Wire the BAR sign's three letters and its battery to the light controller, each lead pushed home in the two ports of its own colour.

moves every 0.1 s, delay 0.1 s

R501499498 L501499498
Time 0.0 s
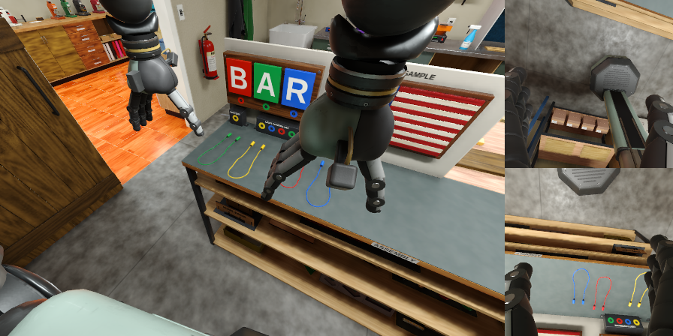C545 R527558294499600500404499527126t500425645i523574647m500574647r477574647e593481253 L455565349501600499596499472126t500576645i523426647m500426647r477426647e407489290 E516545

Ri500503499r500503499
Ri500511495r500511495
Ri500517491r500517491
Ri500521487r500521487
Ri500517489r500517489
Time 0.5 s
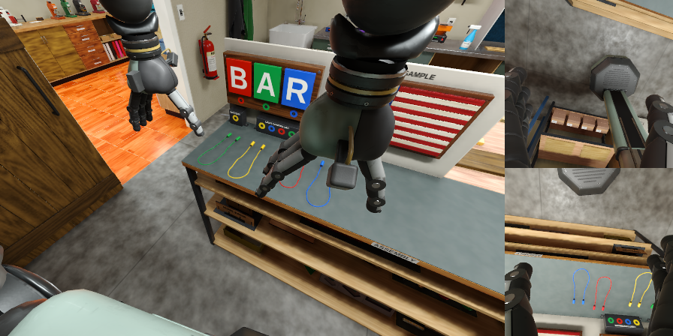C545 R527558294499600500404499527126t500425645i523586641m500574647r477586641e593481253 L455565349501600499596499472126t500576645i523426647m500426647r477426647e407489290 E516545

Ri500511492r500511492
Ri500508494r500508494
hold
R501500499
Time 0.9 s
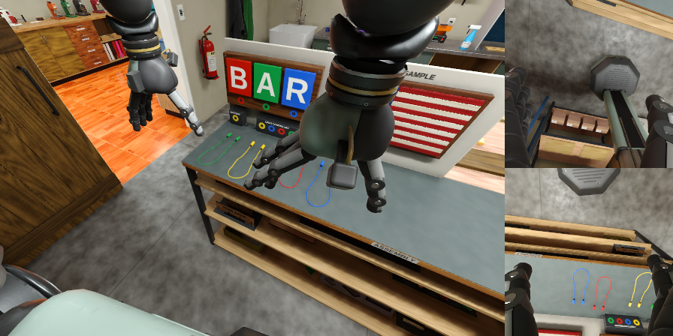C545 R527558294499600500404499527126t500424645i523601630m500574647r477601630e593481253 L455565349501600499596499472126t500576645i523426647m500426647r477426647e407489290 E516545

R505504504501501500500t500504500m500496500
R511511513503504499500t500507500m500493500
R518518521505506498500t500510500m500490500 L501499499
R523523527507508498500t500511500m500490500
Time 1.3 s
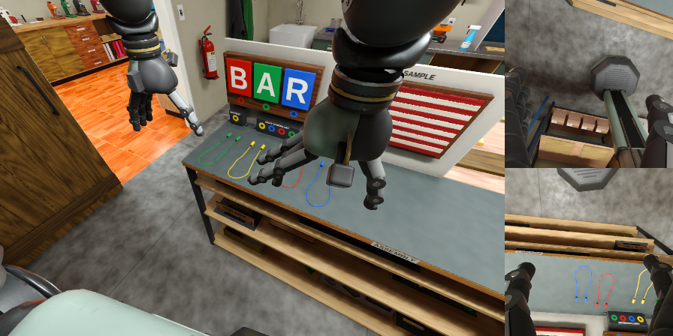C545 R530561299500600502405500531121t500429645i523603629m500568647r477603629e593482254 L455565349501600499596499472126t500576645i523426647m500426647r477426647e407489290 E516545

R525525531508509498500t500509500m500490500
R526526532508509497500t500508499m500490499e504509511
R525526531508508497500t500506499m500489499
R525526531508509497500t500506500m500489500
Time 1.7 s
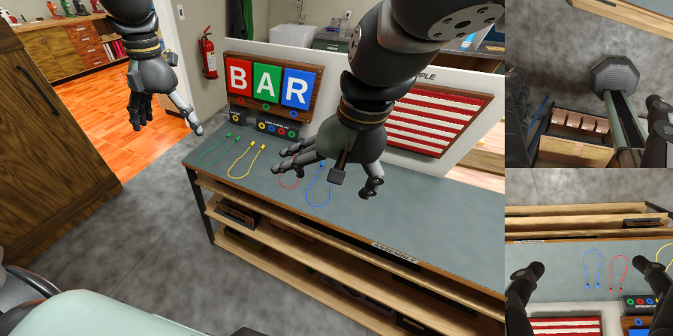C545 R541572313505599512410499543097t500440645i523603629m500555647r477603629e596486259 L455565349501600499596499472126t500576645i523426647m500426647r477426647e407488290 E516545

R525525532508509497500t500507500m500489499
R525525531508508497500t500508500m500489494
R522523528508507497500t500509499m500489489e501511514
R519519523507507498500t500509499m500489486e499509512
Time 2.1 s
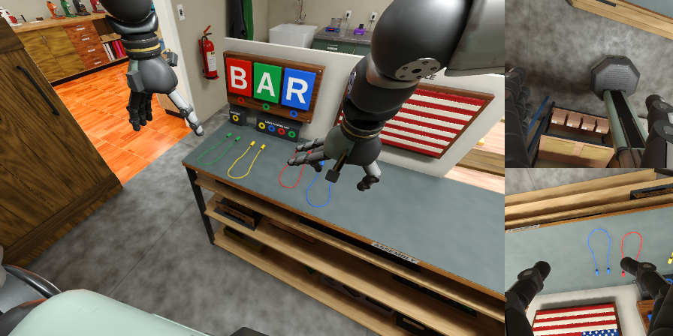C545 R551584327511597522416497554076t500447645i523603629m500541643r477603629e598492265 L455564349501600499596499472126t500576645i523426647m500426647r477426647e407488290 E516545

R512512514504505499500t500509496m500490489
R505505505t500509493m500490494
Rt500509490m500490498
Rt500509488m500489500
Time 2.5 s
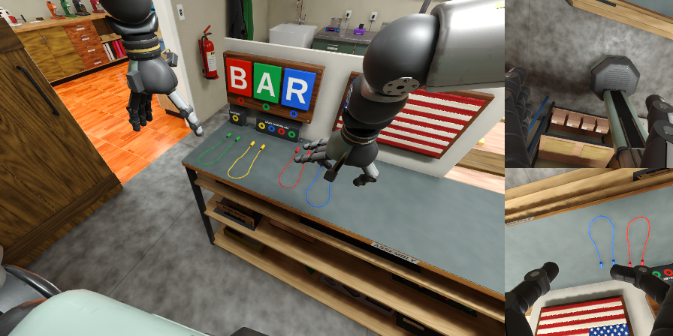C545 R555589333514596525419496559052t500458641i523603629m500528631r477603629e598495269 L455565349501600499596499472126t500576645i523426647m500426647r477426647e407489290 E516545

Rt500509490m500495500
Rt500509494m500495500
R501499498t500508497m500497500
R501498498t500507500m500497500
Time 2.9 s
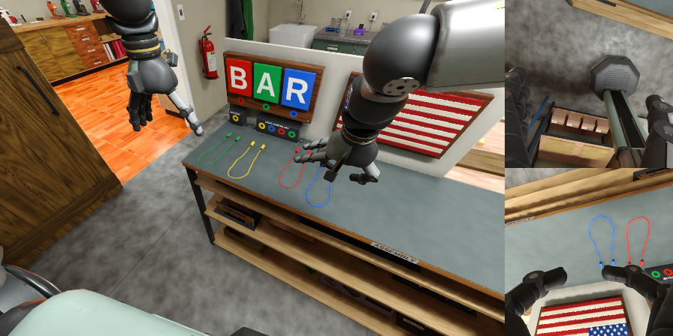C545 R555589333514596526419496559033t500470629i523603629m500520631r477603629e598495269 L455565349501600499596499472126t500576645i523426647m500426647r477426647e407489290 E516545

R501498498t500506500
R501499498501500500500t500506501
hold
Rt500504500
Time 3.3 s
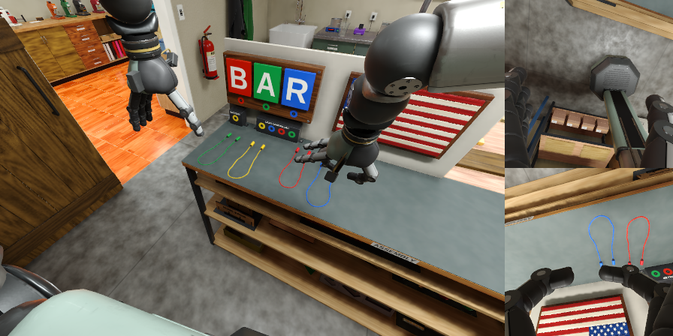C545 R556588333514595526419496559024t500476629i523603629m500518631r477603629e598495268 L455565349501600499596499472126t500576645i523426647m500426647r477426647e407489290 E516545

Rt500500499m500499499
Rt500503498i500498502m500492497r500498502 B503504501
Rt500501500i500499500m500499500r500499500 B507511502
Rt500502499m500498499 B512518503
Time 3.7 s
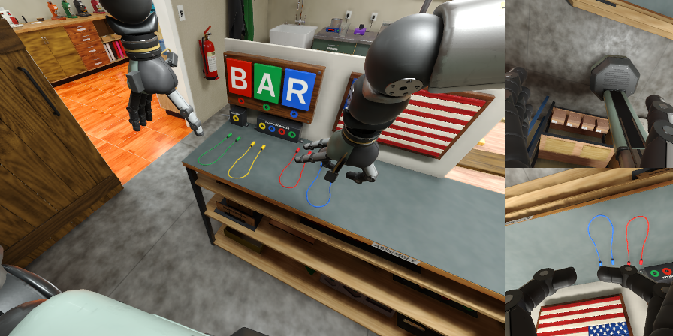C545 R555588333514595527419495559018t500479628i523602630m500514629r477602630e598495268 L455564349500600500596500472126t500576645i523426647m500426647r477426647e407489290 E516545

R497500502t500502501i500501499m500504502r500501499 B516525505
Ri500504496m500503501r500504496 B521532507
Ri500504496r500504496 B525537507
Ri500504496r500504496 B528542508
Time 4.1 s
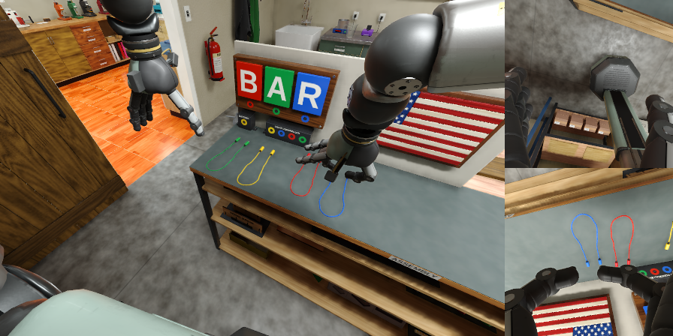C545 R556588333514595526419495559019t500481629i523600632m500517630r477600632e599495267 L455565349500600499596499472126t500576645i523426647m500426647r477426647e408489289 E516545

B530547509
B533551510
B535554511
B537557512
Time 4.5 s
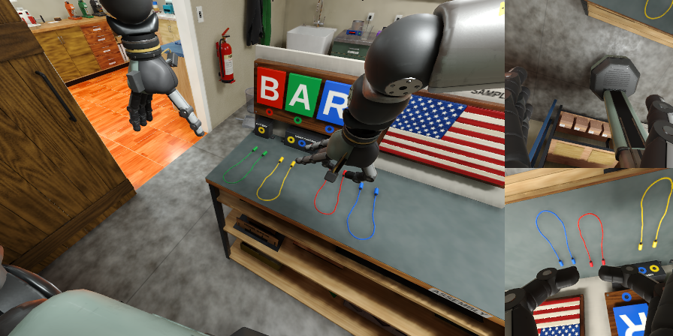C545 R556588333514595526419495559019t500481629i523600632m500517630r477600632e600495266 L455565349501600499596499472126t500576645i523426647m500426647r477426647e409489288 E516545

B538559512
B539559512
B538559512
B537558511
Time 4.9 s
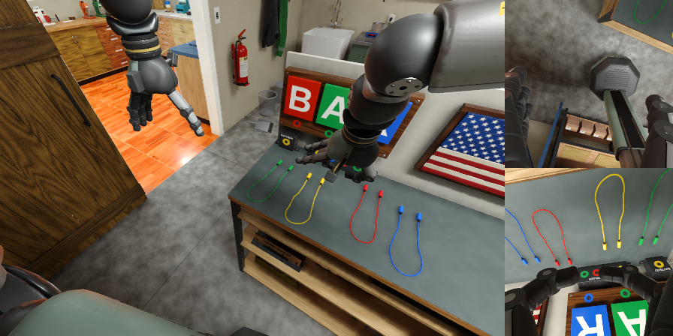C545 R556588333514595526419496559019t500481629i523600632m500517630r477600632e601495265 L455565349501600499596499472126t500576645i523426647m500426647r477426647e410489287 E516545

B537557511
B535553510
B532548510
B529545509
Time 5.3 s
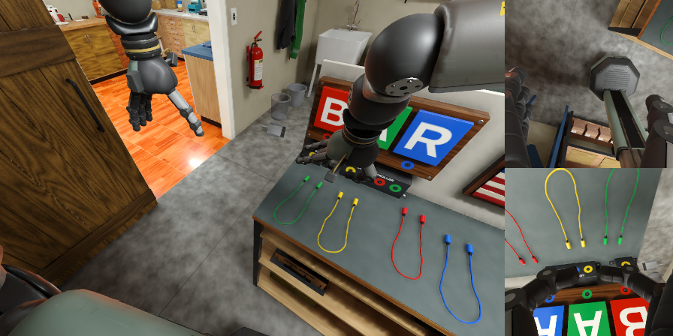C545 R556588332514595526419496559019t500481629i523600632m500517630r477600632e601495265 L455565349501600499596499472126t500576645i523426647m500426647r477426647e410488287 E516545

B526540508
B523535507
B519528506
B514521504
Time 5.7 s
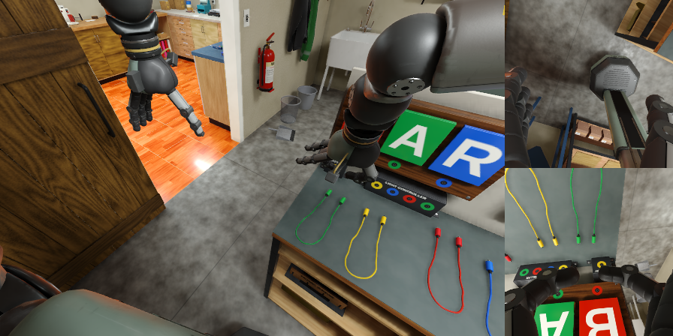C545 R556588332514595526419496559019t500481629i523600632m500517630r477600632e600495266 L455565348501600499596499472126t500576645i523426647m500426647r477426647e409488288 E516545

B509515503
B505508502
hold
hold
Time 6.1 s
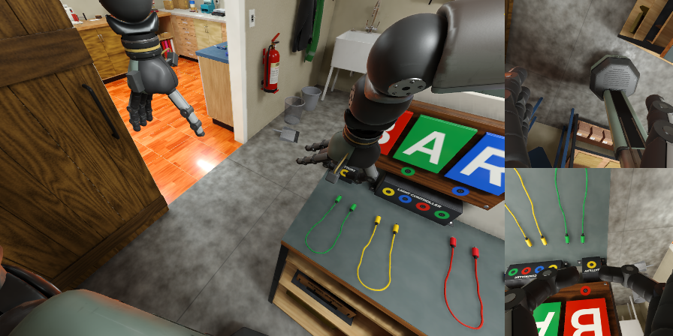C545 R556588332514595526419496559019t500481629i523600632m500517630r477600632e600495267 L455565348501600499596499472126t500576645i523426647m500426647r477426647e408488289 E516545

hold
hold
hold
hold
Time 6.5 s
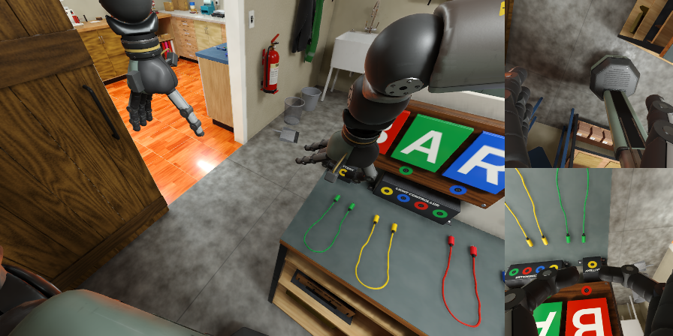C545 R556588333514595526419496559019t500481629i523600632m500517630r477600632e598495269 L455565349501600499596499472126t500576645i523426647m500426647r477426647e407489290 E516545

hold
hold
hold
E492500
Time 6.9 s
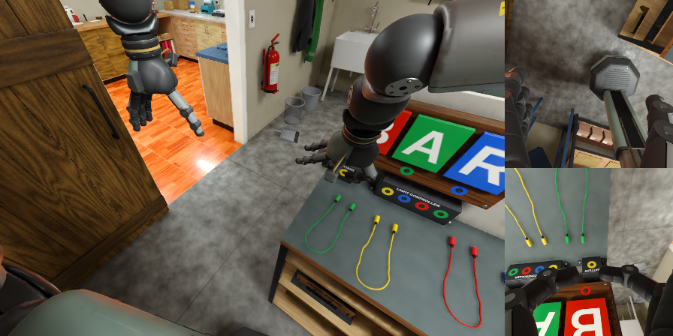C545 R556588333514595526419496559019t500481629i523600632m500517630r477600632e598495268 L455565349501600499596499472126t500576645i523426647m500426647r477426647e407489290 E516545

E469500
E436500
E404500
E385500
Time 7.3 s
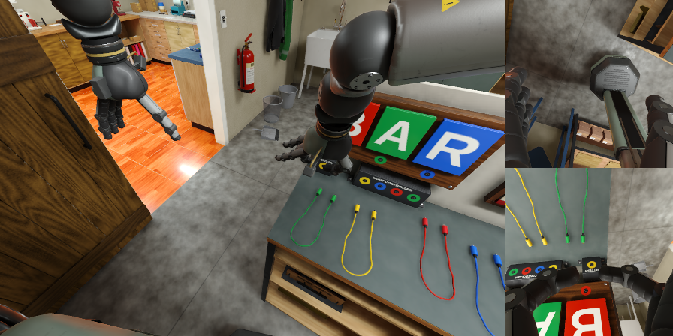C545 R538588340510595528411496545019t500481629i523600632m500517630r477600632e591495283 L436565340501600499599499488126t500576645i523426647m500426647r477426647e398489274 E507545

E384500
E401500
E433500
hold
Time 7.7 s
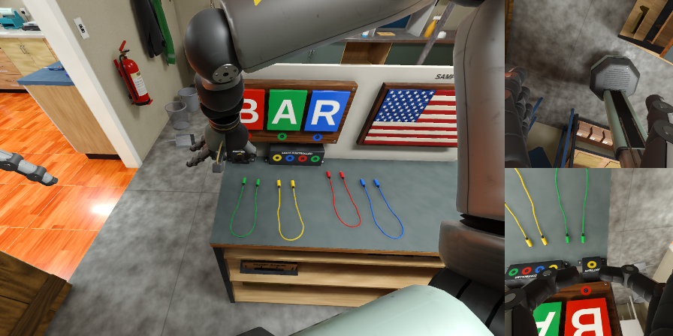C545 R484588344496595529400496500019t500481629i523600632m500517630r477600632e556495317 L393565297501600500594499534126t500576645i523426647m500426647r477426647e389489221 E480545

hold
hold
hold
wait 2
R507507504
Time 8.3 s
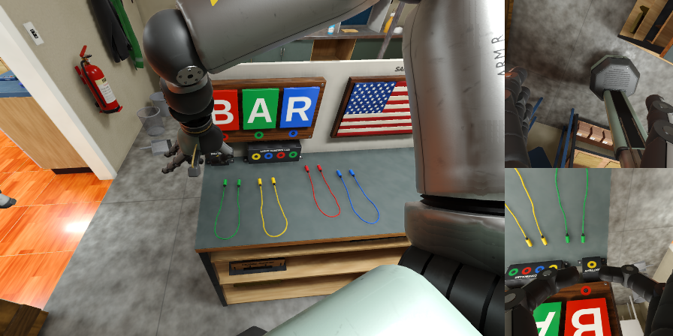C545 R474588342493595529400496491019t500481629i523600632m500517630r477600632e549495321 L388565288501600500591499542126t500576645i523426647m500426647r477426647e390489212 E475545

R514515510
R521524517
R526530522
R530535524
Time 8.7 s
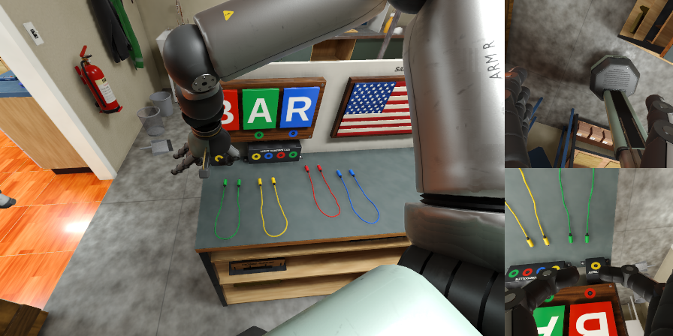C545 R479594346493595529400496492019t500481629i523600632m500517630r477600632e553498325 L388565288501600500591499542126t500576645i523426647m500426647r477426647e390489212 E475545

R531536525e520521514
R530536525500499500500e522527516
R530535525e525535518
R530536525e527542518
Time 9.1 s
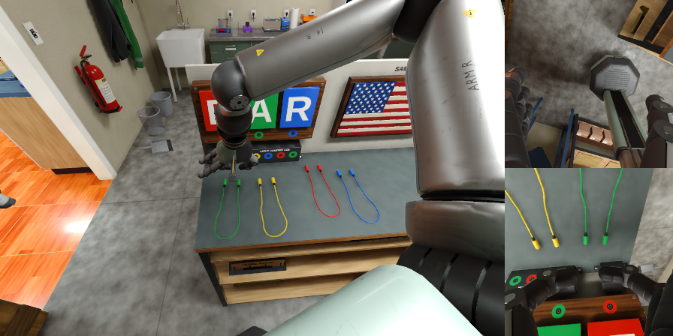C545 R491610357493596529401495491019t500481629i523600632m500517630r477600632e562508331 L388565288501600500591499542126t500576645i523426647m500426647r477426647e390489211 E475545

R530536525e528544515
R531536525e526540510
R529536524e523539507
R525537520500499500500e519536505
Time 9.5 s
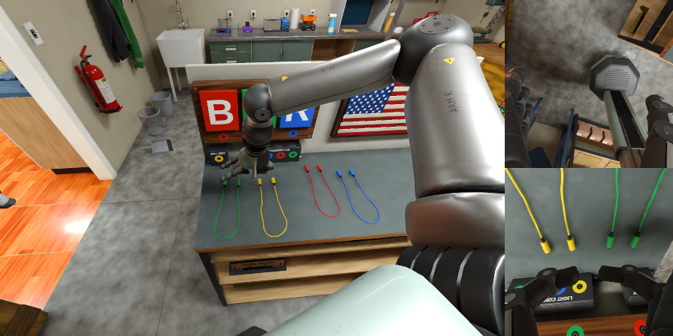C545 R504626369493596528401495491019t500481629i523600632m500517630r477600632e574526337 L388565288501600500591499542126t500576645i523426647m500426647r477426647e390489211 E475545

R521539517
R514534512501500500500
R509527506
R504514502
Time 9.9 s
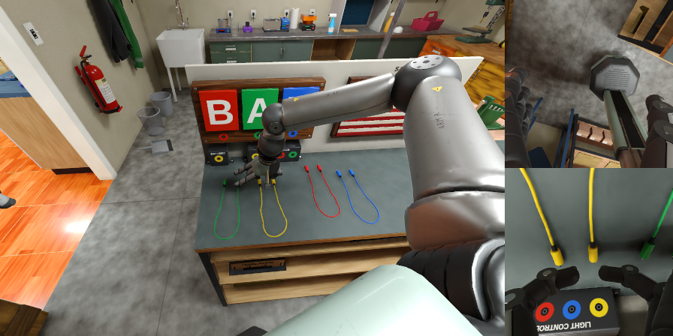C545 R513643377493596528401496490019t500481629i523600632m500517630r477600632e580539339 L388565288501600500591499542126t500576645i523426647m500426647r477426647e390489211 E475545

hold
hold
R500499498
hold
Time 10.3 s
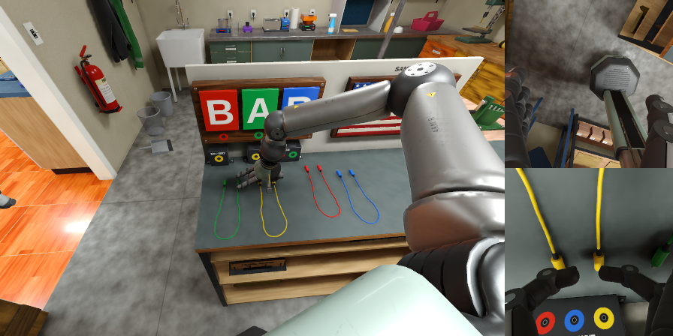C545 R514647378493596529401496491019t500481629i523600632m500517630r477600632e580541339 L388565288501600500591499542126t500576645i523426647m500426647r477426647e390489211 E475545

hold
hold
R499499499
hold
hold
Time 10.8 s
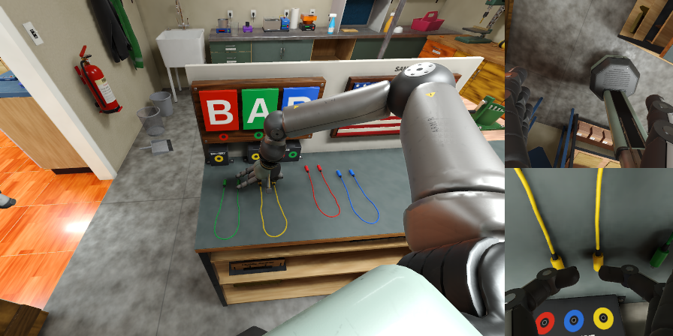C545 R513647377493595529401496491019t500481629i523600632m500517630r477600632e580541339 L388565288501600500591499542126t500576645i523426647m500426647r477426647e390489211 E475545

hold
R496504499
R492510500500501500500
R491515500
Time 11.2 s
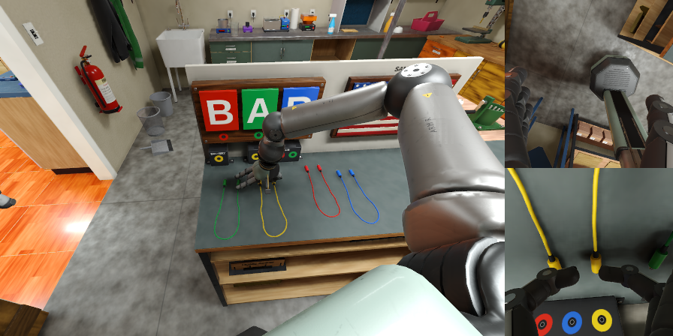C545 R512648377493596529401496491019t500481629i523600632m500517630r477600632e579542340 L388565288501600500591499542126t500576645i523426647m500426647r477426647e390489211 E475545

R493518500500501500500
R497516499
R499511499
R501505499i500505496
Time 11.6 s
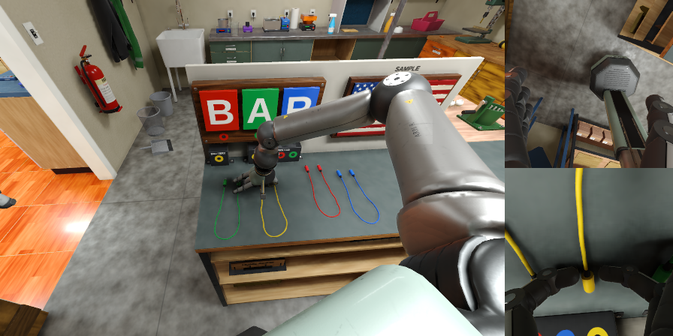C545 R510655378494596529400496492019t500481629i523600631m500517630r477600632e575546341 L388565288501600500591499542126t500576645i523426647m500426647r477426647e390489211 E475545

Ri500505496
Rt500499500i500505495
Ri500499500
Ri500499501
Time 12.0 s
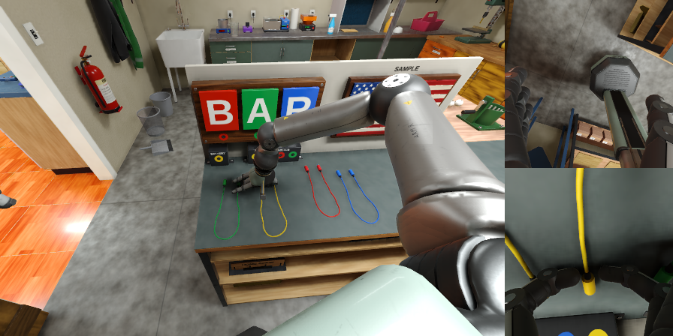C545 R510656378493596529400496492018t500482628i523604628m500517630r477600632e575547342 L388565288501600500591499542126t500576645i523426647m500426647r477426647e390489212 E475545

Rt500500501i500499501m500499500r500503497
Rt500504501m500495500
hold
Rt500504501m500495500
Rt500504500m500495500
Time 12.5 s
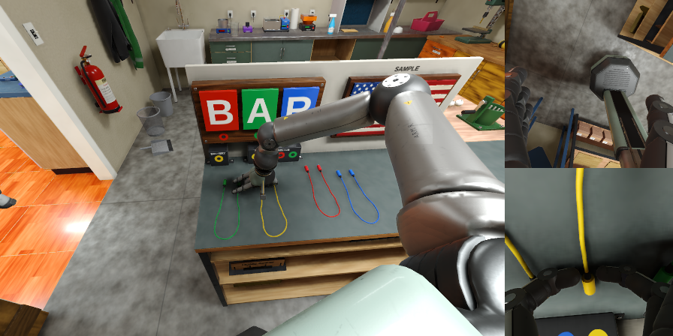C545 R510656378493596529400496492014t500482628i523603629m500514630r477599632e575547342 L388565288501600500591499542126t500576645i523426647m500426647r477426647e390489212 E475545

Rm500495500
Rt500503500m500495500
Rt500504500m500495500
Rt500504501m500495500
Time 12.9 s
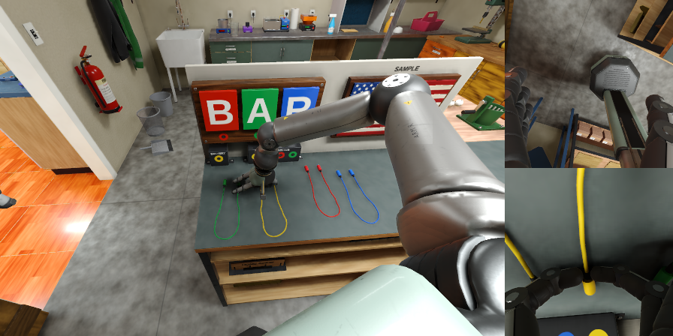C545 R510656378494596529400496492006t500485628i523603629m500509630r477599632e575547342 L388565288501600500591499542126t500576645i523426647m500426647r477426647e390489212 E475545

Rt500499501m500499500
Rt500501499i500499501m500496498r500503498
Rt500504498i500496503m500493496r500500499
R500501499t500505498i500493506m500491495r500496503
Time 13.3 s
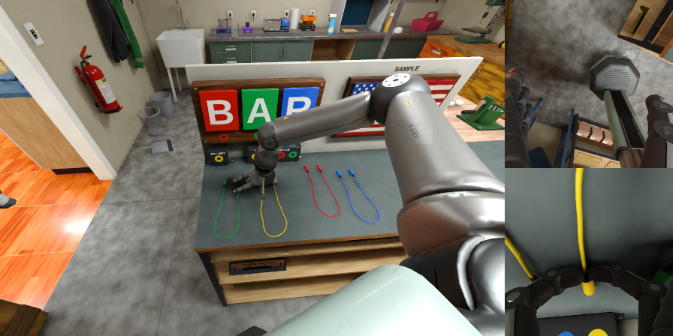C545 R510656378493596529400495492003t500486628i523603629m500507631r477599632e575547342 L388565288501600500591499542126t500576645i523426647m500426647r477426647e390489212 E475545

R500495499r500494505
R501488500500500499500t500505498i500494505r500494505
R500481507499499499500i500494505m500493496r500494505
R497478515499497500500t500503499i500494505m500496498r500494504
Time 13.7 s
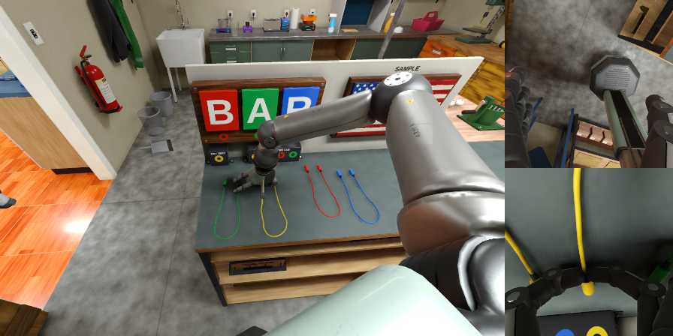C545 R510654378494596528400496492001t500487628i523598634m500505630r477595635e575546341 L388565288501600500591499542126t500576645i523426647m500426647r477426647e390489211 E475545

R497485519499496500500i500493505r500497502
R498494519498497500500i500498502r500500499
R499499512499498500500i500501499r500500499
Rt500503499r500499500
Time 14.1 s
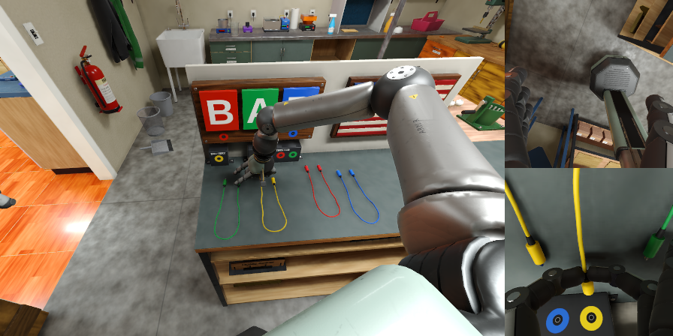C545 R509648386492596526401496488001t500487629i523589640m500506631r477590639e574543341 L388565288501600500591499542126t500576645i523426647m500426647r477426647e390489211 E475545

Rr500497502
hold
hold
hold
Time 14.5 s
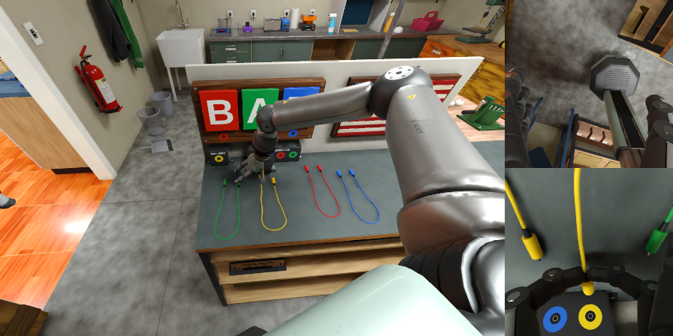C545 R508648387492596526401495487001t500487629i523590639m500506631r477588640e573543341 L388565287501600500591499542126t500576645i523426647m500426647r477426647e390489211 E475545

R499497512
R498495524
R498494527501501501500
R499496523
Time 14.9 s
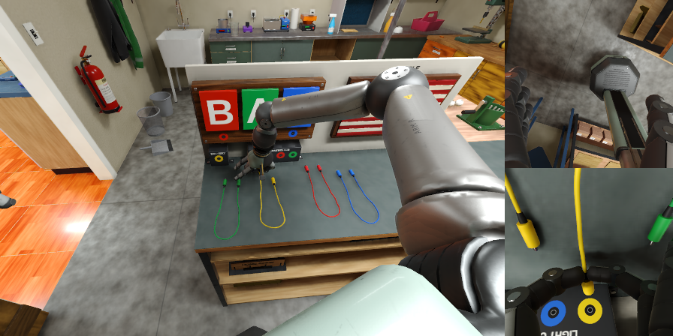C545 R508647392492596526401495487001t500487629i523590639m500506631r477587640e571544342 L388565288501600500591499542126t500576645i523426647m500426647r477426647e390489211 E475545

R499497517501500500500
R499498512
R499498509
R498498508
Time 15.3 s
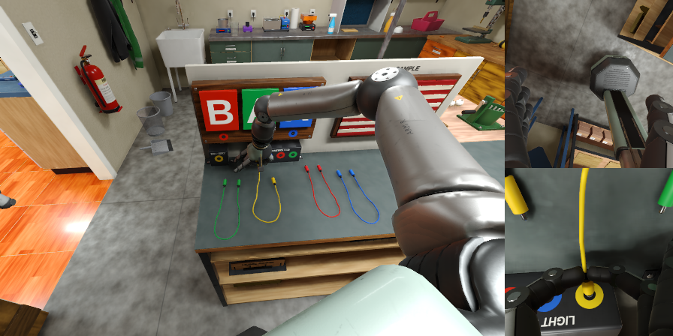C545 R507646400492596527401495487001t500487629i523590639m500506631r477587640e568544342 L388565287501600500591499542126t500576645i523426647m500426647r477426647e390489211 E475545

R498497510m500495497
R497496513t500504498i500503498m500494496r500498501
R497495515i500501499m500493496r500496502
R498496515t500505498r500494503
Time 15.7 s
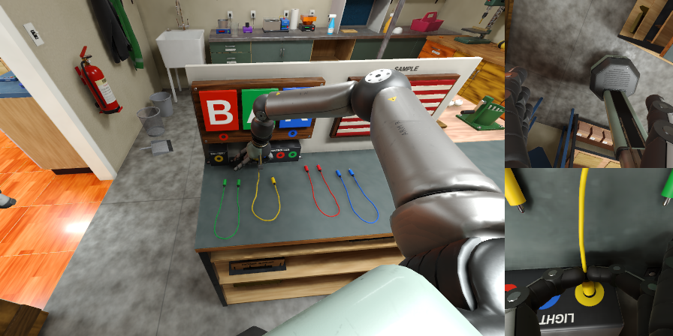C545 R507646403492596526401495487001t500487629i523590639m500506631r477587640e565545344 L388564288501600500591499542126t500576645i523426647m500426647r477426647e390489212 E475545

R498495515i500499501m500491495r500494503
R498495514t500505498i500496503r500495503
R499497510i500495503r500496502
R500497505i500498501
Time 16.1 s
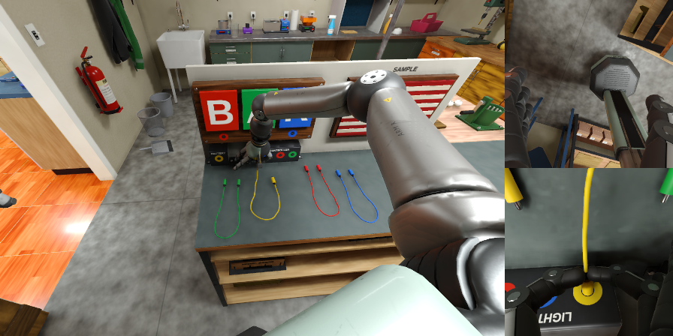C545 R506646404493596526401496487001t500487628i523590639m500506631r477581644e564546345 L388565288501600500591499542126t500576645i523426647m500426647r477426647e390489214 E475545

R501498500e503494499
R502499497i500498501e504496499
R502499497
hold
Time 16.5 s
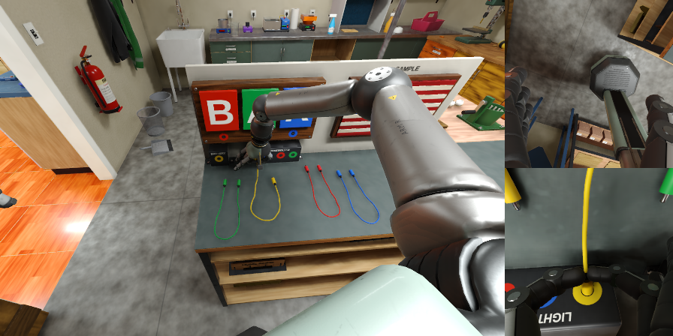C545 R507646402492596527401495488001t500487628i523587641m500506631r477578645e566544343 L388565288501600500591499542126t500576645i523426647m500426647r477426647e390489212 E475545

Rt500504499i500497502m500494497
Rt500502499i500499500m500495497r500503499
R501499497i500501499m500495497r500504498
Rt500500499i500506496m500499498r500509495
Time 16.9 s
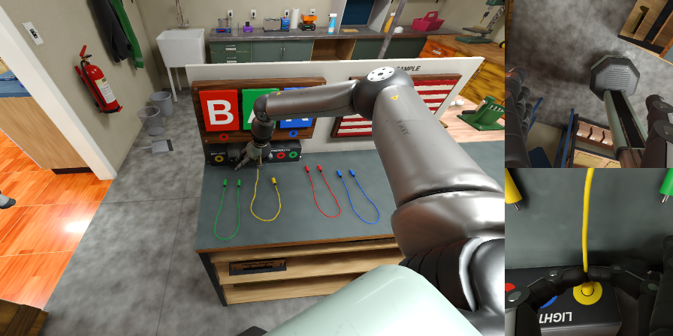C545 R507646402492596527401495487001t500487629i523584643m500506631r477579645e567544343 L388565287501600500591499542126t500576645i523426647m500426647r477426647e390489211 E475545

R501499496t500497500i500513492m500506499r500514492
R502498495t500494501i500516489m500511500r500517489
R501497495t500494501m500511500r500513491
R501493492t500496500m500507500r500510492
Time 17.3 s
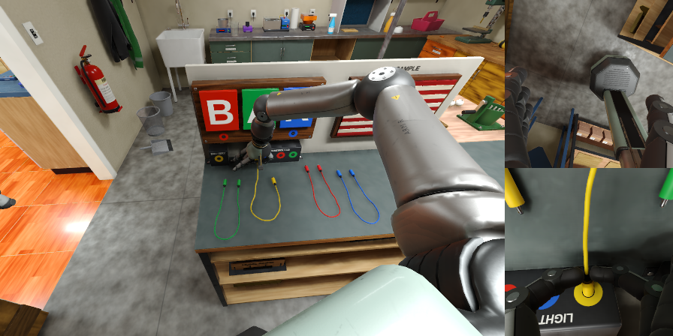C545 R507646401492596527401495487008t500485629i523595636m500510630r477593637e567544342 L388565287501600500591499542126t500576645i523426647m500426647r477426647e390489211 E475545

R501490487i500504496
R501488478500501500500i500502498
R500488468500503500500i500502498
R498489460500505500500i500503497
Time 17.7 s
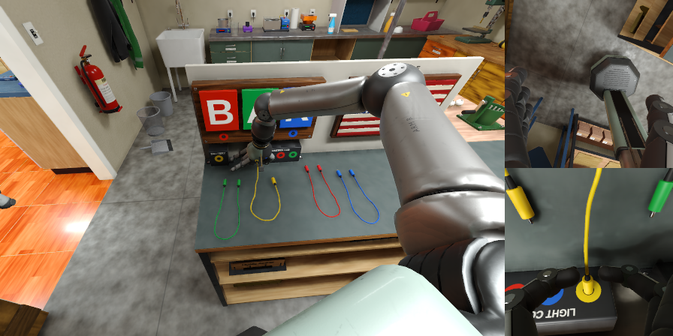C545 R507642395492596527401495488018t500481629i523600631m500517630r477602630e571542342 L388565287501600500591499542126t500576645i523426647m500426647r477426647e390489211 E475545

R494491457500506500500e502491498
R480494465500507500500
R466499476500507499500
R461510487500507499500i500503498
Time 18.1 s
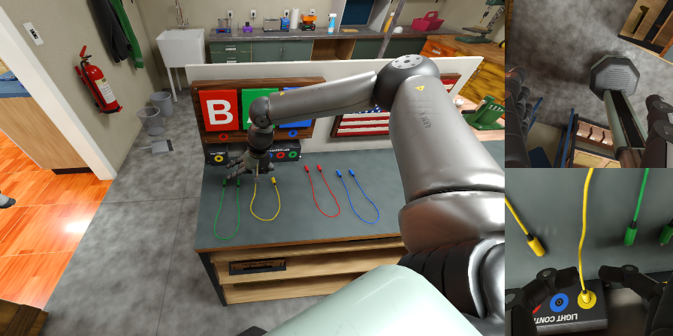C545 R503638380494596528400495496019t500481629i523600631m500517630r477602629e571538341 L388564288501600500591499542126t500576645i523426647m500426647r477426647e390489212 E475545

R467520495501506500500
R478523497501505500500
R490519498500503500500
R497511499
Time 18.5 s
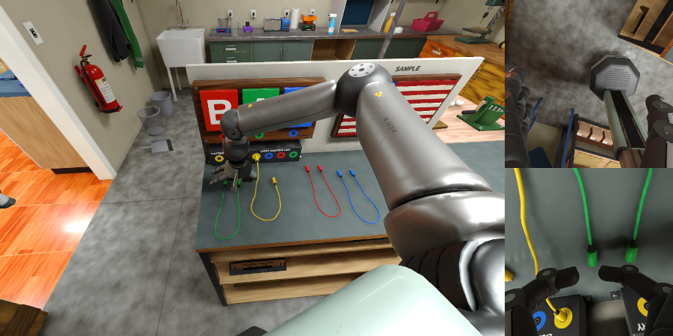C545 R490646376498596529400496506019t500481629i523602630m500517630r477602629e556543343 L388565288501600500591499542126t500576645i523426647m500426647r477426647e391488211 E475545

hold
hold
hold
hold
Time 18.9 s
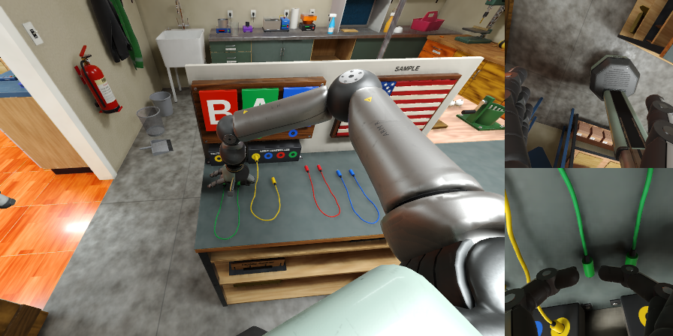C545 R488649376498596529400496507019t500481629i523602629m500517630r477602629e553546344 L388564287501600500591499542126t500576645i523426647m500426647r477426647e390488211 E475545

hold
hold
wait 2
R502504500501499500500m500499500
R502509501501498500500t500503499i500498502m500496498r500499501e498502500
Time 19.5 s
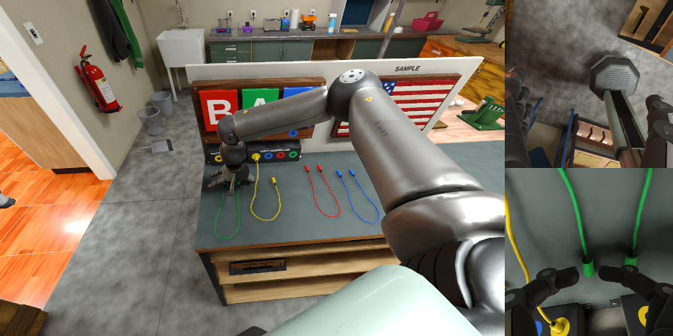C545 R488649376498596529400496507019t500481629i523603629m500517630r477602629e553545344 L388564288501600500591499542126t500576645i523426647m500426647r477426647e390489211 E475545

R502512501500498500500t500501500i500501500m500499500r500500499
R501512501500498500500t500501500i500499500m500499500
R501511500t500503499i500498502m500496499r500499501
R501508499t500499500i500500499m500500501r500502498
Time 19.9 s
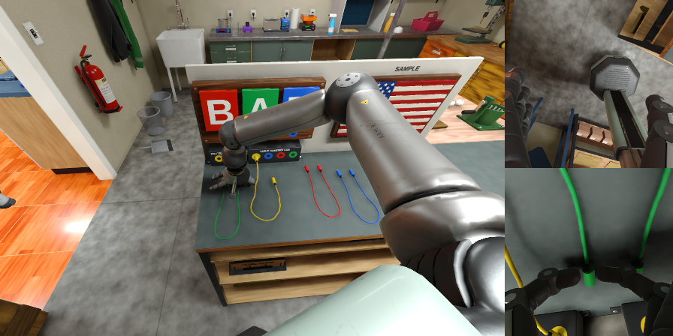C545 R489654377498596529400496504016t500482628i523602629m500515630r477600631e553547344 L388565288501600500591499542126t500576645i523426647m500426647r477426647e390489211 E475545

Rt500502499i500501499m500497499r500502498
Rt500500501i500502498m500502501r500504497
hold
Ri500502498
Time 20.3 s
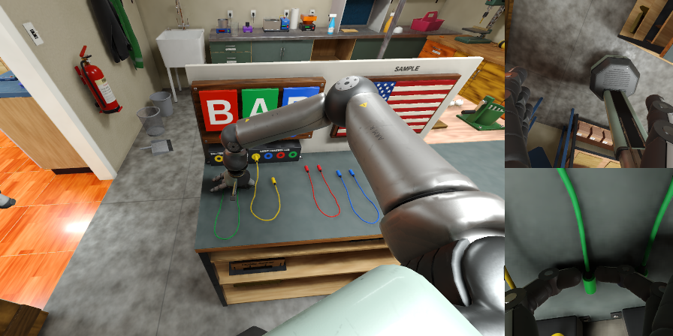C545 R489655377496596529400495503013t500483628i523601630m500514630r477599632e553549344 L388565288501600500591499542126t500576645i523426647m500426647r477426647e390489211 E475545

Rt500501501m500499501
Rt500505500m500495500
Ri500501499
Rm500495500
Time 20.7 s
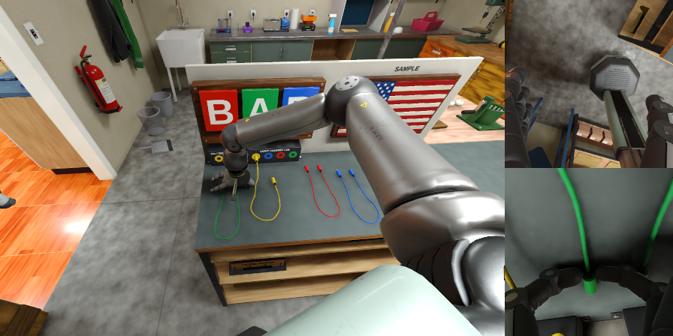C545 R489655377497596529400495504012t500484629i523601630m500514631r477603629e553549344 L388565288501600500591499542126t500576645i523426647m500426647r477426647e390489212 E475545

Rt500504500m500495500
Rt500499500m500499499
Rt500501499i500499500m500496497r500497502
Rt500502498i500497503m500494496r500494505
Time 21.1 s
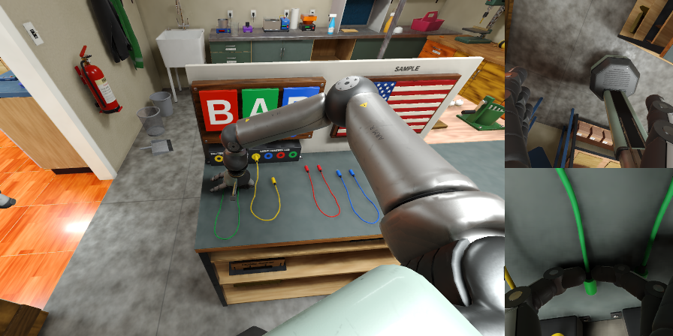C545 R489655377497596529400495504005t500487629i523601630m500510631r477603629e553549344 L388565288501600500591499542126t500576645i523426647m500426647r477426647e390489212 E475545

R501500499t500504497i500493506m500493496r500494505
R501494499t500505498i500491507r500494505
R503486500m500493497r500494505
R511476503501499499500i500492506r500493505
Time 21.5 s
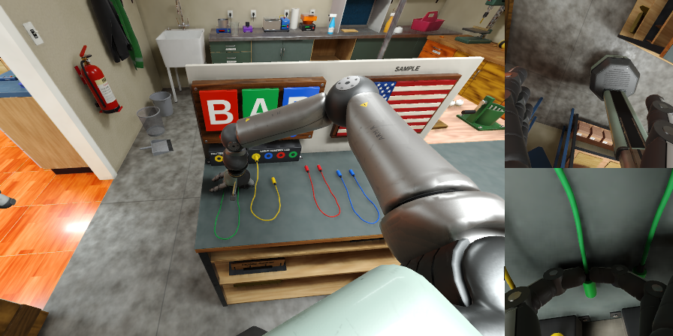C545 R489655377496596529400495503002t500488628i523599633m500508629r477597634e553548344 L388565288501600500591499542126t500576645i523426647m500426647r477426647e390489211 E475545

R519469506500498500500t500503499i500493504m500495498r500493504
R532471508499498500500t500502499m500497499r500493504
R543477508499497500500i500497502r500494503e539486494
R550487507499496500500i500498501r500498502e545491491
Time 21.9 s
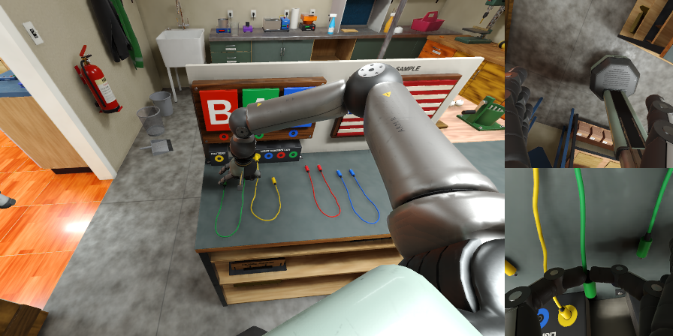C545 R497643379496596529400495501002t500488629i523588640m500508630r477588639e564542343 L388565287501600500591499542126t500576645i523426647m500426647r477426647e390489211 E475545

R552495506499496500500i500499500e546497489
R554500505499497500500r500501499e545502487
R552499504500497500500e545505484
R553500504500497500500e547513481
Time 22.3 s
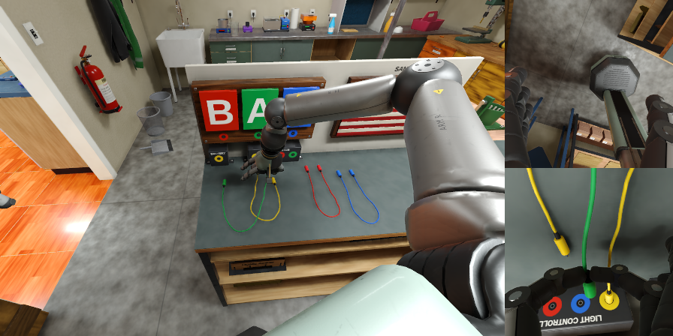C545 R518640382494596528400495496002t500488629i523586641m500508630r477586641e584540338 L388565288501600500591499542126t500576645i523426647m500426647r477426647e390489211 E475545

R552500505499496500500i500502499r500502499
R549506509499496500500
R542511512499497500500
R529515514500498499500
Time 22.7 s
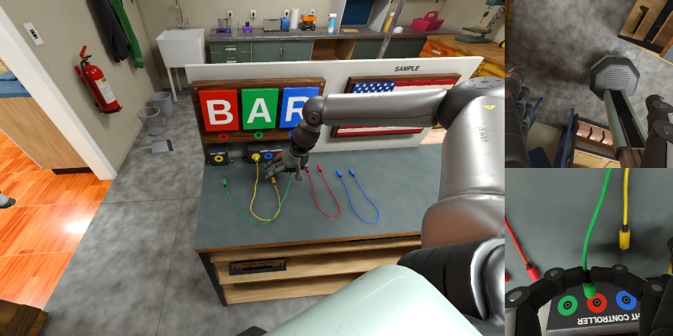C545 R540641386492596527401495490002t500488629i523588640m500508630r477588640e603544329 L388564288501600500591499542126t500576645i523426647m500426647r477426647e390489211 E475545

R517516514500498499500
R506510508
hold
hold
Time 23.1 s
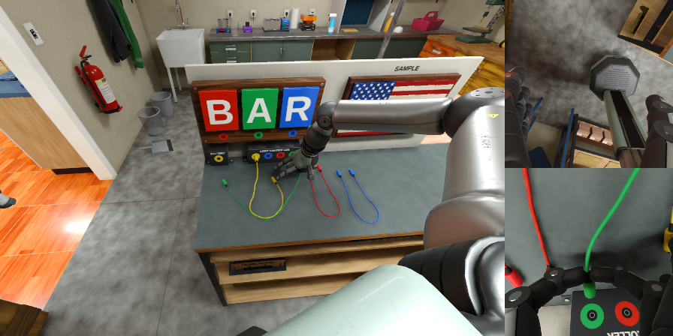C545 R549648391492596526401495487002t500488629i523588640m500508630r477588640e605548328 L388565288501600500591499542126t500576645i523426647m500426647r477426647e390489211 E475545

hold
hold
hold
R499499499
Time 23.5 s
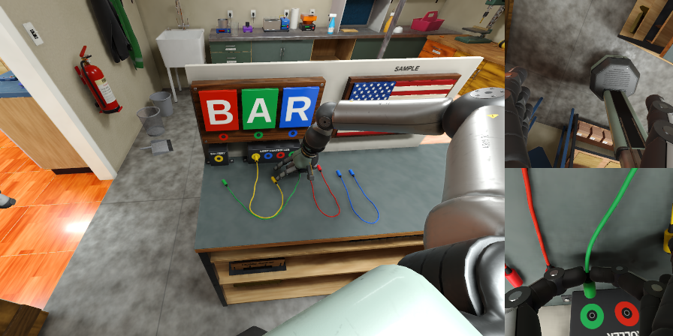C545 R549648391492596526401495487002t500488629i523588639m500508630r477588640e605548328 L388564288501600500591499542126t500576645i523426647m500426647r477426647e390489211 E475545

R498499499
hold
hold
hold
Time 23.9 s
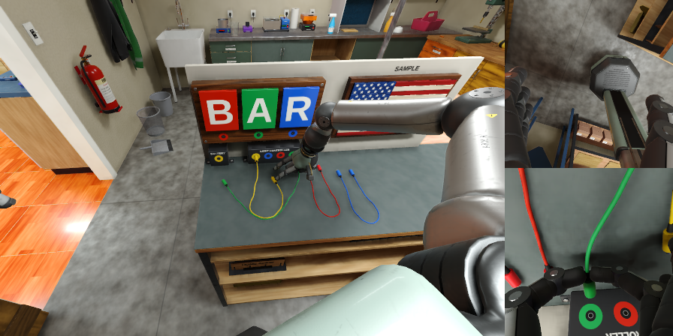C545 R548648391492596526401495487002t500488629i523588639m500508630r477588640e605547328 L388565288501600500591499542126t500576645i523426647m500426647r477426647e390489211 E475545

R500497510499500500500
R499496521498500500500
R498496525498500500500
R499497522498500500500
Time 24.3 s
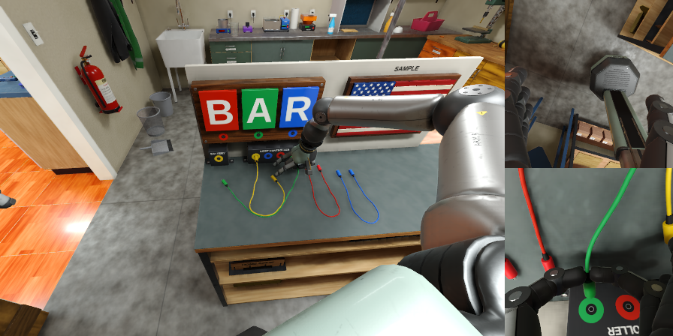C545 R548647397492597524401495487002t500488629i523588639m500508630r477588640e601547330 L388564288501600500591499542126t500576645i523426647m500426647r477426647e390489212 E475545

R499497517
R498497512e485497508
R498496509
R497495507
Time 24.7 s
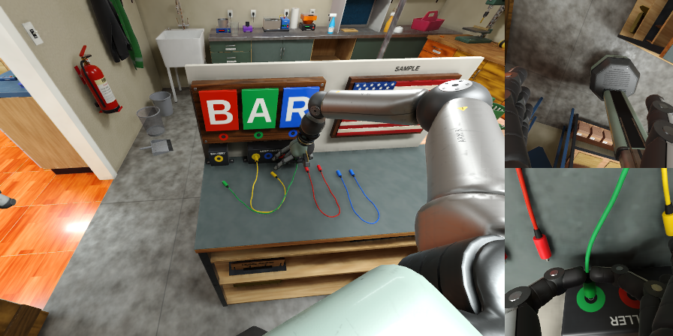C545 R547646404492597522401495487003t500488629i523588639m500508630r477588640e595547333 L388565287501600500591499542126t500576645i523426647m500426647r477426647e390489211 E475545

R496496509m500496498
R495496512t500503499i500498501m500495498r500498501
R495496514t500504498i500496503m500494497r500496502
R496496515i500494503r500494504
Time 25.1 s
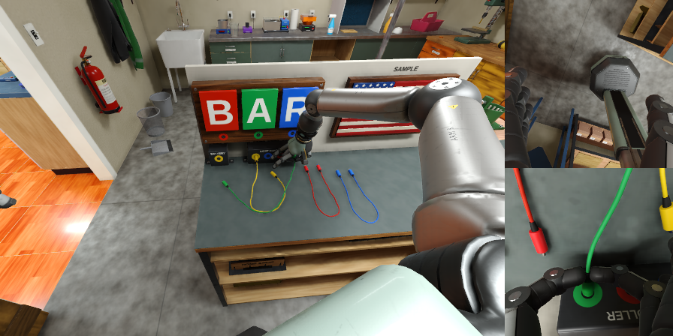C545 R546646407492597522401495487003t500487629i523587640m500508630r477587640e592546336 L388565288501600500591499542126t500576645i523426647m500426647r477426647e390489212 E475545

R496496512t500505497i500494503m500493496r500494503
R496495510t500506497i500494503m500492495r500494503
R497496506i500496502
R499496501r500497501
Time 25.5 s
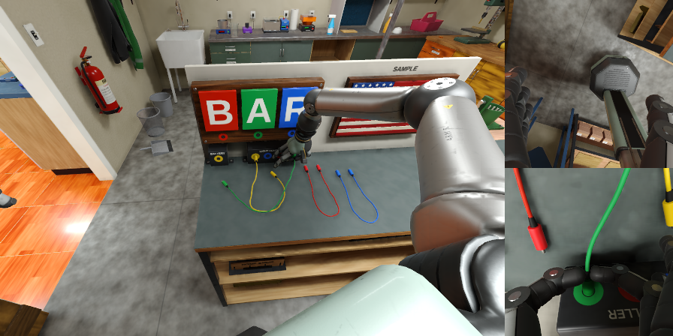C545 R546646408493597522401495488003t500487629i523581644m500508631r477580644e590547337 L387565288501600500591499542126t500576645i523426647m500426647r477426647e390489213 E475545

R501497497i500498501r500498501
R502498494
R502498494
hold
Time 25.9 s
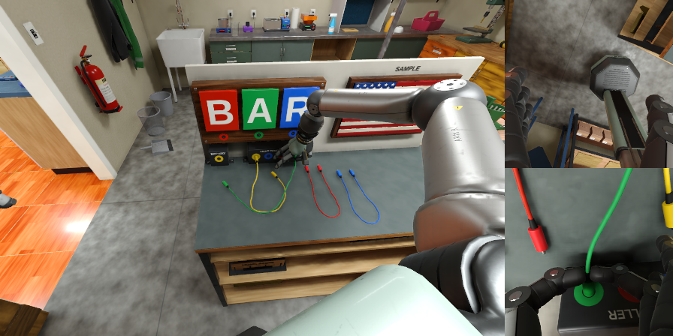C545 R547646406492597523401495488002t500488629i523578645m500508630r477578645e594547334 L388565288501600500591499542126t500576645i523426647m500426647r477426647e390489211 E475545

L500499497
hold
Rm500492496
R501499495t500502497i500506497m500496497r500506497
R501498494t500497499i500514492m500504499r500514492
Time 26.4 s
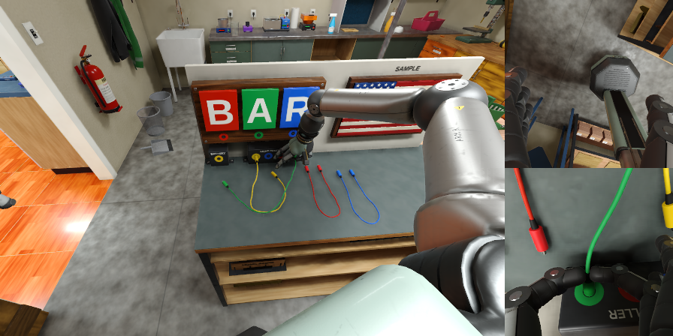C545 R547646405492597523401494488002t500488629i523578645m500508630r477578645e594546334 L388565287501600500591499542126t500576645i523426647m500426647r477426647e390489211 E475545

R501498493t500493500i500521487m500509500r500518489
R501496493t500492501i500517488m500510501r500517489
R501493490t500495500i500512491r500513490
R501489485500499500500t500497500m500503501
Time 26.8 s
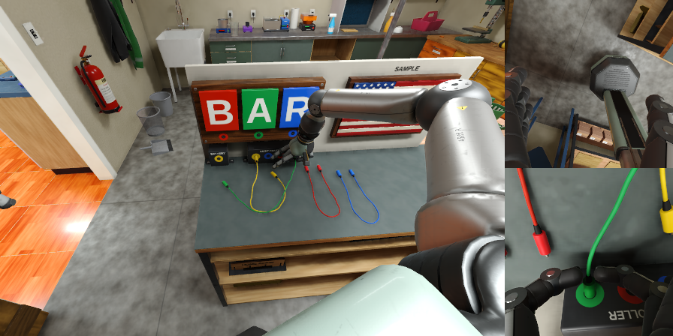C545 R547645404492597523401495487014t500483629i523597634m500515630r477595635e595546334 L388565288501600500591499542126t500576645i523426647m500426647r477426647e390489211 E475545

R499487475500495500500t500499500m500501500
R495485467501491500500
R481488469502487500500e508494494
R467494477502485500500e494493503
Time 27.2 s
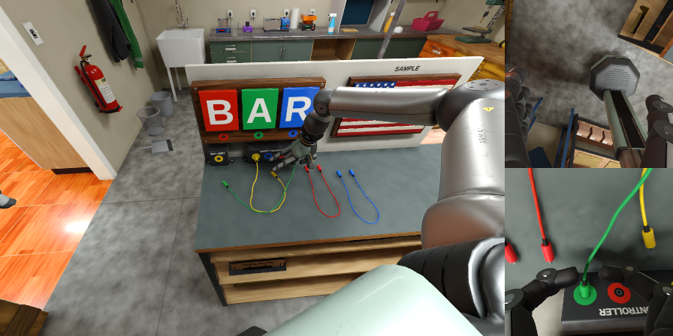C545 R547640394490597523402495480019t500481629i523602629m500518631r477602629e603545329 L388565288501600500591499542126t500576645i523426647m500426647r477426647e390489211 E475545

R461506488502484500500
R463517495502484500500
R474523498501487500500
R486522498501491501500
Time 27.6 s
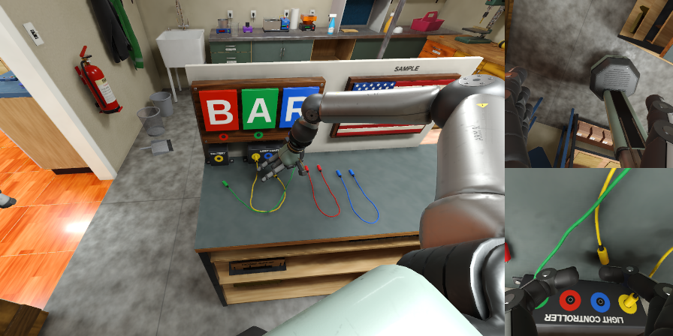C545 R532642388485596524409496458019t500481629i523603629m500518630r477602629e598544332 L388565288501600500591499542126t500576645i523426647m500426647r477426647e390489212 E475545

R496513498501495501500
R500503498
R500499499
hold
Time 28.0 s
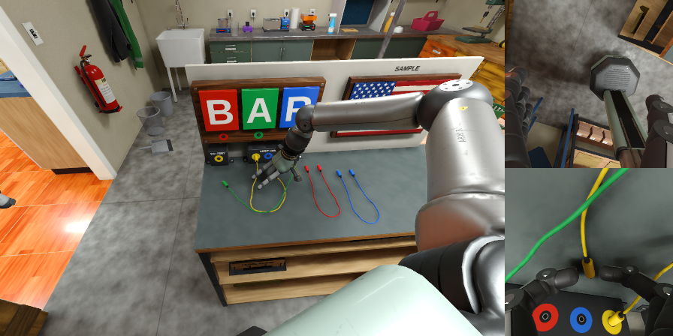C545 R528649388482596523413496450020t500481629i523602629m500518630r477602629e595546333 L388564288501600500591499542126t500576645i523426647m500426647r477426647e390489211 E475545

R499500500t500502500m500498500
R499504501500498500500m500498499r500500501
R499509503500495500500t500504499i500496503m500495498r500498502
R499512503500495500500t500500499i500500499m500499500r500500501e496512503
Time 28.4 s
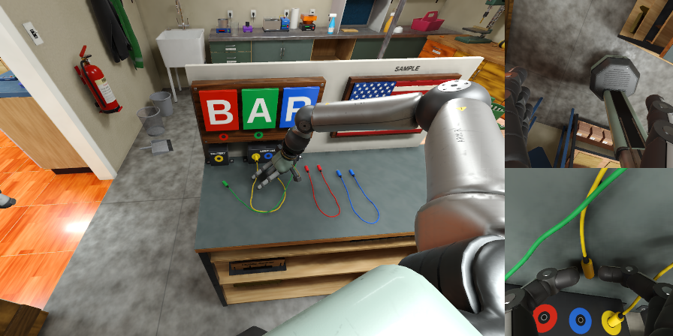C545 R527649388482596523414496449017t500482629i523602629m500517630r477603629e595547334 L388565288501600500591499542126t500576645i523426647m500426647r477426647e390489211 E475545

R499513501500496500500t500501499i500499501m500497499r500499501
R500511500t500500501i500503498m500501501r500501499
R500507499t500501500i500501500m500499500r500499500
R500503499t500500501i500501500m500501501r500501499
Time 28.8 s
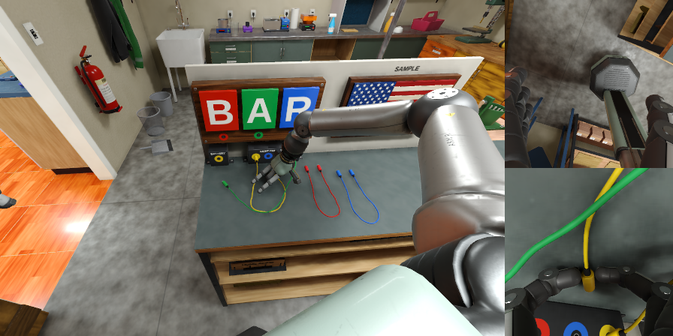C545 R527655390481596522417496444014t500483628i523602629m500514629r477602630e593551335 L388565288501600500591499542126t500576645i523426647m500426647r477426647e390489211 E475545

Ri500501499
Ri500499501
Ri500499501
Rt500501501i500499500m500499500
Rt500504501m500495500
hold
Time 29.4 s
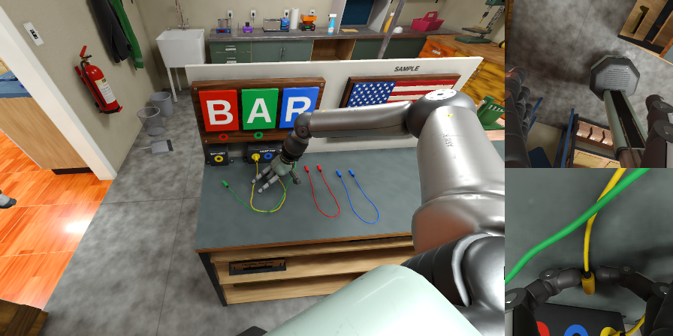C545 R527656390481596522417496444014t500484628i523603629m500515630r477603629e593551335 L388565288501600500591499542126t500576645i523426647m500426647r477426647e390489212 E475545

R500502498501500500500m500495500
Rt500501500i500501499m500495500
Rm500499499r500499501
Rt500502499i500499501m500496498r500497503
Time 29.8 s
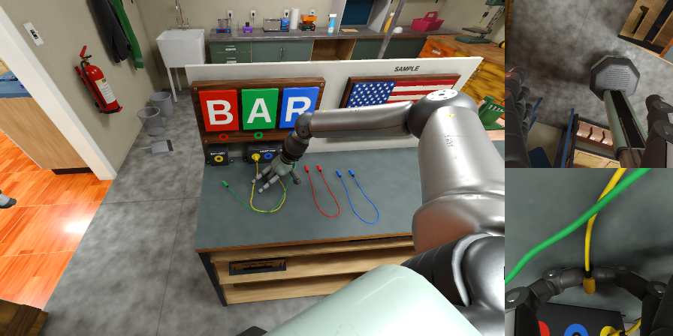C545 R527655390480595522417495444007t500486629i523602630m500510631r477603629e594551335 L388565288501600500591499542126t500576645i523426647m500426647r477426647e390489212 E475545

Rt500505498i500496504m500493496r500494505
R500501499i500492506m500492496r500494505
R500495499t500505498i500491507r500494505
R499487498501501499500t500505498i500493506m500493497r500494505
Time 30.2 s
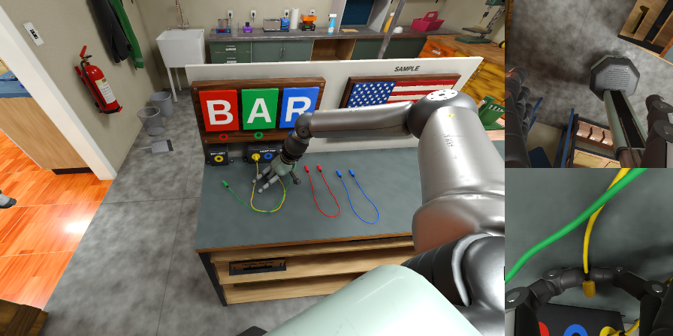C545 R527655390480595522417495444003t500487628i523602630m500507630r477598633e594552335 L388565288501600500591499542126t500576645i523426647m500426647r477426647e390489212 E475545

R493477494501503499500i500494505r500494505
R483470488500505500500t500503499i500493505m500496498r500493505
R472470485500508500500i500495504m500497499r500497502
R462476485500510500500i500497502r500500499e471487512
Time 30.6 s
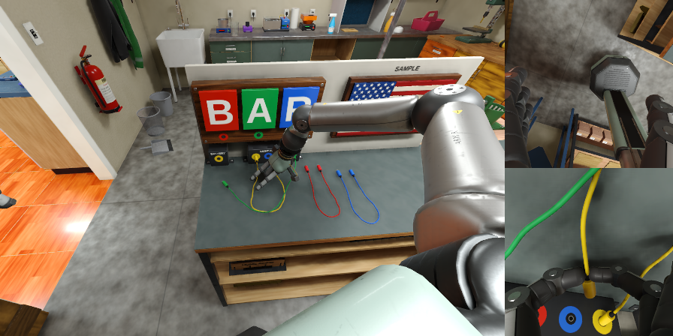C545 R523647387481596523415495447002t500487628i523593637m500507630r477592638e594548334 L388565288501600500591499542126t500576645i523426647m500426647r477426647e390489211 E475545

R453485488500510500500r500502499
R450495491499510500500i500501499m500496498r500499500
R448499492499510500500i500501499r500497501
R448500493500510500500r500499500
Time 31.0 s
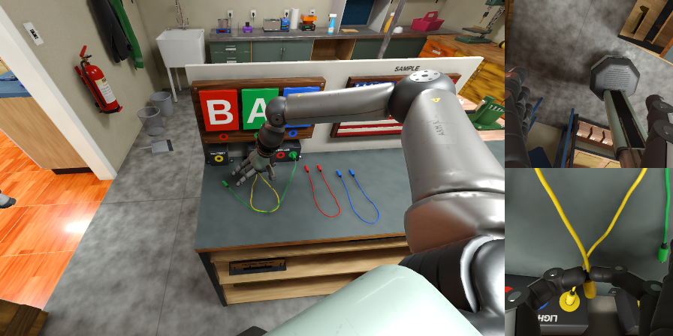C545 R505640383484596524408495461003t500487629i523590639m500508630r477591638e580545340 L388565288501600500591499542126t500576645i523426647m500426647r477426647e390489212 E475545

R448499493500509500500i500499501r500499501e446500508
R450500492500509500500
R453504497500510501500
R460511503500510501500i500502499
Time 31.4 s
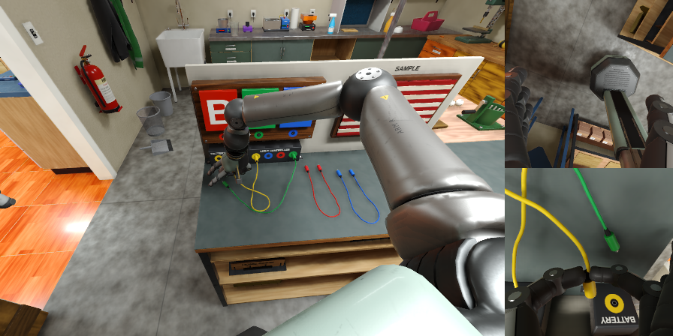C545 R482641380488596526403495475003t500487629i523591639m500508630r477589639e557545343 L388564288501600500591499542126t500576645i523426647m500426647r477426647e390488211 E475545

R471515509500508500500
R482515511500505500500i500503498
R494510507
R500503501500501501500
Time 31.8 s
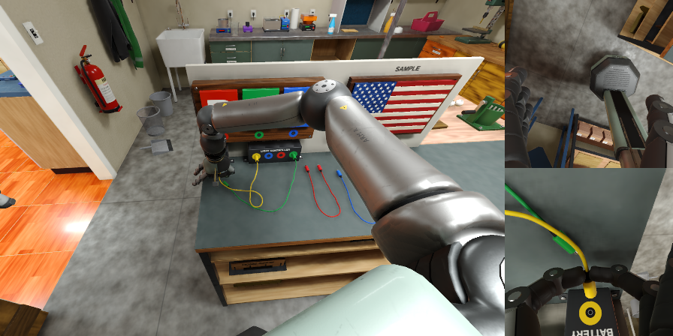C545 R469647383492596526401495486003t500487629i523592638m500508630r477588640e540551343 L388565288501600500591499542126t500576645i523426647m500426647r477426647e391488211 E475545

Rr500501499
Ri500501499
hold
Rr500499500
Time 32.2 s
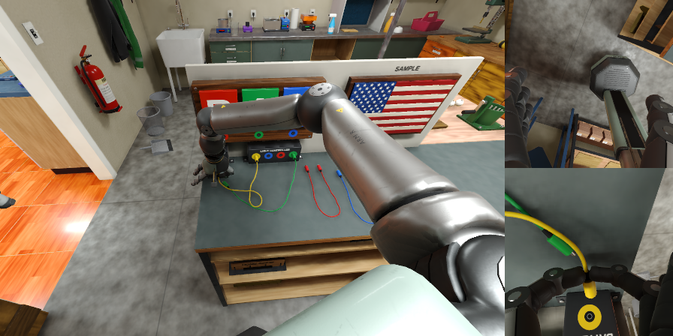C545 R469648384491596526401494487003t500487629i523594637m500508630r477589640e539552343 L388564287501600500591499542126t500576645i523426647m500426647r477426647e390488211 E475545

R501499500
R502499500
hold
hold
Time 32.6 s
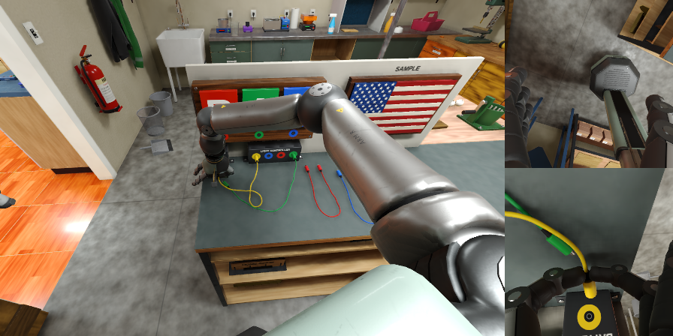C545 R469648384491596526401495487003t500487629i523591639m500508630r477587640e540552342 L388565288501600500591499542126t500576645i523426647m500426647r477426647e390488211 E475545

hold
R501498512499500500500
R501496524498500500500
R502496526498500500500
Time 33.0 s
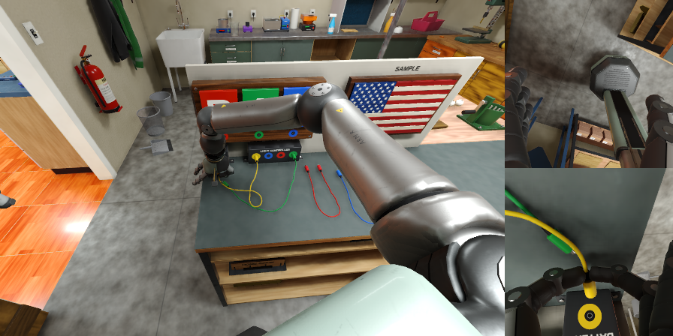C545 R469648386491596525401494487003t500487629i523591639m500508630r477587640e539552343 L388564288501600500591499542126t500576645i523426647m500426647r477426647e390488211 E475545

R502497523
R501497518499500500500
R500497513
R499497508
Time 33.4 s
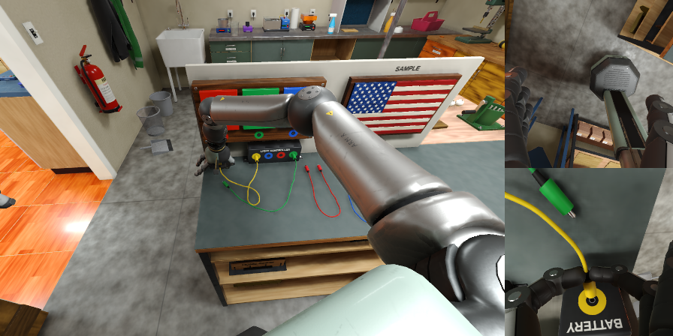C545 R469647396491597523401494487003t500487629i523591639m500508630r477587640e533553341 L388565287501600500591499542126t500576645i523426647m500426647r477426647e390488211 E475545

R498497507501500500500
R499496510
R501496512t500504498i500502499m500495497r500498502
R502497513i500501500m500494497r500496503
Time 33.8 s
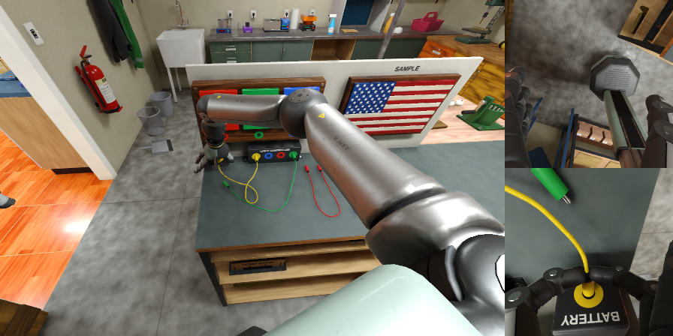C545 R468646400492597523401494487003t500487629i523591639m500508631r477587640e530553341 L388564288501600500591499542126t500576645i523426647m500426647r477426647e390489212 E475545

R502496514t500505498i500499500m500493496r500494503
R502495513t500505497i500498501m500492495
Rt500506497i500498501m500491495r500496502
R502496508r500496502
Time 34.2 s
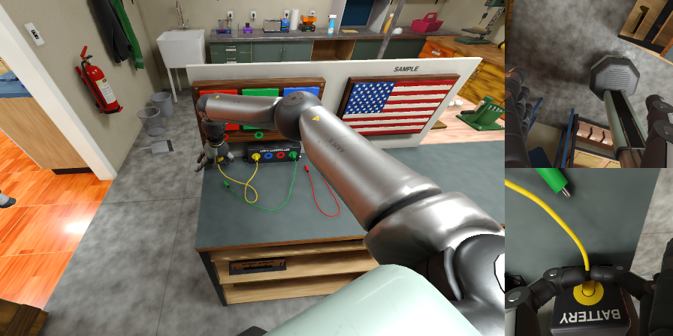C545 R468646402492597522401495487004t500487629i523588641m500508631r477582643e527554341 L388564288501600500591499542126t500576645i523426647m500426647r477426647e390489213 E475545

R502497503
R502498498
R502498495e503494502
R501498495e499495500
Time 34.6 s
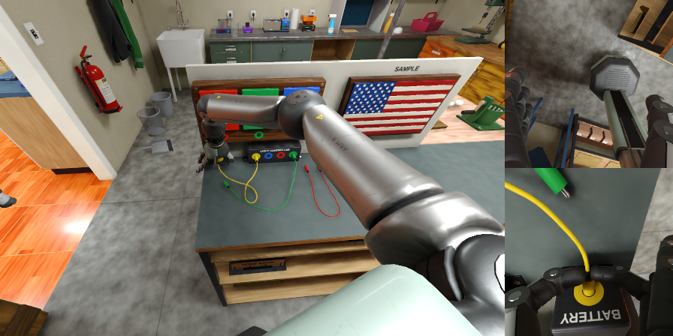C545 R468646400492597523401494487003t500488629i523584643m500508631r477579645e530554341 L388565288501600500591499542126t500576645i523426647m500426647r477426647e391488212 E475545

R501498496t500505498m500492496e497499499
Rt500503498m500495497r500501500e497502500
Rt500503498i500507495r500504498
Rt500504498m500494497r500504498
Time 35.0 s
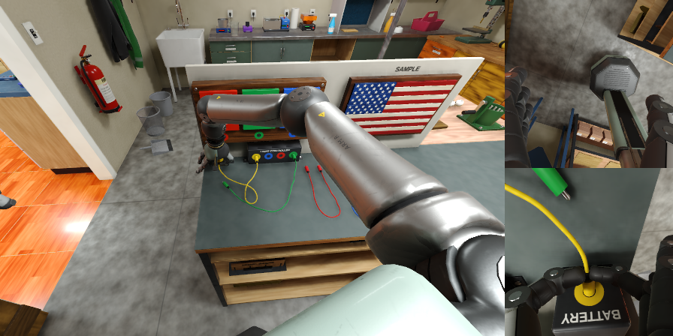C545 R468646399492597523401494487003t500487629i523584643m500508631r477579645e530552340 L388565287501600500591499542126t500576645i523426647m500426647r477426647e390489211 E475545

Ri500505497
R501499496t500502498i500511492m500498498r500507496
R501499495t500497499i500509494m500505499r500514492
R501498494t500494500i500513490m500509499r500513491
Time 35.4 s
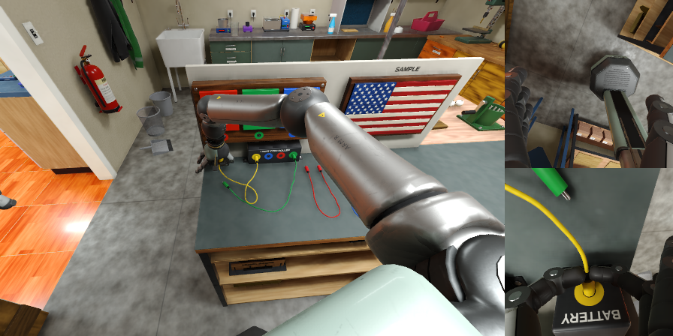C545 R468646399492597523401494487003t500487629i523588641m500508631r477583643e530552340 L388565287501600500591499542126t500576645i523426647m500426647r477426647e390489211 E475545

R502497494t500493500m500510500r500513491
R503493492m500507501r500508493
R504489486i500504496m500503501r500508493
R508486475t500499500r500504496
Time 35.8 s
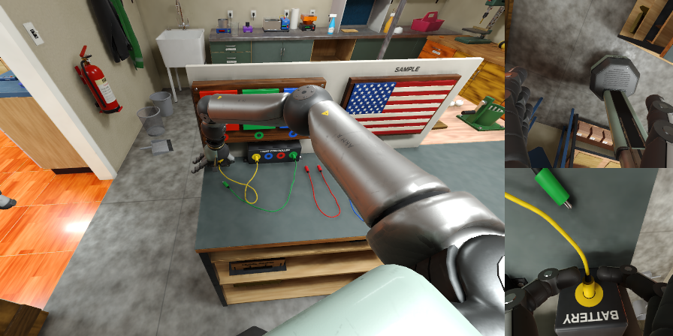C545 R468645397492597523401494487018t500482629i523600632m500517630r477597634e533551341 L388565287501600500591499542126t500576645i523426647m500426647r477426647e390489211 E475545

R516486468500501500500i500502498r500504496
R530488474500502500500r500504496
R544493485500502500500i500503498r500504496
R552497497500502500500i500504496
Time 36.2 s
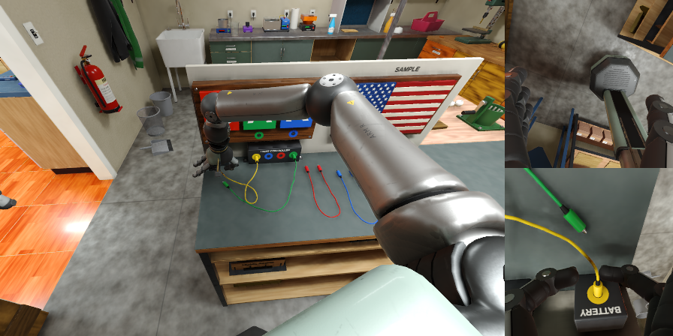C545 R475640386492597524401494489020t500481629i523599632m500518631r477599633e546547343 L388565287501600500591499542126t500576645i523426647m500426647r477426647e390489211 E475545

R554499505501502500500i500503497e543497499
R554500508500502499500e542496496
R554500508500502499500e541498494
R553499507501502500500r500504496e541501492
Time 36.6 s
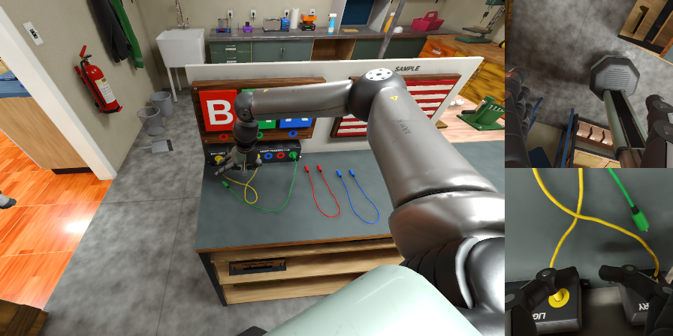C545 R497639387493597525400495492020t500480629i523603629m500518631r477598633e566545343 L388565288501600500591499542126t500576645i523426647m500426647r477426647e390489211 E475545

R554499507501502500500e540501490
R554498507500502500500
R553499507500502499500
R553500507501502499500r500504496
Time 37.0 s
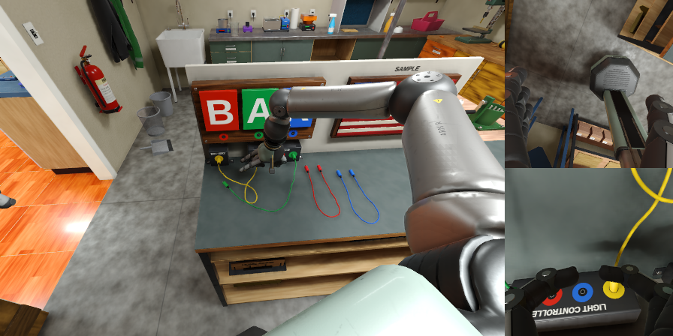C545 R520638390493596526400495494020t500480629i523603629m500518631r477598633e585545338 L388565288501600500591499542126t500576645i523426647m500426647r477426647e390489211 E475545

R553500507501502500500
R553499507501502500500
R552500507501502499500r500506494e527502483
R547508506501502499500e519503487
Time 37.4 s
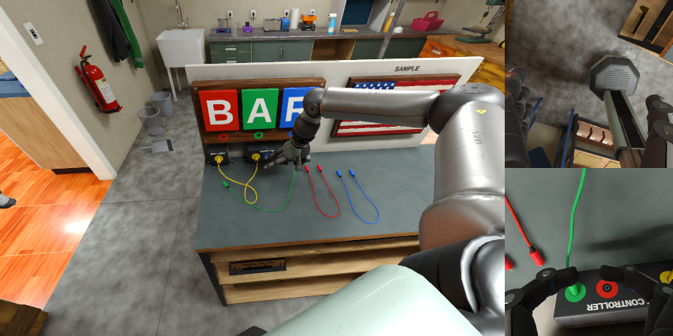C545 R543639394495596528400495497020t500480629i523603629m500518631r477598633e601547330 L388565288501600500591499542126t500576645i523426647m500426647r477426647e390489211 E475545

R540516505501502500500
R528522503r500504496
R515522501500501500500
R506514500500501499500
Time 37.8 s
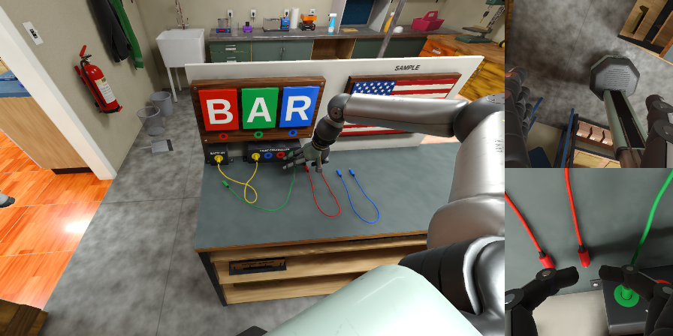C545 R560645397495596529400495500020t500480629i523603629m500518631r477599632e609549325 L388564288501600500591499542126t500576645i523426647m500426647r477426647e390488212 E475545

hold
hold
Rr500504496
hold
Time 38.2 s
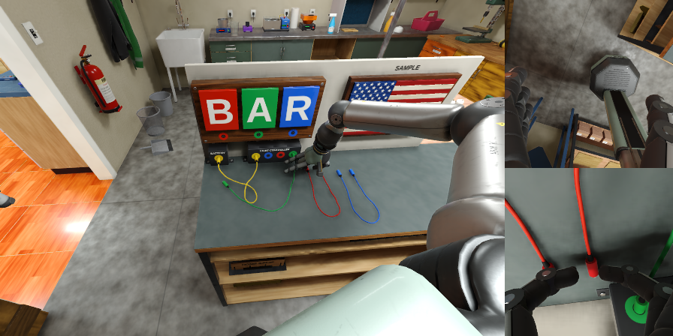C545 R562648397496596528400496500020t500480629i523603629m500518631r477598633e609550325 L388564288501600500591499542126t500576645i523426647m500426647r477426647e390488211 E475545

hold
R499499499
R498499498r500504496
hold
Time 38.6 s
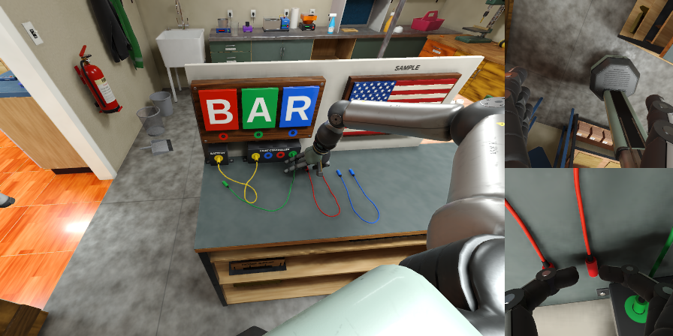C545 R562648397496596529400496500020t500480629i523603629m500518631r477598633e609550325 L388564288501600500591499542126t500576645i523426647m500426647r477426647e390488211 E475545

hold
hold
R500503500501497500500m500499500
R499508501501494500500t500502499i500498502m500496498r500504497
R499512500501494500500t500501500i500500501m500498500r500505496
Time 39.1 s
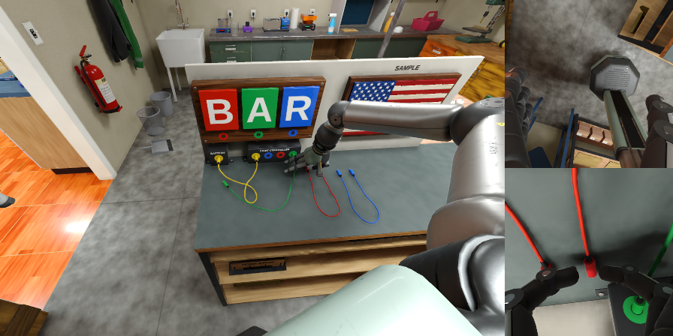C545 R562649397496596529400496499019t500480629i523603629m500518631r477598633e609551325 L388564288501600500591499542126t500576645i523426647m500426647r477426647e390488212 E475545

R499513500500496500500m500498499
R499510499500498500500t500503499i500498502m500496499r500500499
R499506499t500499500i500500499m500500501r500501499
R500503498t500502499i500500499m500498499r500501499
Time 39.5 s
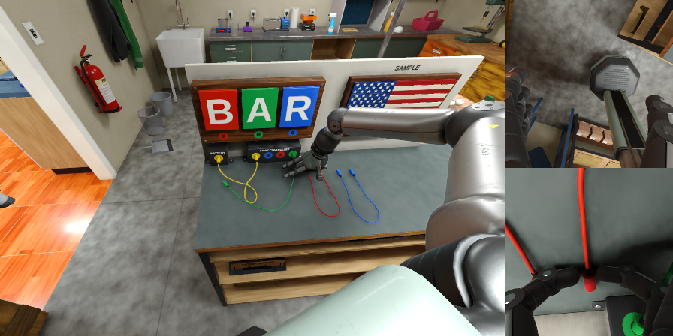C545 R561654397494596529400496492015t500482629i523602630m500515630r477601631e608553326 L388564288501600500591499542126t500576645i523426647m500426647r477426647e390488211 E475545

Rt500501501i500503497m500502501
Rt500501501i500502498r500504496
hold
R500501499t500501501i500500499m500499501r500503497
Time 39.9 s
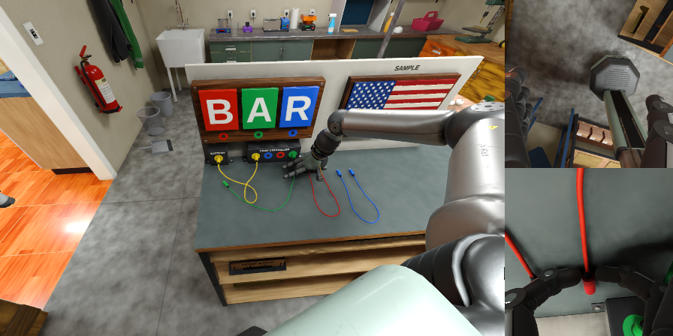C545 R561655398493595529400495493014t500483628i523602629m500515630r477600632e608553326 L388564288501600500591499542126t500576645i523426647m500426647r477426647e390488212 E475545

Rt500504501m500495500
hold
Rt500504500m500495499
Rt500504500i500501499m500495500
Rm500498500
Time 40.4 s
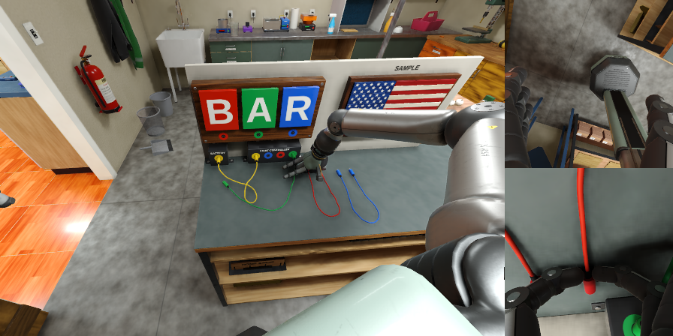C545 R561655398493595529400495492007t500486629i523602630m500510631r477600632e608553326 L388564288501600500591499542126t500576645i523426647m500426647r477426647e390488212 E475545

Rt500501499m500497498r500503498
Rt500503498i500498502m500493496r500500499
R500500499t500505497i500494505m500491495r500496503
R500494498i500491507r500494505
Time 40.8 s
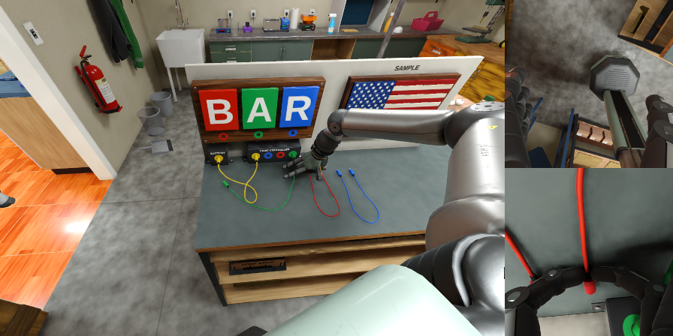C545 R561655398493595529400495492005t500487629i523602630m500509631r477600631e608553326 L388564288501600500591499542126t500576645i523426647m500426647r477426647e390488212 E475545

R498485496i500492506r500494505
R492475489500499500500i500494505m500493496r500494505
R483469480500498500500t500503499i500493504m500495498r500493505e503487497
R472471476499498500500t500502499i500493504m500497499
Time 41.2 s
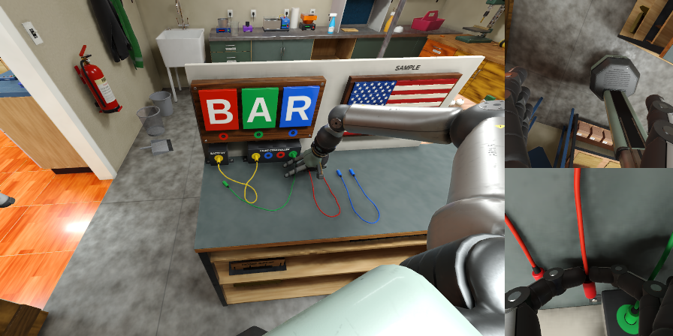C545 R560649395493596529400495492002t500488628i523594636m500507630r477594636e610551324 L388564288501600500591499542126t500576645i523426647m500426647r477426647e390488211 E475545

R463478476499498500500i500496503r500499500
R456493485499498500500i500497502r500501499
R455505496499498500500i500498501r500500499
R467515506498498500500i500500499r500498501
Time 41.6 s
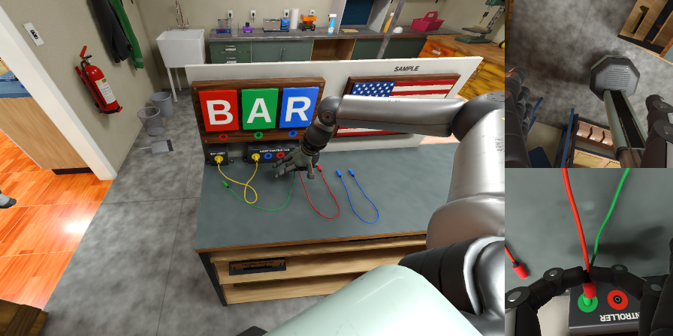C545 R545641387492596528401495489003t500487629i523589640m500508630r477590639e606548327 L388565288501600500591499542126t500576645i523426647m500426647r477426647e390489212 E475545

R481517510i500501499
R493511506
hold
R501498499
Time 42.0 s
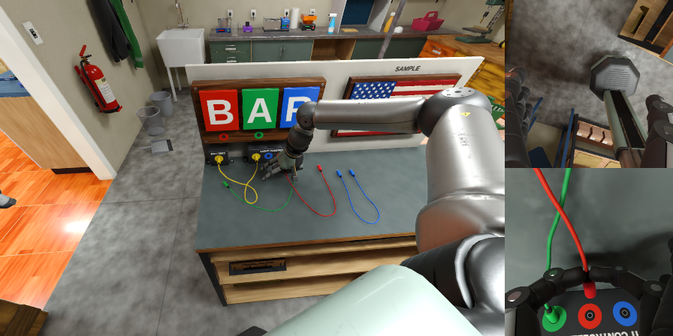C545 R535648390492596525401495487003t500487629i523588640m500508630r477588640e597550333 L388565288501600500591499542126t500576645i523426647m500426647r477426647e390489211 E475545

hold
hold
R499499511499499500500
R499497522
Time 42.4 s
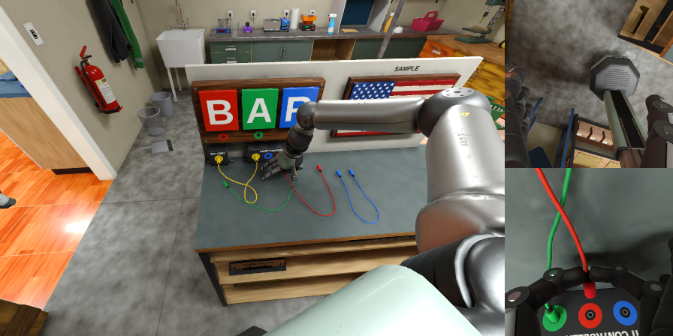C545 R535647390492596526401495487003t500487629i523588640m500508630r477588640e597550333 L388565288501600500591499542126t500576645i523426647m500426647r477426647e390489212 E475545

R499496525498500500500e479495510
R500497523e480495509
R499496518e485501507
R499498511500500500500e489502505
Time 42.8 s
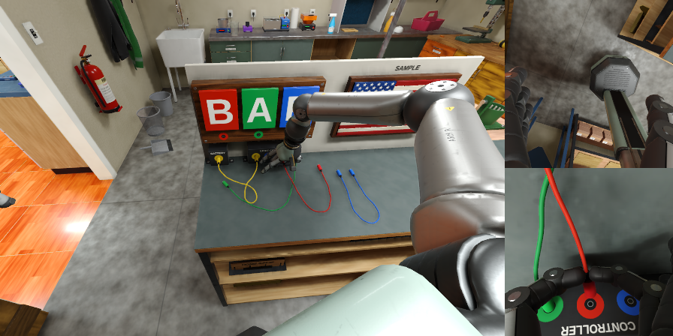C545 R535646400491597523401494486003t500487629i523588640m500508630r477588640e590548336 L388564288501600500591499542126t500576645i523426647m500426647r477426647e390488211 E475545

R498498508
R495496508
R494494510t500503499i500499501m500496498r500499500
R495495512t500504498i500497502m500495497r500497502
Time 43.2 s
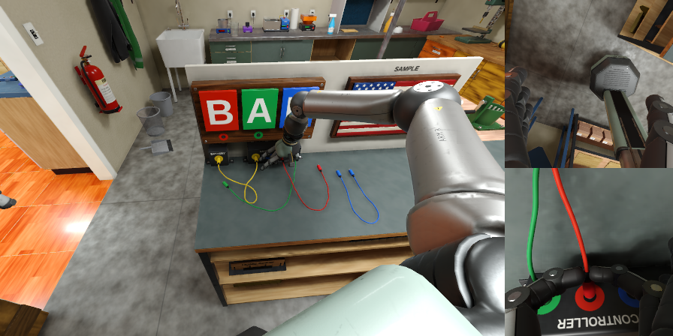C545 R534646404492597522401494486003t500487629i523588640m500508630r477588640e586549338 L388565288501600500591499542126t500576645i523426647m500426647r477426647e390489212 E475545

R495496515i500495503m500494497r500495503
R495497514t500505498i500494503m500493496r500494503
R495495513i500495503m500492496r500494503
R495495512t500506497i500495502r500495502
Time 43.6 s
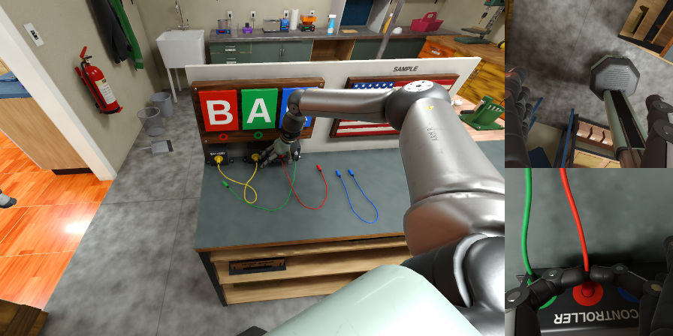C545 R533646407492597522401495487004t500487629i523584642m500508631r477584642e583549340 L387565288501600500591499542126t500576645i523426647m500426647r477426647e390489213 E475545

R497496508i500496502
R498496503m500492495
R500497498
R501498495
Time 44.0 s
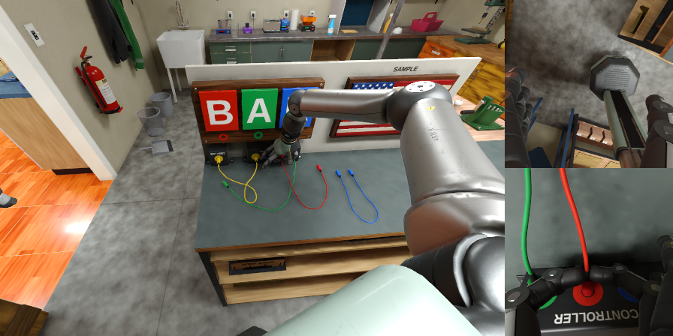C545 R533646407492597523401495487003t500487629i523579645m500508631r477579644e584549340 L387565288501600500591499542126t500576645i523426647m500426647r477426647e390489213 E475545

hold
R500498496
Rt500505498i500499500m500493496r500499501
Rt500506497m500492496
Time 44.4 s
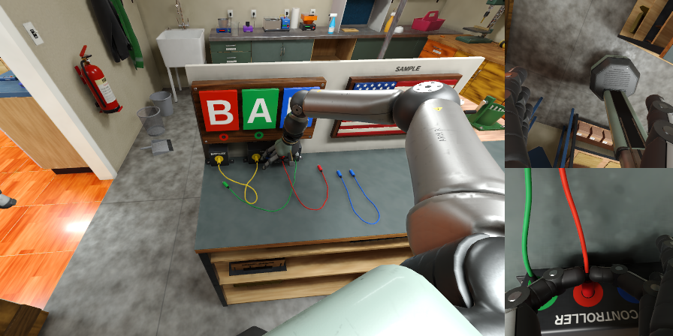C545 R534646405491597523401494487003t500487629i523579645m500507630r477579644e587549337 L388565288501600500591499542126t500576645i523426647m500426647r477426647e390489211 E475545

hold
R500498496t500503498i500507497m500496497r500506497
R500498495t500497499i500514492m500504499r500515491
R500498494t500494500i500519489m500509500r500519489
R501496494t500493500i500514491m500510501r500516489
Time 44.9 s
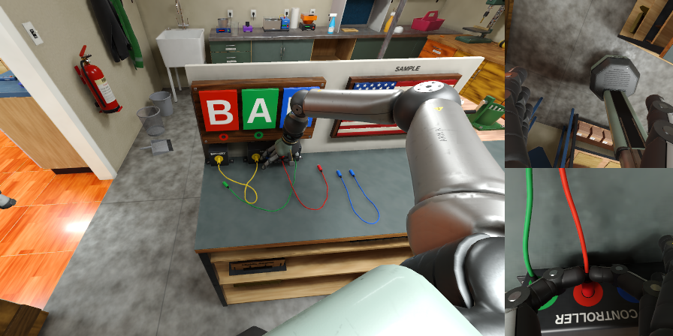C545 R534646404491597523401494486003t500487629i523583642m500508630r477583642e587549337 L388565287501600500591499542126t500576645i523426647m500426647r477426647e390489211 E475545

R501493492i500512491
R500489486500500500500t500498500i500508494r500510491
R504487477m500501500r500507494
R509487468500501500500
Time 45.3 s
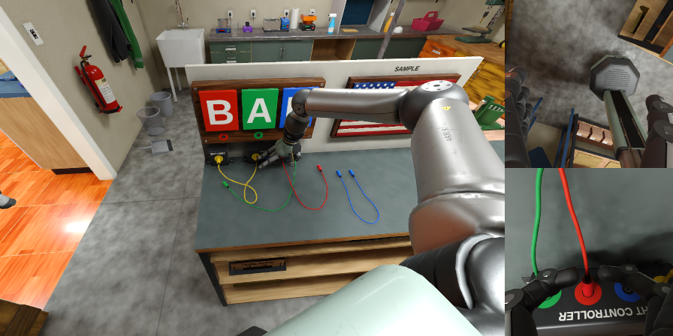C545 R534644401491597523401494486019t500481629i523600631m500517631r477596635e590548336 L388565288501600500591499542126t500576645i523426647m500426647r477426647e390489211 E475545

R519489463501502500500r500503498e530494483
R528490466r500503497e534498479
R538494479500502500500e534503477
R545498495500502499500e530506478
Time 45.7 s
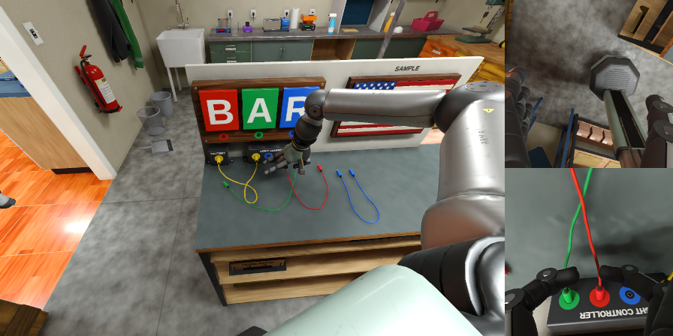C545 R541639387492597524401495488019t500481629i523601630m500517631r477601631e604546329 L388565288501600500591499542126t500576645i523426647m500426647r477426647e390489211 E475545

R549500502500502499500r500501499e527507478
R550500504e524504478
R550500503501501500500
R549498503502502500500
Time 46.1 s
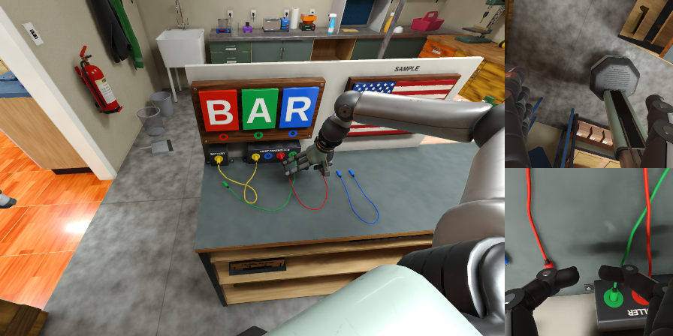C545 R562639387493597525401495491019t500481629i523601630m500517631r477603629e616548318 L388565288501600500591499542126t500576645i523426647m500426647r477426647e390489212 E475545

R549498503
R548500503501502499500
R543509503501502499500
R536517502501502499500
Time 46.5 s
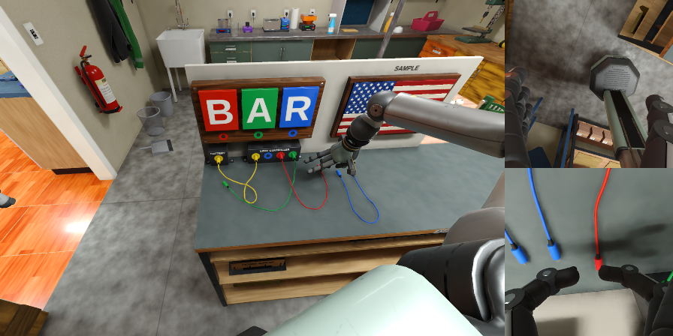C545 R583638389494596527400495493019t500481629i523601630m500517631r477603629e625552309 L388564288501600500591499542126t500576645i523426647m500426647r477426647e390488212 E475545

R524521501
R512520499
R504512498
hold
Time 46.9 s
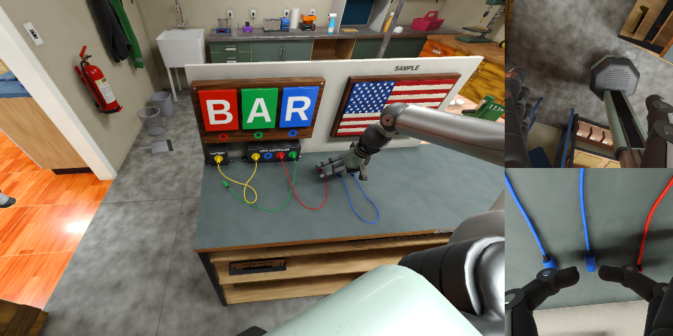C545 R594647390495596528400496495019t500481629i523601630m500517631r477603629e626554306 L388564288501600500591499542126t500576645i523426647m500426647r477426647e390488212 E475545

hold
hold
R498504500501499500500t500502500m500498500
R497509502501498500500i500501499m500497499r500499501
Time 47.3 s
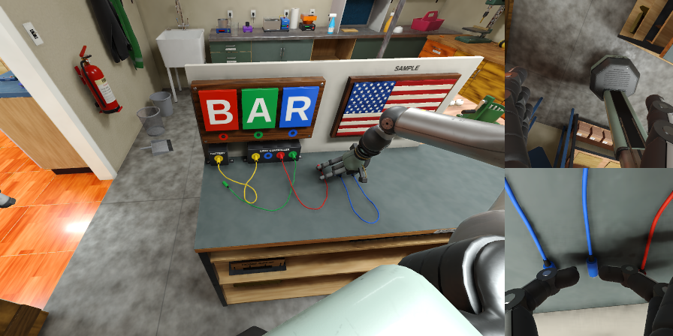C545 R595648390495596528400496495019t500481629i523601630m500517631r477603629e627554306 L388564288501600500591499542126t500576645i523426647m500426647r477426647e390489212 E475545

R497512502501498500500t500503498i500499501m500494497r500495504
R497512501t500500499i500501499m500499500r500500501
R498510499501499500500t500500501i500502498r500501499
R499507499t500500501
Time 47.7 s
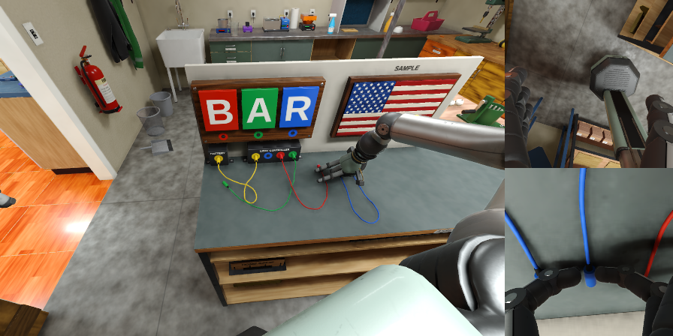C545 R594653391494596529400496493012t500483628i523601631m500513629r477600631e625555308 L388564288501600500591499542126t500576645i523426647m500426647r477426647e390488212 E475545

R500503498
hold
hold
Rt500502500m500498500
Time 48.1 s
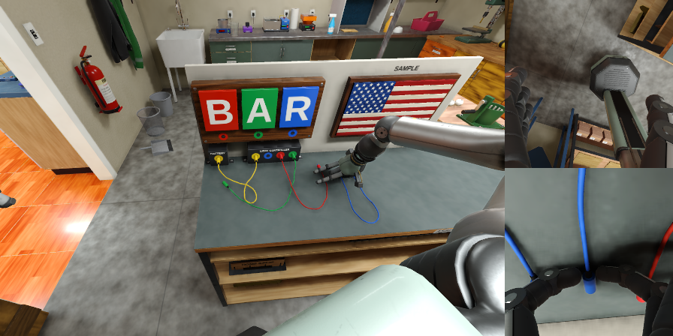C545 R594655391493595530400495492014t500483628i523602630m500515631r477602629e625555308 L388564288501600500591499542126t500576645i523426647m500426647r477426647e390489212 E475545

R499501498t500505500m500495500
hold
Rm500495500
Rt500503501m500495500
Rt500499500m500498499
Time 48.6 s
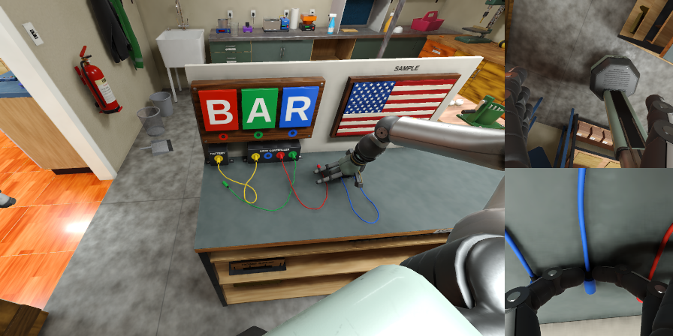C545 R594655391493595530400495492007t500487628i523602630m500511631r477602629e625555308 L388564288501600500591499542126t500576645i523426647m500426647r477426647e390489212 E475545

Rt500501499i500499501m500496497r500498502
Rt500503497i500496503m500493495r500494505
R500500499t500504498i500492506
R499493498t500505498i500493506m500493497r500494505
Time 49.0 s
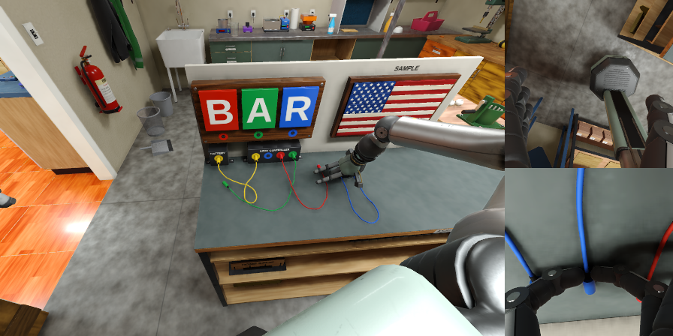C545 R594655391493595529400495492005t500486628i523602630m500509630r477600631e625555308 L388564288501600500591499542126t500576645i523426647m500426647r477426647e390489212 E475545

R498485498i500494505m500494497r500494505
R491476499500500499500i500494505r500493505
R480469499t500503499i500492506m500495498r500493505
R467469498500499500500t500502499i500496503m500497499r500494504e492491510
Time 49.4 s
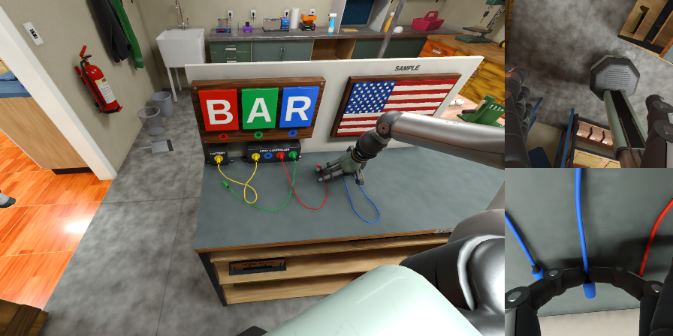C545 R592650390494595529400496492003t500488628i523595636m500508629r477593637e626555307 L388564288501600500591499542126t500576645i523426647m500426647r477426647e390488212 E475545

R457476496i500499500e488488516 Le498499502
R451487495499499500500t500502499i500502498r500499500
R448495494499499500500i500503498r500501499
R447499493499499500500i500505496r500501499
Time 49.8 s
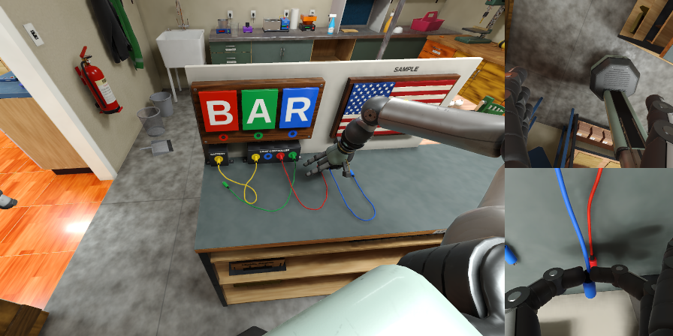C545 R575641390493596529401496491003t500487628i523589640m500508630r477587641e622551313 L388565288501600500591499542126t500576645i523426647m500426647r477426647e389489212 E475545

R447499492499499500500
R448499492e471492526
R448499492500498501500e468492526
R448498493500498501500
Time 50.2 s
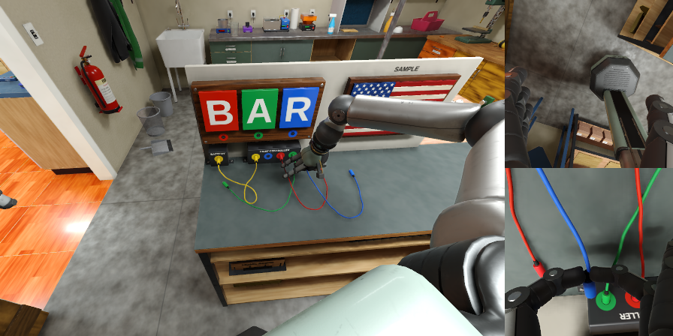C545 R552641387493596527401496490003t500487628i523590640m500508630r477588640e611548323 L388565288501600500591499542126t500576645i523426647m500426647r477426647e389489212 E475545

R449500493
R452505498499499500500
R458511504
R469515508500499501500
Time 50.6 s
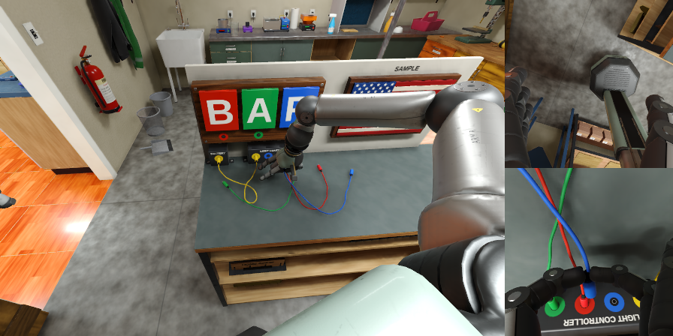C545 R530641385492596526401495488003t500487628i523589640m500508630r477588640e596546333 L388564288501600500591499542126t500576645i523426647m500426647r477426647e390489212 E475545

R482516509500499501500
R493509506e486502506
R498502502
hold
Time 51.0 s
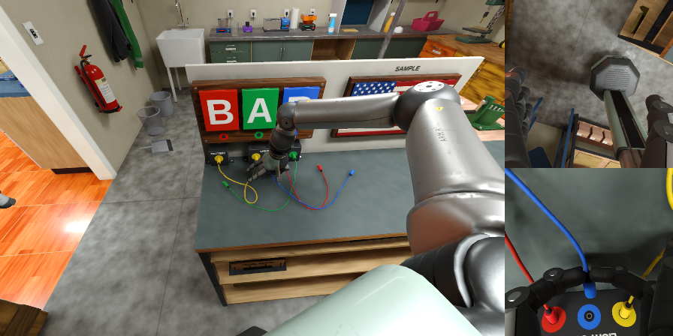C545 R521648388492596525401495487003t500487628i523589640m500508630r477588640e587549338 L388565288501600500591499542126t500576645i523426647m500426647r477426647e390489211 E475545

hold
hold
R501497511499500500500
R501496522498500500500
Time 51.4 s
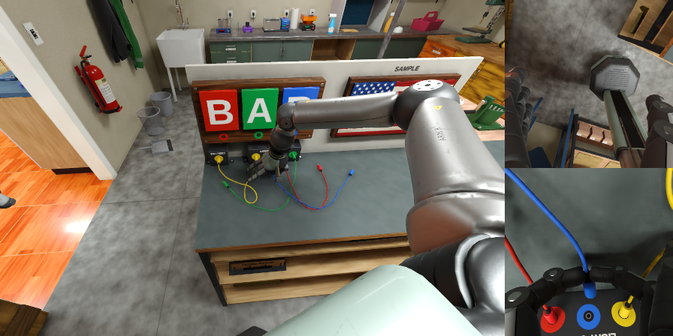C545 R521648389491596525401495487003t500487628i523589640m500508630r477588640e586548338 L388565288501600500591499542126t500576645i523426647m500426647r477426647e390489211 E475545

R501496525498500500500
R501497522
R500497517
R500498512500501500500
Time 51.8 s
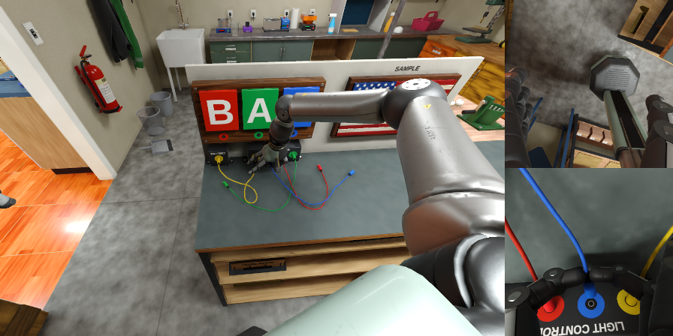C545 R521647399491597523401494487003t500487628i523589640m500508630r477588640e581548340 L388565288501600500591499542126t500576645i523426647m500426647r477426647e390489211 E475545

R498497508
R496496507
R496495510
R497495513501500500500t500503499i500504497m500496498r500498501
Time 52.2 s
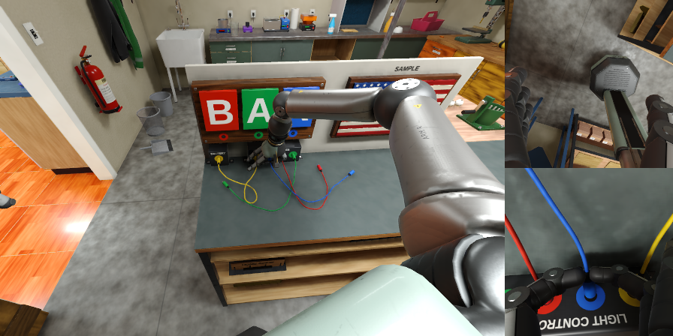C545 R521646403492597522401494487003t500487629i523589640m500508630r477588640e578549341 L388564288501600500591499542126t500576645i523426647m500426647r477426647e390489212 E475545

R497497514t500504498i500503498m500495497r500496502
R498496514i500502499m500493497r500494503
R497495512t500505498i500501499m500492496r500493503
R497495511t500505497r500494503
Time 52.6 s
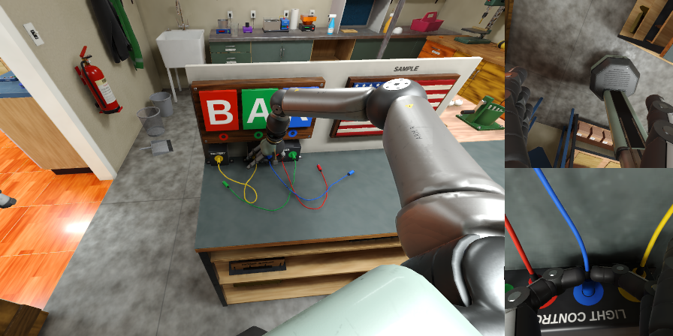C545 R520646406492597521401495487004t500487629i523590639m500509631r477585641e574549343 L388565288501600500591499542126t500576645i523426647m500426647r477426647e390489213 E475545

R498496506i500499501
R500497501i500496502r500497502
R501497497
R501498494
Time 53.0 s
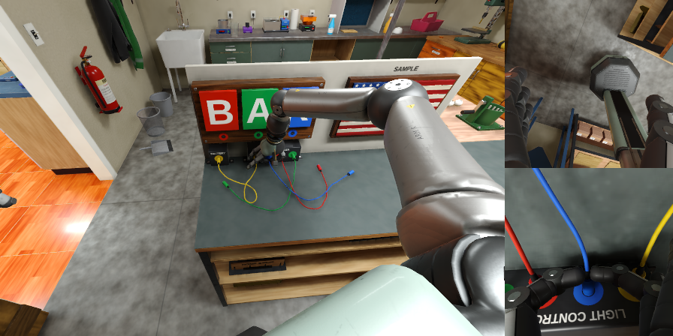C545 R520646405492597523401495488004t500487629i523589640m500508631r477579644e576549342 L387565288501600500591499542126t500576645i523426647m500426647r477426647e390489213 E475545

R501498494i500496502
Rt500505498i500495503m500493496
Rm500493496
Rt500506497i500496502m500492495
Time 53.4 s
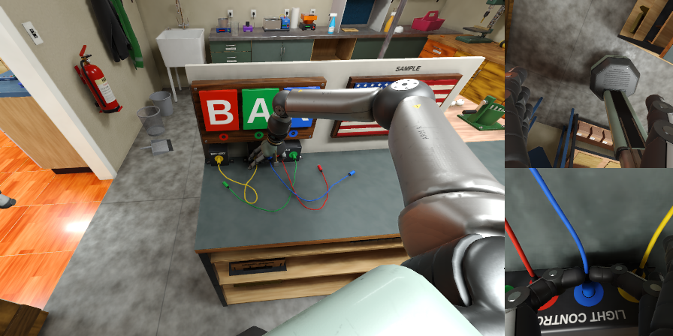C545 R520646403492597523401494488003t500487629i523583643m500507630r477578645e578549340 L388565287501600500591499542126t500576645i523426647m500426647r477426647e390489211 E475545

Ri500499500m500492496
Rt500503498i500505497m500497497r500506497
R501498495t500497499i500516490m500504499r500515491
R501498493t500494500i500518489m500509500r500519489
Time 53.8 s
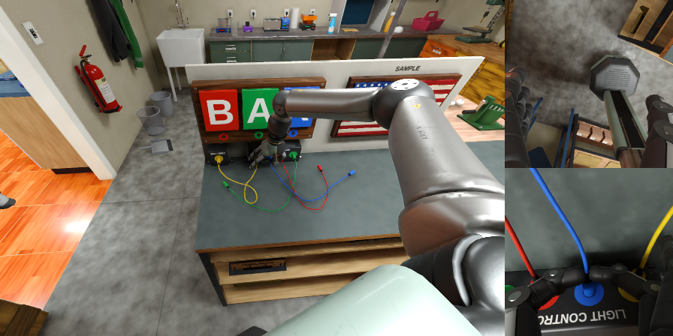C545 R520646403492597523401494488003t500487629i523583643m500508630r477581644e578549340 L388565287501600500591499542126t500576645i523426647m500426647r477426647e390489211 E475545

R501496493t500493501i500516489m500510501r500516489
R501493492t500495500i500510492r500512491e502494499
R501490487500499500500r500505496
R500489477500497500500t500499500m500501500
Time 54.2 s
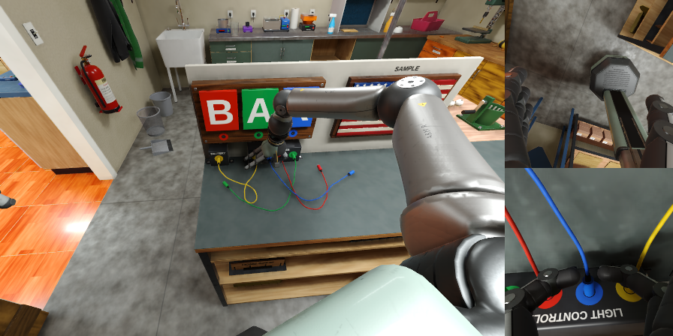C545 R521644400492597523401494487018t500482629i523601631m500517631r477598633e579548340 L388565288501600500591499542126t500576645i523426647m500426647r477426647e390489211 E475545

R499488467500495500500i500502498r500503497
R497489459501493500500
R491491456501490500500
R477494464501488500500i500503497
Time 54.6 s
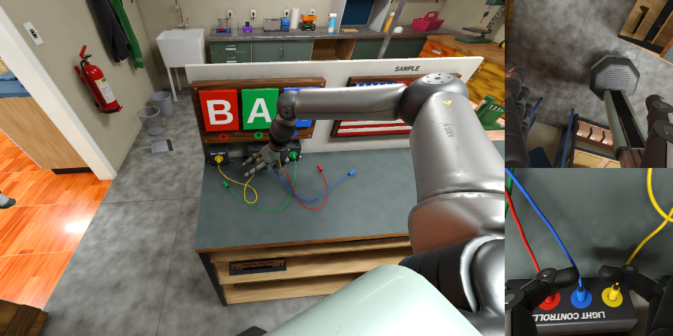C545 R519639386489597523403495478019t500481629i523601631m500518631r477602630e587545337 L388565288501600500591499542126t500576645i523426647m500426647r477426647e390489211 E475545

R463496478501488500500e478495508
R454499488501489500500e464494512
R452500493501489500500
R451500494501489500500
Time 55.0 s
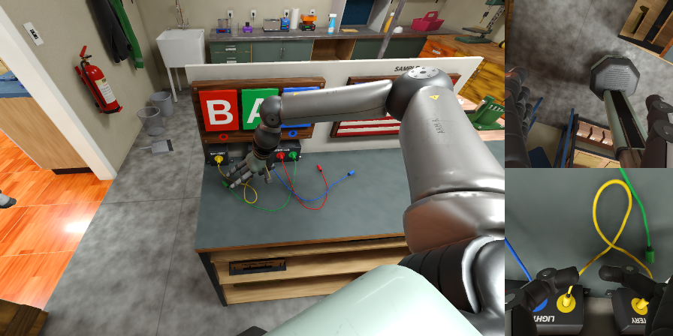C545 R503638377486596523408495461019t500481629i523601631m500518631r477602629e581543339 L388565288501600500591499542126t500576645i523426647m500426647r477426647e390489212 E475545

R453500495501490500500
R458509495501490500500
R466518495501490501500
R477523497501491501500
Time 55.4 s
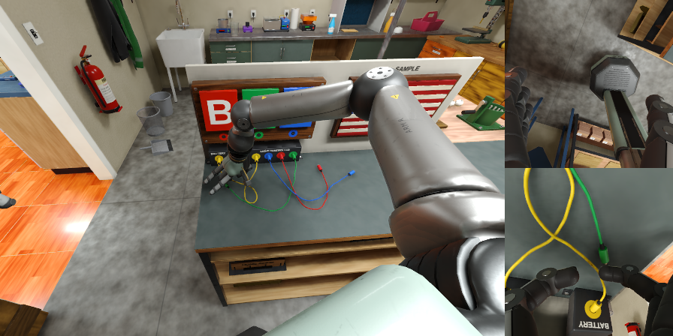C545 R484641375483596522415496448019t500481629i523601631m500518631r477602629e564544343 L388565288501600500591499542126t500576645i523426647m500426647r477426647e390489211 E475545

R489521499501493501500e485511502
R497512499
hold
hold
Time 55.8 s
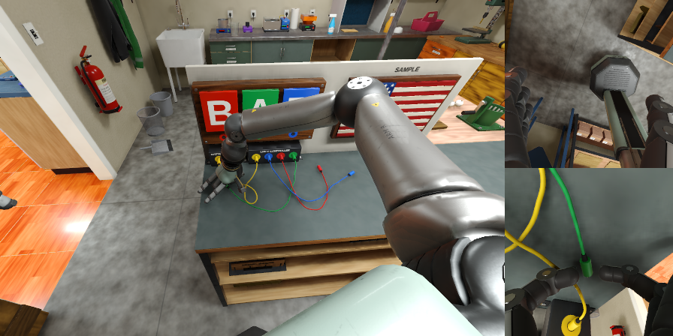C545 R479649374480596521419496441019t500481629i523601631m500518631r477602629e558549344 L388565287501600500591499542126t500576645i523426647m500426647r477426647e390489211 E475545

R501499499
hold
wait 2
R501500499
hold
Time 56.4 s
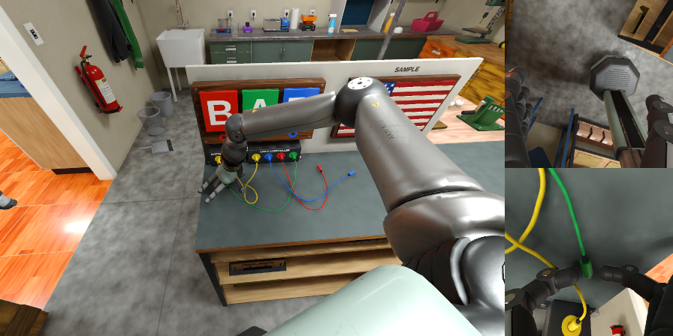C545 R479649375480596521419496441019t500481629i523601631m500518631r477602629e558549344 L388565288501600500591499542126t500576645i523426647m500426647r477426647e390489211 E475545

hold
hold
R501504501500498500500t500501500i500502498m500499500
R501508503501496500500t500503499i500501499m500496498r500498502
R501512503t500501500i500502498m500498500r500501500
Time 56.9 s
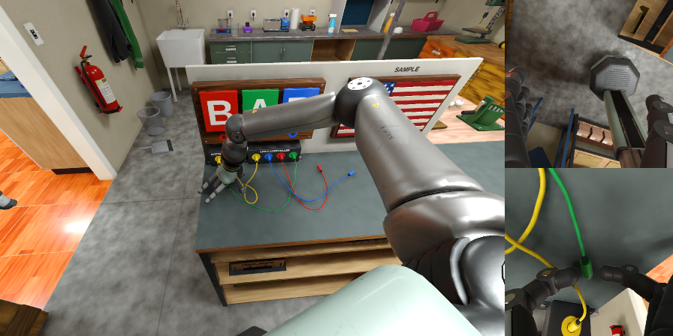C545 R479650375480596521420496440019t500481629i523601631m500518631r477602629e558550344 L388565288501600500591499542126t500576645i523426647m500426647r477426647e390489211 E475545

R501512502500498500500t500501499m500498499r500500501
R501511500t500503499i500501499m500496499r500498502
R501507500t500499500i500503497m500499500r500500499
Rt500501499i500501499m500497499r500499501
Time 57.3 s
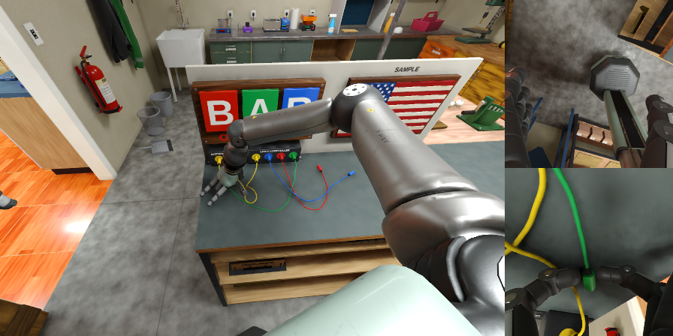C545 R479655376479596520422496437014t500483628i523600631m500515630r477602630e558553344 L388565288501600500591499542126t500576645i523426647m500426647r477426647e390489211 E475545

R502502499t500500501i500502498m500502501r500501499
R501502499i500502498r500503497
Rr500503497
Rt500501501m500499501r500502498
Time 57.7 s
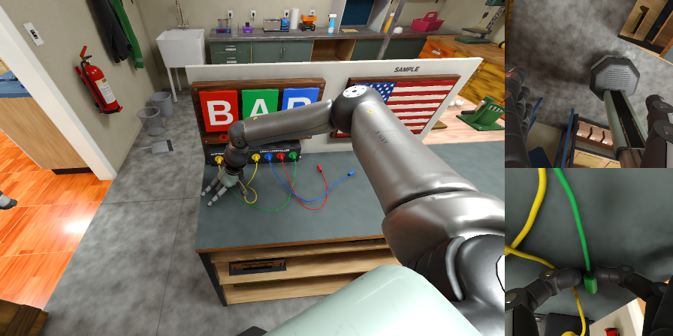C545 R479656376478596520422495437013t500483628i523601630m500514630r477601631e558553344 L388565288501600500591499542126t500576645i523426647m500426647r477426647e390489212 E475545

Rt500505501m500496501
Ri500501499m500495500
Rm500495500
Rt500504500m500494500
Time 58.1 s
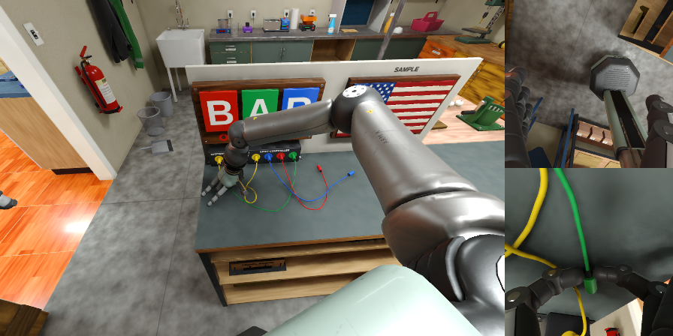C545 R479656377479596520422496437007t500486629i523602630m500511631r477600631e558553344 L388565288501600500591499542126t500576645i523426647m500426647r477426647e390489212 E475545

Rt500499500m500499500
Rt500502498m500496497r500501499
Rt500504497i500497503m500492495r500499501
R501501498t500506497i500493506m500491495r500495504
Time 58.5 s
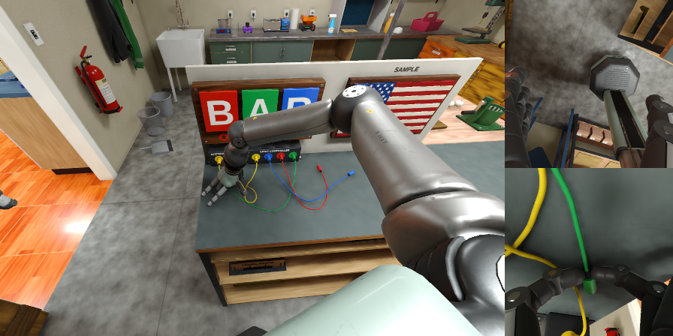C545 R479656377479596520422496437006t500486629i523602630m500510631r477600632e558553344 L388565288501600500591499542126t500576645i523426647m500426647r477426647e390489212 E475545

R501494498i500491507r500493505
R503486499501501499500r500493505
R511477503501505499500i500493506r500493505
R520470506501509500500t500503499i500493505m500495498r500493504
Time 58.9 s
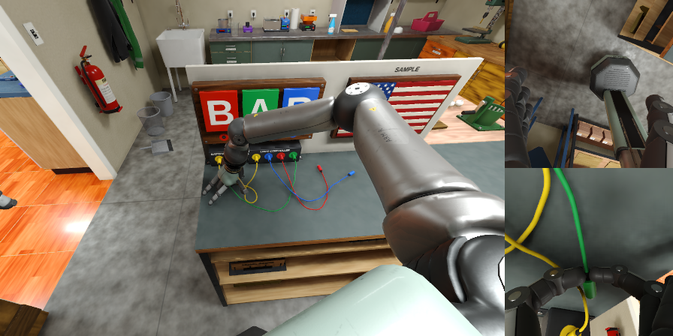C545 R480652376479596520421496438002t500488628i523594636m500508630r477592637e559552344 L388565288501600500591499542126t500576645i523426647m500426647r477426647e390489211 E475545

R529466509500513500500t500502499i500493504m500497499e520482497
R536464511499517500500i500497502r500498501e524480495
R538463512499518500500t500503499m500496498r500499500e524482494
R537465512499518500500i500499500e521485494
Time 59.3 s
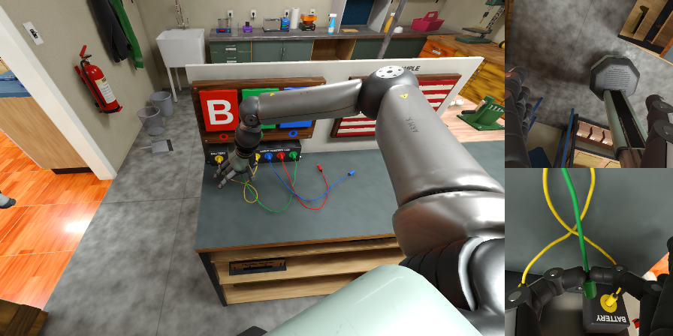C545 R493637381484596524410496457003t500488629i523588640m500508630r477587641e568544342 L388565288501600500591499542126t500576645i523426647m500426647r477426647e390489211 E475545

R534468514499517500500i500499500m500495498e517486494
R532471516500516499500i500498501m500496498r500499501
R525480517500513499500r500501500
R518486517500510500500
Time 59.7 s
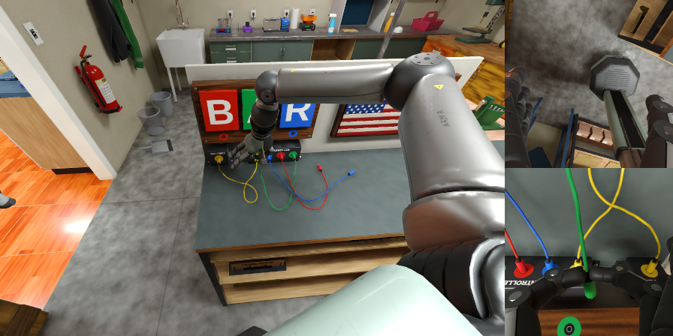C545 R507624387490596526402495480003t500488629i523587640m500508631r477586641e577537339 L388565288501600500591499542126t500576645i523426647m500426647r477426647e390489211 E475545

R509493510499506500500i500501500r500502499
R503497503i500501499
hold
hold
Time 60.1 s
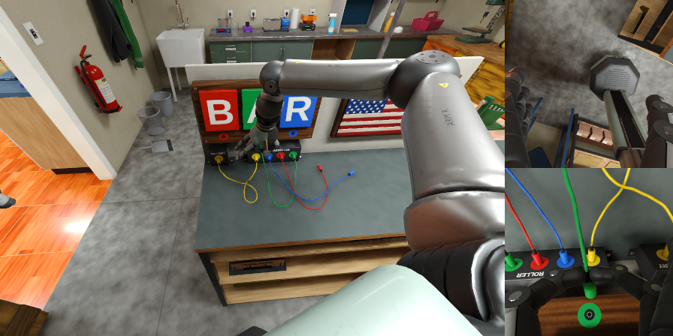C545 R510622391492596526401495487003t500488629i523587640m500508631r477587640e578536339 L388565288501600500591499542126t500576645i523426647m500426647r477426647e390489211 E475545

hold
hold
R500499511
R500499522
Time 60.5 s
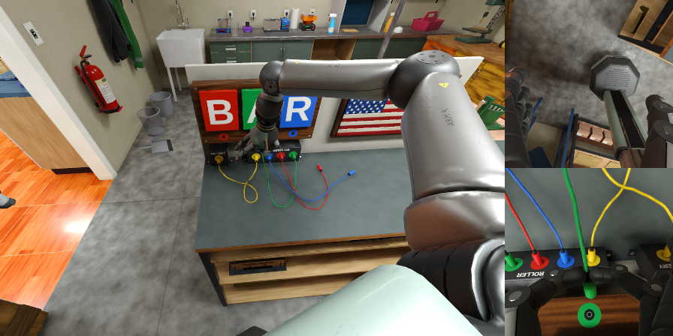C545 R510622392492596526401495487003t500488629i523588640m500508631r477587640e578536339 L388565288501600500591499542126t500576645i523426647m500426647r477426647e390489211 E475545

R501499525
R501499522
R500498517
R499498512
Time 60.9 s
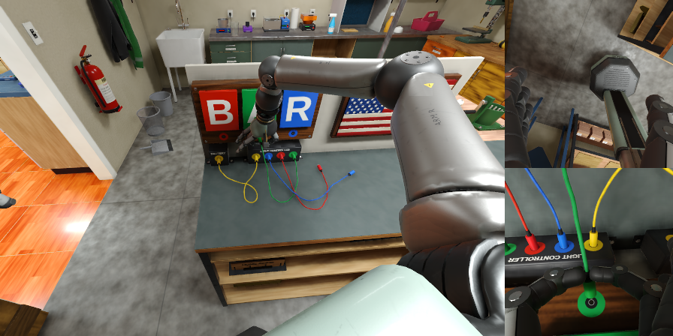C545 R511622403492596525401495487003t500488629i523588640m500508631r477587640e574537340 L388565288501600500591499542126t500576645i523426647m500426647r477426647e390489211 E475545

R498496508
R498494507
R497494510
R497496512t500504498i500498502m500494497r500498501
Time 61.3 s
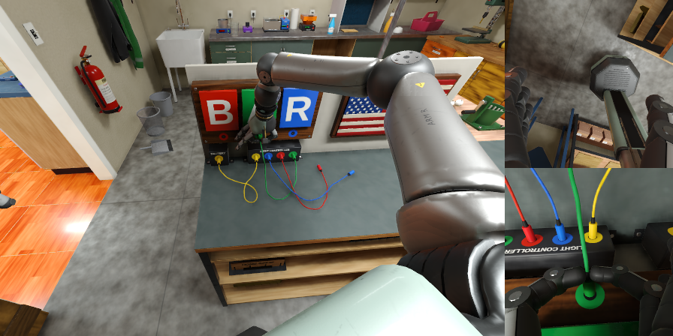C545 R510621406492596525401495487003t500488629i523588640m500509631r477587640e570537342 L388564288501600500591499542126t500576645i523426647m500426647r477426647e390489212 E475545

R497497514i500495503r500496502
R497497513t500505498i500493504m500492496r500495503
R498496512t500505497i500496502m500491495r500494503
R498496511t500506497i500496502
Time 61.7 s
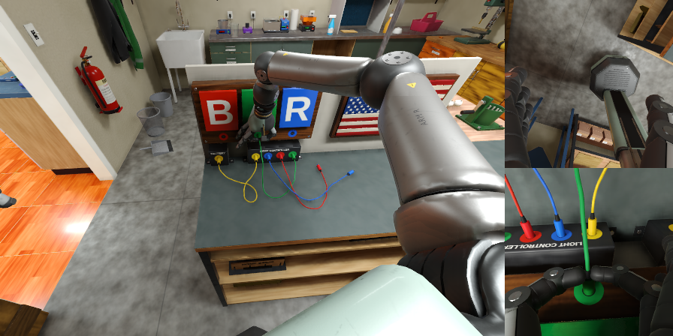C545 R509621409493597525401496487004t500488629i523583643m500509631r477584642e566538343 L388564288501600500591499542126t500576645i523426647m500426647r477426647e390489213 E475545

R499497507i500496502r500496502
R500497502r500497501
R501498498
R501499495e502496499
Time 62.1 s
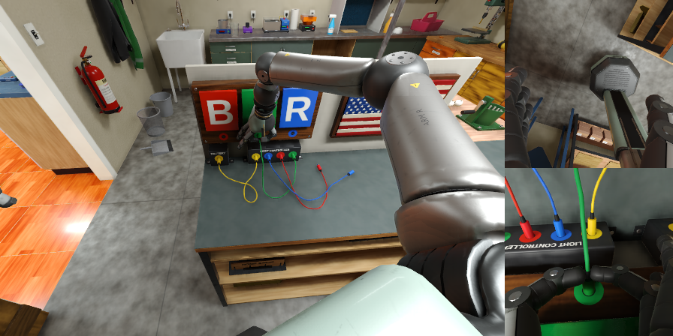C545 R509621408492596526401496487003t500488629i523579645m500509631r477579645e568538342 L387565288501600500591499542126t500576645i523426647m500426647r477426647e390489213 E475545

R501499495
hold
hold
Ri500499500
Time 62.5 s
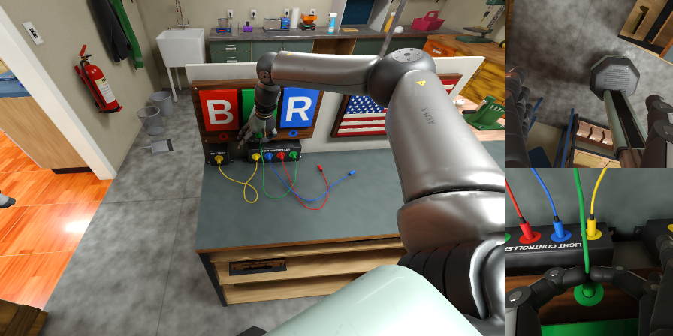C545 R509621406492596526401495487002t500488629i523579645m500508631r477578645e570536341 L388564287501600500591499542126t500576645i523426647m500426647r477426647e390489211 E475545

hold
R501499495t500503498i500506497m500496497r500506497
R501498495t500497499i500514492m500504499r500514492
R501498494t500493500i500519489m500509500r500521487
R501497493t500493500i500517489m500510500r500515490
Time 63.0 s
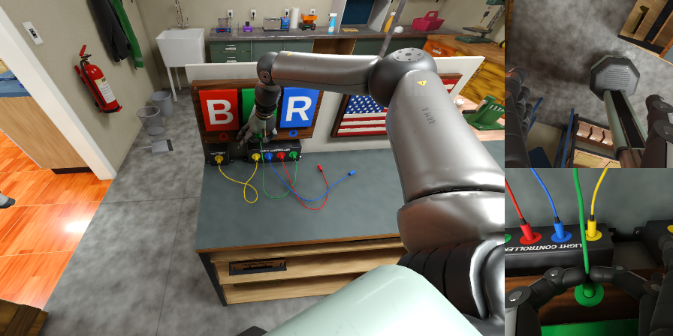C545 R510620406492596526401495487003t500488629i523583642m500509630r477583642e570536340 L388564287501600500591499542126t500576645i523426647m500426647r477426647e390489211 E475545

R502496488i500512491r500510493
R503495482i500507494m500503500r500507495
R507496471
R511498461
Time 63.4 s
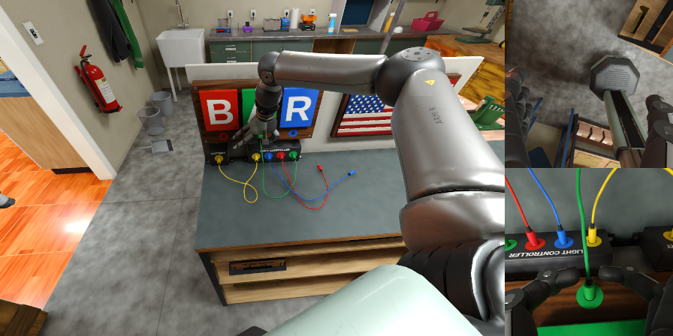C545 R510619401492596526401495487019t500481629i523600632m500518630r477600631e574535340 L388564288501600500591499542126t500576645i523426647m500426647r477426647e390489211 E475545

R516501453500501500500i500501499
R520503452e529502490
R530506462e535503486
R541509474i500501499
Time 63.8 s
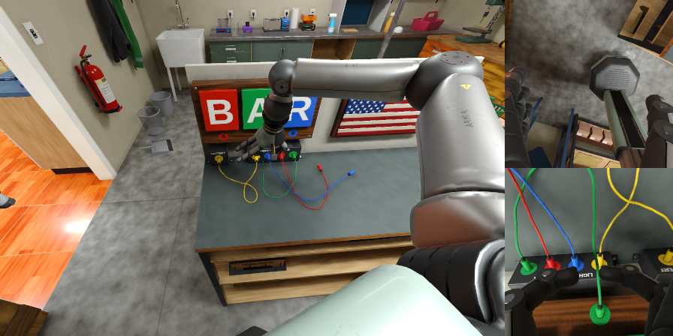C545 R517620383492596527401495488019t500481629i523602630m500518630r477603629e587536336 L388564288501600500591499542126t500576645i523426647m500426647r477426647e390489211 E475545

R549513483i500502498
R551514488500501499500
R552514490
R551513490
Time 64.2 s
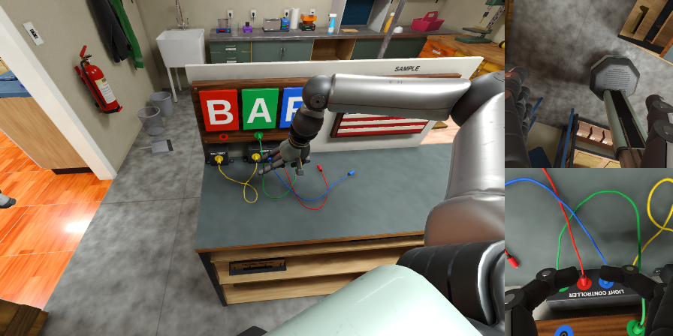C545 R536625374493596527401496488020t500481629i523601631m500518630r477603629e606541326 L388565288501600500591499542126t500576645i523426647m500426647r477426647e390489212 E475545

R552513490
R550513493500501500500
R545512508
R537511526
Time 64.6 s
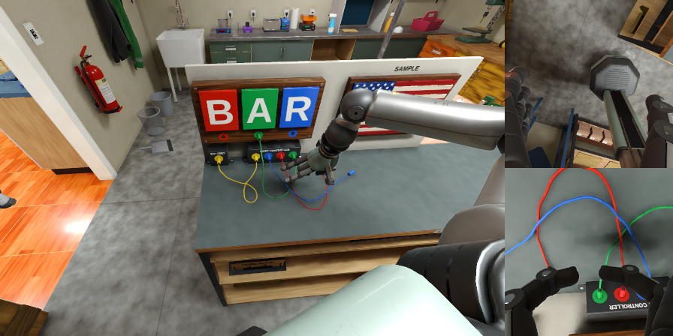C545 R558631371493596527401496489020t500481629i523601631m500518630r477603629e622549312 L388565288501600500591499542126t500576645i523426647m500426647r477426647e390489212 E475545

R529510540
R522511545501501499500e487494515
R517517541
R514522534
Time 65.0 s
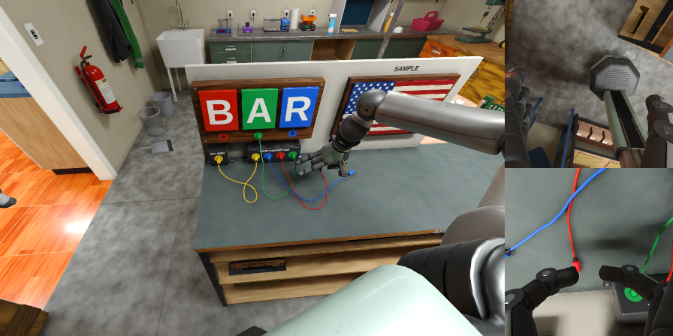C545 R572637387493596527401496490020t500481629i523601631m500518630r477603629e621550312 L387565288501600500591499542126t500576645i523426647m500426647r477426647e389489212 E475545

R510526521
R505524510
R501514503
R499503500
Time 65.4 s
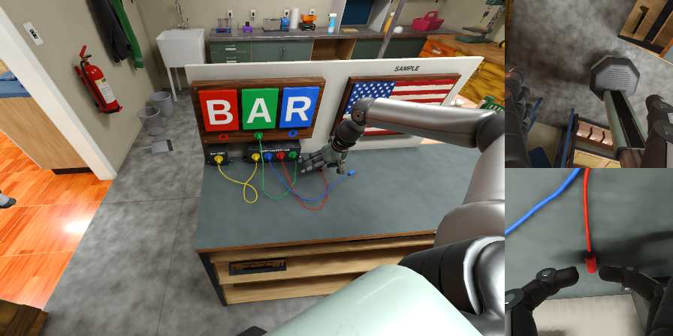C545 R577647397494596527401496490020t500481629i523601631m500518630r477603629e616551318 L388565288501600500591499542126t500576645i523426647m500426647r477426647e390489211 E475545

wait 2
R500499498
hold
R499499498
hold
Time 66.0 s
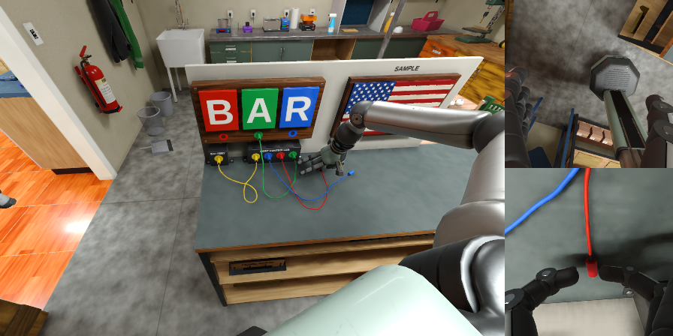C545 R577649398494596528401496490020t500481629i523601631m500518630r477603629e616552319 L388565288501600500591499542126t500576645i523426647m500426647r477426647e390489212 E475545

R499498498
hold
hold
R499503500t500502500i500502498m500498500
R498509502501499500500t500501499m500498499
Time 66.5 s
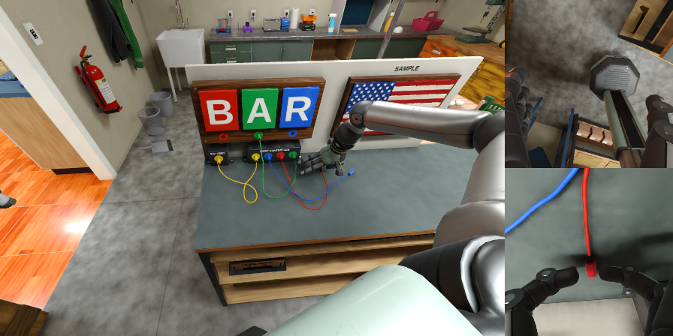C545 R576649398494596528401496490020t500481629i523601631m500518630r477603629e616551319 L388565288501600500591499542126t500576645i523426647m500426647r477426647e390489212 E475545

R497512502501498500500t500503499i500499500m500495498r500497502
R498512501t500499500i500502498m500500501r500499500
R499510499t500501500i500502498m500498500r500499501
R500508498i500504496m500501501r500502498
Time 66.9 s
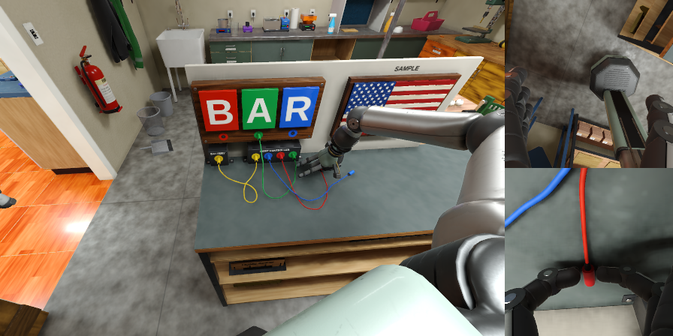C545 R575653399493596529401496488015t500482628i523598633m500515629r477600631e614553320 L388565288501600500591499542126t500576645i523426647m500426647r477426647e390489212 E475545

Rm500498500r500501499
Rt500501500m500500501
Ri500503497
Rm500501500r500501500
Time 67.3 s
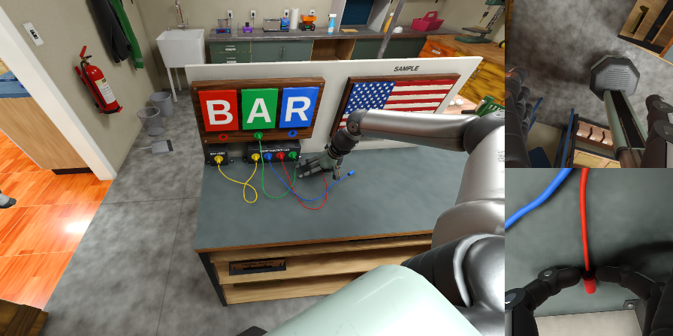C545 R575655399492596528401495489014t500482629i523600632m500514630r477602629e614553321 L388565288501600500591499542126t500576645i523426647m500426647r477426647e389489212 E475545

Ri500504496
R500503498
R499504498i500504496
R499504498i500504496
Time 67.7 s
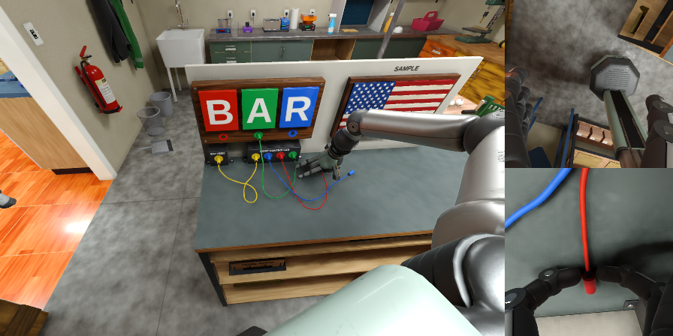C545 R575655399492596528401495489014t500483628i523601631m500515631r477603629e614554321 L388565288501600500591499542126t500576645i523426647m500426647r477426647e389489212 E475545

Rt500500501i500504495
hold
Ri500504495
Rt500501501i500503497m500498500
R498501498t500504501i500502498m500495500
R498499499i500501499
Rt500504501m500495500
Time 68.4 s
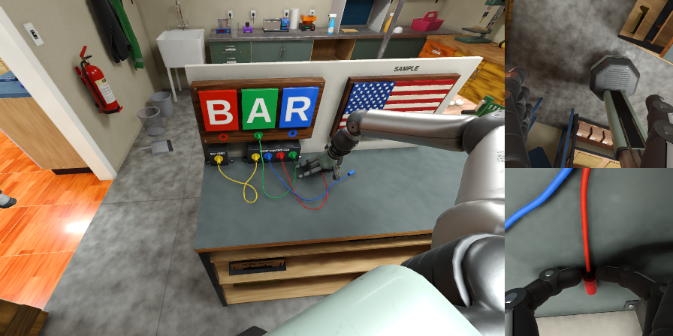C545 R576655399492596528401495489012t500484628i523601630m500514630r477603629e614554321 L388565288501600500591499542126t500576645i523426647m500426647r477426647e389489212 E475545

R498499499t500504500m500495500
R498499499501500499500t500499500m500499500
R499500499t500501499i500501499m500497498r500499501
Rt500502497i500499501m500494495r500496503
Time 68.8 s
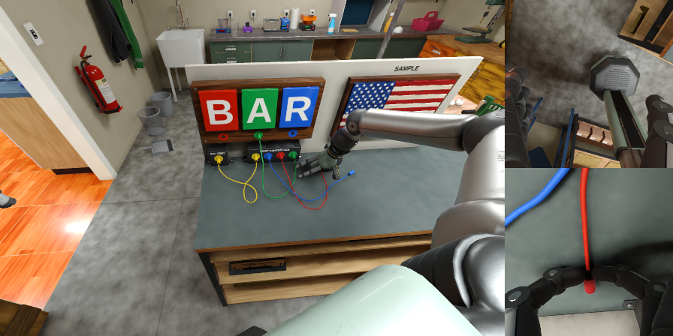C545 R575655399492596528401495488006t500487629i523601631m500510632r477603629e614553321 L388565288501600500591499542126t500576645i523426647m500426647r477426647e390489212 E475545

Rt500504497i500495504m500492495r500493506
Ri500492506m500493496
Rt500505498r500494505
Ri500494505m500494497r500494505
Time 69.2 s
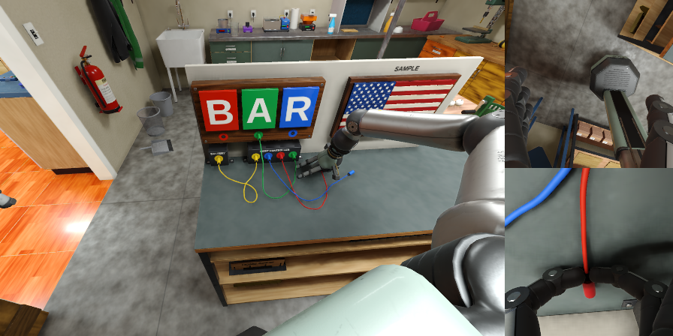C545 R575655399491595529401495488003t500487628i523600632m500507629r477597634e614554321 L388565288501600500591499542126t500576645i523426647m500426647r477426647e390489212 E475545

R501499499i500494505r500493505
R501494498
R500486496i500492506
R495479486i500492506m500494498
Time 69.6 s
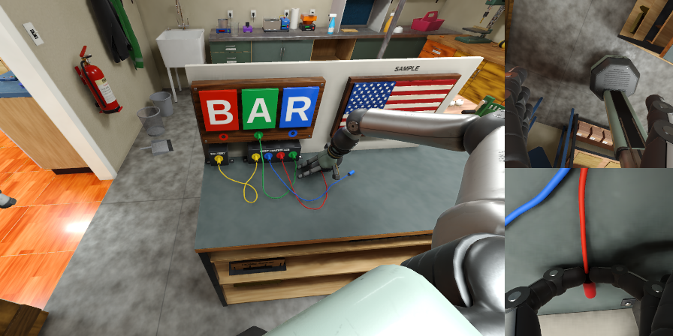C545 R575654399492595529401495488002t500488628i523597634m500508629r477589640e614553320 L388565288501600500591499542126t500576645i523426647m500426647r477426647e390489212 E475545

R490475475t500502499m500497499
R487474464i500499501r500505496
R484474458i500502498m500497499r500506496
R482475456499499500500t500503499m500496498
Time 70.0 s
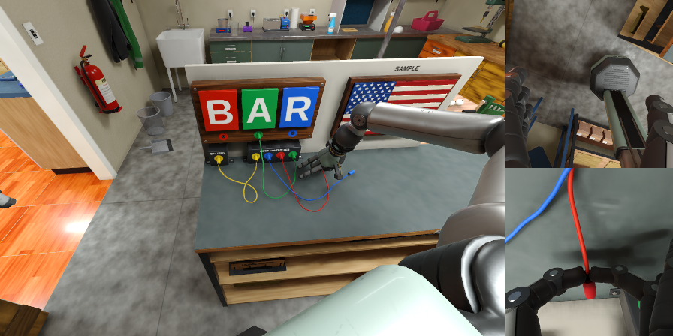C545 R571645389493595529401496488003t500488628i523590639m500508630r477586642e620552314 L388564288501600500591499542126t500576645i523426647m500426647r477426647e390489211 E475545

R480475458i500501499m500495498
R471479469t500504498i500501499m500494497r500502499
R459482482t500505498m500493497e483486520
R451486494t500504498i500502499m500494497r500499501e472482532
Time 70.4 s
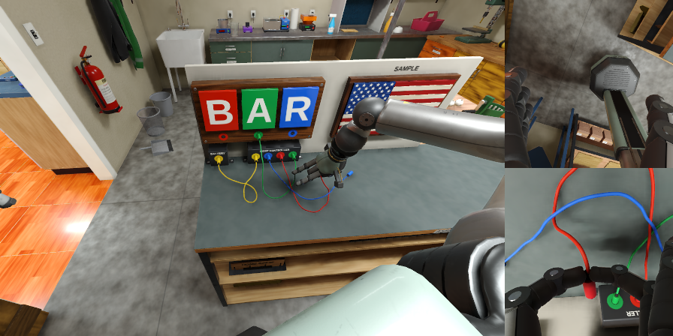C545 R562635373492595529401496487002t500488629i523587641m500508630r477590639e624552310 L388564288501600500591499542126t500576645i523426647m500426647r477426647e389489212 E475545

R448488502t500503499i500504498m500496499r500499500e463482537
R448491504499500500500i500506496r500502499e459484536
R447489504i500505496r500504497e457484533
R448489503i500504497e456485529
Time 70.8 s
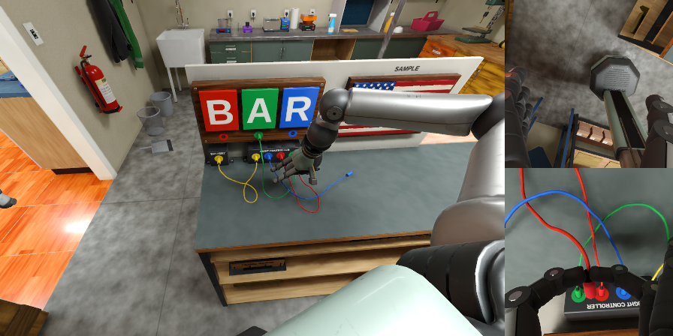C545 R541630372493596528401496488002t500488629i523589640m500508631r477588641e610544323 L388565288501600500591499542126t500576645i523426647m500426647r477426647e390489212 E475545

R448489503r500505496
R449489503i500499501
R448490504500499501500
R448490504i500499500
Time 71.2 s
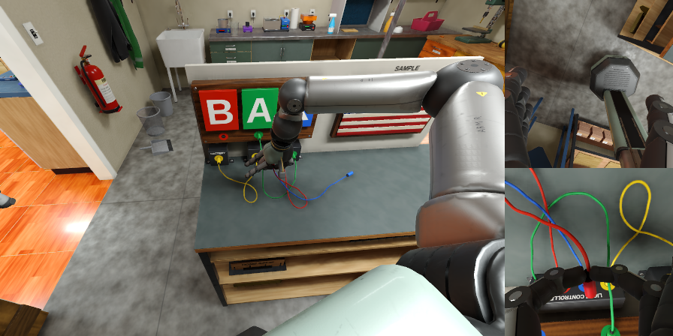C545 R518625374493596527401496488002t500488629i523593637m500508631r477590640e590538335 L388564288501600500591499542126t500576645i523426647m500426647r477426647e390489212 E475545

R449490504i500502498r500505496e448492514
R449492508500500500500e447492511
R450496512i500498501e447496508
R454500517e449501505
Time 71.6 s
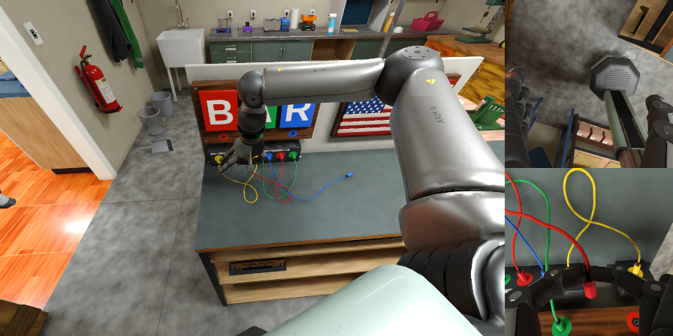C545 R496622377492596527401496487002t500488629i523593637m500508631r477589640e569535341 L388565288501600500591499542126t500576645i523426647m500426647r477426647e390489211 E475545

R459502521
R469502521
R479500517500499501500i500498501
R490499509
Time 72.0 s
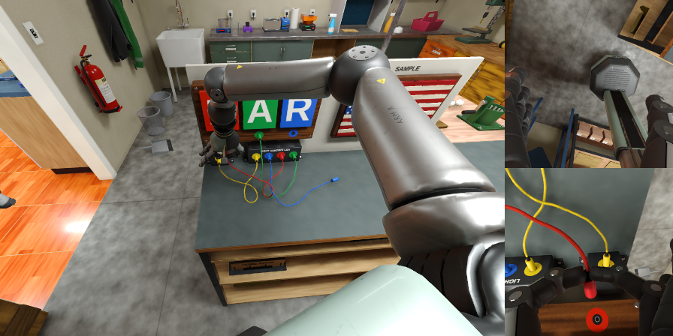C545 R478622386493596526401496487002t500488629i523590639m500508631r477589640e550536342 L388565288501600500591499542126t500576645i523426647m500426647r477426647e390489211 E475545

R498499503
hold
hold
hold
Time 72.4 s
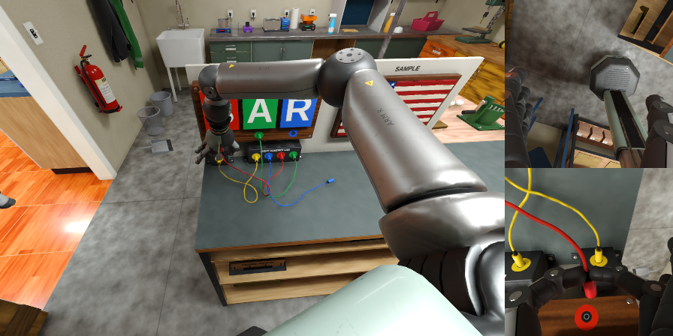C545 R475623388492596526401495486002t500488629i523588640m500508631r477589640e546536342 L388565287501600500591499542126t500576645i523426647m500426647r477426647e390489211 E475545

hold
hold
R502499500
hold
hold
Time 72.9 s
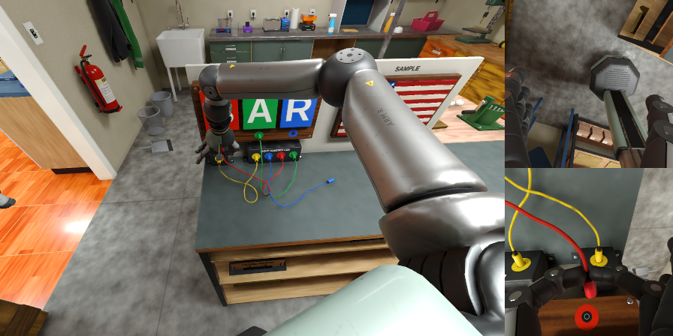C545 R475623389492596526401495486002t500488629i523588640m500508631r477589640e546536342 L388565288501600500591499542126t500576645i523426647m500426647r477426647e390489211 E475545

hold
R502498510500501500500
R503496521
R503496525499501500500
R503496523
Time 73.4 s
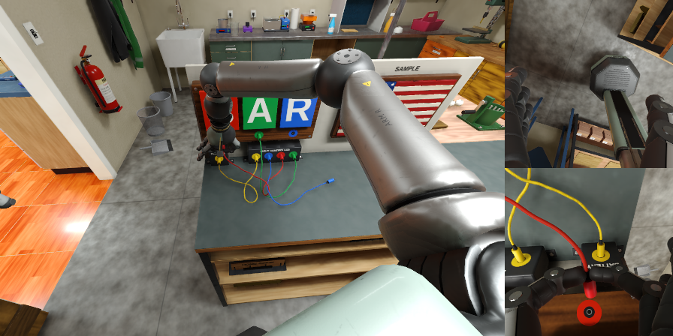C545 R476622393492596526401495487002t500488629i523588640m500508631r477589640e545537342 L388565288501600500591499542126t500576645i523426647m500426647r477426647e390489211 E475545

R502497517
R501498512
R499498509
R498497507
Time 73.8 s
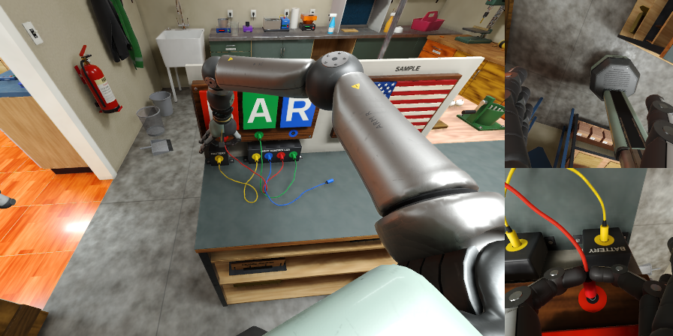C545 R476621401492597525401495487002t500488629i523588640m500508631r477589640e540538341 L388565287501600500591499542126t500576645i523426647m500426647r477426647e390489211 E475545

R499496510t500504498m500495497
R500495514i500498502m500494497r500504497
R501496515501501500500i500495503m500493496r500502498
R501497516t500505497i500493504m500492495r500501499
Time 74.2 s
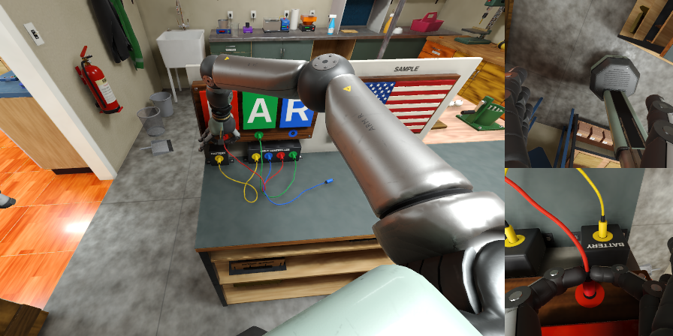C545 R475621404492597524401496487003t500488629i523588640m500508631r477589640e536538342 L388564288501600500591499542126t500576645i523426647m500426647r477426647e390489213 E475545

Rt500506497i500496502m500491495
Ri500496502r500502499
R502498507i500496502r500502499
R502499502
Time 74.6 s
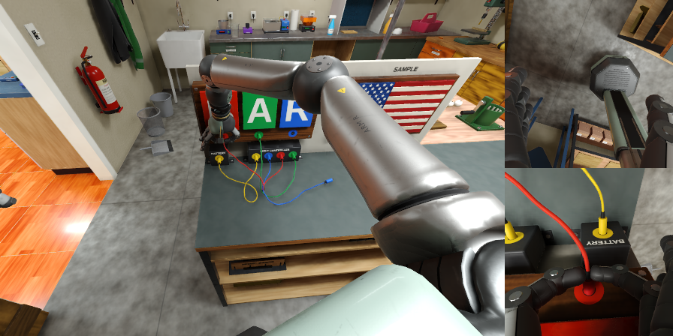C545 R475621406493597525401496487003t500488629i523582643m500509631r477587641e535539342 L388565288501600500591499542126t500576645i523426647m500426647r477426647e390489214 E475545

R502500498
R502500495
R502499494
hold
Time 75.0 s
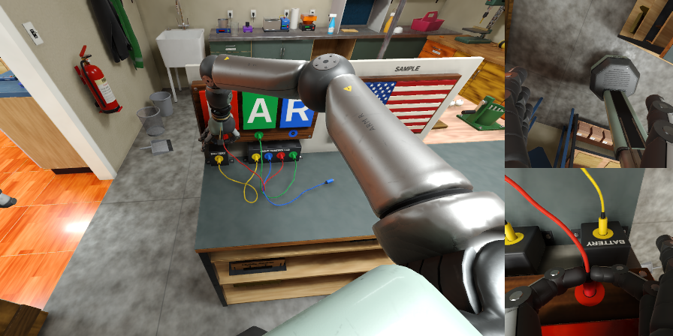C545 R475621404493596526401496488002t500488629i523579645m500508631r477589640e537538341 L388565288501600500591499542126t500576645i523426647m500426647r477426647e390489212 E475545

Ri500499500m500491495
hold
hold
Rt500502498i500506497m500495497r500504497
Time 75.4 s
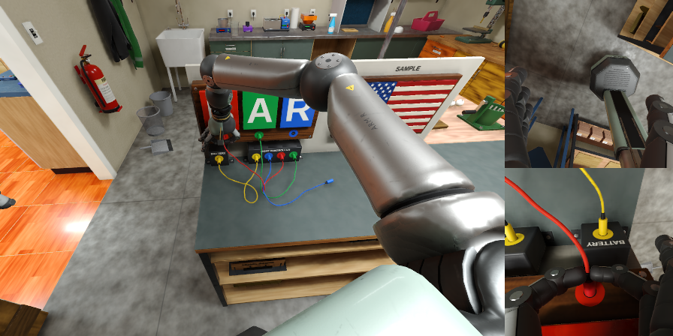C545 R475621403493596526401495488002t500488629i523578645m500508631r477589640e538538340 L388565287501600500591499542126t500576645i523426647m500426647r477426647e390489211 E475545

R501499494t500497499i500516491m500503498r500508494
R501498493t500493501i500516491m500509500
R502497493t500492501i500517489m500510500r500513489
R503496489t500494500i500512491
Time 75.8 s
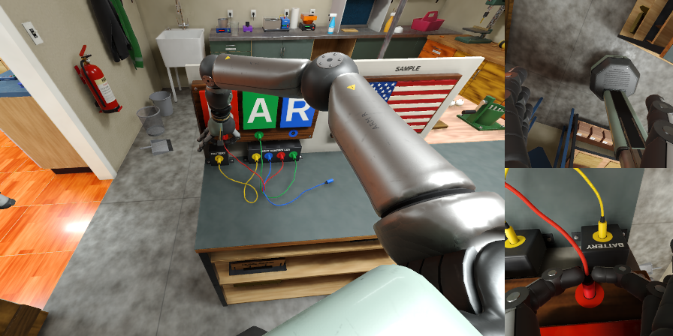C545 R475620402493596525401496488010t500485629i523592637m500513630r477593637e539538341 L388565287501600500591499542126t500576645i523426647m500426647r477426647e390489211 E475545

R504496482500501500500i500508493m500503500e510493500
R507497472500505500500t500499499r500507494e514490500
R511498463500509500500i500504496r500504496e517487499
R516500455500511500500i500502498r500504496e518485498
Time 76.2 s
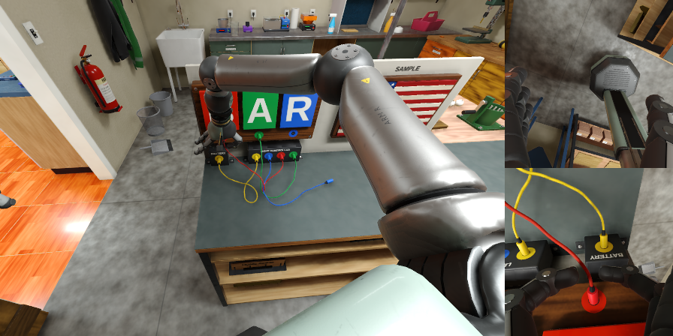C545 R477619393494596526400496493019t500481629i523599633m500518631r477600631e544535341 L388565287501600500591499542126t500576645i523426647m500426647r477426647e390489211 E475545

R521501453500513500500r500501499e518483497
R532503464500515500500r500501499e521483496
R543506477500516500500e527490497
R550508488500515500500i500502498e534498498
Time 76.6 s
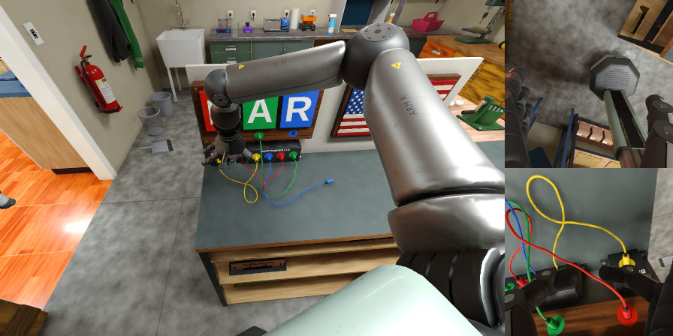C545 R488621376499596528401496513019t500481628i523598633m500518631r477602629e554527340 L388565288501600500591499542126t500576645i523426647m500426647r477426647e390489212 E475545

R552508494500514500500
R553507496499514500500
R553507496500514499500
R553507496500513499500
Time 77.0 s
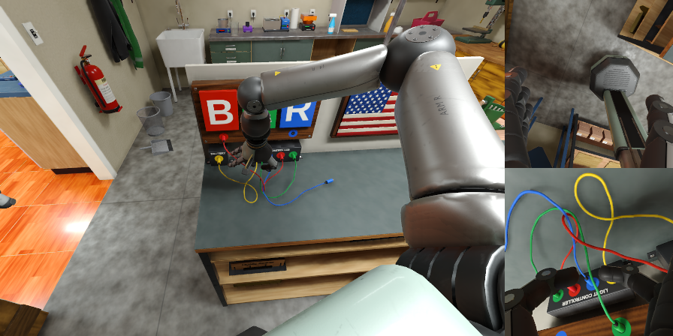C545 R511624373505596527406495534019t500481628i523596635m500518631r477602629e570528339 L388565288501600500591499542126t500576645i523426647m500426647r477426647e390489211 E475545

R553507496500513499500
R553507496500514500500e536507489
R552507496501514500500e535506487
R553507496500514499500
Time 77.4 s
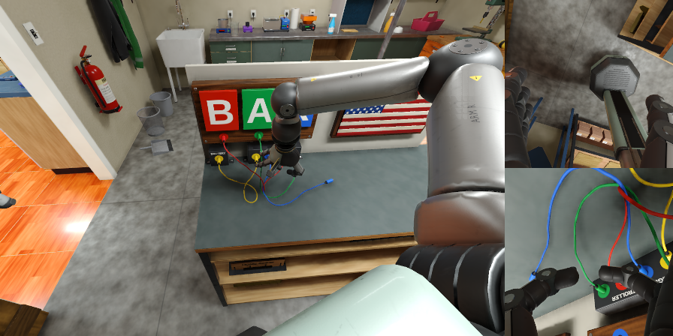C545 R533628372511596525415496553019t500481628i523596635m500518631r477602629e587531335 L388565288501600500591499542126t500576645i523426647m500426647r477426647e390489211 E475545

R552507496500513499500
R552508496500514499500
R552508498501514499500
R549510507501514500500
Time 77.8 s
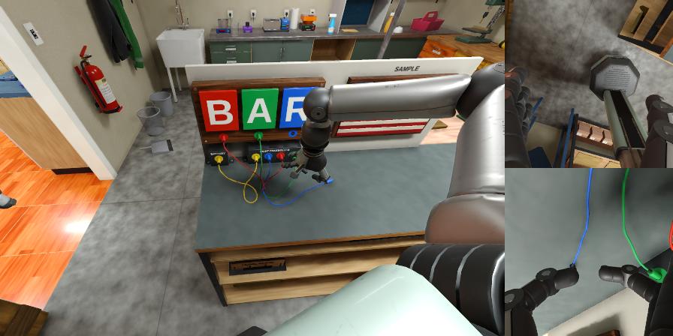C545 R556632371517596522428496569019t500481628i523596635m500518631r477602629e603537327 L388565288501600500591499542126t500576645i523426647m500426647r477426647e390489212 E475545

R544514516500514500500
R535522521500514499500
R524529522501513499500
R514529516501511499500
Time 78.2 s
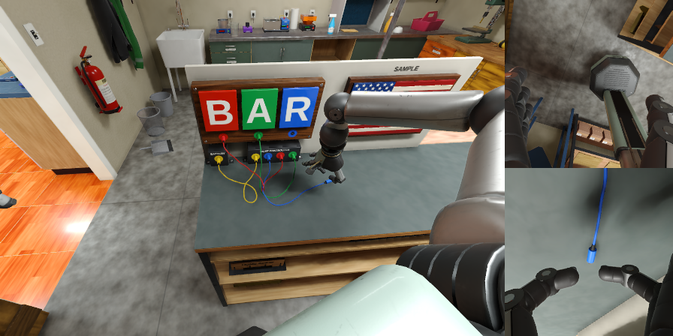C545 R573640378521596518444496583019t500481628i523596635m500518631r477602629e610543323 L388565288501600500591499542126t500576645i523426647m500426647r477426647e389489212 E475545

R508524508501508499500
R503513502
R501503499501501500500
hold
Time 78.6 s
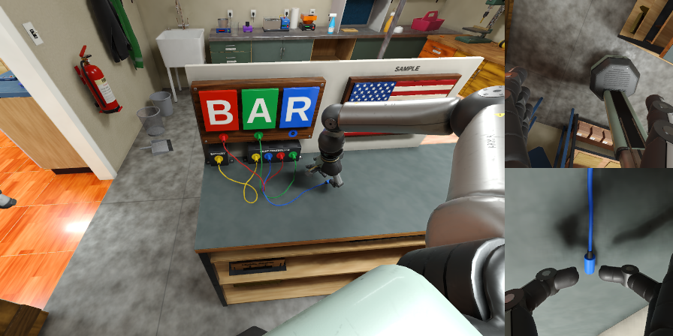C545 R577649382524596517453497588019t500481628i523596635m500518631r477602629e607546326 L388565288501600500591499542126t500576645i523426647m500426647r477426647e390489211 E475545

hold
hold
hold
R498499499
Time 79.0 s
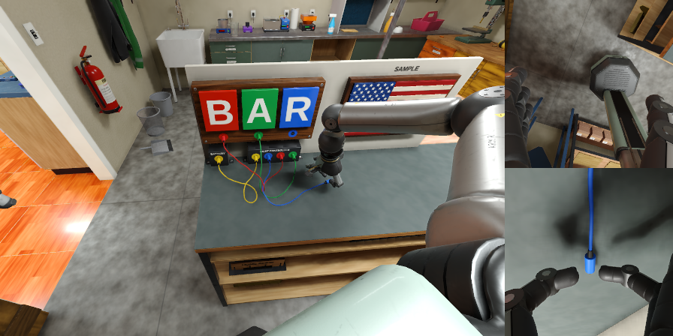C545 R577649382524596517453496588019t500481628i523596635m500518631r477602629e607546326 L388565288501600500591499542126t500576645i523426647m500426647r477426647e390489212 E475545

R497498499
R498498498
hold
hold
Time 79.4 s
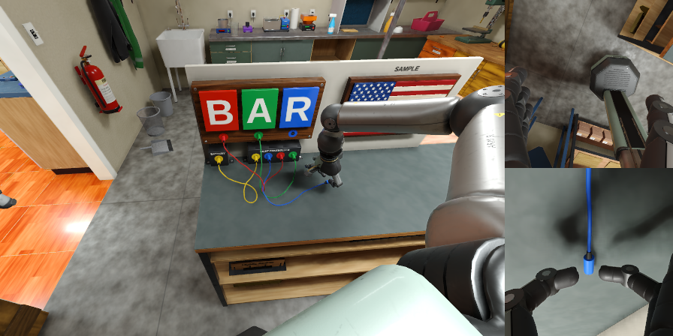C545 R576649382524596517453496588019t500481628i523596635m500518631r477602629e607546326 L388565288501600500591499542126t500576645i523426647m500426647r477426647e390489212 E475545

hold
R499504500500503500500t500502500i500507494m500498500
R499509501500506500500i500506495m500497499r500499501
R498513501500506500500t500501500i500506495m500499500r500501500
R498513500500504500500m500499499r500500501
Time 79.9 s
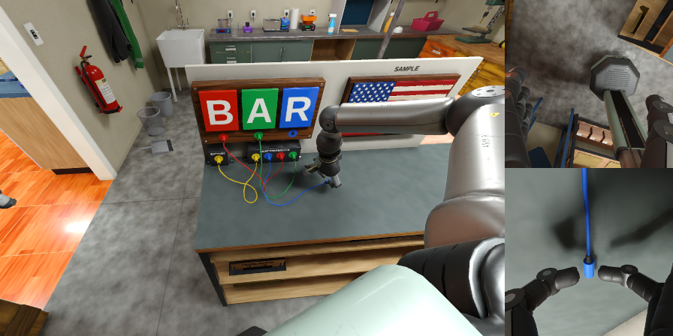C545 R576651382525596516457496590017t500482628i523599633m500516630r477602629e605547328 L388565288501600500591499542126t500576645i523426647m500426647r477426647e389489212 E475545

R500511499t500502499i500500499m500496498r500497503
R500507499t500499500i500501499m500500501r500499500
Rt500501500i500500499m500497500r500499500
Ri500501499m500501502r500501499
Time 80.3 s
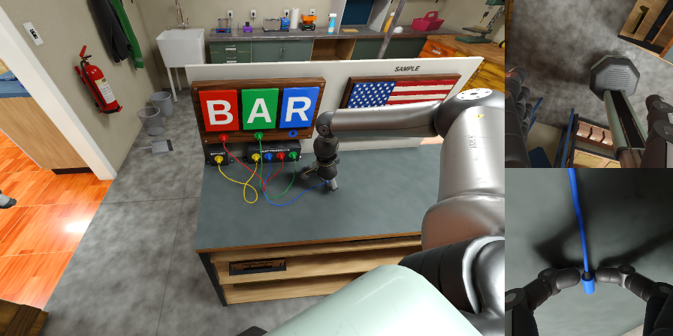C545 R576656382525596515460496592014t500483628i523602630m500514629r477601630e603549329 L388565288501600500591499542126t500576645i523426647m500426647r477426647e390489211 E475545

R500500499t500501501m500501501r500504496
R500500499500500500500i500499501r500504496
Rm500501500r500504496
Rt500501501i500500501m500498500r500503497
Rt500505501m500495500
Rm500495500
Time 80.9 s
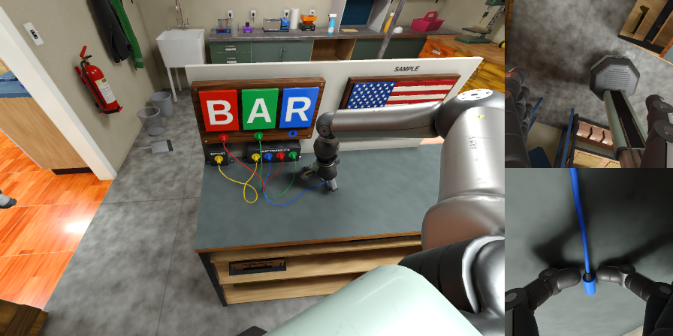C545 R576656382525596515460496592014t500483629i523603629m500515631r477599632e603549329 L388565288501600500591499542126t500576645i523426647m500426647r477426647e390489212 E475545

Rt500504500m500495500
Rt500504500m500495500
Rt500504500m500495500
Rm500499500
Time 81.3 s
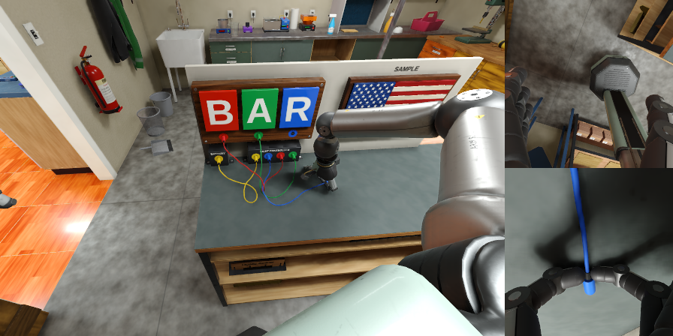C545 R576656382525596515460496592004t500487629i523603629m500509631r477599633e603549329 L388565288501600500591499542126t500576645i523426647m500426647r477426647e390489212 E475545

Rt500501499i500499501m500497498
Rt500503498i500496504m500493496r500501499
Rt500504497i500494505m500490494r500498502
R500499499i500494505r500495504
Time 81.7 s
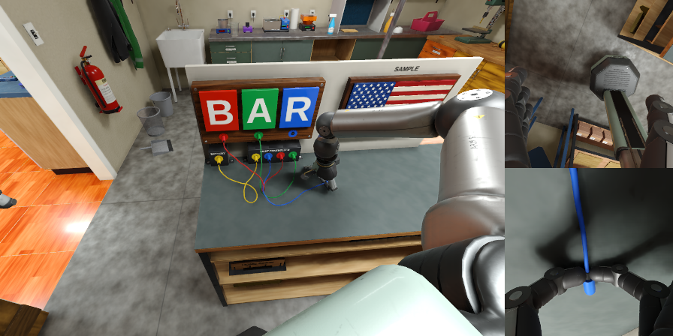C545 R576656383525596515460496592002t500488629i523603629m500508631r477598633e603549329 L388565288501600500591499542126t500576645i523426647m500426647r477426647e390489212 E475545

R500493499i500494505r500494504
R500485497500498499500i500494505r500494504
R495478494500493500500i500494505m500493496r500494504
R491475489499489500500t500502499i500494505m500495498r500494504
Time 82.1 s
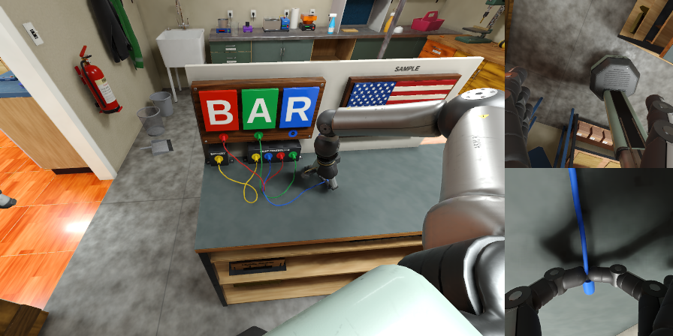C545 R576653382525596516459496591001t500488628i523597634m500507631r477591638e604548328 L388565288501600500591499542126t500576645i523426647m500426647r477426647e390489211 E475545

R488475486499485500500m500496498r500496502
R487476485500483500500i500499501r500499500
R487477485500482500500i500501499
R487477485499482500500i500502498r500501499
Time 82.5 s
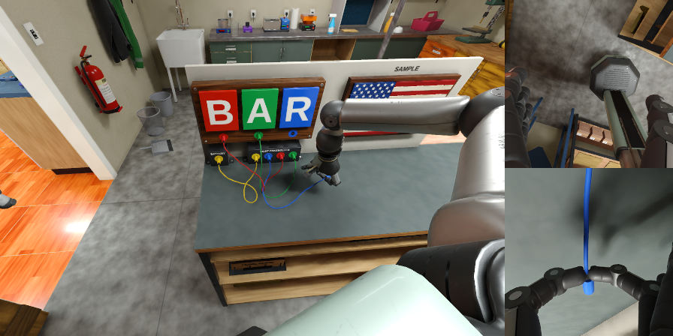C545 R571643377521596520441496580001t500488629i523592638m500507631r477586641e610545324 L388565288501600500591499542126t500576645i523426647m500426647r477426647e390489212 E475545

R486478487499482500500m500495497
R485479491499482501500t500503499i500502498m500494497r500499501
R483480500499482501500m500495497
R482481509500482500500m500494497
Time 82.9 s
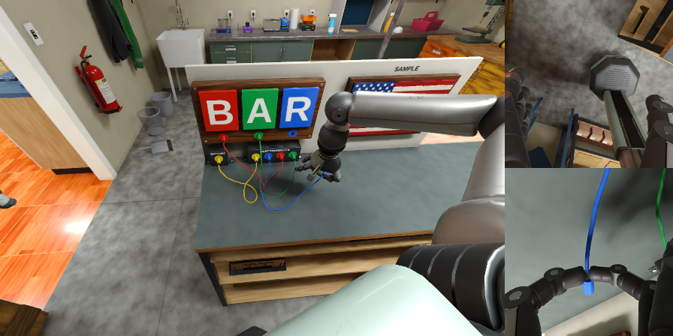C545 R565633372514596525421496561001t500488629i523589640m500507631r477587640e614544320 L388565288501600500591499542126t500576645i523426647m500426647r477426647e390489212 E475545

R481481513500481500500t500502499m500495498
R481482514499481501500i500505496r500501499
R482482514499482501500m500495497
R482483515500482501500t500503499i500506496
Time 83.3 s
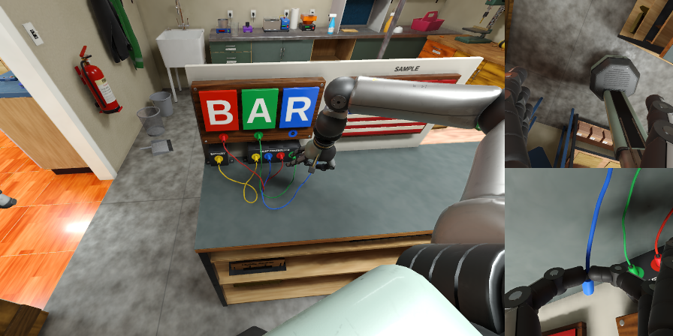C545 R557626378506596527407495536001t500488629i523588640m500507631r477586641e612541321 L388565288501600500591499542126t500576645i523426647m500426647r477426647e390489212 E475545

R484488518501482500500
R486495520500482500500e488493508
R488500523500482501500
R490501523500483501500
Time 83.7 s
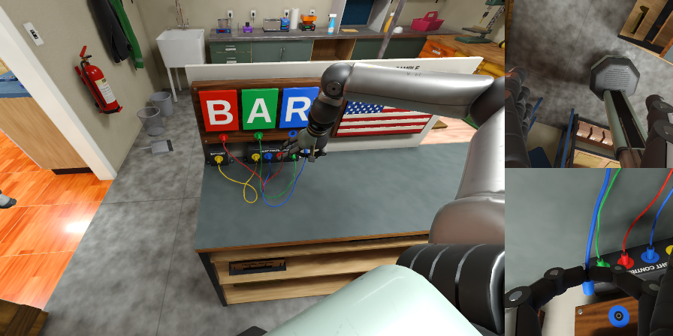C545 R549621386498596527401495510001t500488629i523593637m500507631r477587640e608538324 L388565288501600500591499542126t500576645i523426647m500426647r477426647e390489212 E475545

R492502519500487500500
R493501513500490500500
R496500506
R499499501501498501500
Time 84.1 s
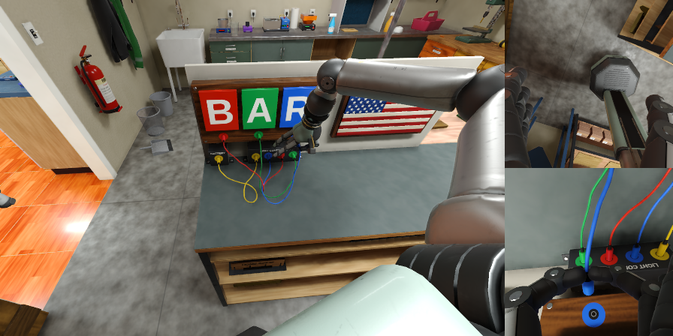C545 R545621394492596526401494489001t500488629i523594636m500507631r477587640e604537327 L388564288501600500591499542126t500576645i523426647m500426647r477426647e390489211 E475545

hold
hold
hold
hold
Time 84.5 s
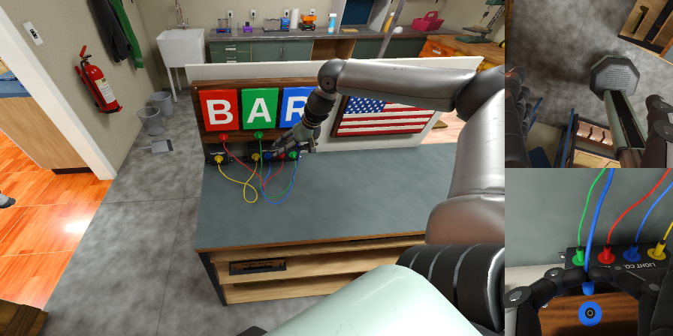C545 R545621395490596526401494487001t500488629i523594636m500507631r477587640e604538327 L388564288501600500591499542126t500576645i523426647m500426647r477426647e390489211 E475545

hold
R501499498
hold
hold
hold
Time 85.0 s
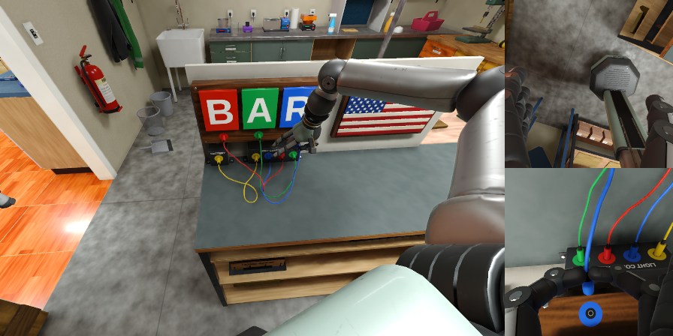C545 R545622395490596526401494487001t500488629i523594636m500507631r477587640e604538327 L388564288501600500591499542126t500576645i523426647m500426647r477426647e390489211 E475545

R499498510
R498496520500499499500
R497496524
R497496522
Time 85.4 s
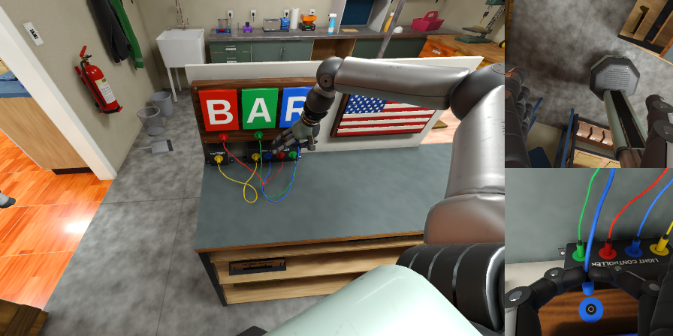C545 R545621399491596526401494487001t500488629i523594636m500507631r477587640e601537329 L388564288501600500591499542126t500576645i523426647m500426647r477426647e390489212 E475545

R498497516
R499497511
R499497508e489496505
R498498508
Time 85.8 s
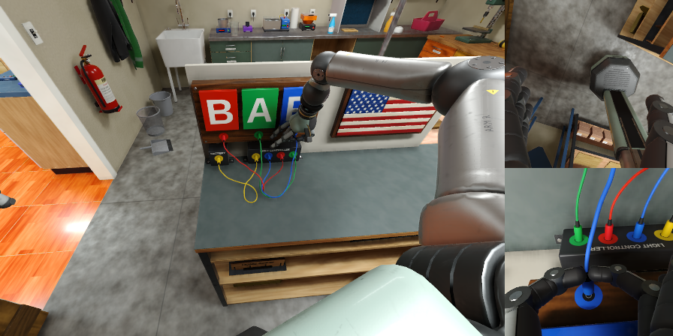C545 R544620407491596526401494486001t500488629i523594636m500507631r477587640e595537332 L388564288501600500591499542126t500576645i523426647m500426647r477426647e390489211 E475545

R496497510t500503498m500494496
R495497512t500504498i500499501m500493496r500498501
R495497512i500497502r500495503
R495496514t500505498i500496503m500492495r500494503
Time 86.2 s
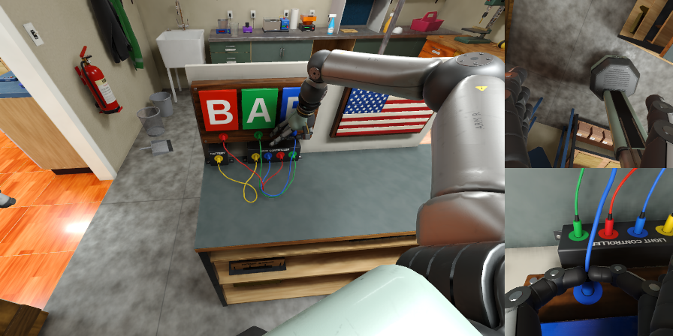C545 R543620410491596525401495486001t500488628i523594636m500507631r477587640e591536335 L388564288501600500591499542126t500576645i523426647m500426647r477426647e390489213 E475545

R495496515m500491495r500494503
R495496514i500497502r500495502
R497497510r500496502
R499498505
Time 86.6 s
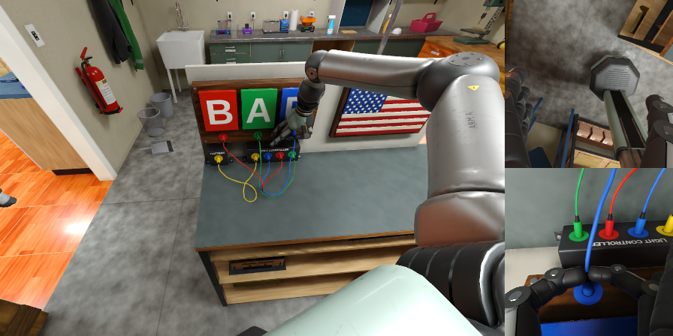C545 R543620412492597525401495487001t500488628i523590639m500507631r477580644e589536337 L387564289501600500591499542126t500576645i523426647m500426647r477426647e389489214 E475545

R500499500
R501499497501499501500i500498501
R501499497
hold
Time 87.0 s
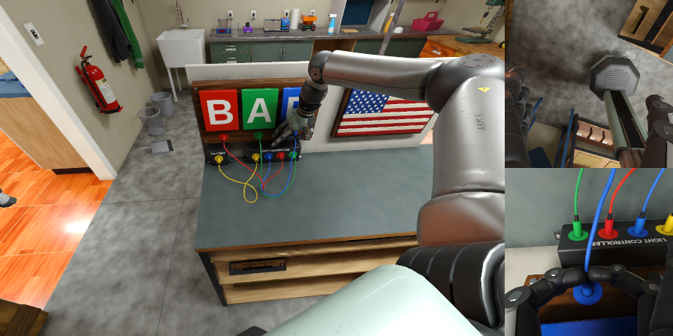C545 R544620409491596526401494486000t500488629i523588641m500506631r477578645e593536333 L387565288501600500591499542126t500576645i523426647m500426647r477426647e390489212 E475545

Ri500497501
Ri500497502m500492496
Rt500503499m500495497r500501500
Ri500499500r500505498
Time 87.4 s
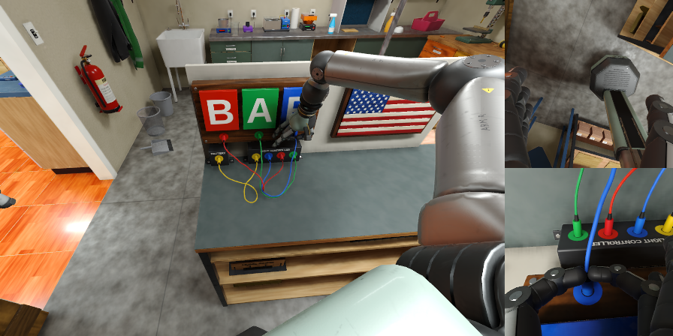C545 R544620409490596526401494486000t500488629i523585642m500507631r477578645e594536332 L388564288501600500591499542126t500576645i523426647m500426647r477426647e390489211 E475545

Rt500500499i500501499m500498498r500506497
R501499497t500492501i500508495m500508499r500512493
R501499496t500483501i500517489m500519500r500515491
R501498495t500481500i500516488m500522500r500516489
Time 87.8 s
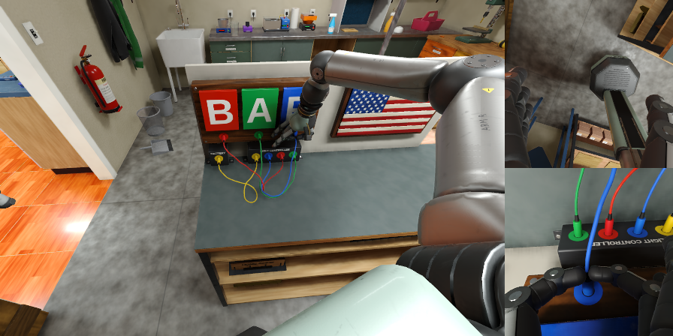C545 R544620409490596526401494486004t500487629i523586642m500508631r477584642e594536332 L388564288501600500591499542126t500576645i523426647m500426647r477426647e390489211 E475545

R500496492i500510492m500517500r500512491
R501494486i500506495
R502492476
R503491465r500503497
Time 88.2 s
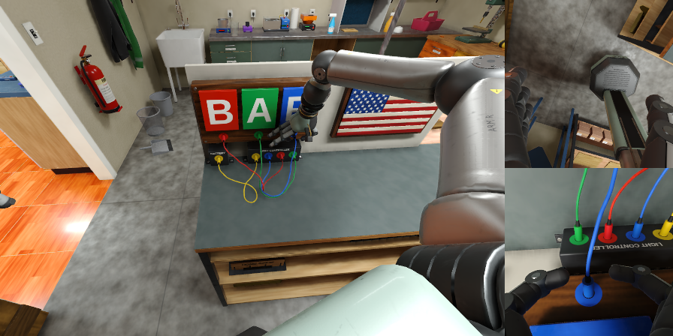C545 R544619405490596526401494486042t500470629i523601630m500529631r477600632e597536331 L388564288501600500591499542126t500576645i523426647m500426647r477426647e390489211 E475545

R504490456e525499483
R505490449e526501481
R504490448499500500500r500503497e523503482
R504490449e522505482
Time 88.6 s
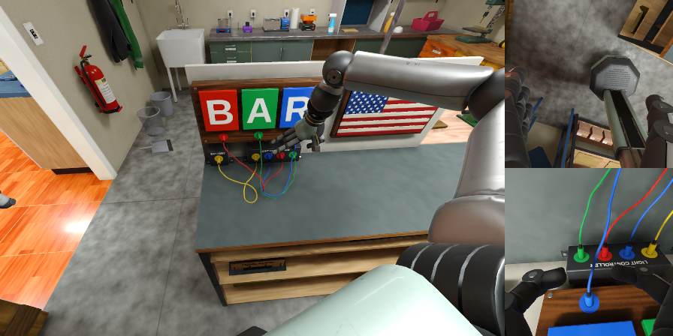C545 R546616388490596527401494486045t500468629i523603629m500530631r477600631e608537323 L388565288501600500591499542126t500576645i523426647m500426647r477426647e390489211 E475545

R504491456
R503493465
R501495479r500503497
R500498491
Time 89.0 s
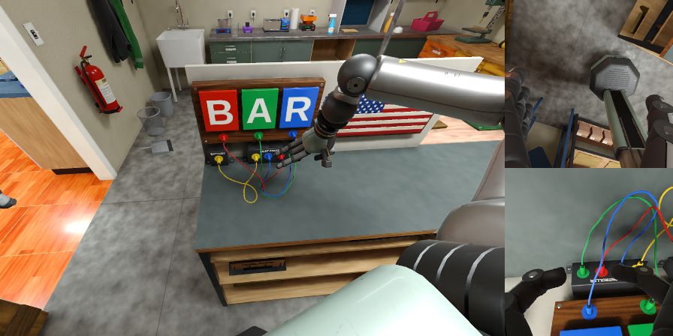C545 R547612370490596527401494486045t500468629i523603629m500530631r477601631e617540316 L388565288501600500591499542126t500576645i523426647m500426647r477426647e389489212 E475545

R500499497
hold
R500499499
hold
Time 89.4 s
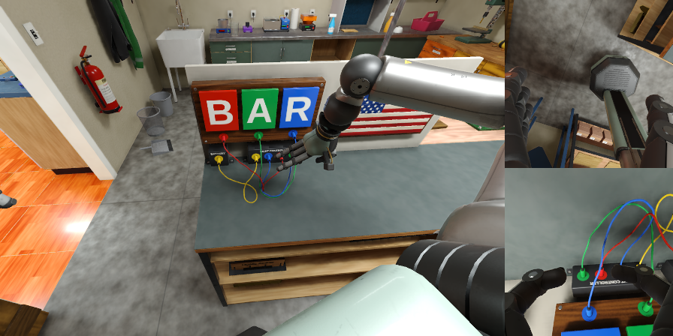C545 R548612367490596526401494486045t500468629i523603629m500530631r477601631e618540315 L388565288501600500591499542126t500576645i523426647m500426647r477426647e390489212 E475545

hold
hold
hold
hold
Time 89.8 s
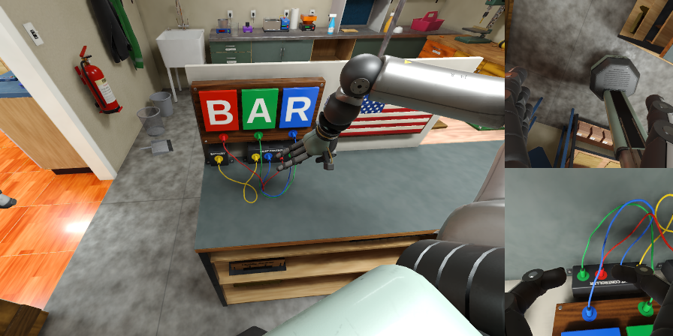C545 R548612367490596526401494486045t500468629i523603629m500530631r477601631e618540316 L388565288501600500591499542126t500576645i523426647m500426647r477426647e390489212 E475545

hold
hold
hold
hold
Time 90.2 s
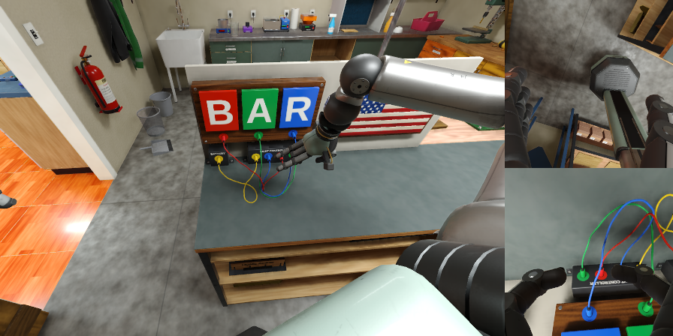C545 R548612367490596526401494486045t500468629i523603629m500530631r477601631e618540315 L388565288501600500591499542126t500576645i523426647m500426647r477426647e390489212 E475545

done
